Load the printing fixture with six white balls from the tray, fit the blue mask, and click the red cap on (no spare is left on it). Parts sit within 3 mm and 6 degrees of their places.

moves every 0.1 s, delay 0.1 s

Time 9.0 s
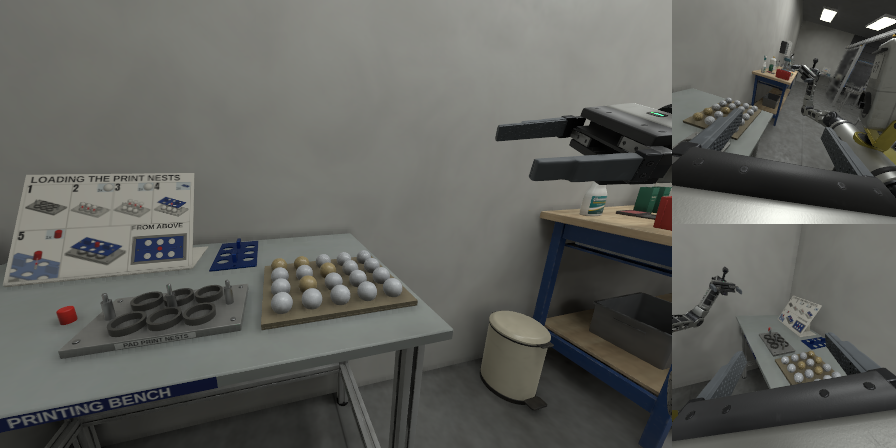C515 R551497326404507526522463590110e604564299 L419500289592507539539497408110e379555228 E473515

hold
E510503
E534512
E568523
E600534
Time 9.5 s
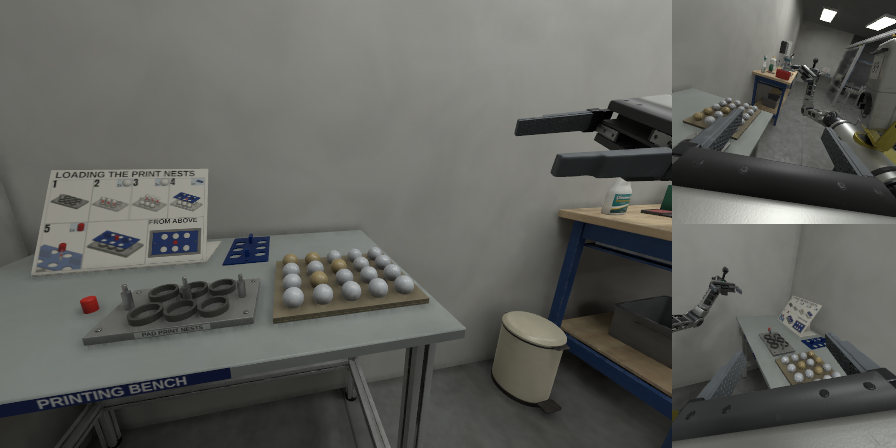C516 R558496322406507533529463588110e609563291 L424499295595507532532497405110e379555237 E478516

E621541
E625542
E611537
E581527
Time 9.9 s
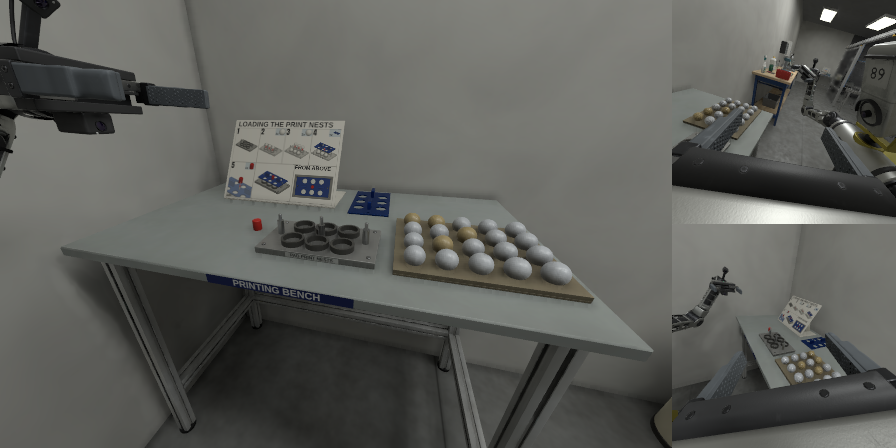C526 R596493283433507574567463564110e626560232 L465495323598507483483497401110e398551293 E506526

hold
hold
hold
hold
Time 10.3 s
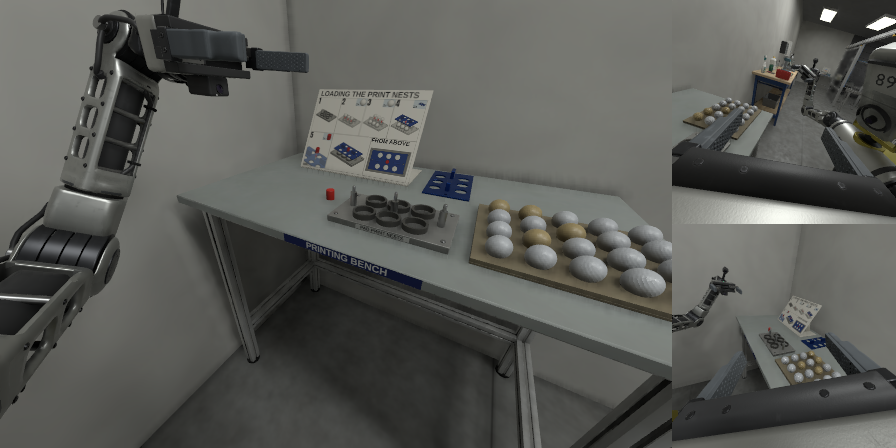C530 R606491262450507586579463549110e624558205 L486494329593507463463497407110e415549314 E518530

hold
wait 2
B503500497
B514500488
B530499476
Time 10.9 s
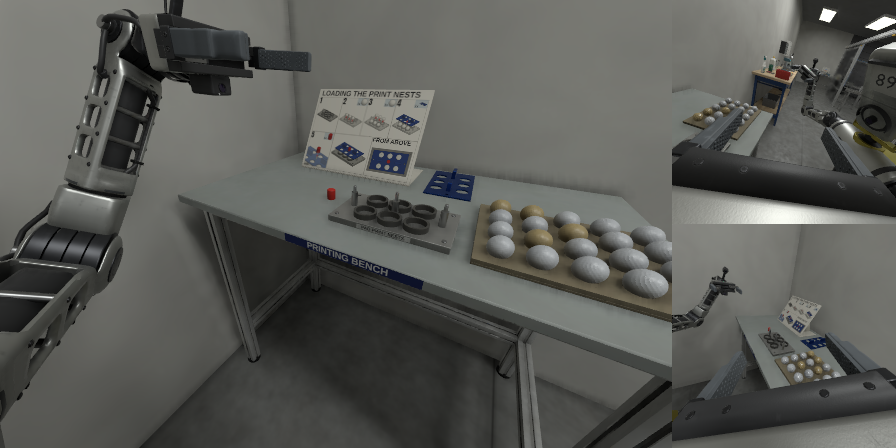C530 R606491261451507587579463548110e624558205 L486494329592507462462497407110e415549313 E518530

B545499464
R501501501 L502501502 B553498457
B555498455
B550498459
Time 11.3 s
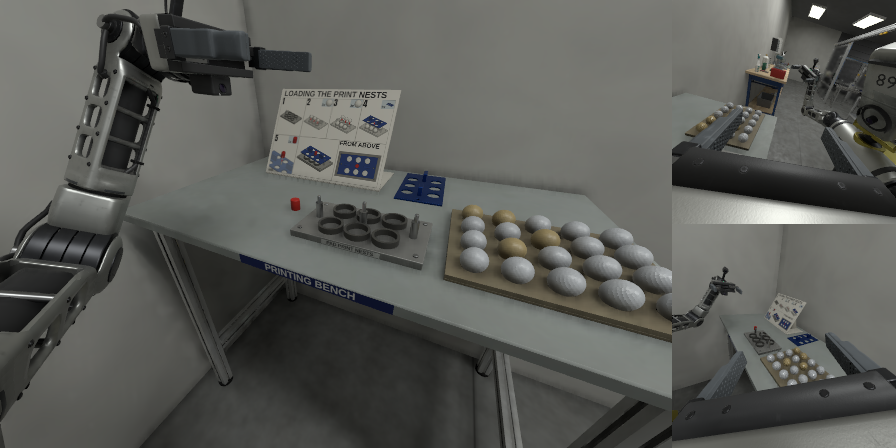C530 R606491261451507587579463548110e623558204 L486494329592507462462497407110e413549310 E518530

B539499468
B523499480
hold
R499499499
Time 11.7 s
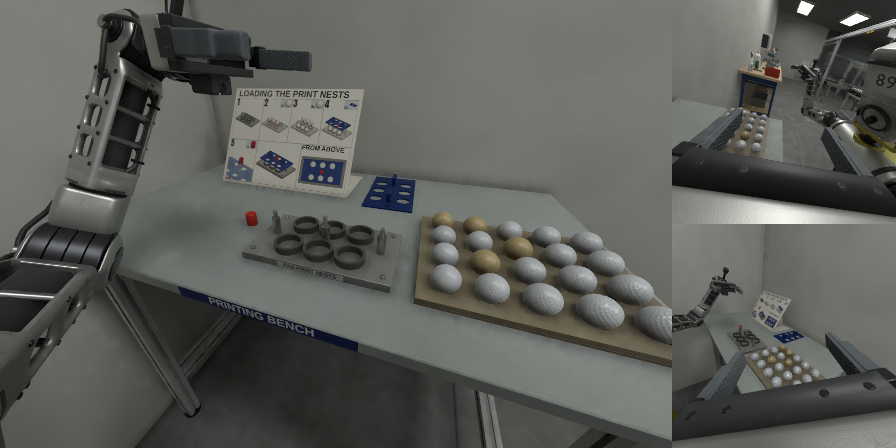C530 R606491261451507587579463548110e624558205 L486494329592507462462497407110e415549313 E518530

hold
hold
hold
hold
L511511499500496504460
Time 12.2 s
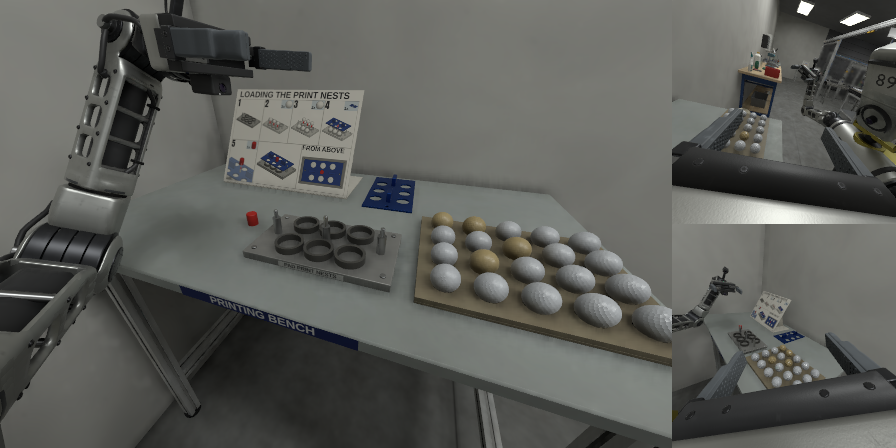C530 R606491261451507587579463548110e624558205 L486494329592507462462497407110e415549314 E518530

L524524497500491507460
L533533496500487510460
L535537496500486511478
L536538495500486512500
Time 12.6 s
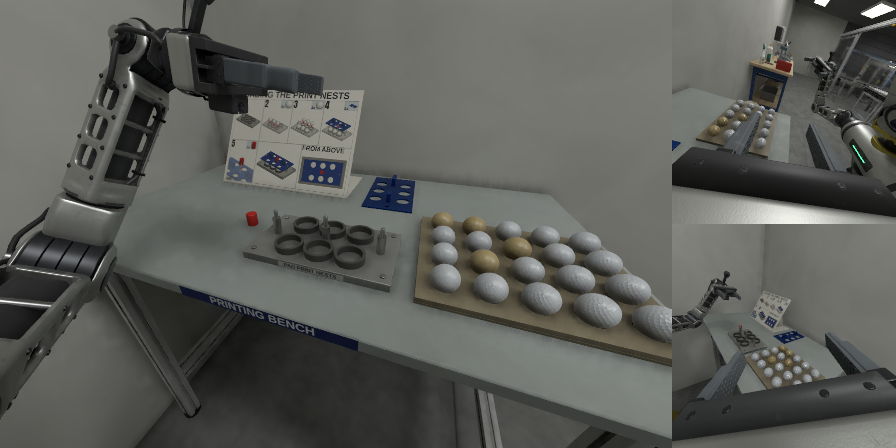C530 R606491261451507587579463548110e624558205 L495502328595515473474494404065e412552312 E518530

L537539495500485512500
L537538496501485512500
L536538496501485512500
L536538495500485512500
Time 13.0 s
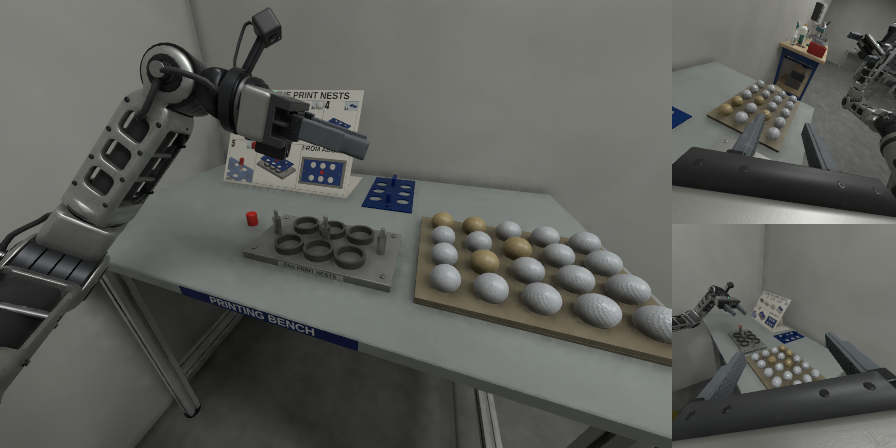C530 R606491261451507587579463548110e624558205 L511519326594532493496492400052e411552311 E518530

L536538495500485512500
L536538495500485512500
L535538495500484513500
L534537495500484512500
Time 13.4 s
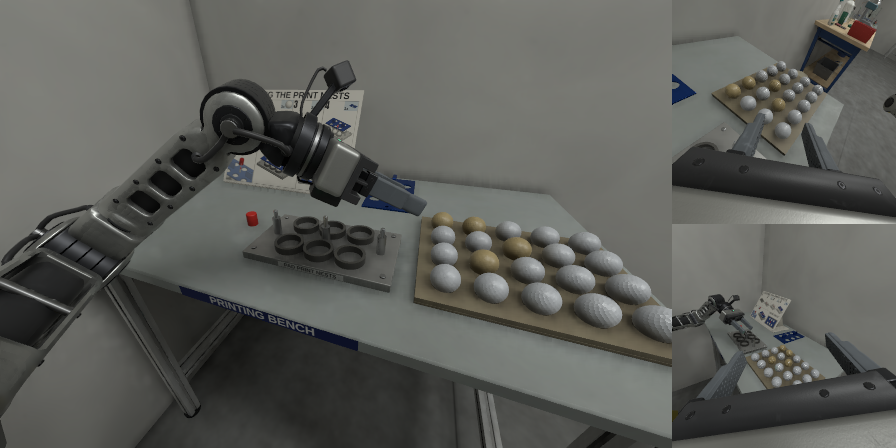C530 R606491261451507587579463548110e624558205 L526535324586549513519493402052e419549316 E518530

L533535495501485511500
L527530496501488510500
L520522497500491507500
L510512499500495504500
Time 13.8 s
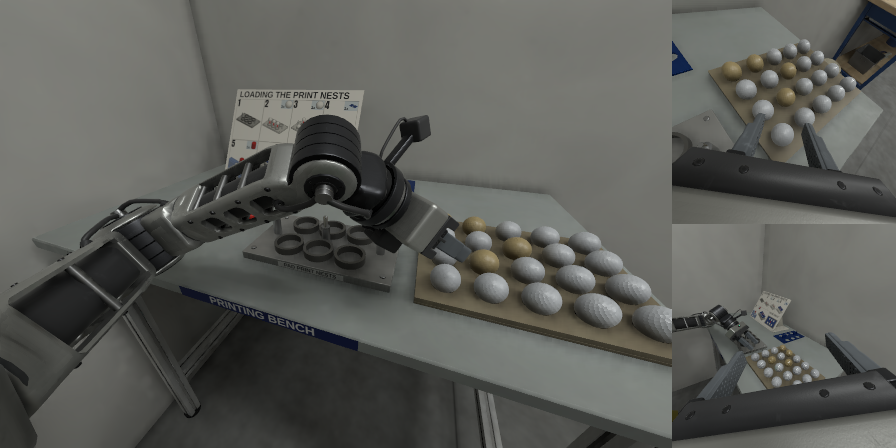C530 R606491261451507587579463548110e624558205 L540550322573562530540499408052e436547321 E518530

L503505499
L500502500
hold
hold
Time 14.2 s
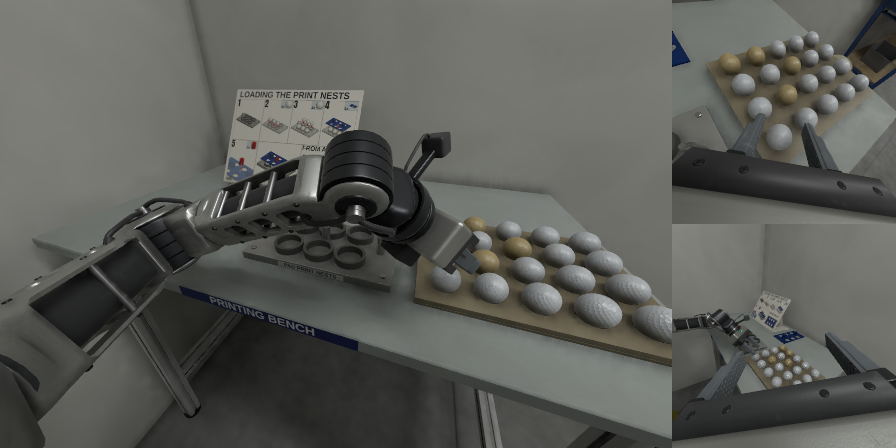C530 R606491261451507587579463548110e624558205 L542553321569564534544500410052e441547322 E518530

hold
Le499496500
Le495485501
Le492475501
Le490475501
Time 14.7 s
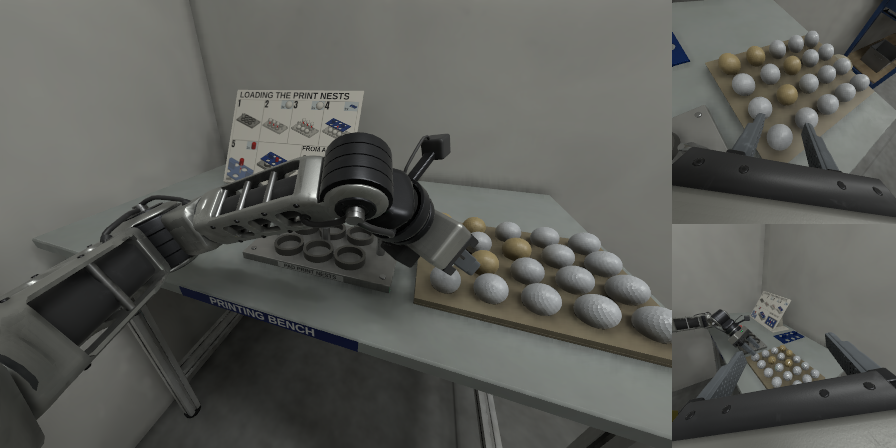C530 R606491261451507587579463548110e624558205 L542554321569564534544500410052e440545322 E518530

Le492475499
hold
hold
hold
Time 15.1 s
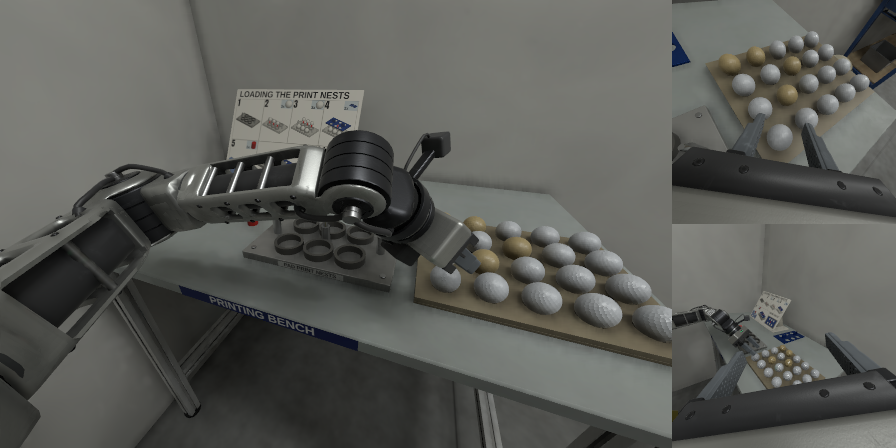C530 R606491261451507587579463548110e624558205 L542553321569564534544500410052e437535322 E518530

hold
hold
L500510499
L501519499499501500500
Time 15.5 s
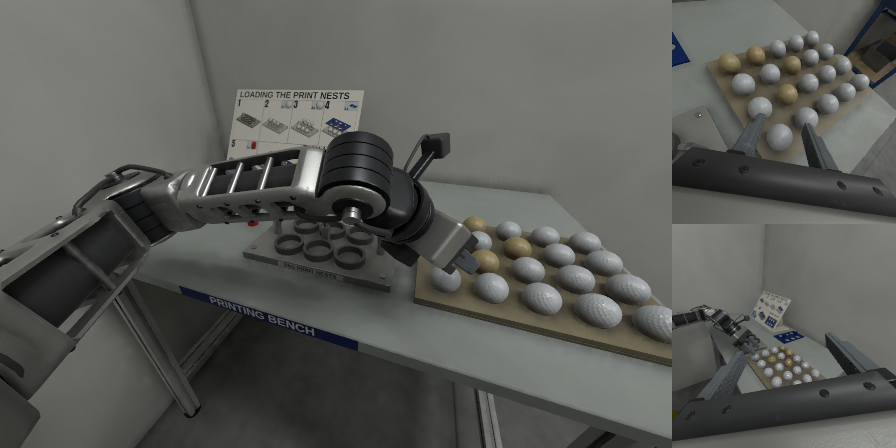C530 R606491261451507587579463548110e624558205 L542554321569564534544500410052e437536322 E518530

L501522499
L500519500
L500513500
L500507500
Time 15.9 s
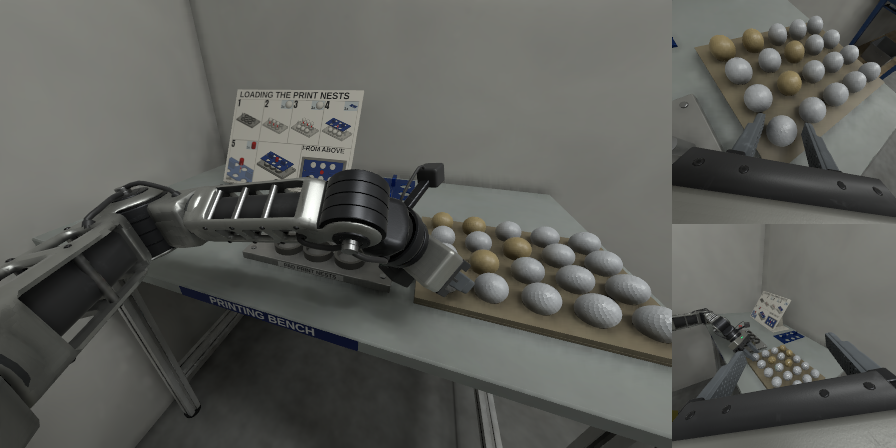C530 R606491261451507587579463548110e624558205 L542562321569564532543499410052e436541322 E518530

L500504500
hold
hold
L500500500500500500480
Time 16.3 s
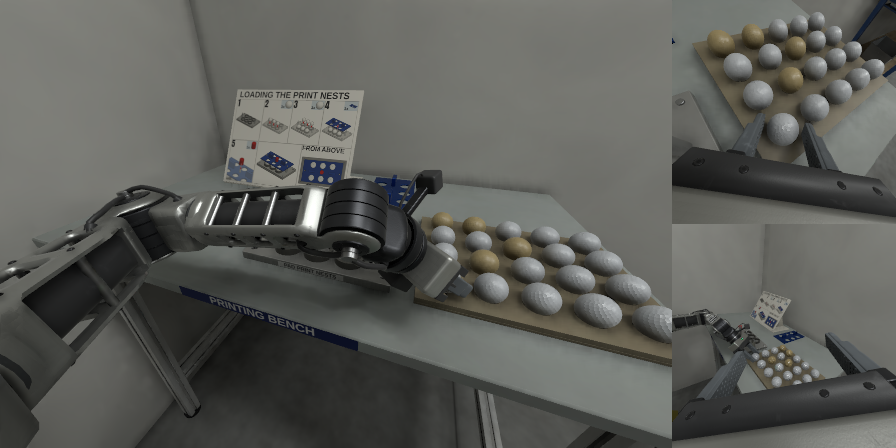C530 R606491261451507587579463548110e624558205 L542564321569564532543499410052e436542322 E518530

hold
hold
hold
L499497500
L493485503
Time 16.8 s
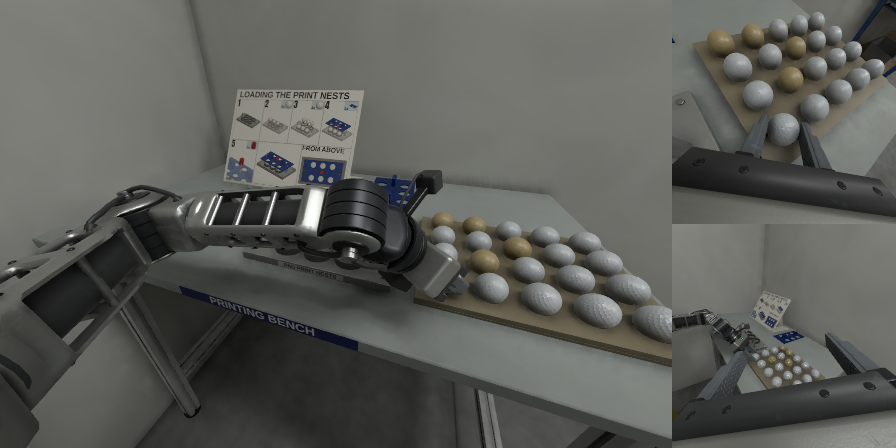C530 R606491261451507587579463548110e624558205 L542564321569564532543499410041e436542322 E518530

L484474506500500501500e485481498
L468476512
L455485518499500502500
L448491521499500502500
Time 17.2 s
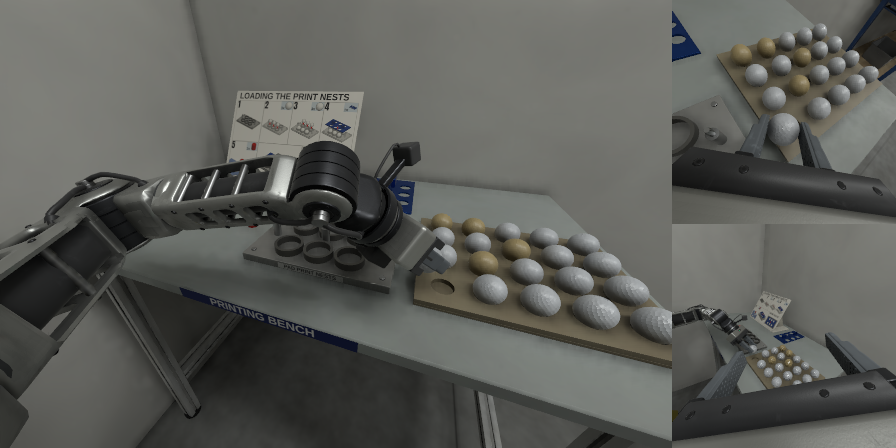C530 R606492261451507587579463548110e624559205 L532556325569565532543500410041e428537320 E518530

L447492521499500502500
L447493520499500502500
L448494521499500502500
L449500521499500502500
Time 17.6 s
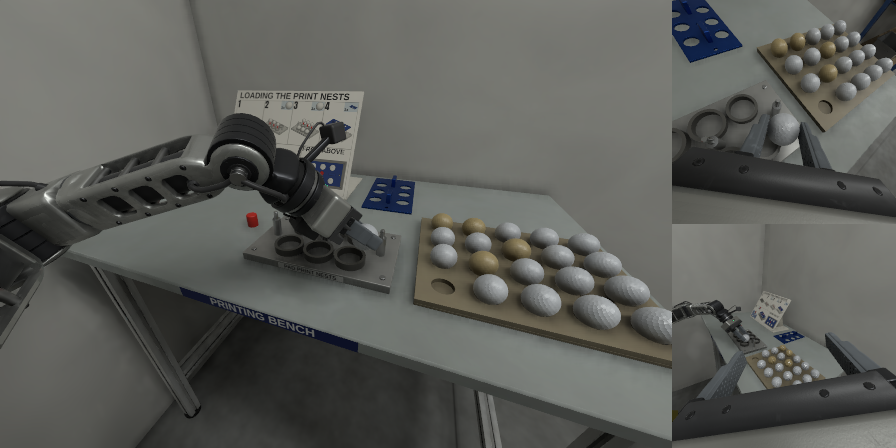C530 R606492261451507587579463548110e624559205 L510552334567567531543500410041e407537311 E518530

L454508519499500502500
L470518512
L487524506
L496520501500500501500
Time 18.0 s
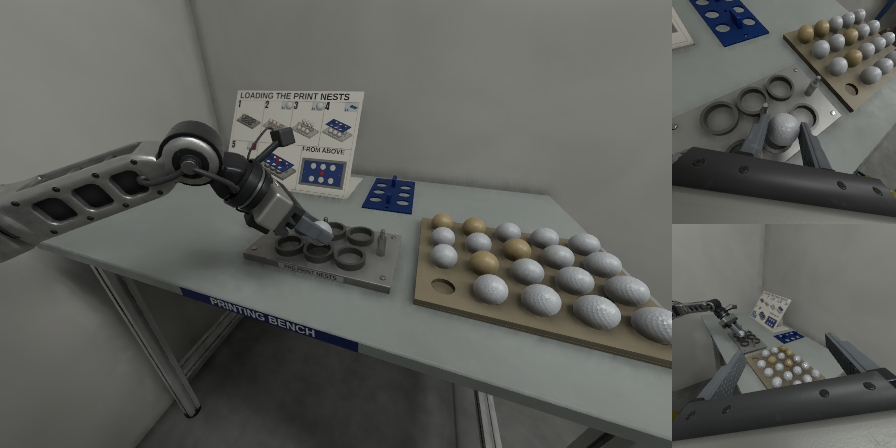C530 R606492261451507587579463548110e624559205 L494557340566569530543499410041e394539299 E518530

L499511500
L500505500
hold
hold
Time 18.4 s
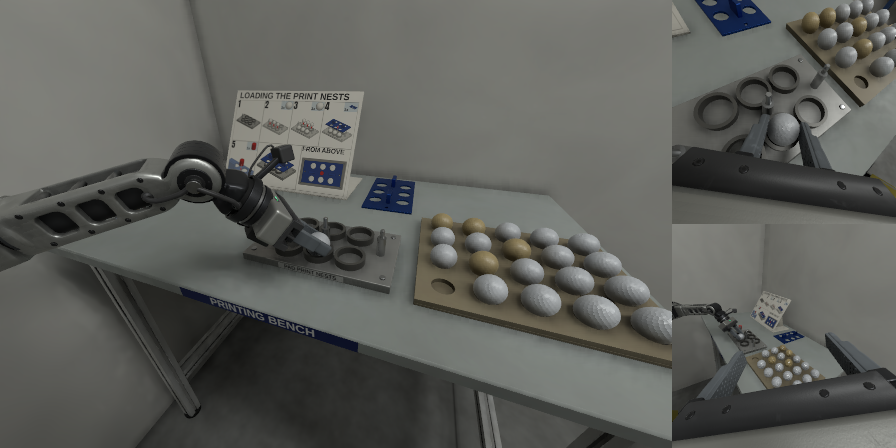C530 R606492261451507587579463548110e624559205 L493562340565569531543500410041e392540298 E518530

hold
L500500500500500500510
L500500500500500500507
hold
hold
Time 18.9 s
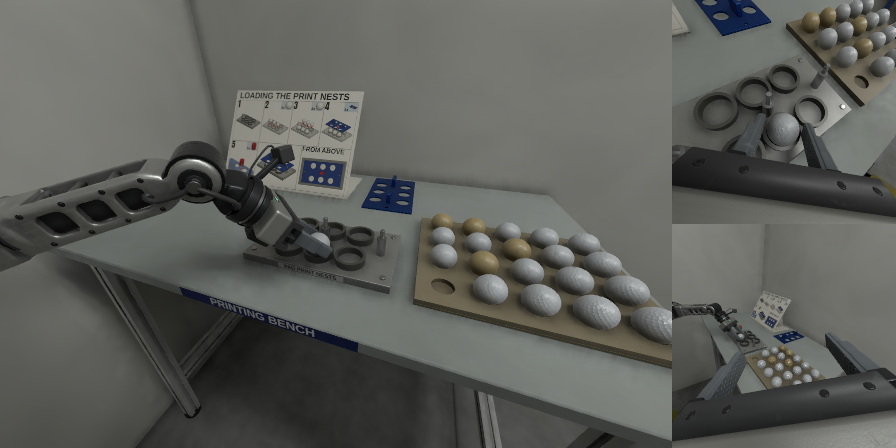C530 R606492261451507587579463548110e624559205 L493562340565569531543500410049e392540298 E518530

L501491500
L502475500
Re501500500 L510465502500499500500e512488513
L523463504500498499500
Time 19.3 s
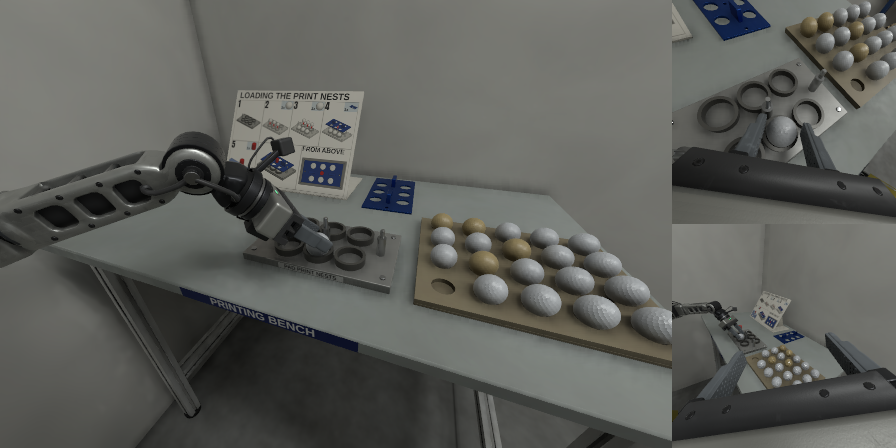C530 R606492261451507587579463548110e624559205 L494557340565570531543500410048e393539299 E518530

L538472506500497499504
L548487508501496499500
L552501509501495498500
L553508509501495498500
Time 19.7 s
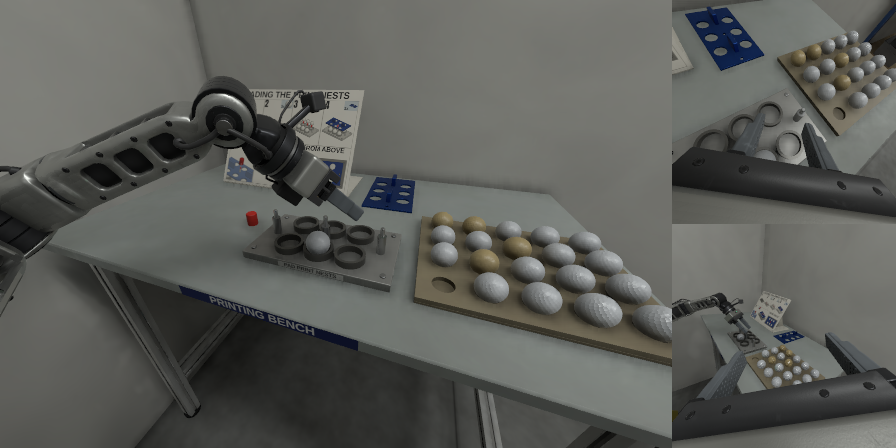C530 R606491261451507587579463548110e624558205 L508545343564569533546500411052e407533311 E518530

L552511509501495498500
L552512509502495498500
L552512509502495498500e546499513
L552513508501495498500
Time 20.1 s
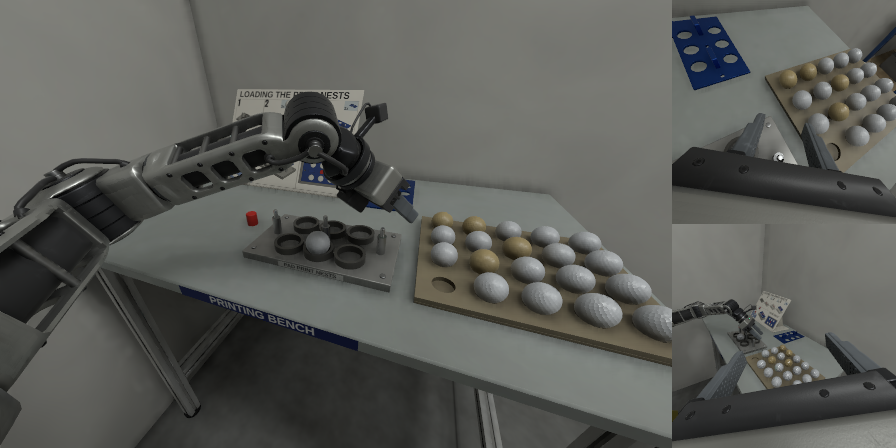C530 R606491261451507587579463548110e624558205 L531549347563567539553500415052e427534320 E518530

L546511508501496498500
L537509506501497498500
L523505504
L510504502
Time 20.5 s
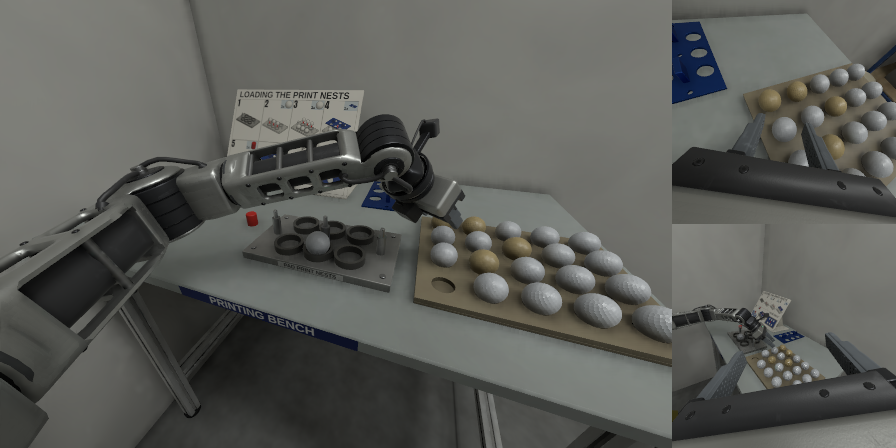C530 R606491261451507587579463548110e624558205 L550553350562565543558499418052e445534323 E518530

L501503501
hold
hold
hold
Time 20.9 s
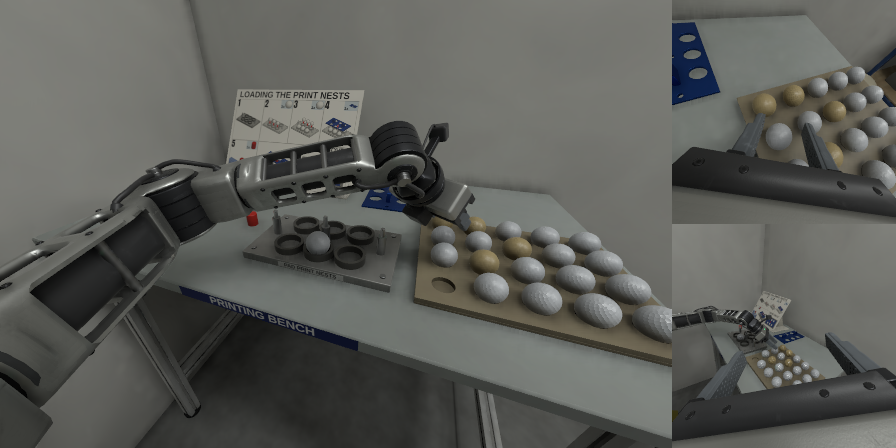C530 R606491261451507587579463548110e624558205 L553555350563564544558499419052e448535323 E518530

L500509501500499500500
L499518501501499500500
L499521500
L500517500
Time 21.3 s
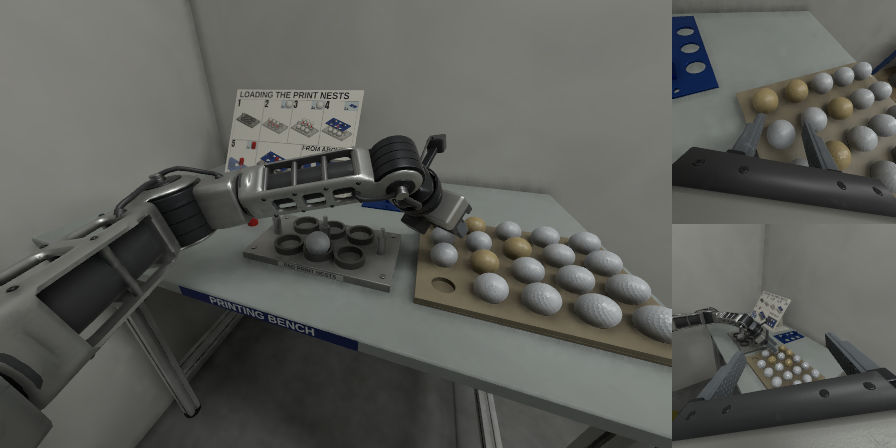C530 R606491261451507587579463548110e624558205 L552559350562564545559500419052e447537323 E518530

L500512500
L500507500
L500503500
hold
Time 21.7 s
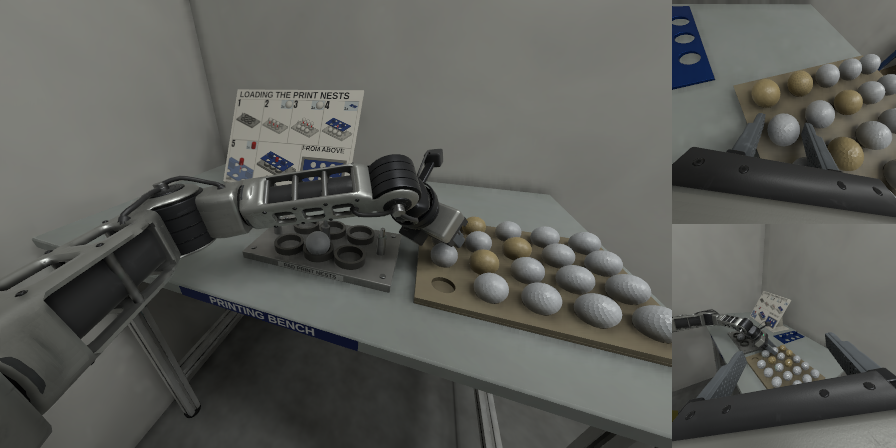C530 R606491261451507587579463548110e624558205 L552564350562564545559500419052e447540323 E518530

L500500500
L500500500500500500480
hold
hold
hold
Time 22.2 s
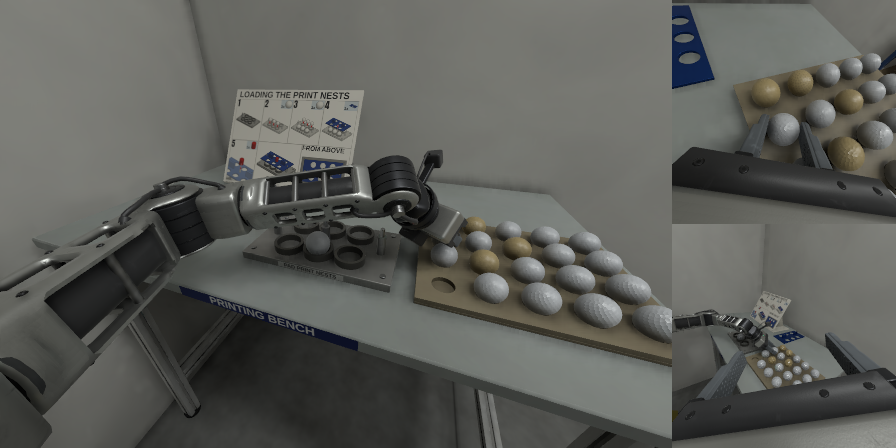C530 R606491261451507587579463548110e624558205 L552564350562564545559500419041e447540323 E518530

L496492500
L489479502500499500500
L475474504500498500500
L459482506500496500500
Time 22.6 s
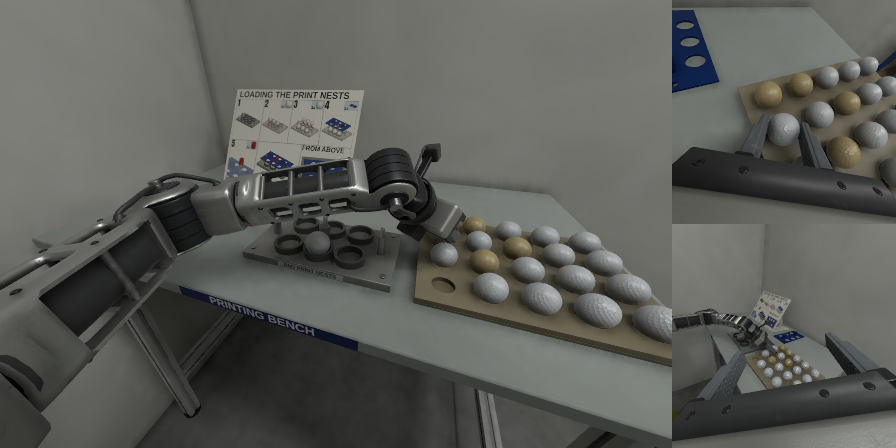C530 R606491261451507587579463548110e624558205 L550560351562564545559500419041e445538323 E518530

L447491508500495500500
L444495509499495500500e452496489
L444496509499495501500
L444496509500495501500
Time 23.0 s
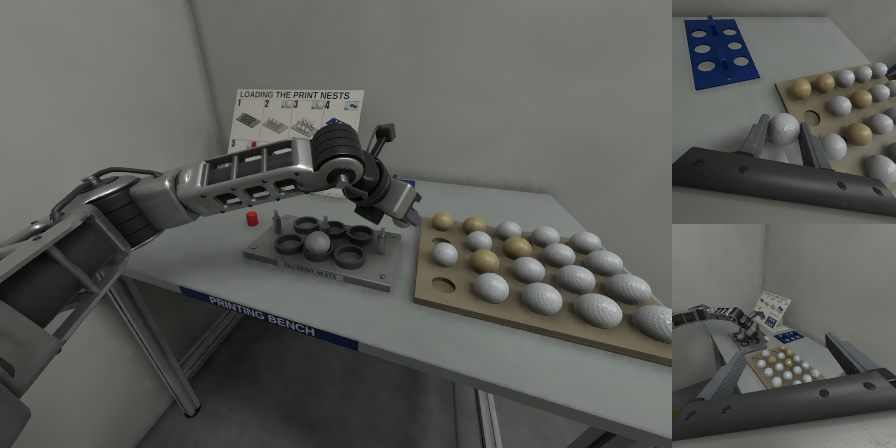C530 R606491261451507587579463548110e624558205 L530555354559564549564500423041e428536320 E518530

L444497509500495500500
L445499509500494500500
L456507507500495500500
L475519504
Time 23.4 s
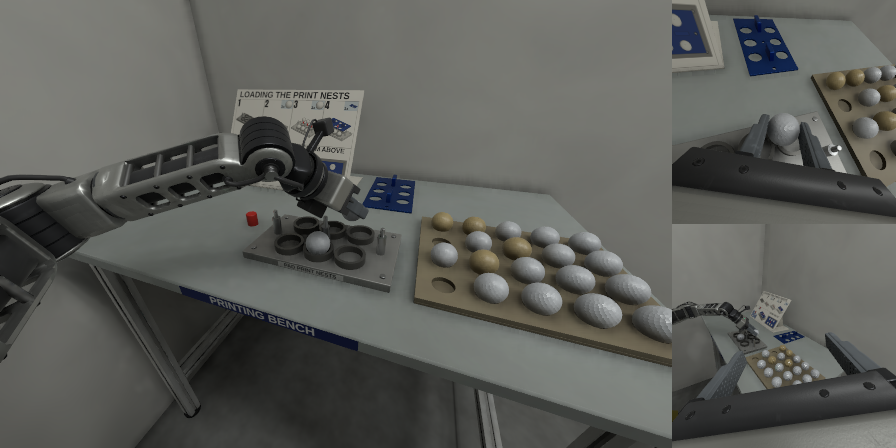C530 R606491261451507587579463548110e624558205 L506553358555564554570500429041e408537311 E518530

L490522502
L497515501
L500507500
hold
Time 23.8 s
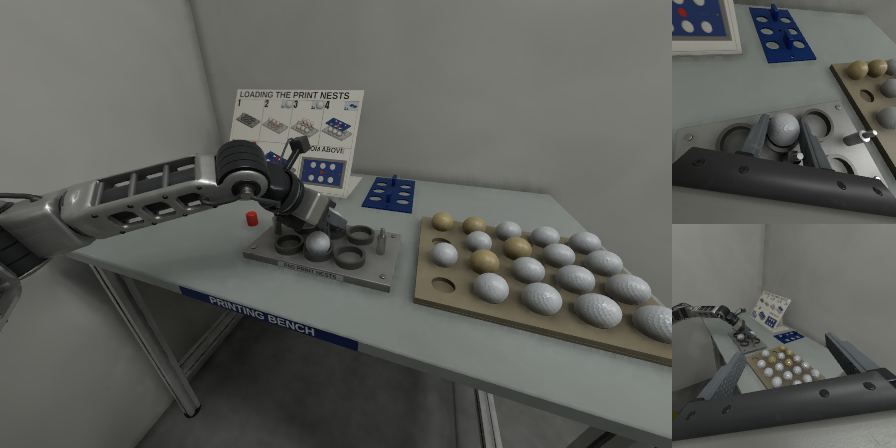C530 R606491261451507587579463548110e624558205 L499560359554564555572500430041e402540307 E518530

hold
hold
L500500500500500500510
L500500500500500500507
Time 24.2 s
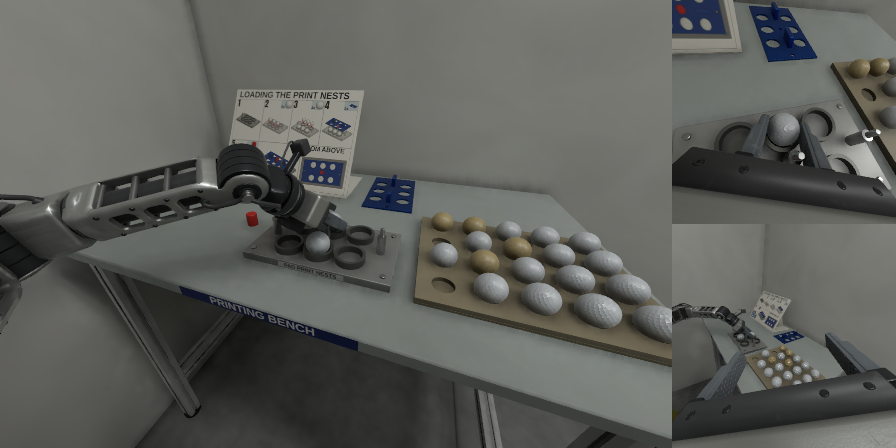C530 R606491261451507587579463548110e624558205 L499561359554564555572500430041e402540307 E518530

hold
hold
L502492499
L505478497e506488505
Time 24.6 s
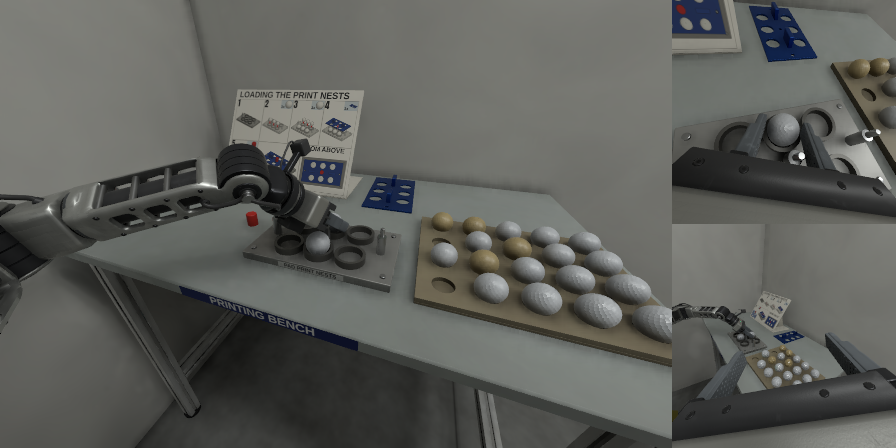C530 R606491261451507587579463548110e624558205 L499561359554564555572500430048e402540307 E518530

L516472492500501500500
L532479485
L544490480500502500504
L548498478500503500500
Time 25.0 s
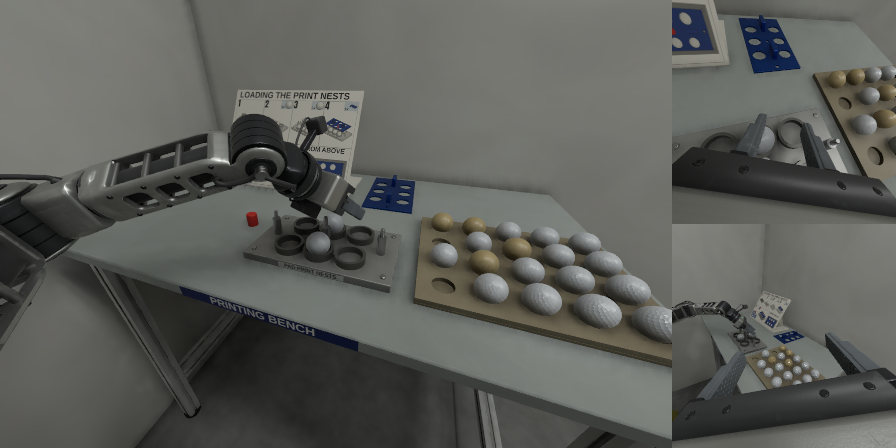C530 R606491261451507587579463548110e624558206 L509552354554564554571500429048e408536311 E518530

L548503477500503500500
L549505477500503500500e545496516
L549505477e545494513
L548504477500502500500
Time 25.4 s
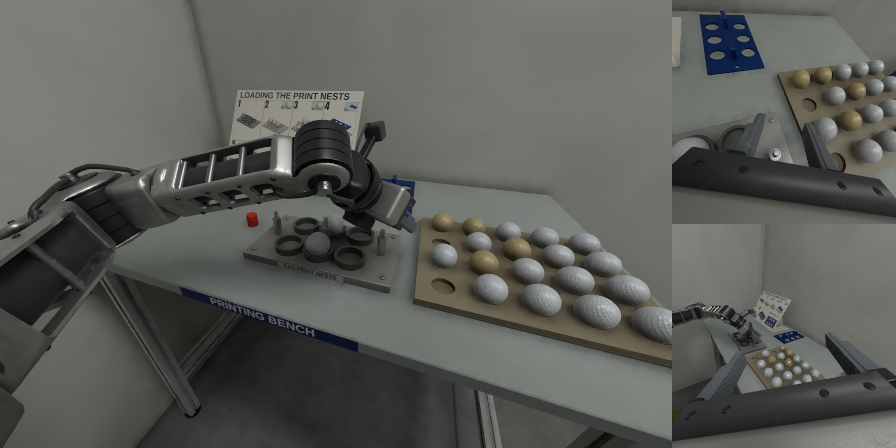C530 R606492261451507587579463548110e624559206 L530553344556564552568500426052e426535319 E518530

L542504479499503500500
L533502484
L521503490500501500500
L509503496
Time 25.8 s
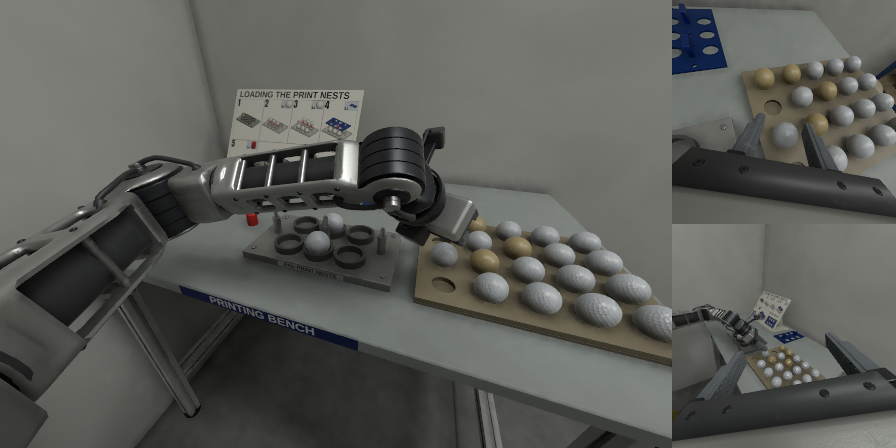C530 R606491261451507587579463548110e624558205 L546554336558565550566500425052e444533322 E518530

L502502499
hold
hold
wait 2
L500508500500501499500
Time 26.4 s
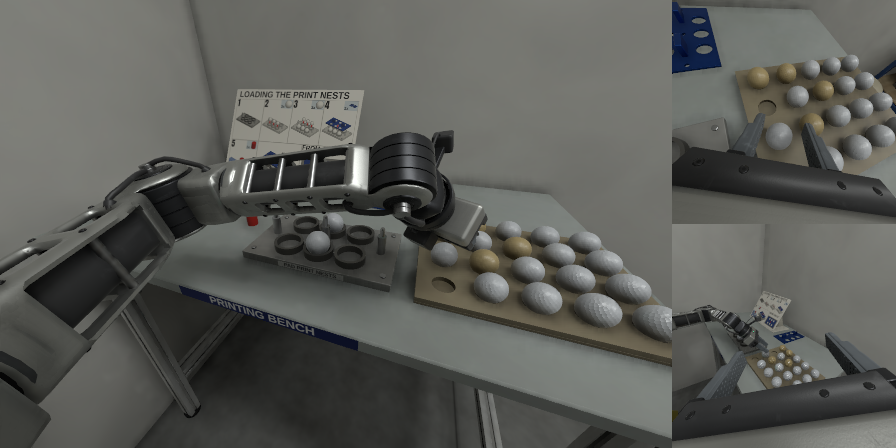C530 R606491261451507587579463548110e624558205 L547555336558565550565500424052e446533323 E518530

L500516500
L499519500
L500516500
L500511500
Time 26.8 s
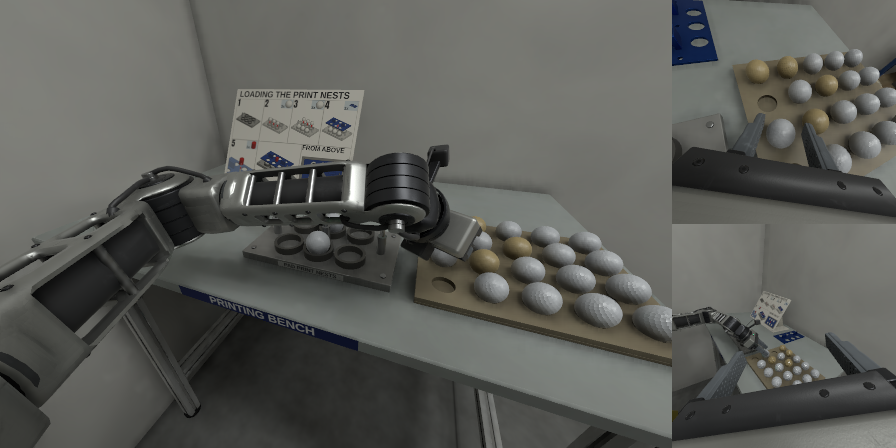C530 R606491261451507587579463548110e624558205 L547560336559564549565499424052e445537323 E518530

L500507500
hold
hold
L500500500500500500480
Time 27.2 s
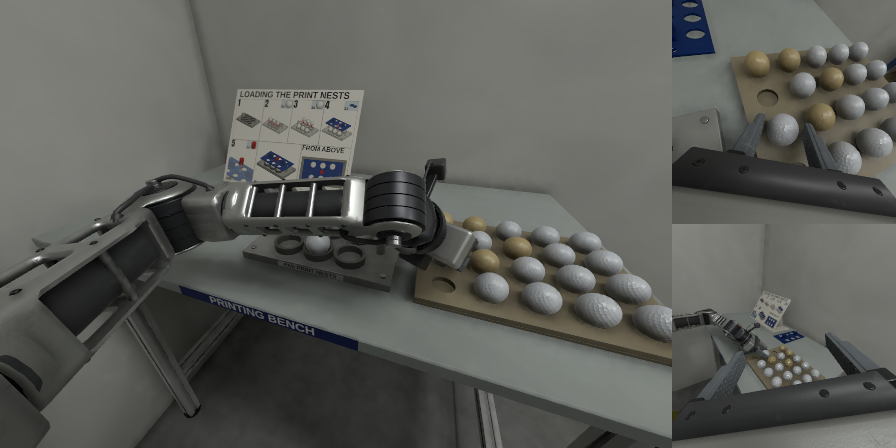C530 R606491261451507587579463548110e624558205 L547563336559564549565499424052e445539323 E518530

hold
hold
hold
L499498500
L498485500
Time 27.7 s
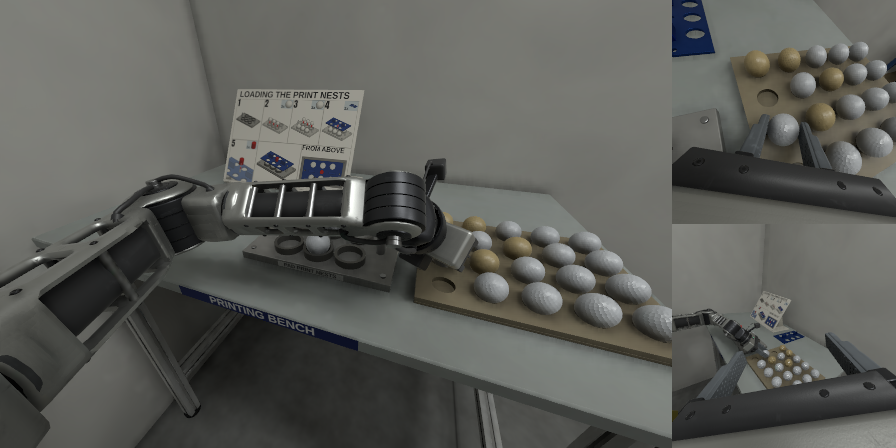C530 R606491261451507587579463548110e624558205 L547563336559564549565499424041e445539323 E518530

L495471501
L483465503500501501500e484480499
L469467505e470482497
L459476506499501501500e459489494
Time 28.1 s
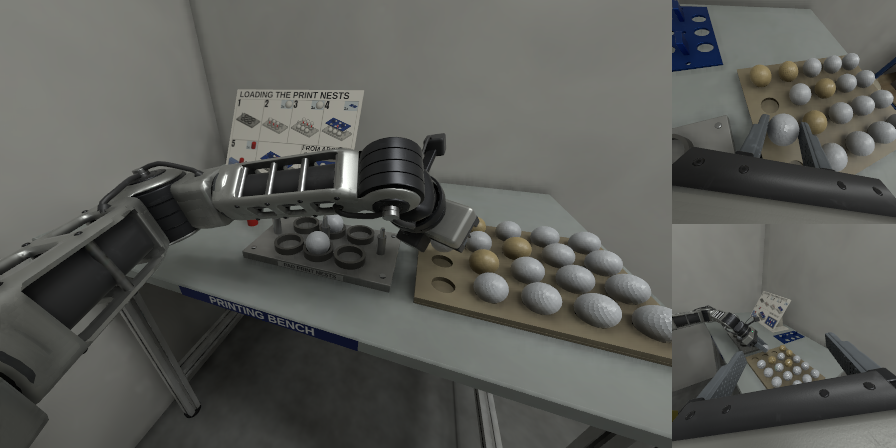C530 R606491261451507587579463548110e624558206 L544554336559564549564500423041e442534322 E518530

L453486507499502501500e455497490
L450492507499502501500e451501486
L449495507499502501500e451502482
L450495507499502502500e452502479
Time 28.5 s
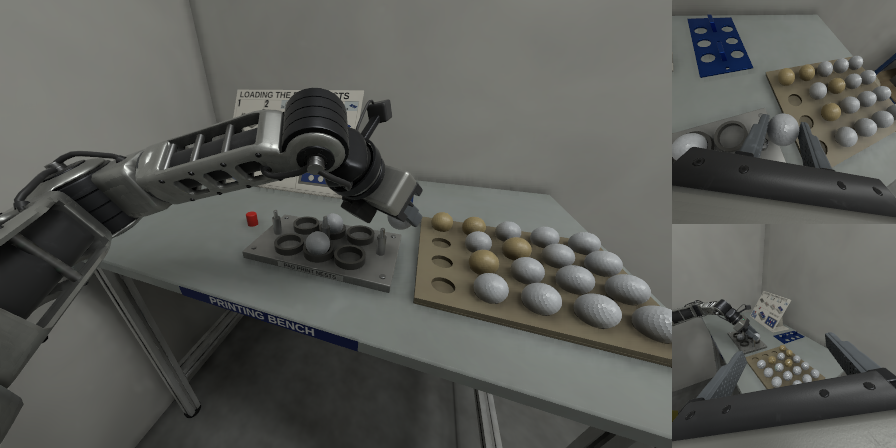C530 R606491261451507587579463548110e624558205 L525546339559566547563500422041e423531318 E518530

L450495508499502502500
L449496507499502501500
L449496507499502501500
L450499507499502502500
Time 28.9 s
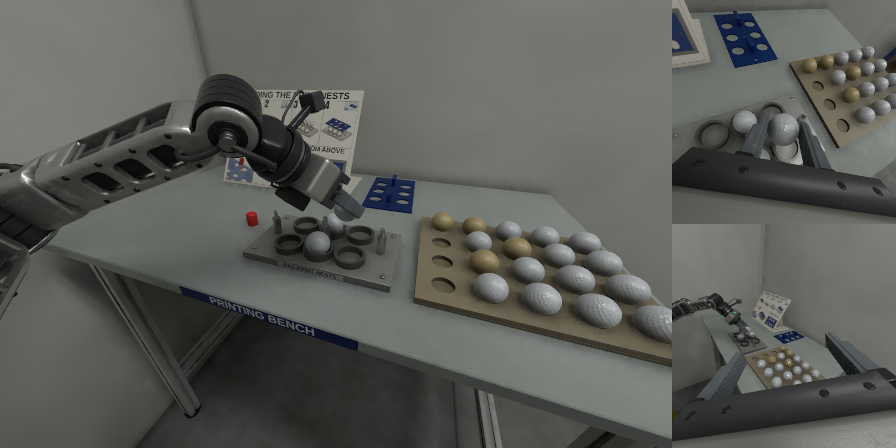C530 R606491261451507587579463548110e624558205 L503544342559567544560500420041e403533308 E518530

L453506508
L462521506499501501500
L473535504
L485536502
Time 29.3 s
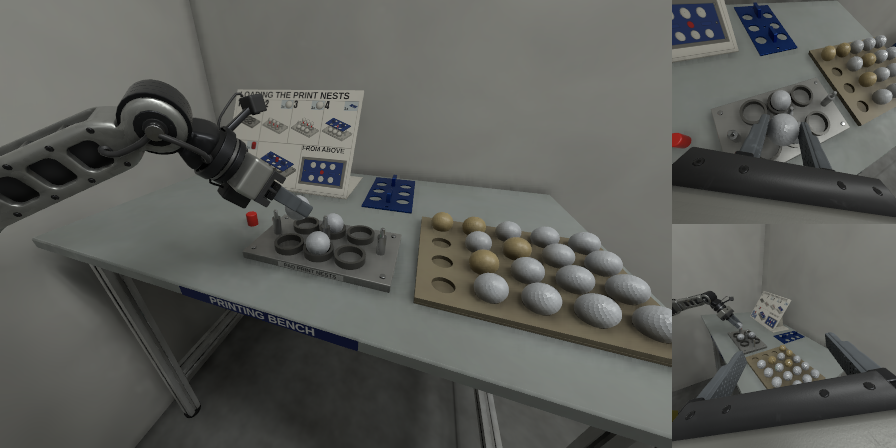C530 R606491261451507587579463548110e624558206 L483547345559569542558500419041e389535294 E518530

L494528501
L499518500
L500510500
L500504500
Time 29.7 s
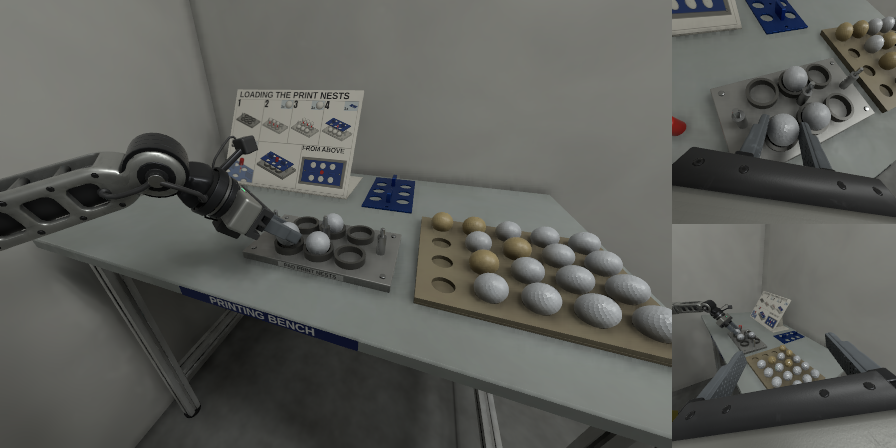C530 R606491261451507587579463548110e624558205 L479560346559569542558500419041e385538289 E518530

hold
hold
hold
L500500500500500500510
L500500500500500500507
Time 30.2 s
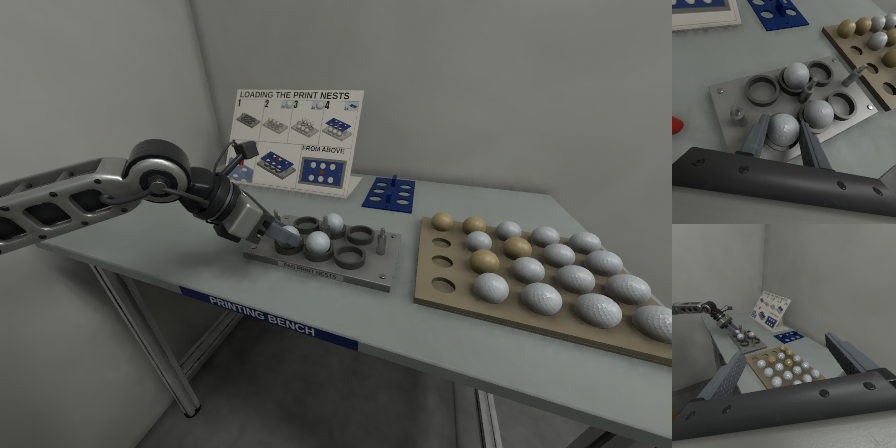C530 R606491261451507587579463548110e624558205 L479561346559569542558500419041e385538289 E518530

hold
hold
L503491499500501500500
L507476498
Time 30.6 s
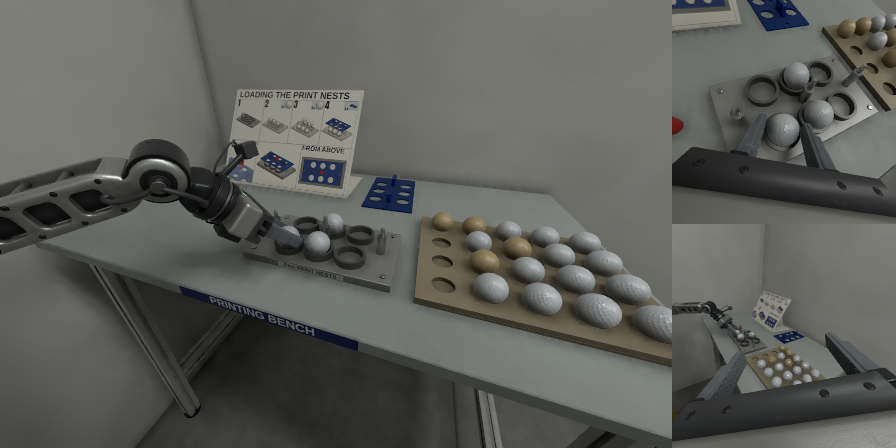C530 R606491261451507587579463548110e624558205 L479561346559569542558500419048e385538289 E518530

L519471493500502500500
Re500500499 L537479486500503499500e521494527
L550490481500505499504
L554498480501505499500
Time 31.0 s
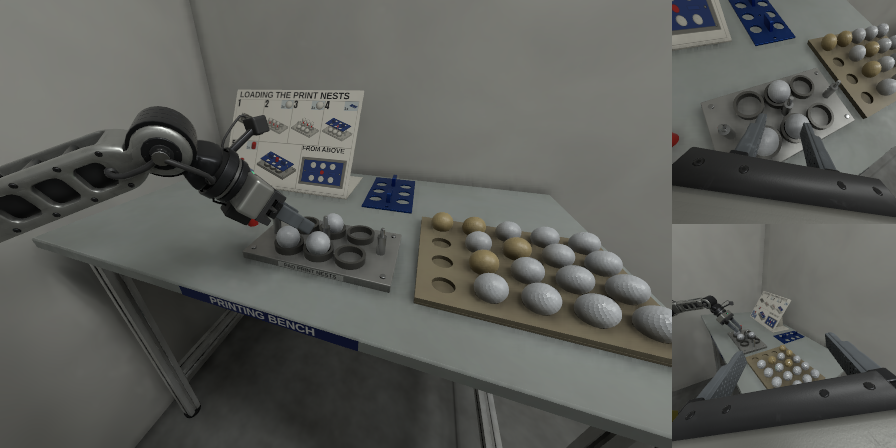C530 R606491261451507587579463548110e624558205 L488551343561569540556499417048e391536296 E518530

L554502480501505499500
L554503479501505499500
L554503479501506499500e544497528
L554503479500506498500e547498525
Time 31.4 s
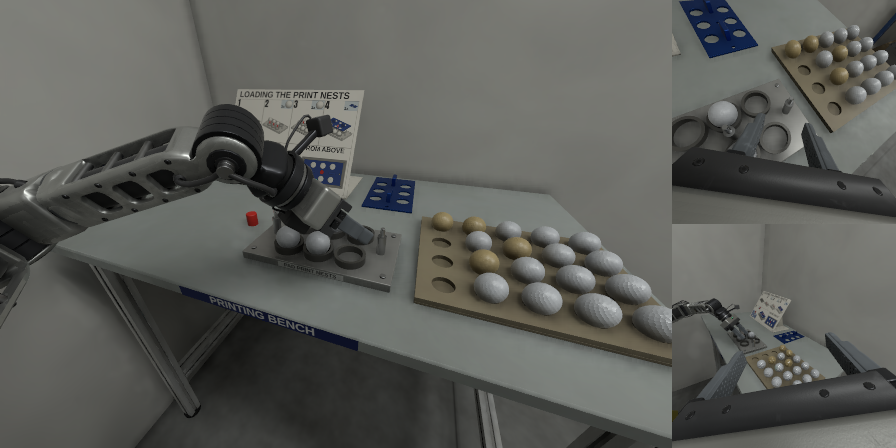C530 R606491261451507587579463548110e624558205 L511551334564568536549500413052e407536311 E518530

L554503479500505498500e550497521
L554503479501505498500
L554503480501505499500
L553502480501505499500
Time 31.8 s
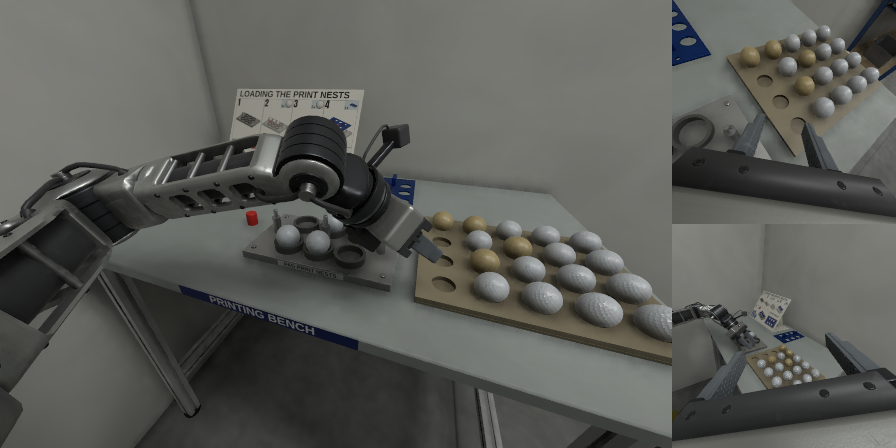C530 R606490261451507587579463548110e624558205 L534552325568566531542499409052e428534320 E518530

L548503482501505499500
L538502485501504498500
L524502491500503499500
L510502496
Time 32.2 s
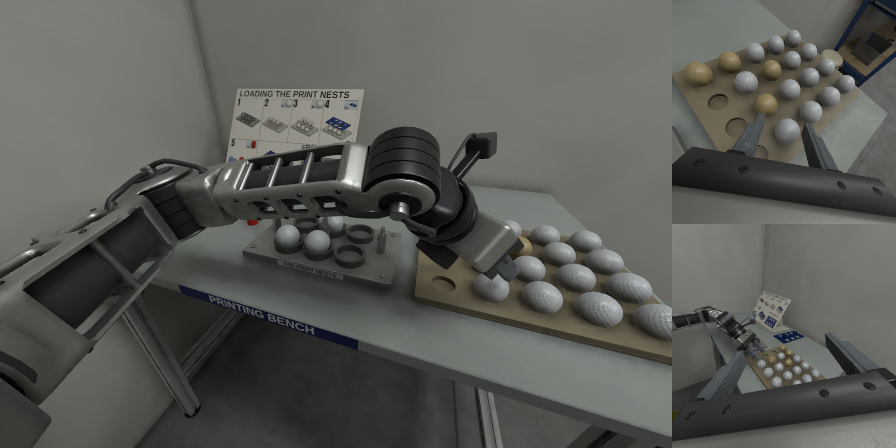C530 R606490261451507587579463548110e624557205 L555553317571565527536500407052e448534323 E518530

hold
hold
hold
hold
L499509500500500499500
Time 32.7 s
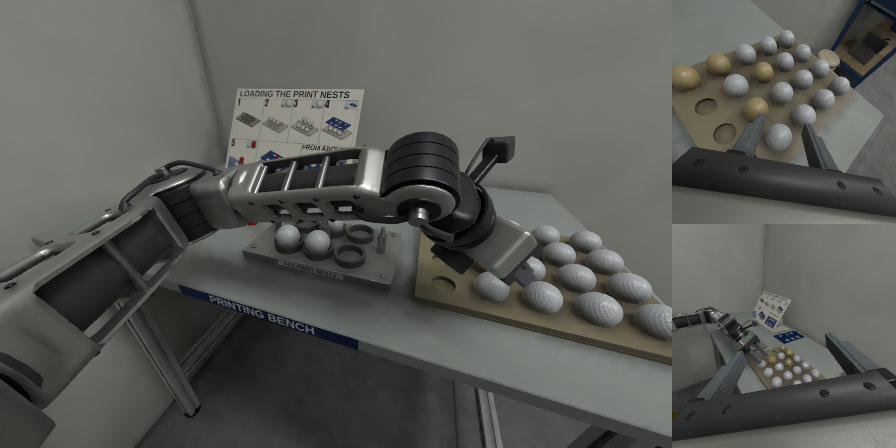C530 R606490261451507587579463548110e624557205 L557554316572565526535500406052e451535323 E518530

L499518500501499499500
L499521500
L499517500e497507500
L499512500e497504500
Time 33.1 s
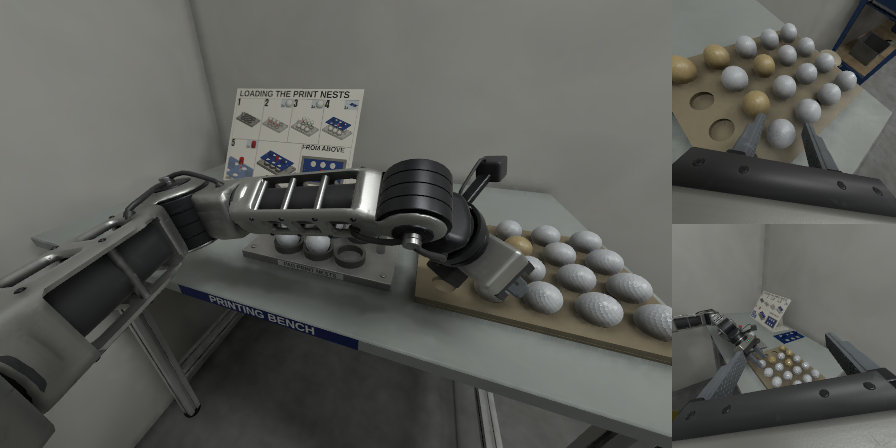C530 R606490261451507587579463548110e624558205 L557560316572564527535500406052e450538323 E518530

L500507500
L500504500
hold
hold
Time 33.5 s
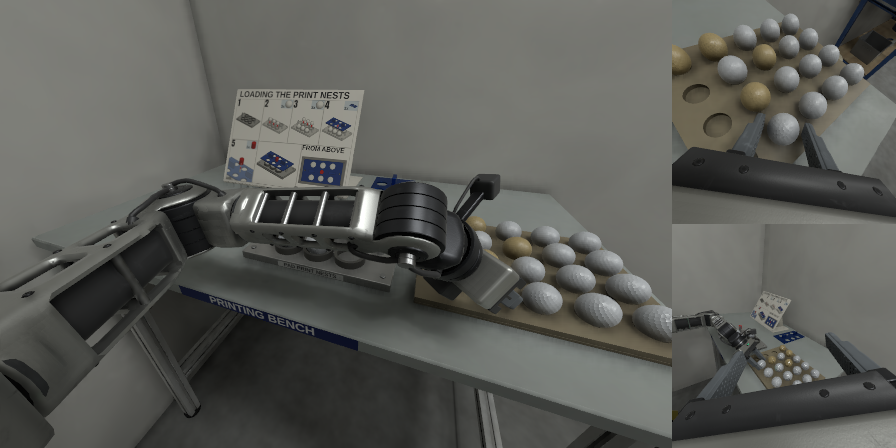C530 R606491261451507587579463548110e624558205 L557564316572564527535500406052e449540323 E518530

L500500500500500500480
hold
hold
hold
L499497501
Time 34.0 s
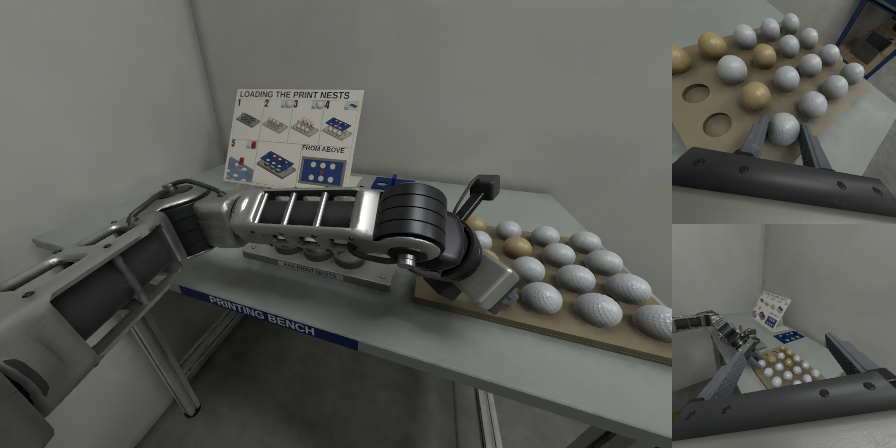C530 R606491261451507587579463548110e624558205 L557564316572564527535500406041e449540323 E518530

L495485504
L489473510
L477473520499500501500
L466479530
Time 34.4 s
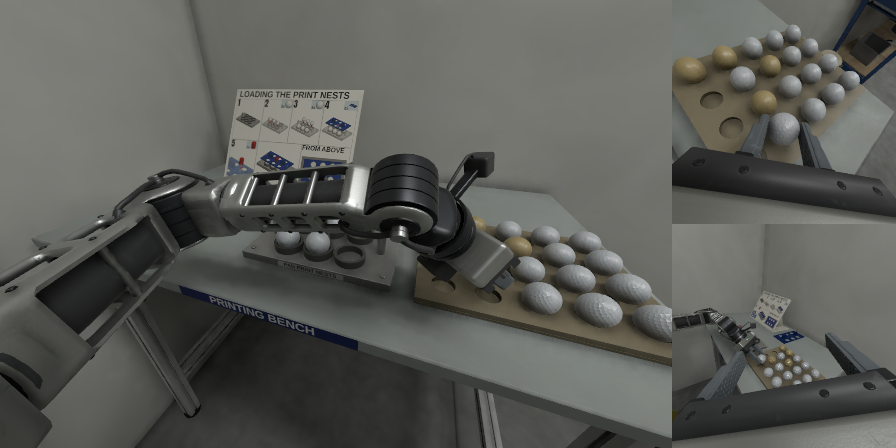C530 R606491261451507587579463548110e624558205 L553556319572564527535500406041e447537323 E518530

L460484535499500501500
L459486535499500502500
L459486535e464494491
L459486535500500502500
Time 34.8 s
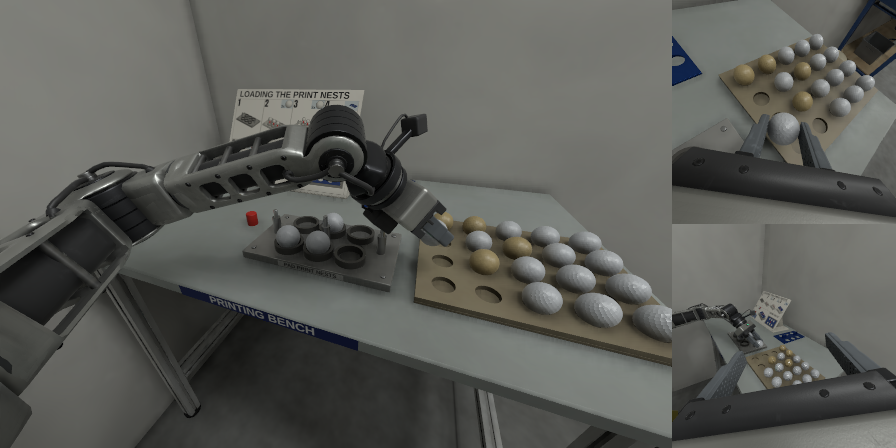C530 R606491261451507587579463548110e624558205 L537550333570566526535499406041e431535321 E518530

L458489535500500502500
L459495535499500503500
L465511530
L473528523
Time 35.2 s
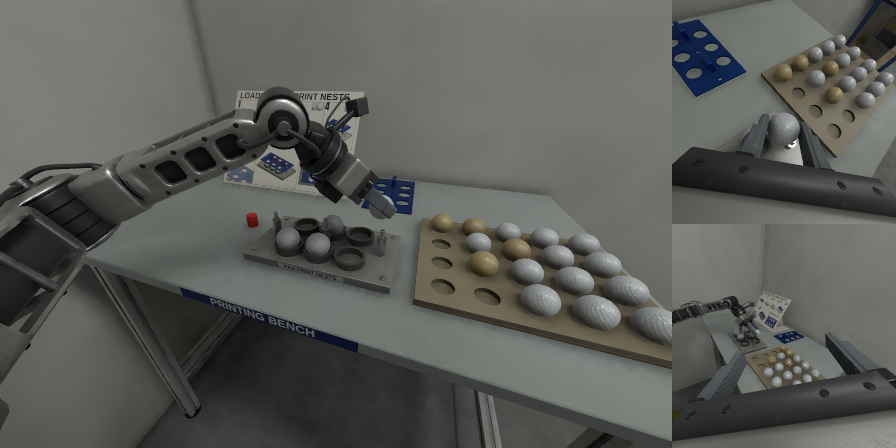C530 R606492261451507587579463548110e624559206 L519547348568568526535500406041e418535316 E518530

L485534514500500501500
L494530505
L499521500
L500511500
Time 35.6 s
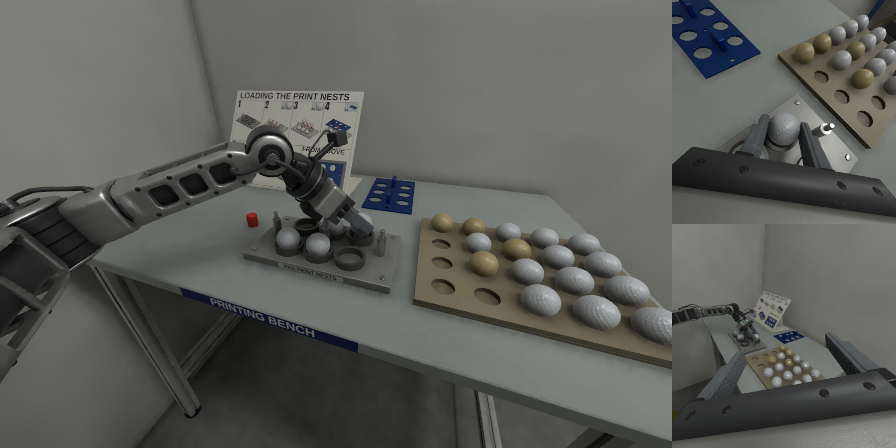C530 R606492261451507587579463548110e624559206 L513560353568569525535500406041e412541313 E518530

L500504500
hold
hold
hold
L500500500500500500510
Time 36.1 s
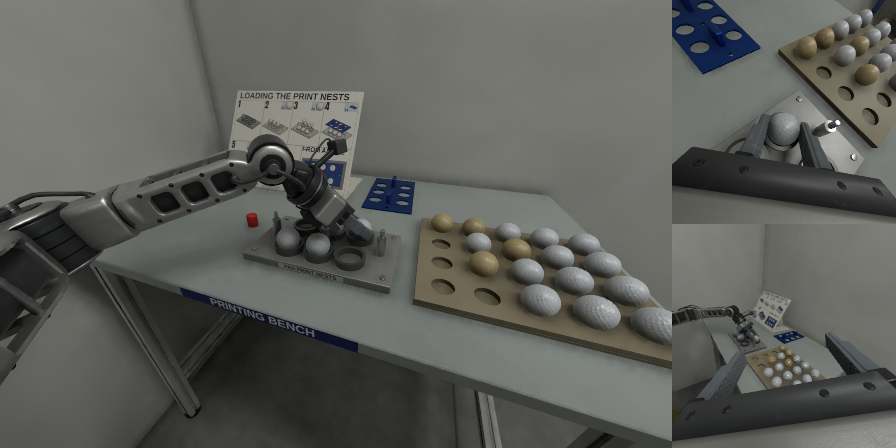C530 R606492261451507587579463548110e624559206 L513562353568569525535500406041e411542313 E518530

L500500500500500500507
hold
hold
L501491500
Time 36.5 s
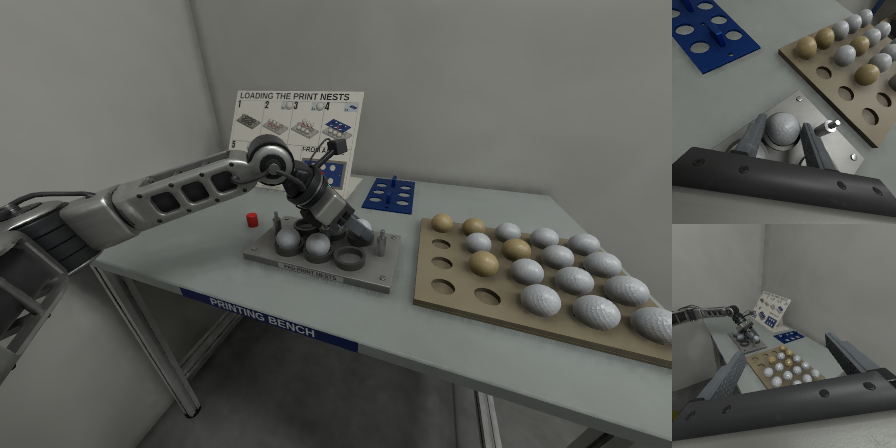C530 R606492261451507587579463548110e624559206 L513562353568569525535500406048e411542313 E518530

L502477499
L511468493500500499500
L524470483500501499500
L534480475500502499504e524486510
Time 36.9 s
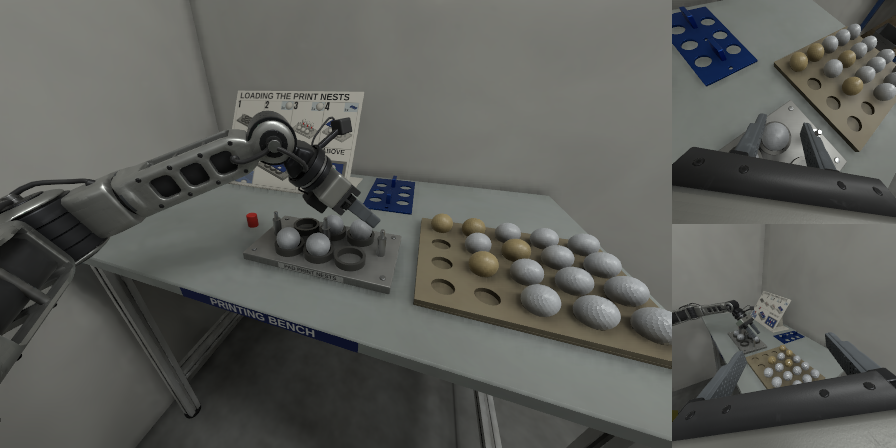C530 R606492261451507587579463548110e624559206 L517552351568569525535499406048e414539314 E518530

L540492471501502499500
L542501469501502499500
L543505468500502498500
L542506469
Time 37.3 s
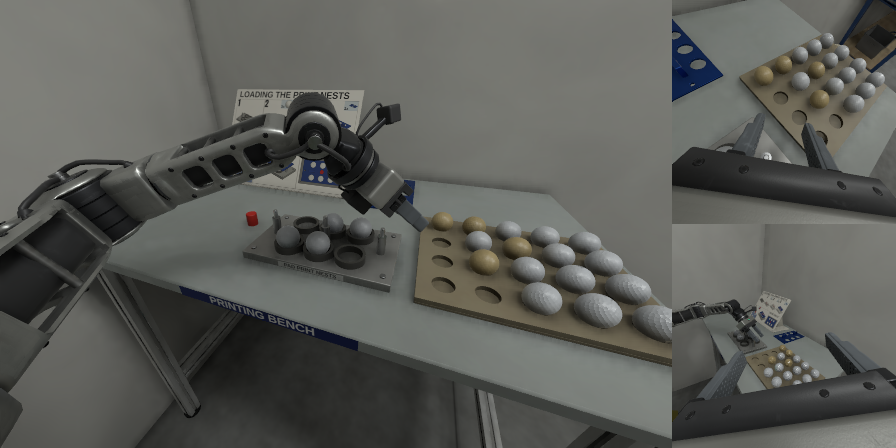C530 R606491261451507587579463548110e624558205 L534549338570568524532500405052e425534319 E518530

L542506469500502498500
L542505469501502498500
L542506469501502499500
L542506469501502499500e541496501
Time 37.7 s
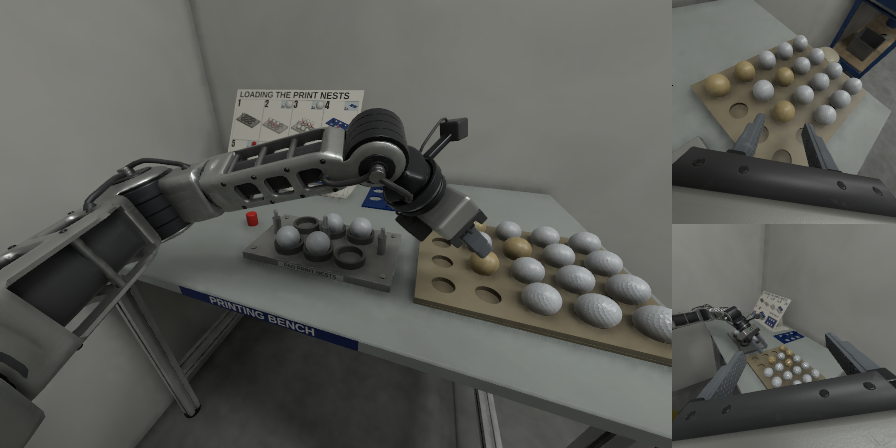C530 R606491261451507587579463548110e624558205 L552551325572566522530499405052e441534322 E518530

L542505470500502498500
L537504473
L529504479500501499500
L518503487501501499500
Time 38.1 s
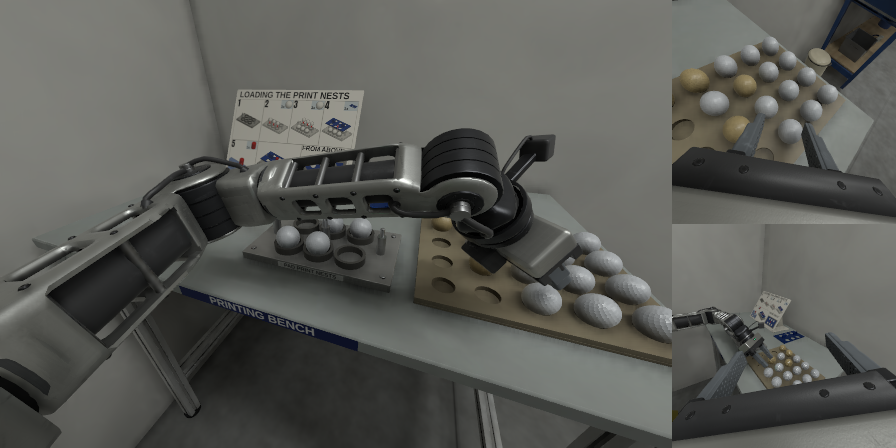C530 R606491261451507587579463548110e624558205 L568554313573565521528499404052e459533322 E518530

L507503494
hold
hold
L500500501
hold
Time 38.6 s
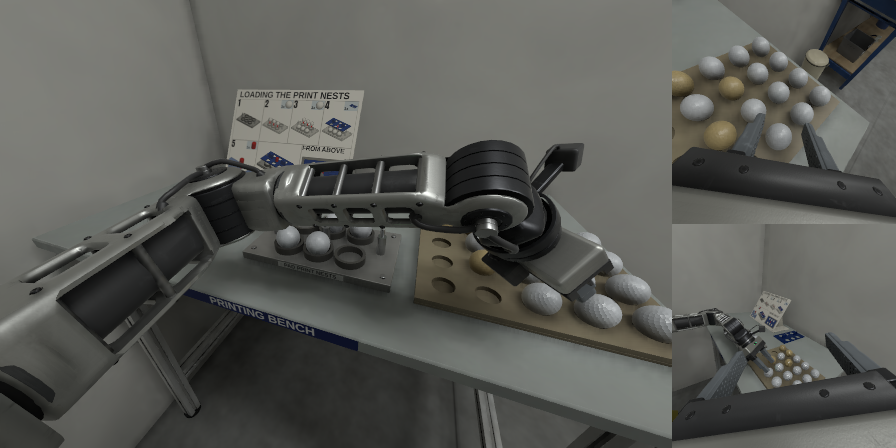C530 R606491261451507587579463548110e624558205 L571554311574564521527500404052e463534321 E518530

hold
L500509500
L500517501
L499520501
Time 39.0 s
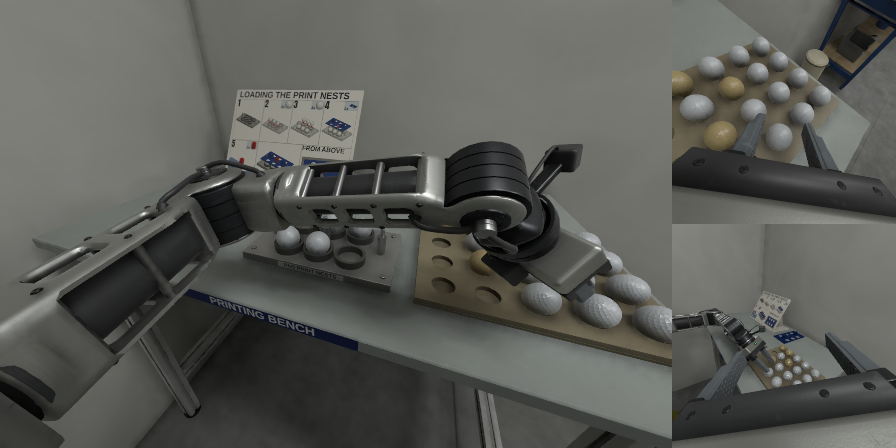C530 R606491261451507587579463548110e624558205 L572556311574564521527500404052e463535321 E518530

L499517501
L500512500
L500508500
hold
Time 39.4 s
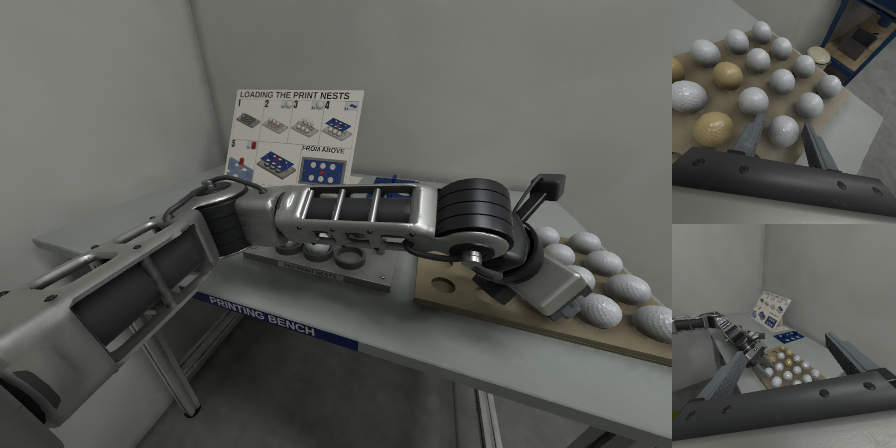C530 R606491261451507587579463548110e624558205 L571563311574564521527500404052e463539321 E518530

L500501500
L500500500500500501480
hold
hold
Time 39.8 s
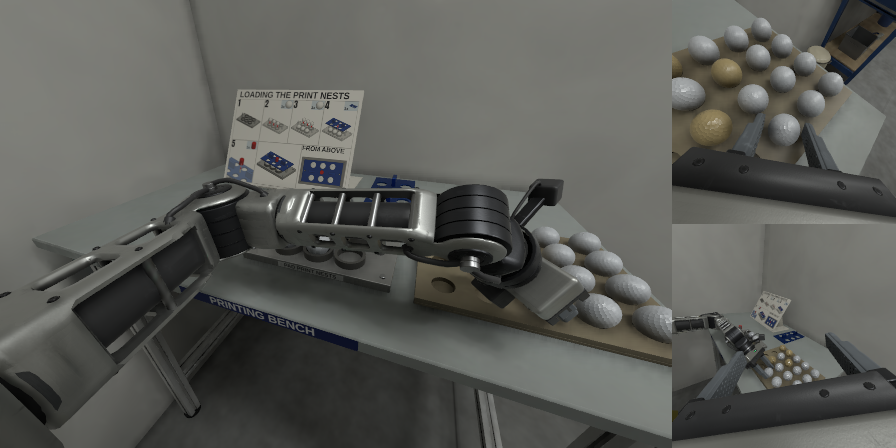C530 R606491261451507587579463548110e624558205 L571564311574564521527500404044e463539321 E518530

hold
L500497500
L495486502
L487476505
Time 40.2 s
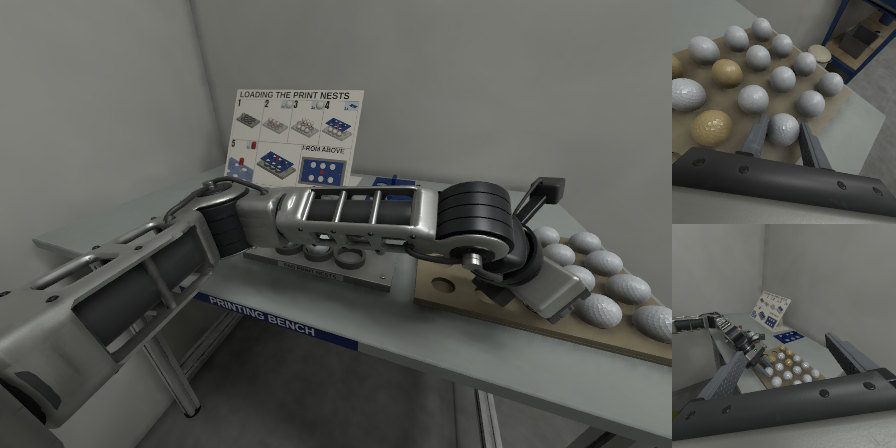C530 R606491261451507587579463548110e624558205 L571563311574565521527500404041e463539321 E518530

L473478510499500501500
L460486515e459490504
L453491518499500501500
L451494519
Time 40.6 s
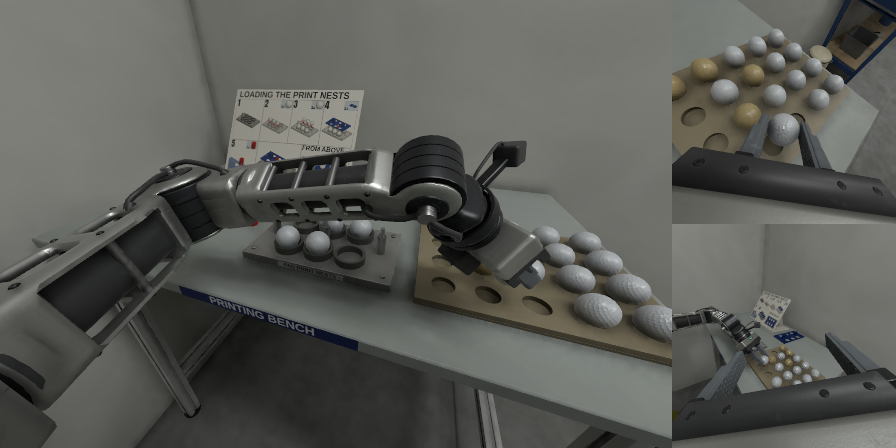C530 R606491261451507587579463548110e624558205 L558554316573565520527499404041e452534322 E518530

L451495519500501502500
L451496519500501502500
L451496518499500502500
L451496518499500502500
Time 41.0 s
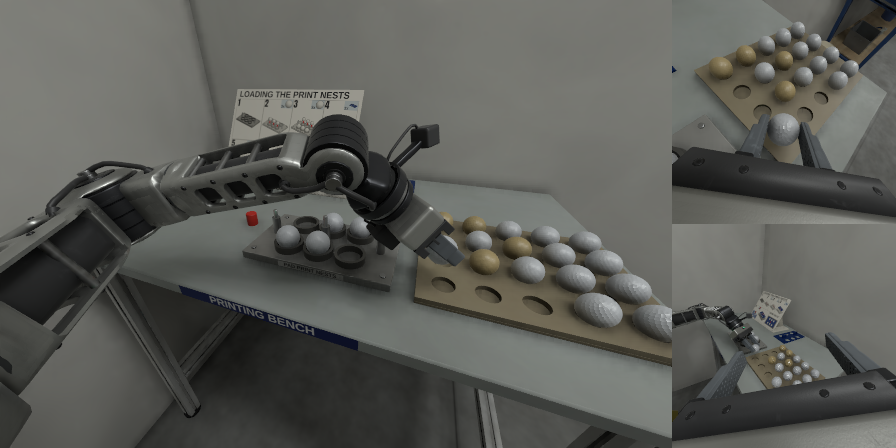C530 R606491261451507587579463548110e624558205 L537552324572567520526500404041e431534321 E518530

L451495519499500502500
L452497519499500502500
L455504517
L461513515500500502500e468504480
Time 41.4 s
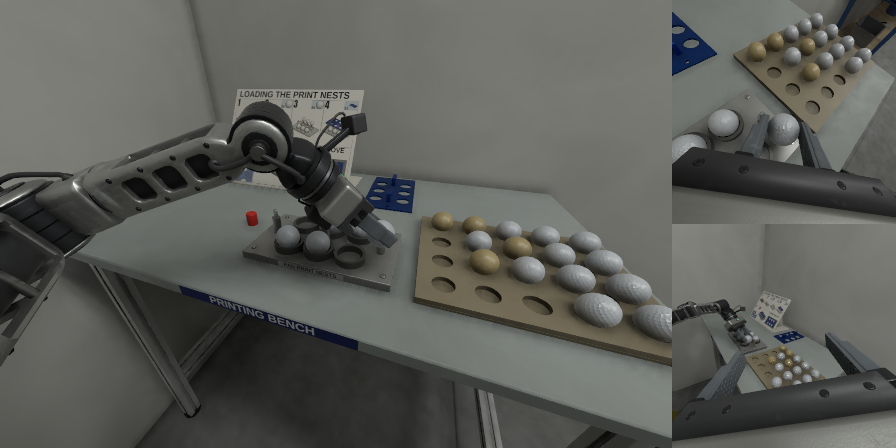C530 R606491261451507587579463548110e624558205 L516551332570569519527499404041e412536314 E518530

L475520510
L489522504
L498518501
L500511500
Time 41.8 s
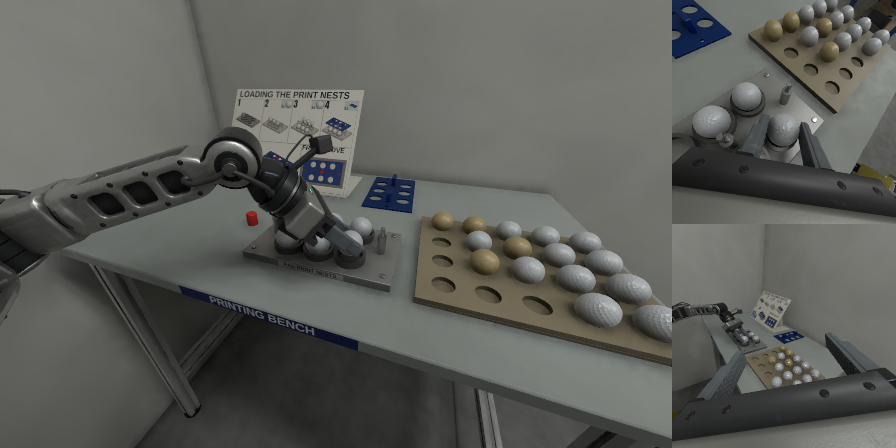C530 R606491261451507587579463548110e624558205 L507559335569570519527500404041e402539307 E518530

hold
hold
hold
L500501501
L500502501500500500510
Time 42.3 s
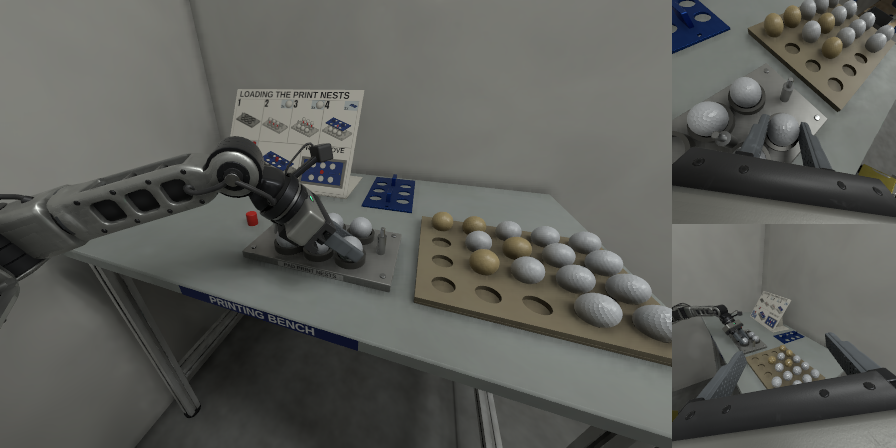C530 R606491261451507587579463548110e624558205 L507561335569570519527500404041e402540307 E518530

L500502500500500500507
L500501500
hold
L502499500
L509489502500498500500
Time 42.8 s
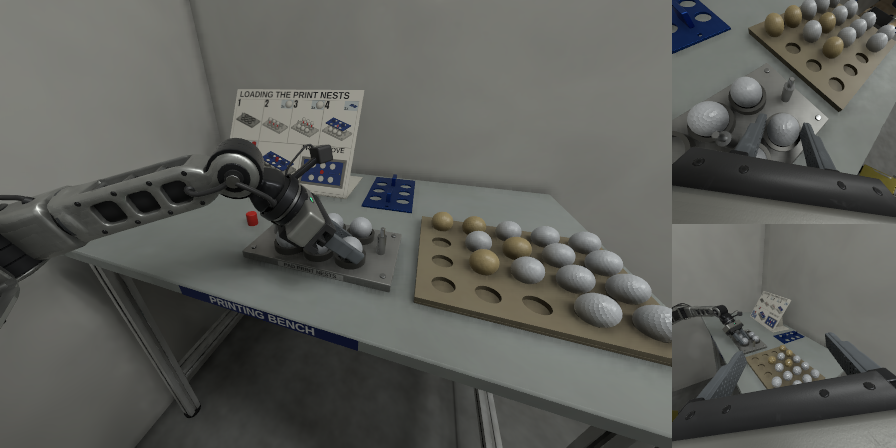C530 R606491261451507587579463548110e624558205 L507561336569569519527500404048e402540307 E518530

L520479504500496499500
L537482506500494498500
L550493508501492498504
L557499509501491498500
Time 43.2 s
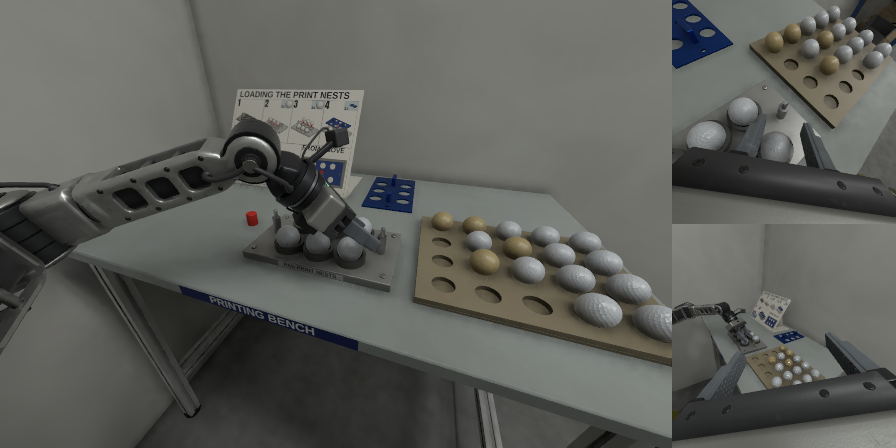C530 R606491261451507587579463548110e624558205 L516555337569569523532499405048e410538312 E518530

L557499509501490498500e554492520
L556499509502490498500
L556499510502490498500
L556500510501490498500
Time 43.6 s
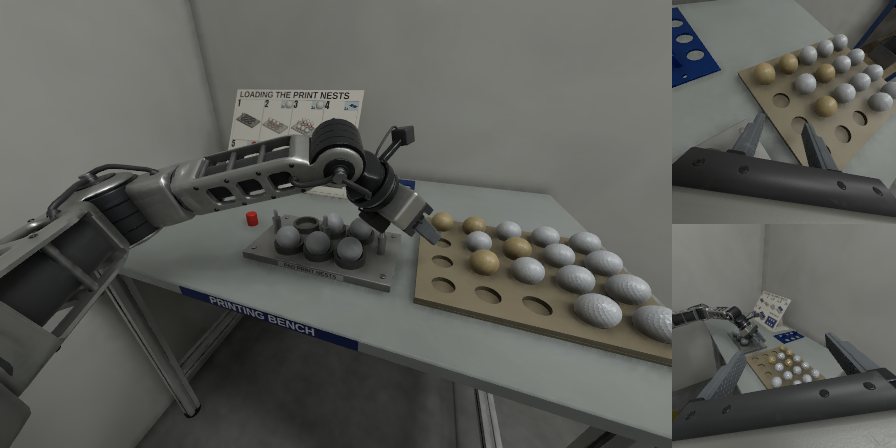C530 R606491261451507587579463548110e624558205 L540555341567567533544500410052e433535321 E518530

L555499509501490498500
L545499507501492498500
L533499506501494498500
L517500504
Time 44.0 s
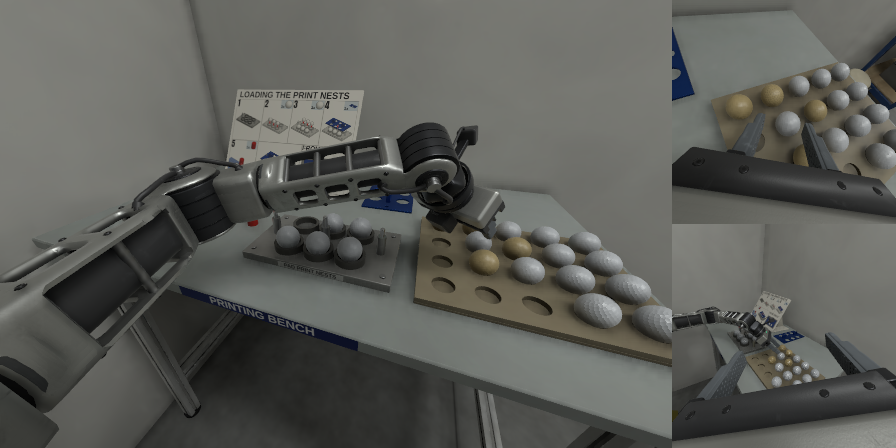C530 R606491261451507587579463548110e624558205 L562555344563565542556499417052e457534322 E518530

L506501502
hold
L500501500
hold
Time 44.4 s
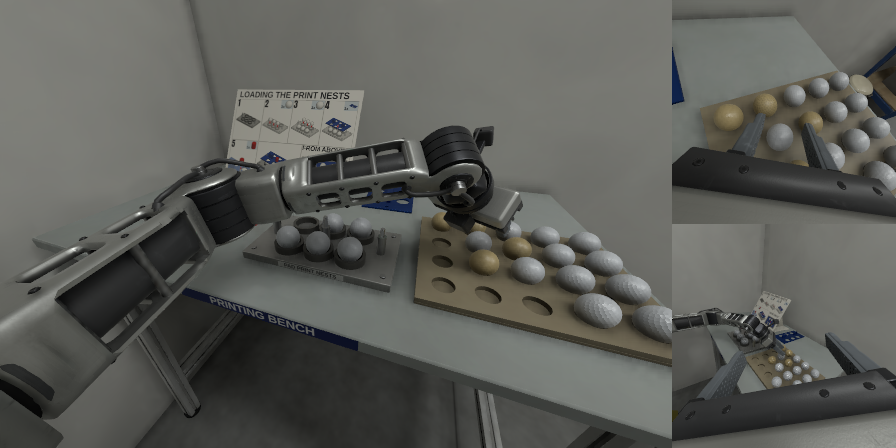C530 R606491261451507587579463548110e624558205 L567555345563564544558499419052e462534321 E518530

hold
L500509499501500501500
L500517499
L500519499
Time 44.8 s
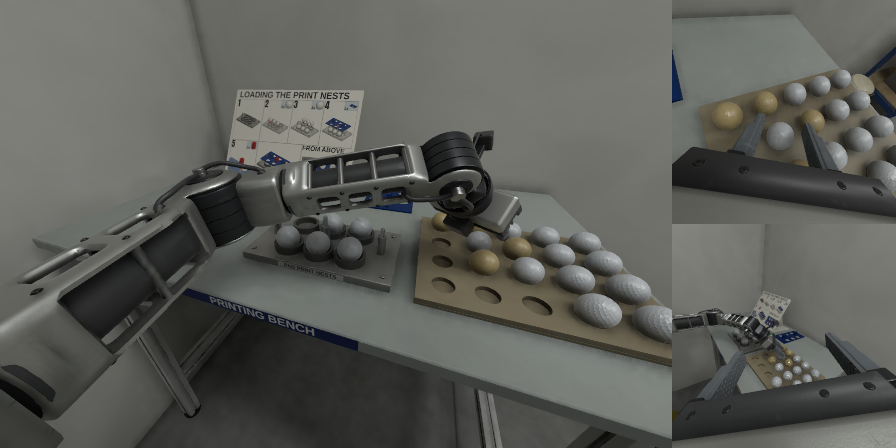C530 R606491261451507587579463548110e624558205 L567558345562564545558500419052e462535321 E518530

L499516500
L500511500
L500507500
hold
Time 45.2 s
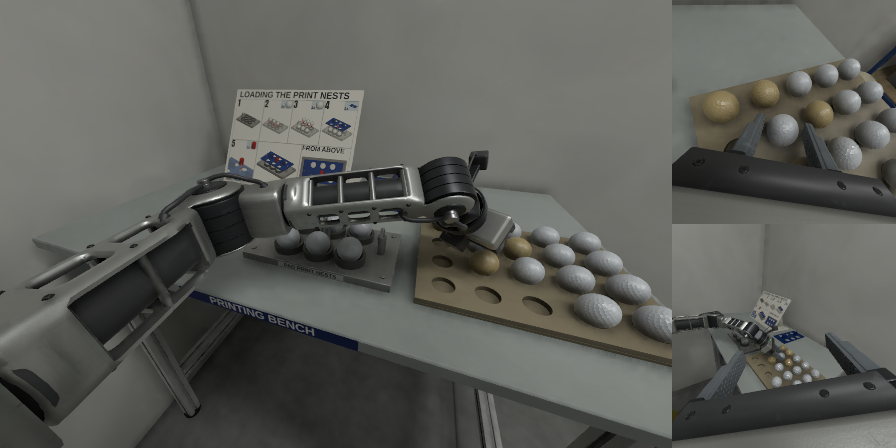C530 R606491261451507587579463548110e624558205 L567564345562564545558500419052e461538321 E518530

hold
L500500500500500500480
hold
hold
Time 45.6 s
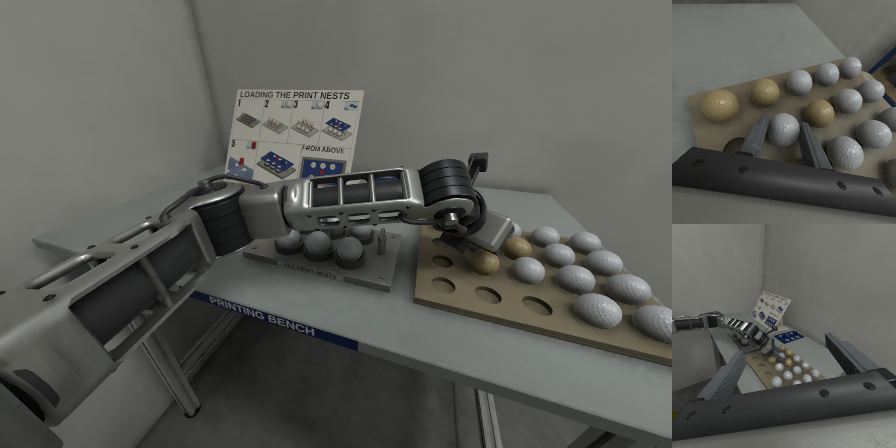C530 R606491261451507587579463548110e624558205 L567564345562564545558500419041e461539321 E518530

hold
L499497500
L496484501
L489470503
L473470506
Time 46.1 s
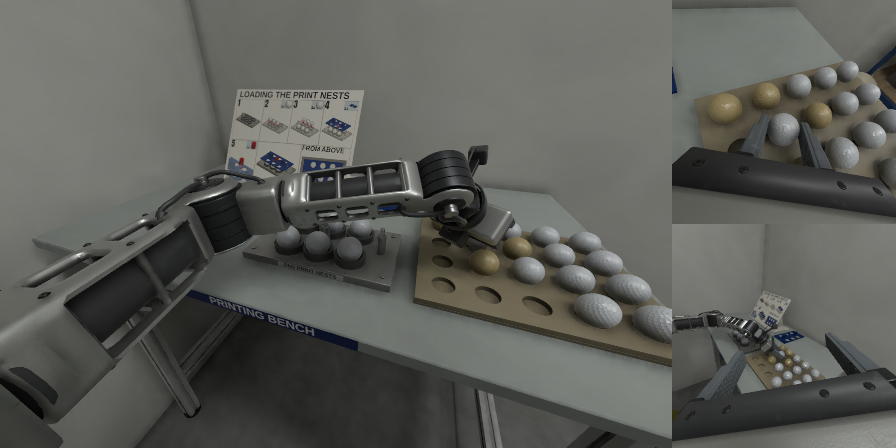C530 R606491261451507587579463548110e624558205 L566560345562564545558500419041e461537321 E518530

L458478509e460488503
L449487512
L446492512
L445495512
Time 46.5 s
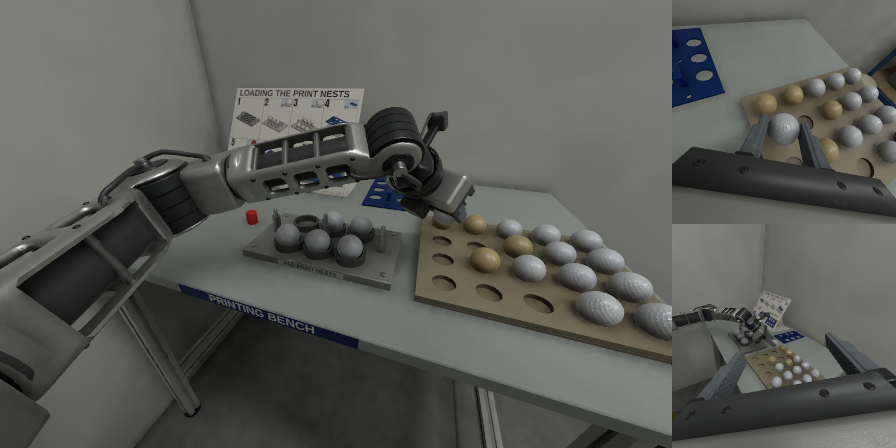C530 R606490261451507587579463548110e624557205 L548550349562564545558500419041e446532322 E518530

L444497512
L445497512
L445497512
L445497512e453501480
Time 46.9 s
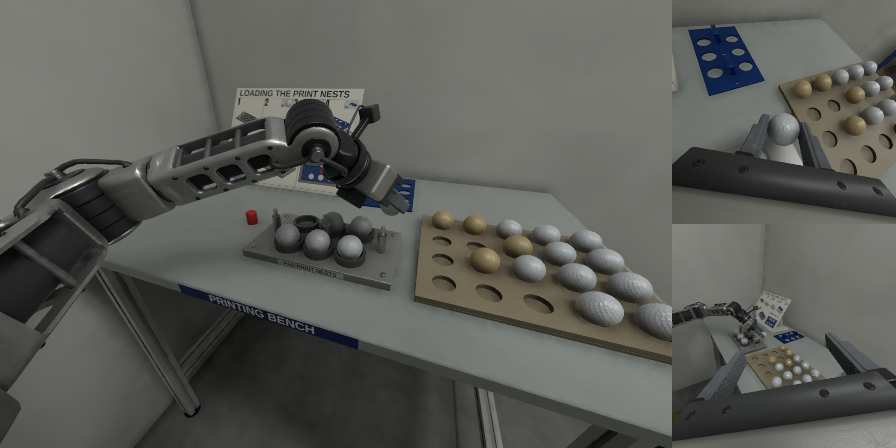C530 R606490261451507587579463548110e624557205 L524548355563564545558500419041e424534319 E518530

L445496513e456498477
L445496512e460502476
L446499512e465504475
L451509511e468505474
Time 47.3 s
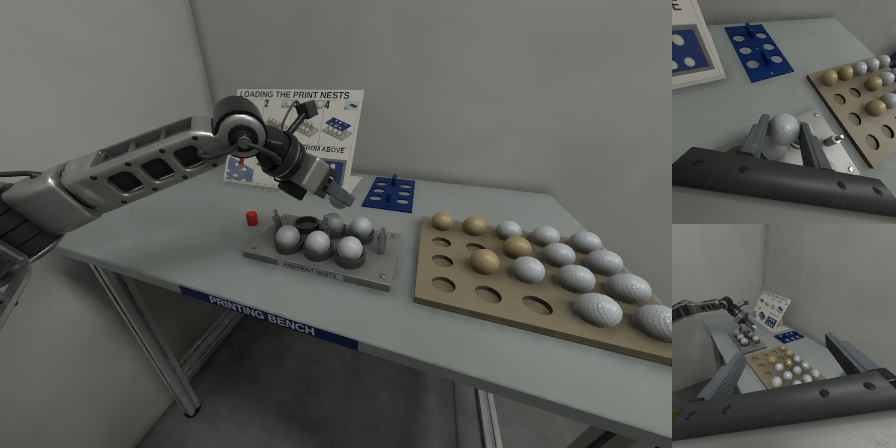C530 R606491261451507587579463548110e624558205 L500548360562564545558500419041e405535309 E518530

L459521510
L474528506
L489528502500499500500
L498521500
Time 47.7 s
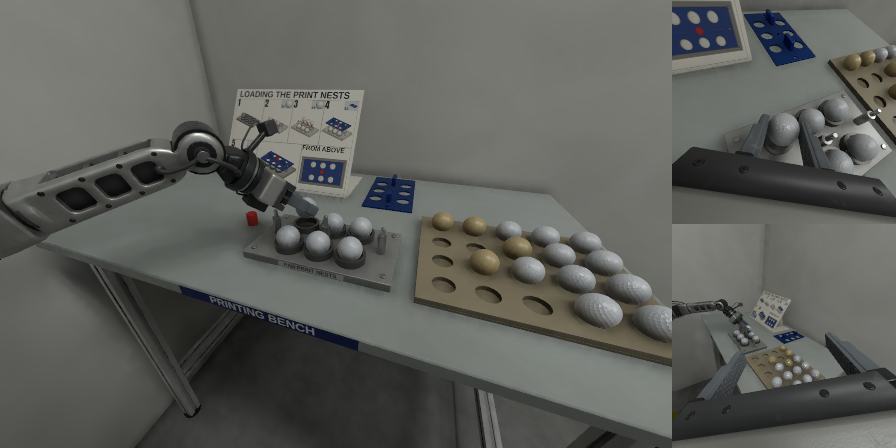C530 R606491261451507587579463548110e624558205 L486556363562564545558500419041e394538300 E518530

L500512500
hold
hold
hold
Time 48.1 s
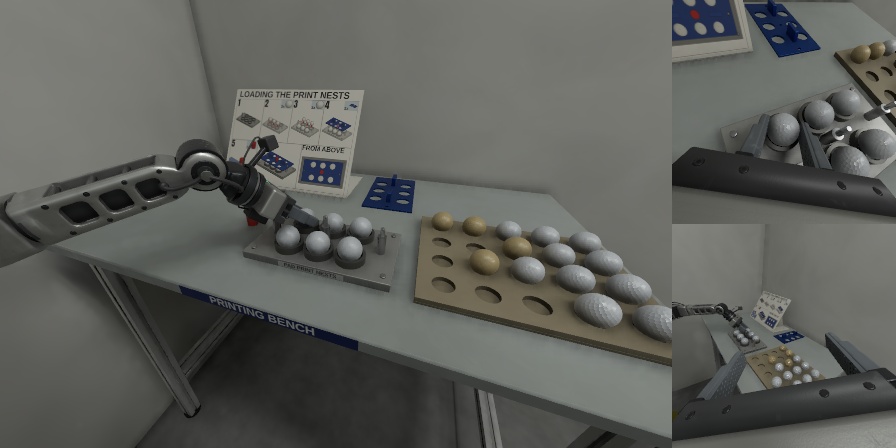C530 R606491261451507587579463548110e624558205 L486561363562564545559500419041e393540298 E518530

hold
L500500500500500500510
L500500500500500500507
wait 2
L501498501
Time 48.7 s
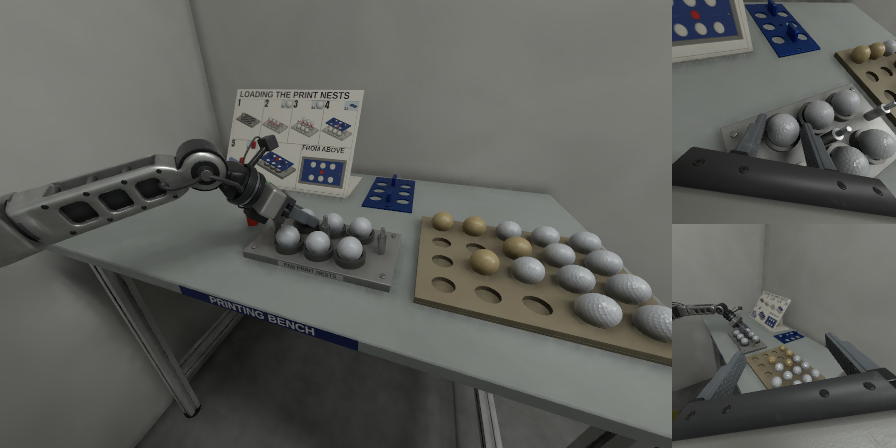C530 R606491261451507587579463548110e624558205 L486561363562564545559500419048e393540299 E518530

L507488506500498500500
L514479512500495500500
L526484522500491500500
L536494532500488500486
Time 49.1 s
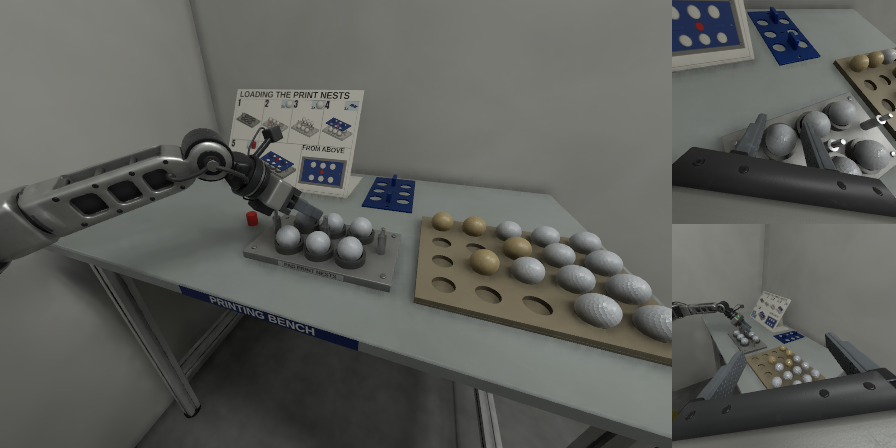C530 R606491261451507587579463548110e624558205 L489556366561564547561500421048e396539302 E518530

L542500536500486500500
L542500536500485500500e550495529
L541499536500485500500e554492525
L541500536500485500500e559492521
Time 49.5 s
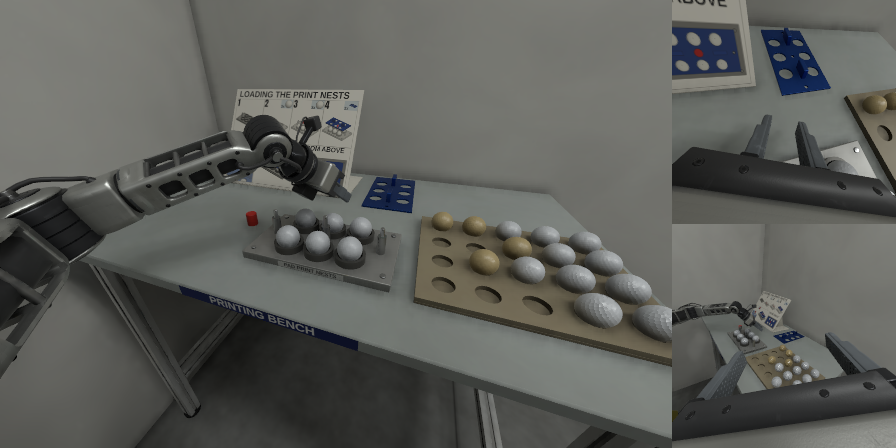C530 R606491261451507587579463548110e624558205 L505555380551564557575500434034e415538315 E518530

L542500536501485500500
L541500536501485500500
L538499534501486500500
L536500532501487500500
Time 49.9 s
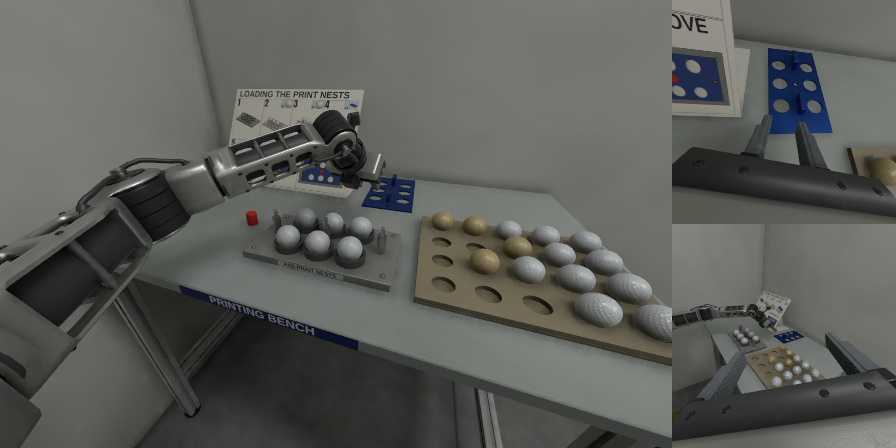C530 R606491261451507587579463548110e624558205 L523554395537565567588500452034e442534322 E518530

L531500527501489500500
L526500522501491500500
L515500514501494500500
L506501505
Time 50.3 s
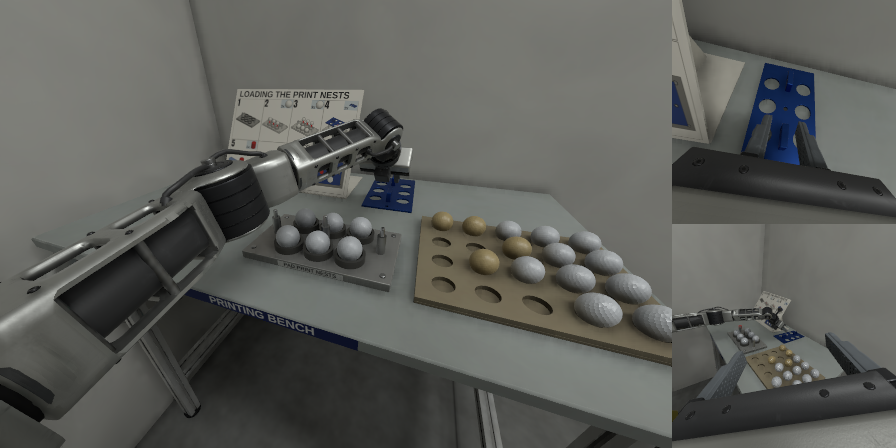C530 R606491261451507587579463548110e624558205 L536554407526565572594500467034e469531319 E518530

hold
hold
hold
L500501500
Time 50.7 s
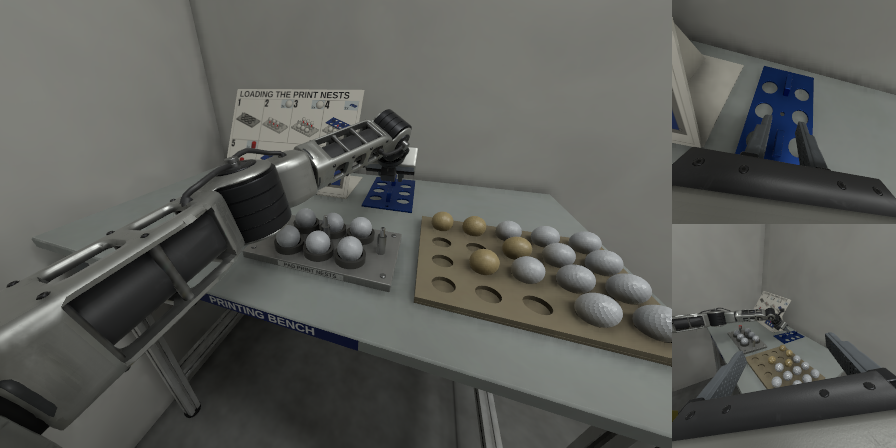C530 R606491261451507587579463548110e624558205 L537555408524564573595500469034e474531318 E518530

hold
L500508500500499499500
L500519499
L500524500
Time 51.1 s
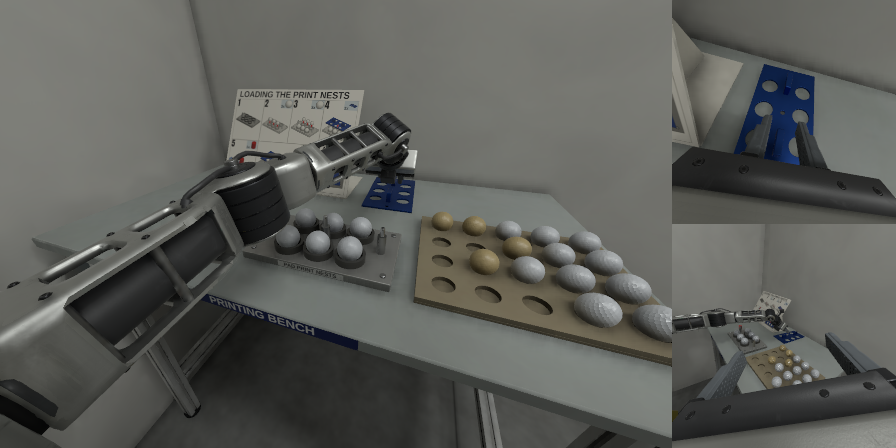C530 R606491261451507587579463548110e624558205 L537557408524564573595499469034e473531318 E518530

L499522500
L500516500
L500511500
hold
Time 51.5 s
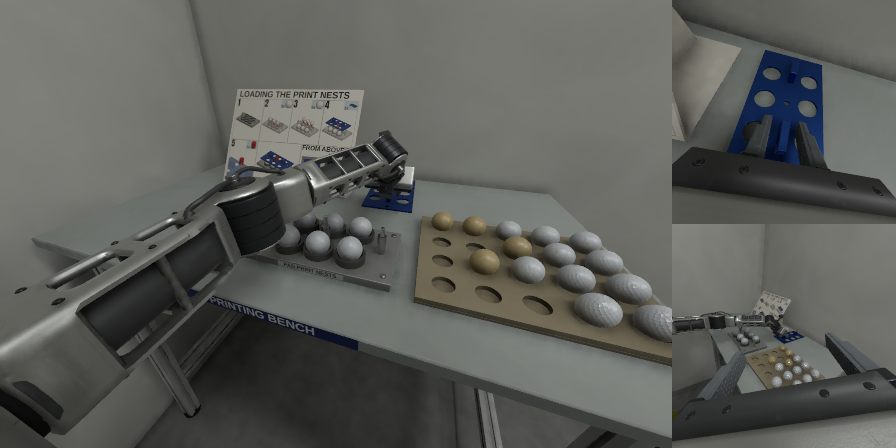C530 R606491261451507587579463548110e624558205 L537565408524564573595499470034e471536319 E518530

L500501500
L500500500499500500466
hold
hold
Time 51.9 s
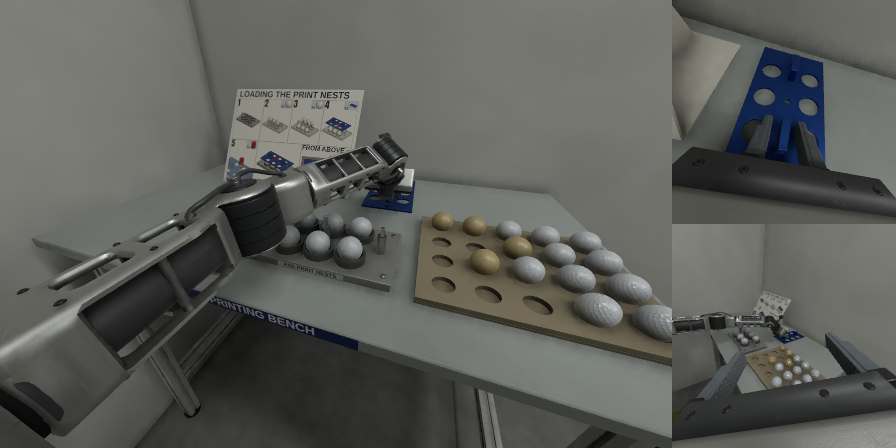C530 R606491261451507587579463548110e624558205 L537566408524564573595499469017e472537319 E518530

hold
hold
L498489498500502500500
L495475495500504500500
L490469490501509499500
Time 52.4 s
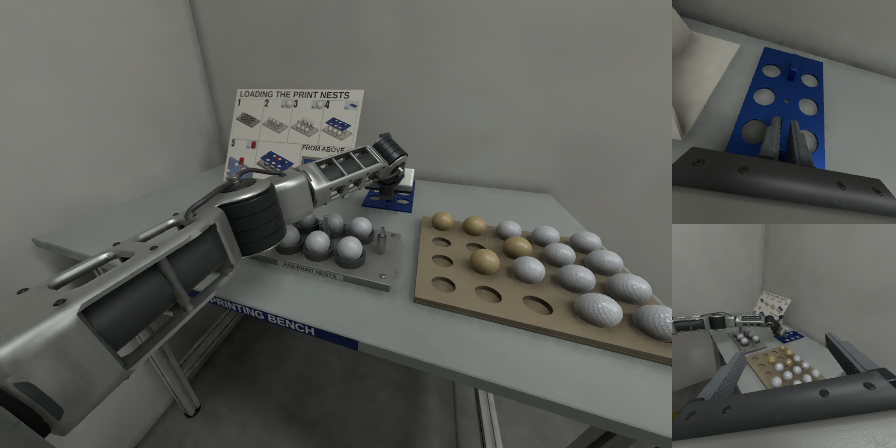C530 R606491261451507587579463548110e624558205 L537566407524565572595499468012e471536319 E518530

L484477483501515499500
L480486480501518500500
L479488478501519500500
L480488477501519499500
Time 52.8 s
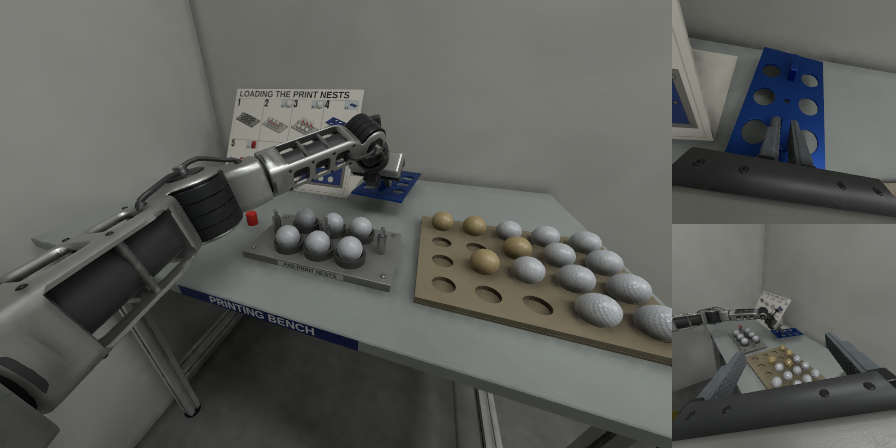C530 R606491261451507587579463548110e624558205 L531556401538565566587499451012e454534322 E518530

L479489478501519499500
L480489478501519500500
L480489477501519500500
L479489477500519499500
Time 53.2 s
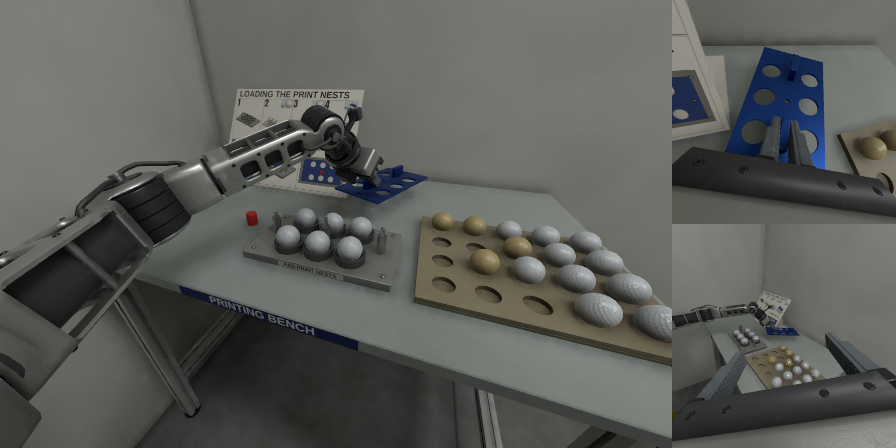C530 R606491261451507587579463548110e624558205 L522552392555565553570500428012e436536322 E518530

L478489477500519499500
L479489477501518499500
L479488477501518499500
L478489477500519499500
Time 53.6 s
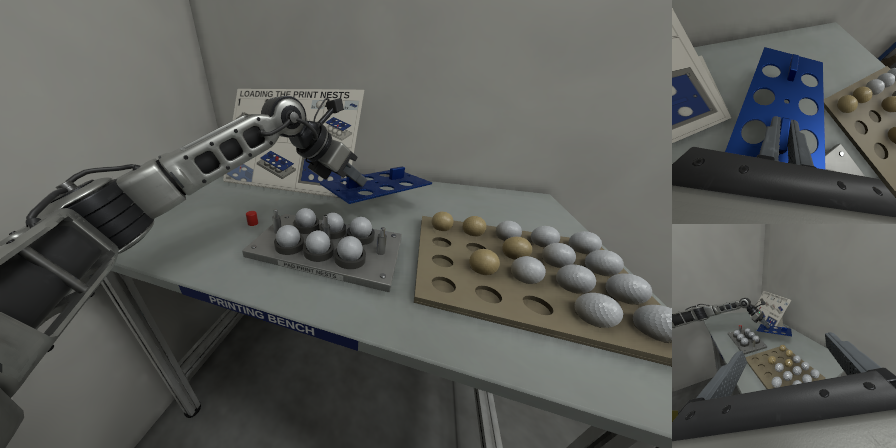C530 R606491261451507587579463548110e624558205 L513548382567565535547500412012e424537319 E518530

L478489477500519499500
L478489477500519499500
L478489477500519499500
L477489476500519499500
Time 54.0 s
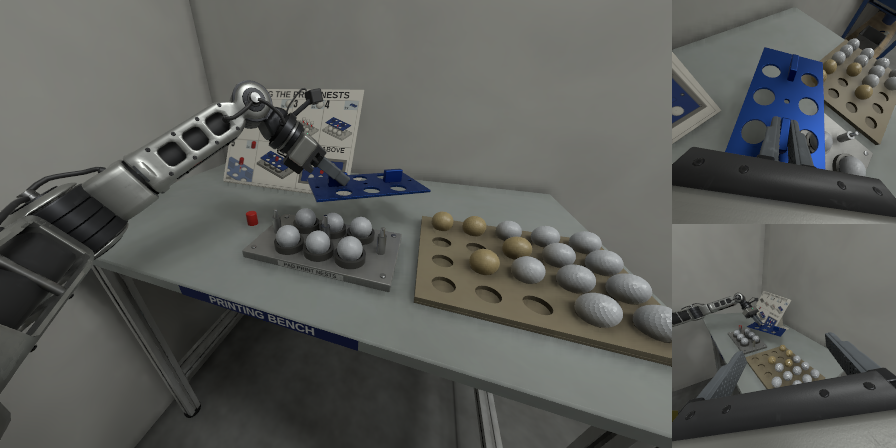C530 R606491261451507587579463548110e624558205 L504543372574565515520499402012e417538316 E518530

L477489476500518499500
L477489476500518498500
L476489477500519498500
L476495477500519499500
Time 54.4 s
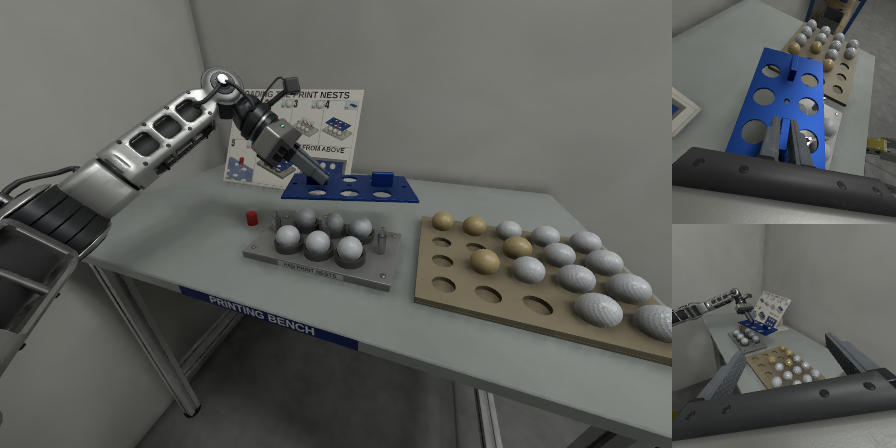C530 R606491261451507587579463548110e624558205 L494539361576565494492500400012e414538314 E518530

L478504478500517499500
L484515484499512499500
L492522493499506499500
L498519498
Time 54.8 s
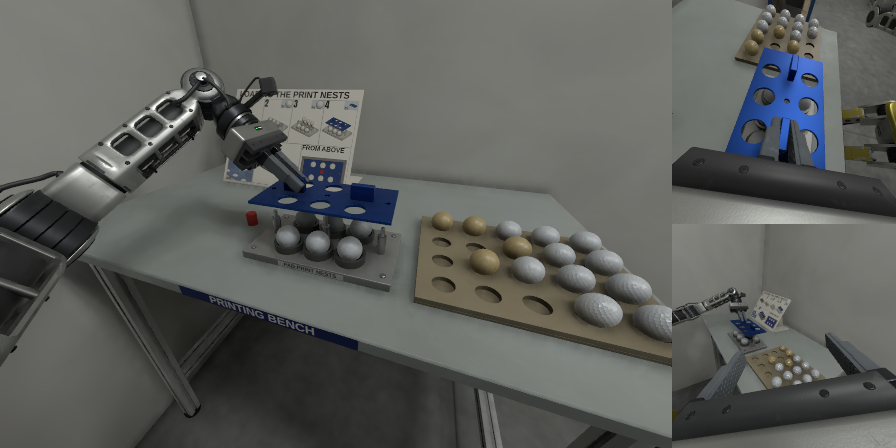C530 R606491261451507587579463548110e624558205 L485541353572565476469500405012e411540313 E518530

L500509500
L500501500
hold
hold
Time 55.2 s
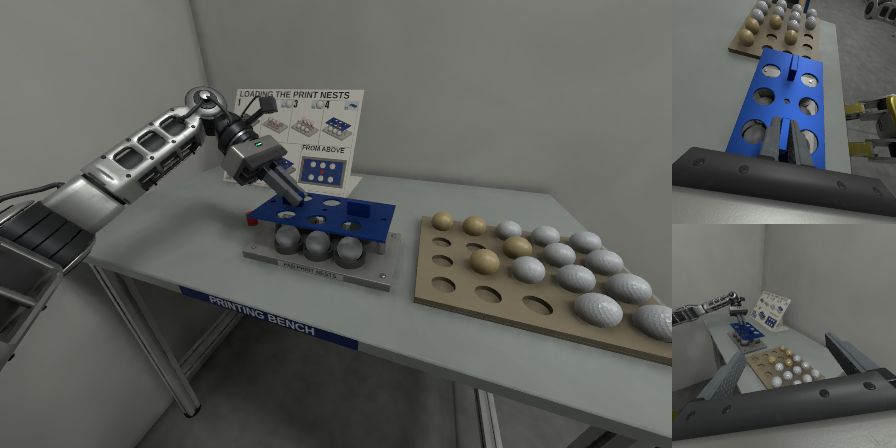C530 R606491261451507587579463548110e624558205 L484546352572565475467499406012e409542312 E518530

hold
hold
L500499499
hold
L500498499
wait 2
L500499500
hold
L500501501500501498500
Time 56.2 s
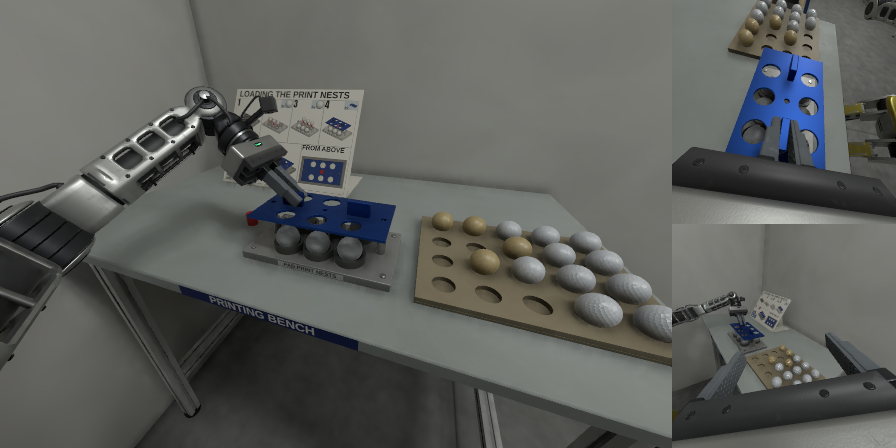C530 R606491261451507587579463548110e624558205 L484546352572565475467499405012e409542312 E518530

L500502501500501497500
L500504500
L500504500
L500505500
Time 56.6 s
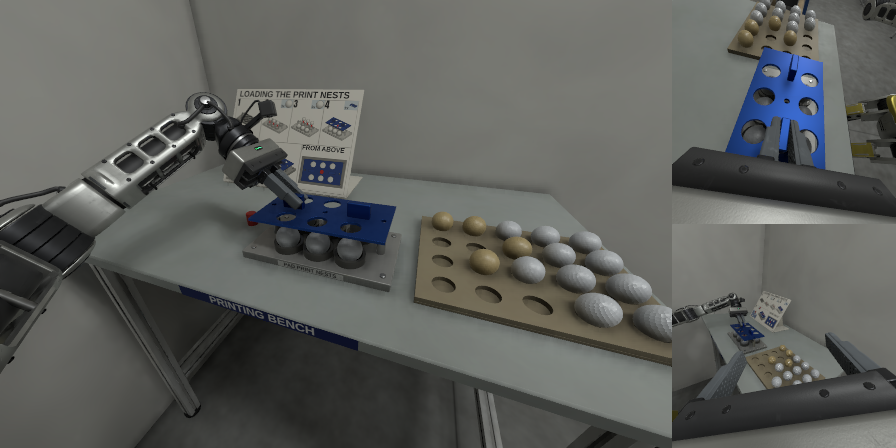C530 R606491261451507587579463548110e624558205 L484548352573563474466500406012e409543311 E518530

L500505500
L500505500
L500504500
L500505500
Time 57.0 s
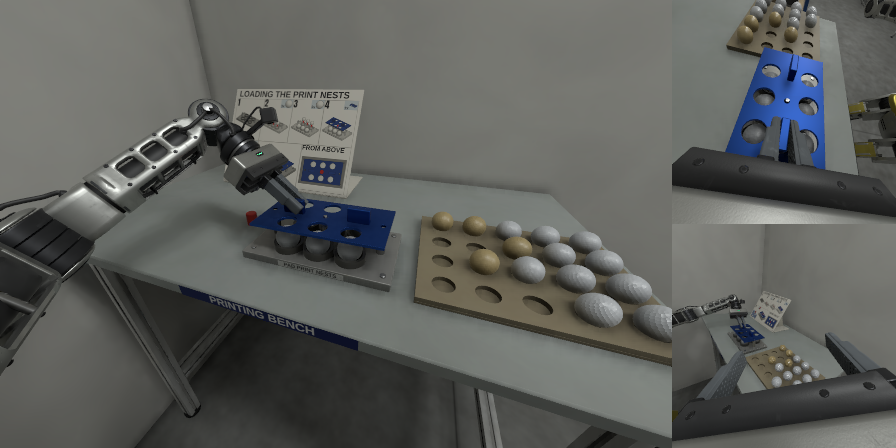C530 R606491261451507587579463548110e624558205 L485550352573563474466500406012e408544311 E518530

L500505500
L500504500
L500504500
L500503500
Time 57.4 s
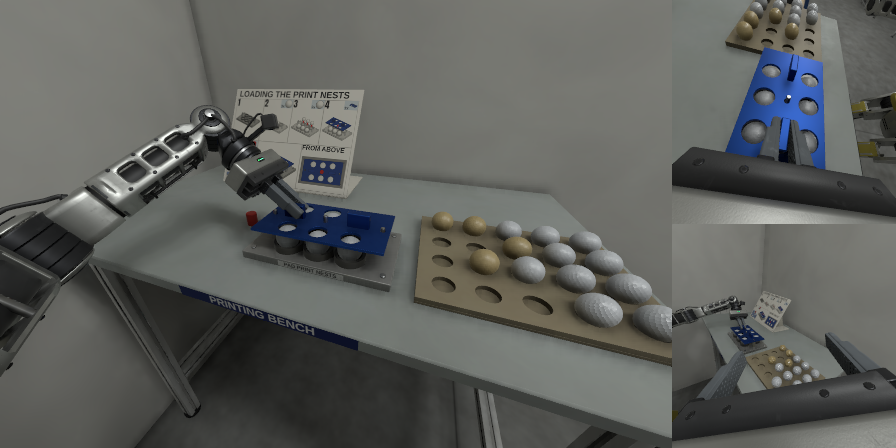C530 R606491261451507587579463548110e624558205 L485553353573563474467500406012e408545311 E518530

hold
hold
hold
L500499500
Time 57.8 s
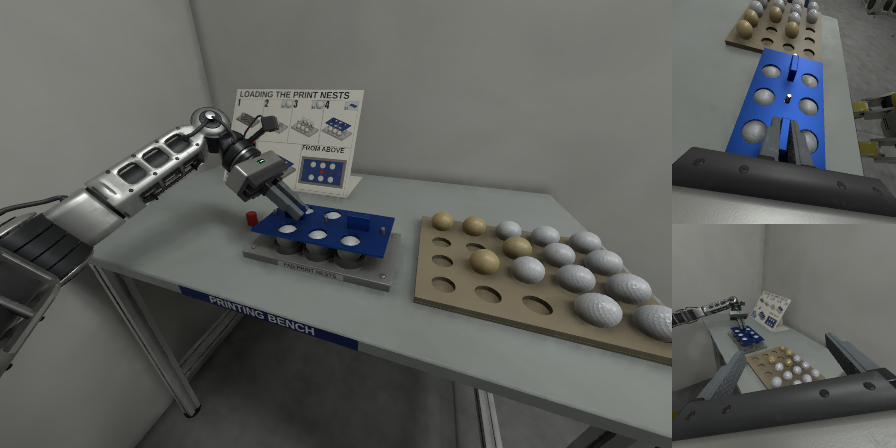C530 R606491261451507587579463548110e624558205 L485553353573563474467500406012e408545311 E518530

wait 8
L500500500500500500516
hold
hold
hold
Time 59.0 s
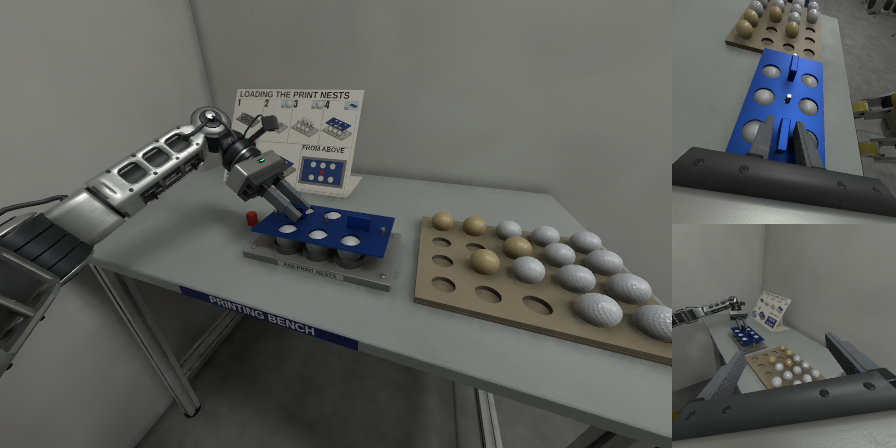C530 R606491261451507587579463548110e624558205 L485553353573564474467500406028e408545311 E518530

L499493500
L498479501500498500500
L493475504500494500500
L486483509500488500500
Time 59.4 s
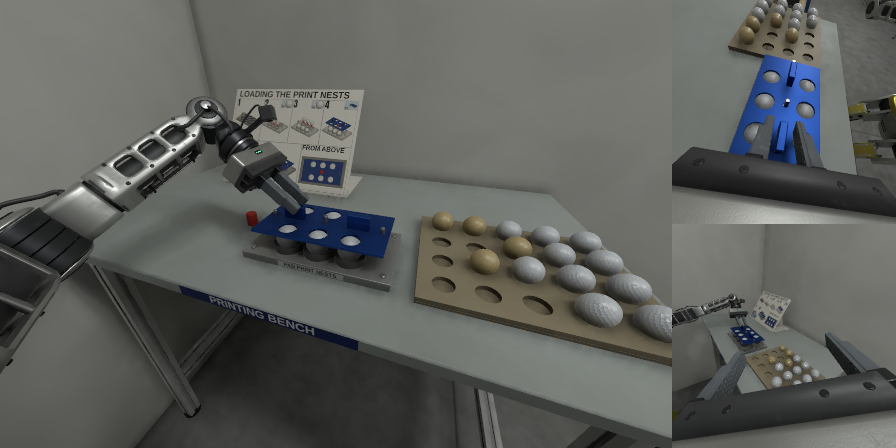C530 R606491261451507587579463548110e624558205 L484548353573563476469500405028e408544311 E518530

L481494514500484500516
L479502515500482500500
L479508515500482500500
L479510515500482500500
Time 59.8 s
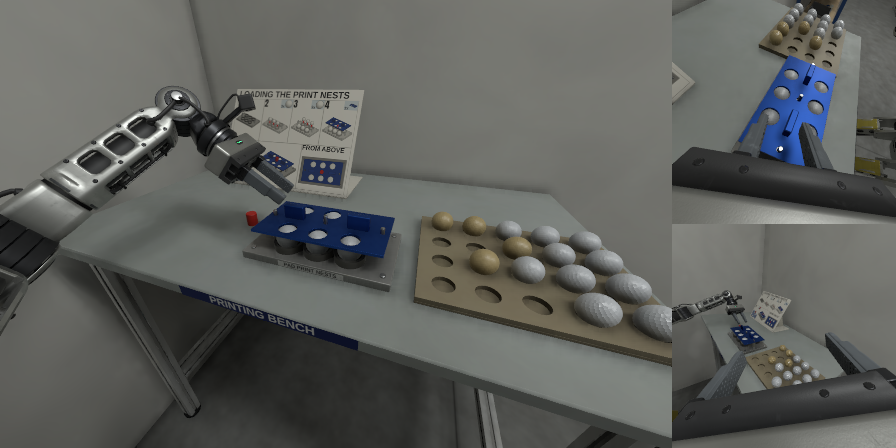C530 R606491261451507587579463548110e624558205 L476546358577564494492500400044e402542307 E518530

L479509515500482500500
L478509515500482500500
L478509515500483500500
L478509515500483500500
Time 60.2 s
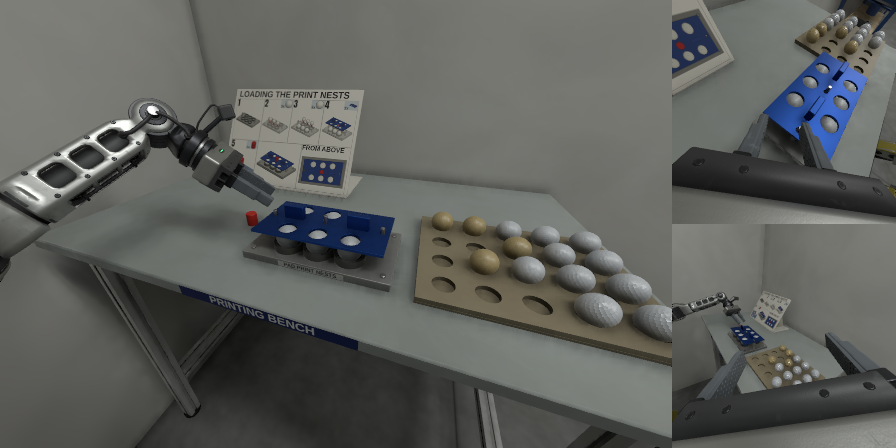C530 R606491261451507587579463548110e624558205 L467550365576564514518500402044e394543299 E518530

L478509515500482501500
L478509514500482501500
L481508512500485500500
L484506510500488500500
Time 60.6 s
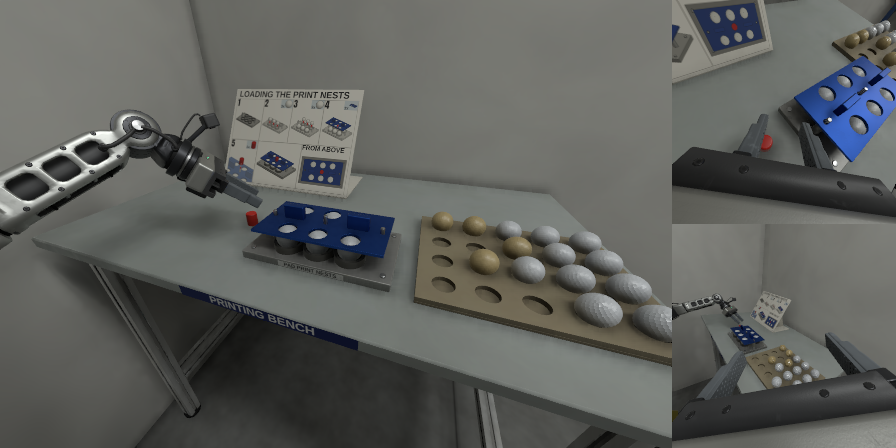C530 R606491261451507587579463548110e624558205 L457554371569564533543500410044e388542293 E518530

L490504506500493500500
L496503503500497500500
L499502501
L500501500
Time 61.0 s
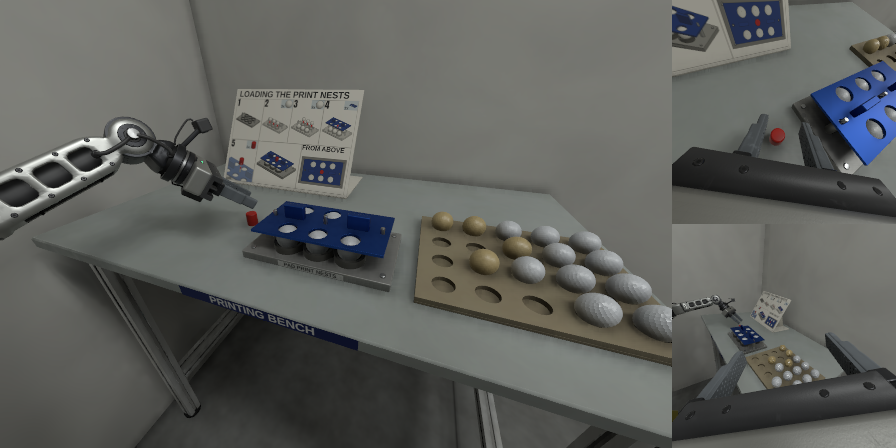C530 R606491261451507587579463548110e624558205 L454555374566564539551500414044e386541290 E518530

hold
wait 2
L500511501
L500522503
L500525503
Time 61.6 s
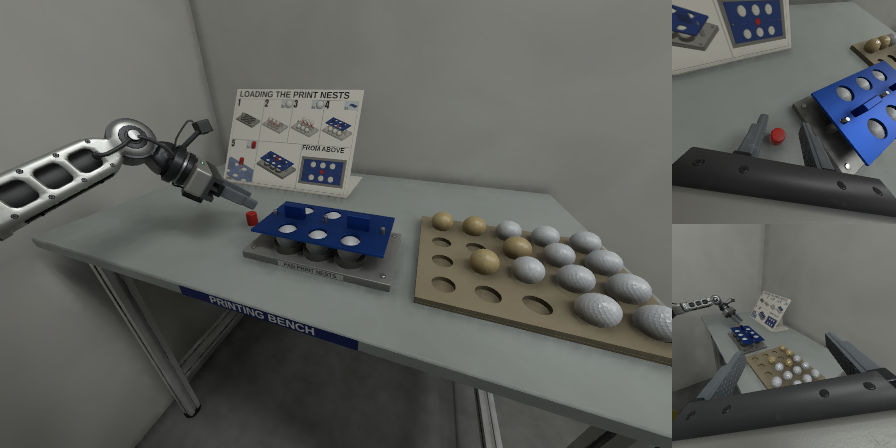C530 R606491261451507587579463548110e624558205 L454557374566564539551500414044e386542290 E518530

L500521501
L500514499
L500508500
L500504500
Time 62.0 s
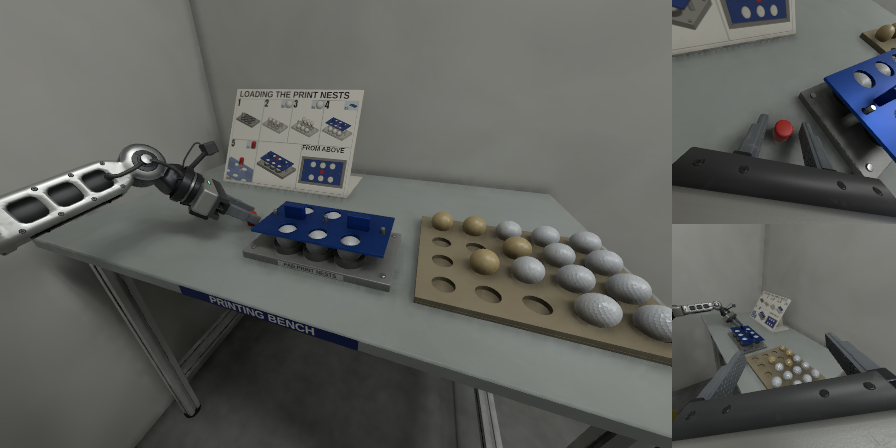C530 R606491261451507587579463548110e624558205 L454566374566564539551500414044e386543289 E518530

hold
hold
L500500500500500500460
L500500500500500500460
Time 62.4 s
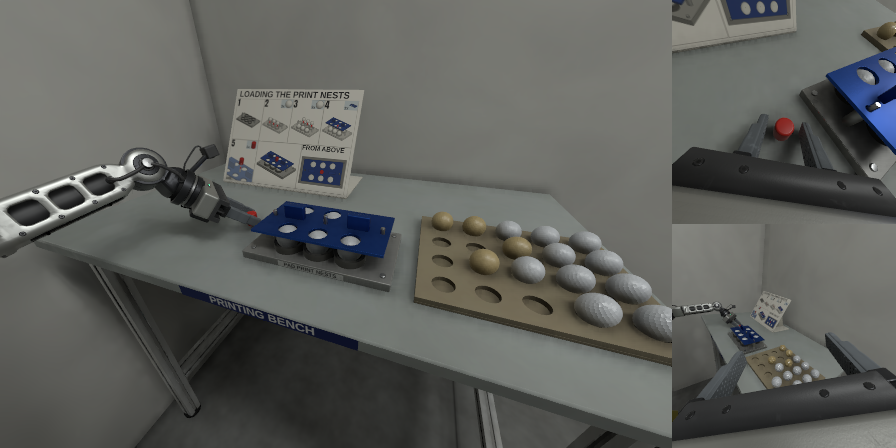C530 R606491261451507587579463548110e624558205 L454567374566564539551500414044e386543289 E518530

L500500500500500500468
hold
L500497500
L501483500
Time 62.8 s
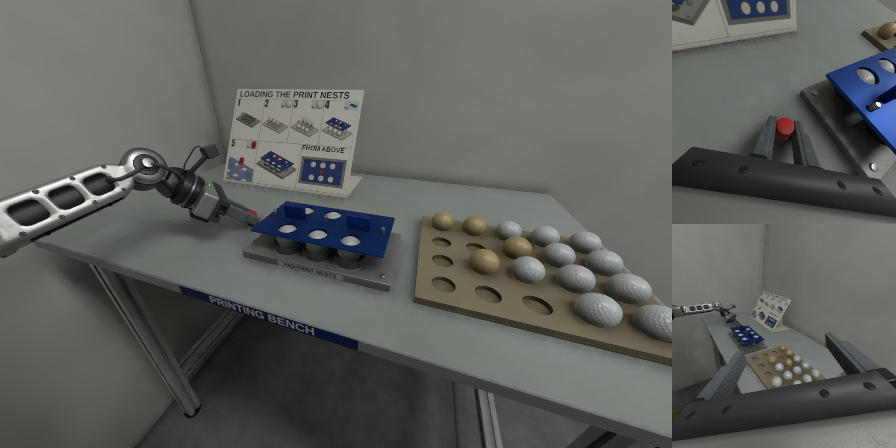C530 R606491261451507587579463548110e624558205 L454567374566564539551500414023e386543289 E518530

L503468499500499500500
L511459494500497500500
L521458488500495500500
L531464483500493500500
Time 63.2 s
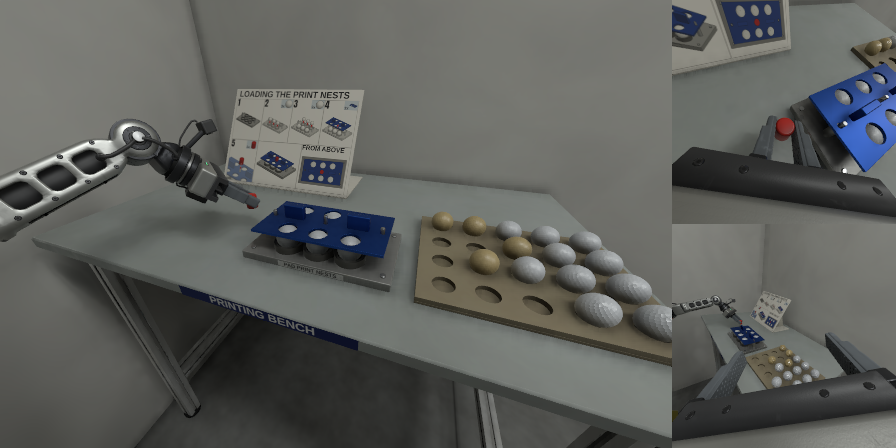C530 R606491261451507587579463548110e624558205 L457554372565564541553500415023e387542291 E518530

L539473479500491500500
L543482477500490500500e508492512
L544486475500490500500e513492516
L544487475500490499500e519496521
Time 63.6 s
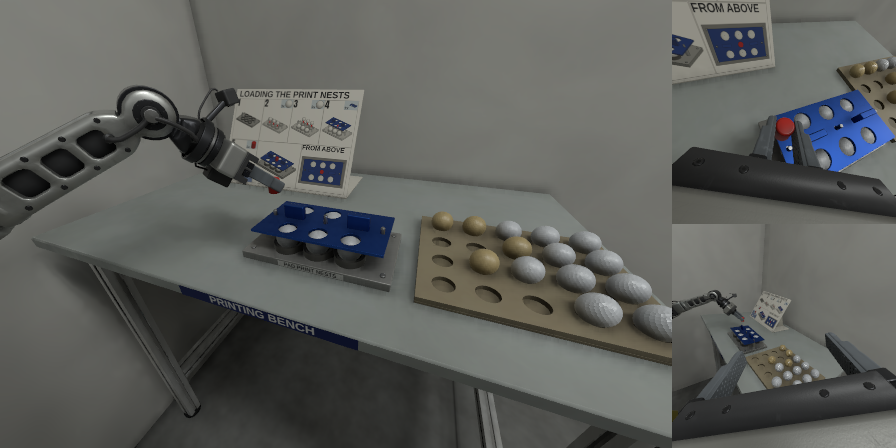C530 R606491261451507587579463548110e624558205 L474543363559564549564500423023e390539295 E518530

L545489475499489499500
L543497477499490499500
L538506479500491500500
L523517486500494500500
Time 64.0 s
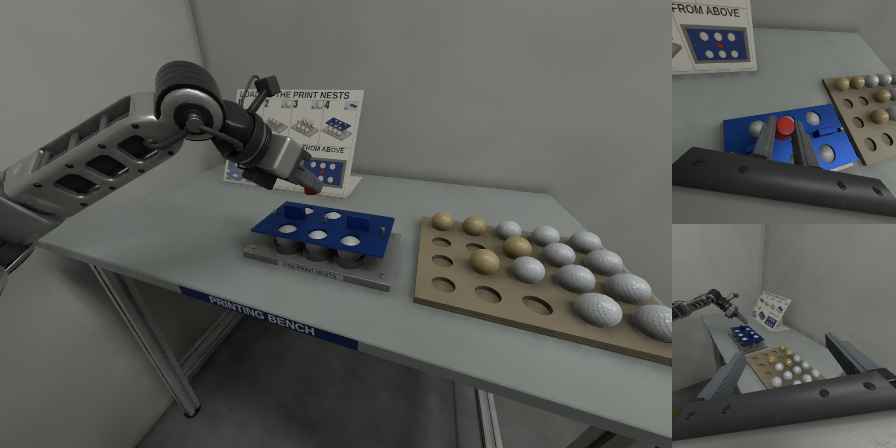C530 R606491261451507587579463548110e624558205 L492540353551564557575500433023e400537305 E518530

L510522494
L502518499
L500508500
hold
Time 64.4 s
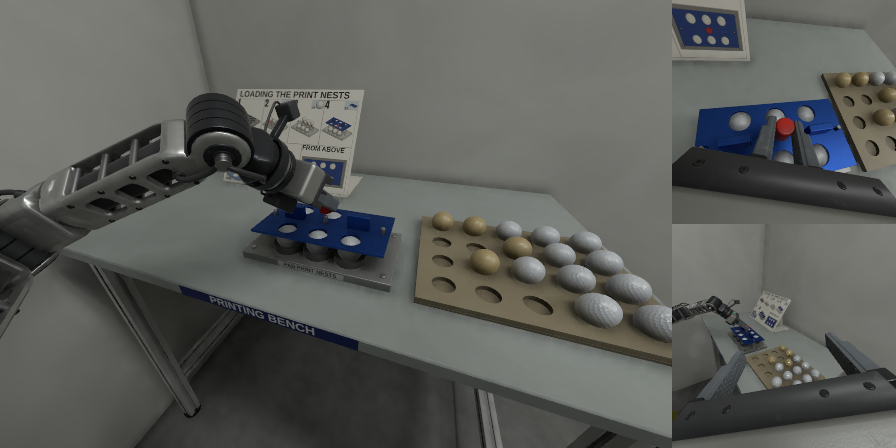C530 R606491261451507587579463548110e624558205 L497547350549564559577500436023e404540308 E518530

hold
hold
L500500500
hold
L500500501
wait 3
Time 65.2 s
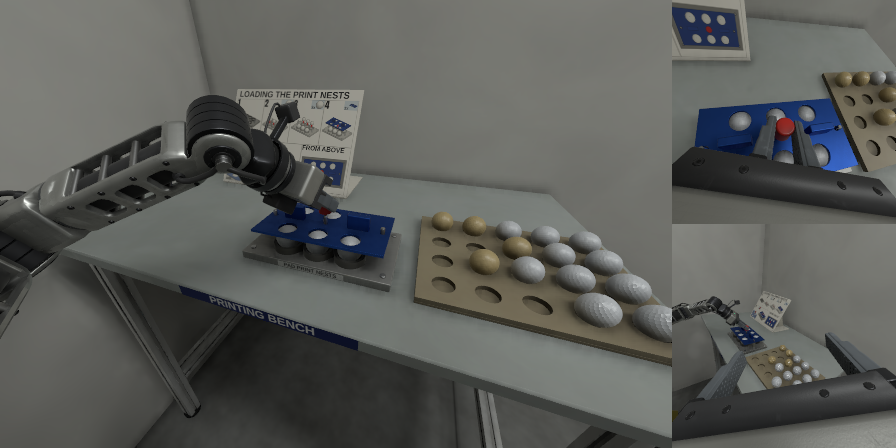C530 R606491261451507587579463548110e624558205 L496547351549564559577500436023e403540308 E518530

L500501499
L500503499
L500504499
L500505500
L500506500
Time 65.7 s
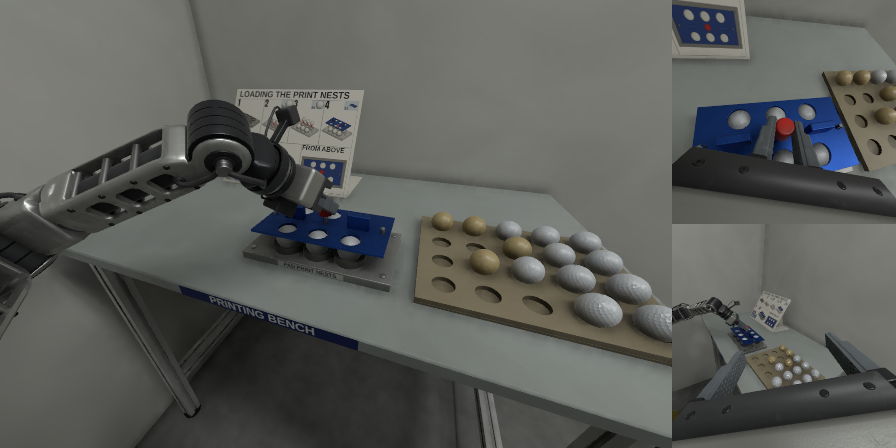C530 R606491261451507587579463548110e624558205 L496549350549564559577500436023e403540308 E518530

L500506500
L500506500
L500506500
L500506500
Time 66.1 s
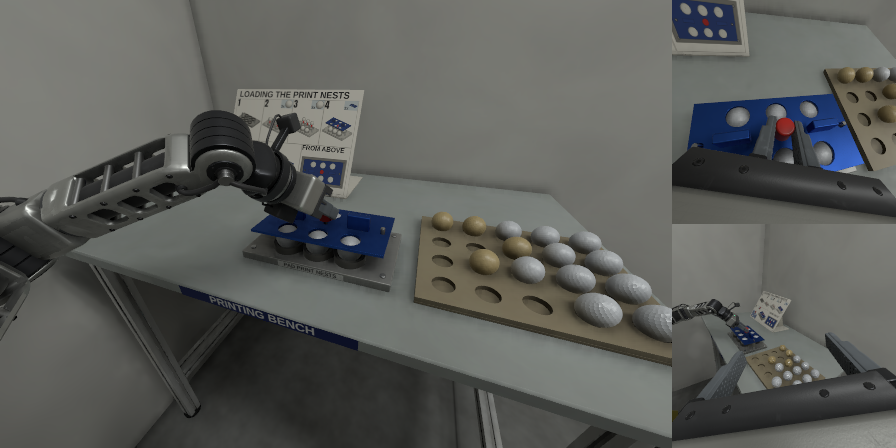C530 R606491261451507587579463548110e624558205 L496551350549564559577500436023e403541307 E518530

L500506500
L500505500
L500505500
L500507500
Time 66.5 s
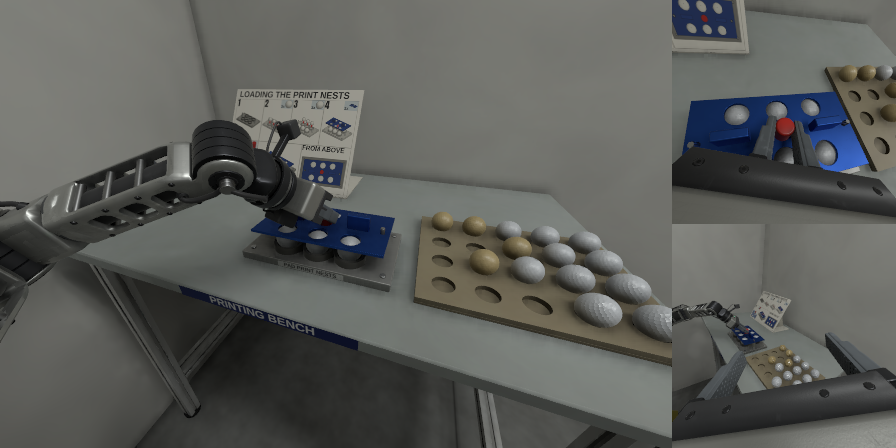C530 R606491261451507587579463548110e624558205 L496553350549563560577500436023e402542307 E518530

L500509501
L500511501
L500512501
L500513501
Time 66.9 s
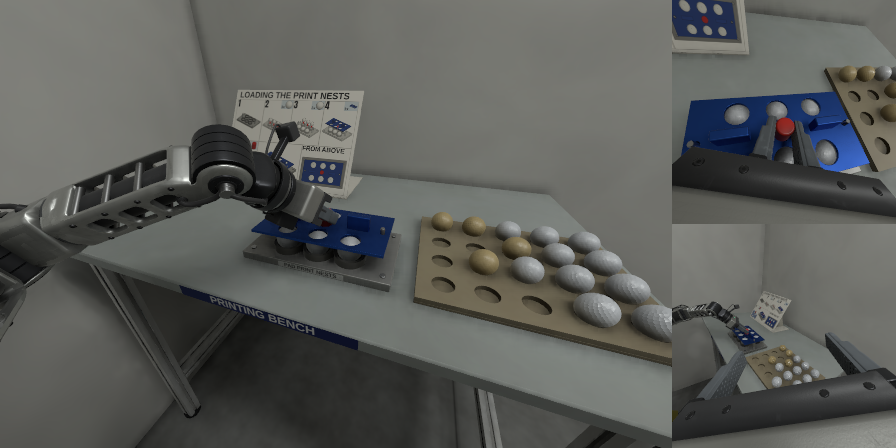C530 R606491261451507587579463548110e624558206 L496553351550562560577500436023e402543307 E518530

L500501501499500501500
hold
hold
hold
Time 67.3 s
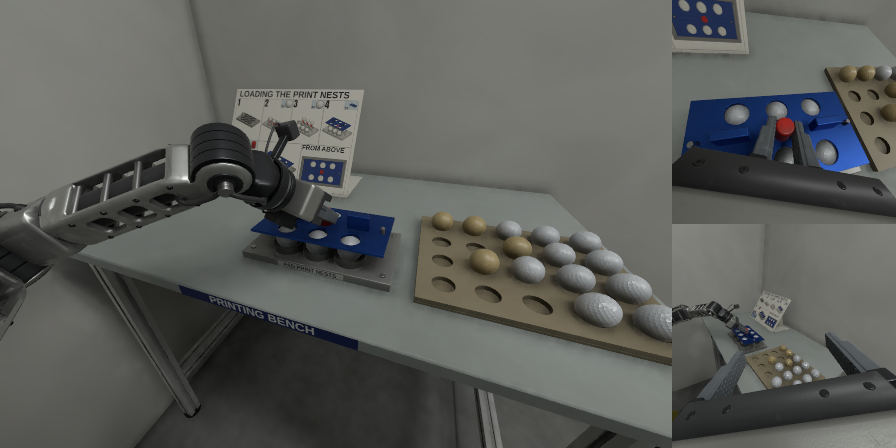C530 R606491261451507587579463548110e624558205 L496553350550563560577500436023e402543307 E518530

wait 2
L500499501499499501500
L500497501
hold
L500497501500500500500
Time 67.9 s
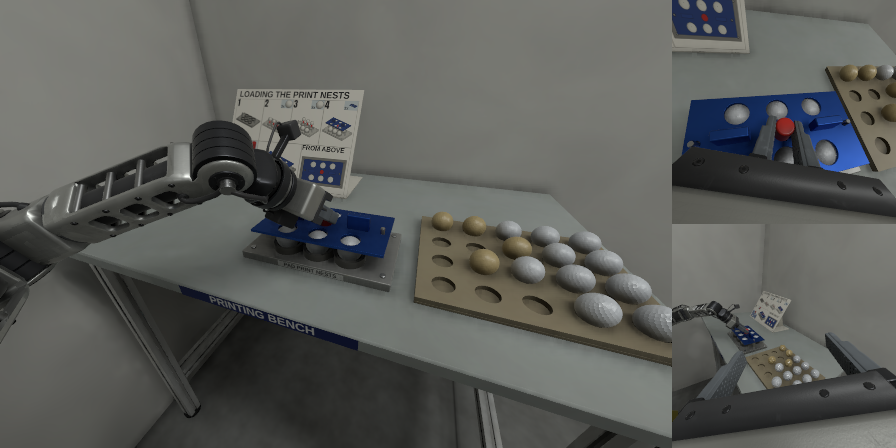C530 R606491261451507587579463548110e624558205 L496553350549564559577500437023e402542307 E518530

hold
hold
L500500500500500500500
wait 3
L500500500500500500511
hold
hold
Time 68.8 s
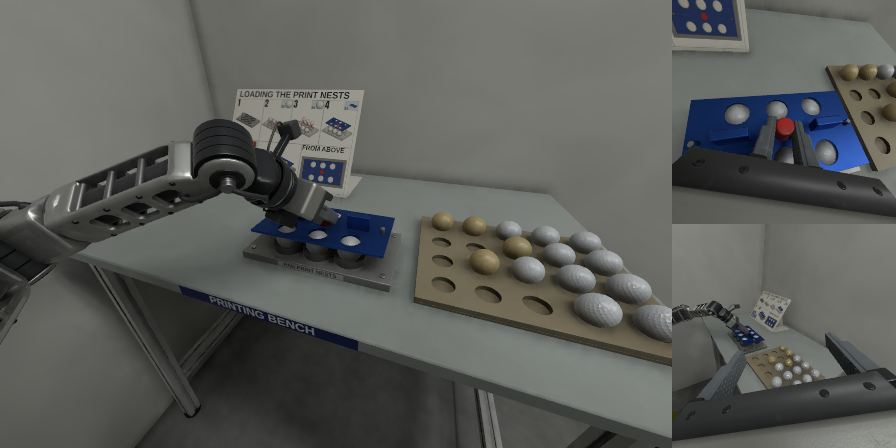C530 R606491261451507587579463548110e624558205 L496553350549564559577500436028e403542307 E518530

hold
L500499500
L499487499
L497471497
L492460490
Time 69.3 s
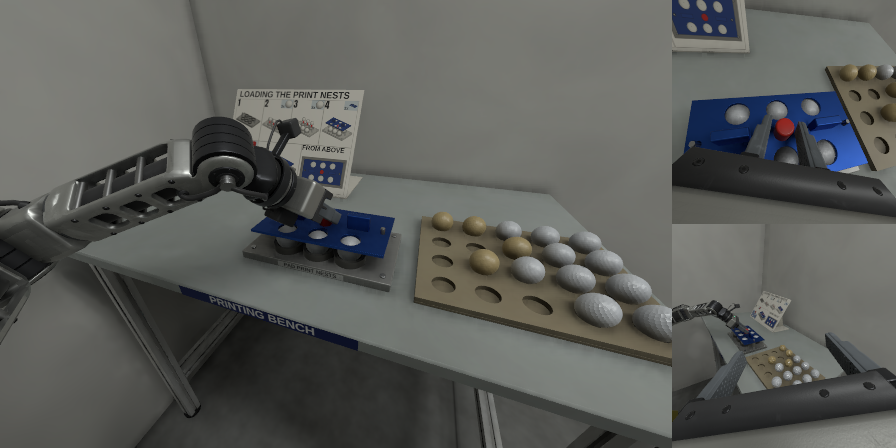C530 R606491261451507587579463548110e624558205 L496551350549564559577500437034e403542307 E518530

L486457482500500500540
L482458478500500500540
L481460477500500500540
L484467480500500500537
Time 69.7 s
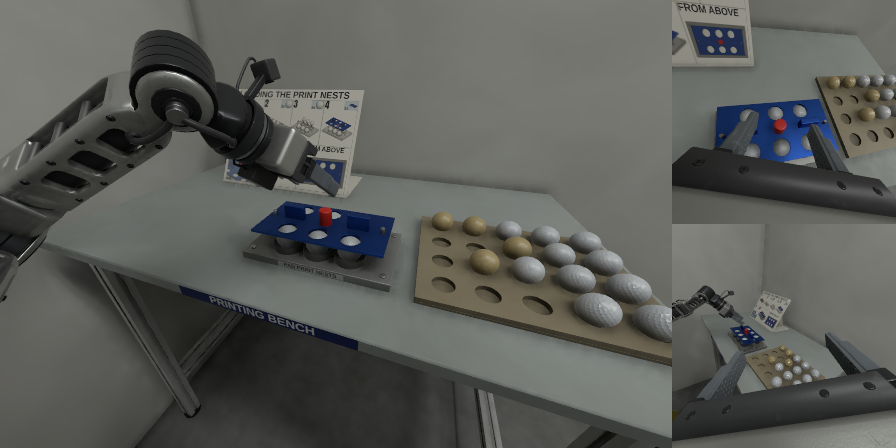C530 R606491261451507587579463548110e624558205 L491533344549564559577500437074e402535307 E518530

L488475484
L493486492
hold
L500500500
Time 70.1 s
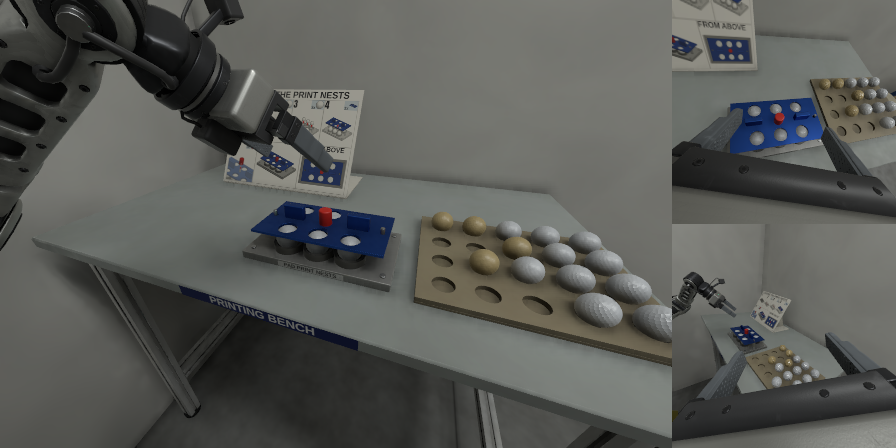C530 R606491261451507587579463548110e624558205 L485522337549564559577500437110e400530305 E518530

hold
L500500500
hold
hold
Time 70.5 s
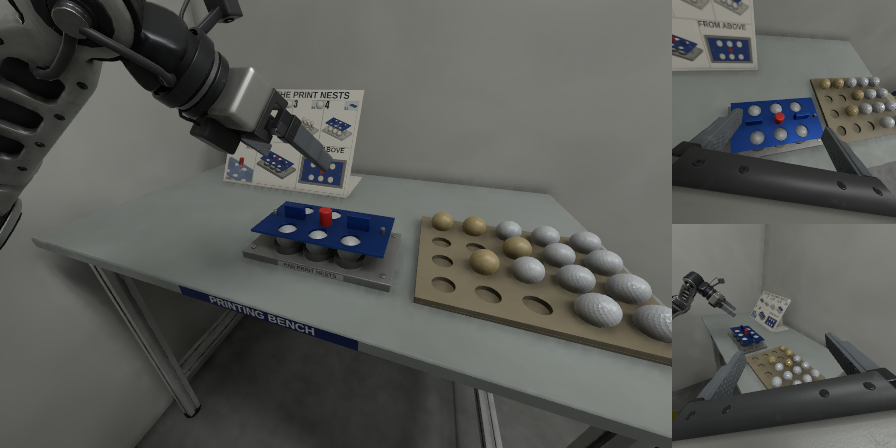C530 R606491261451507587579463548110e624558205 L485522337549564559577500437110e400530305 E518530

hold
hold
hold
hold
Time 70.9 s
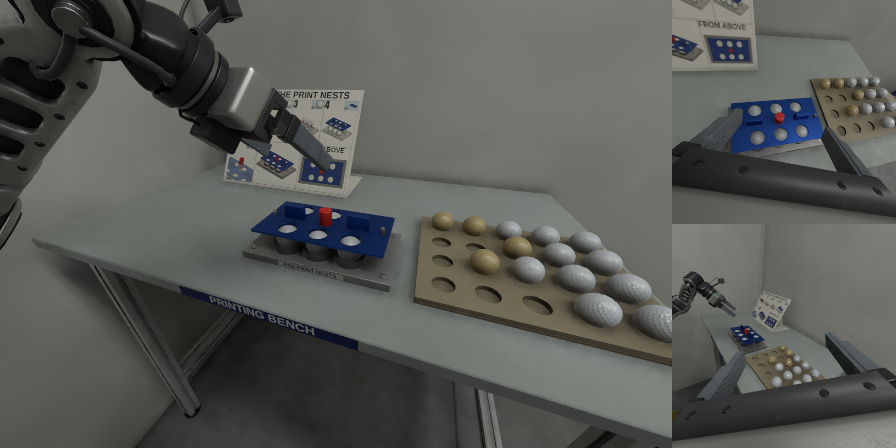C530 R606491261451507587579463548110e624558205 L485522337549564559577500437110e400530305 E518530

done
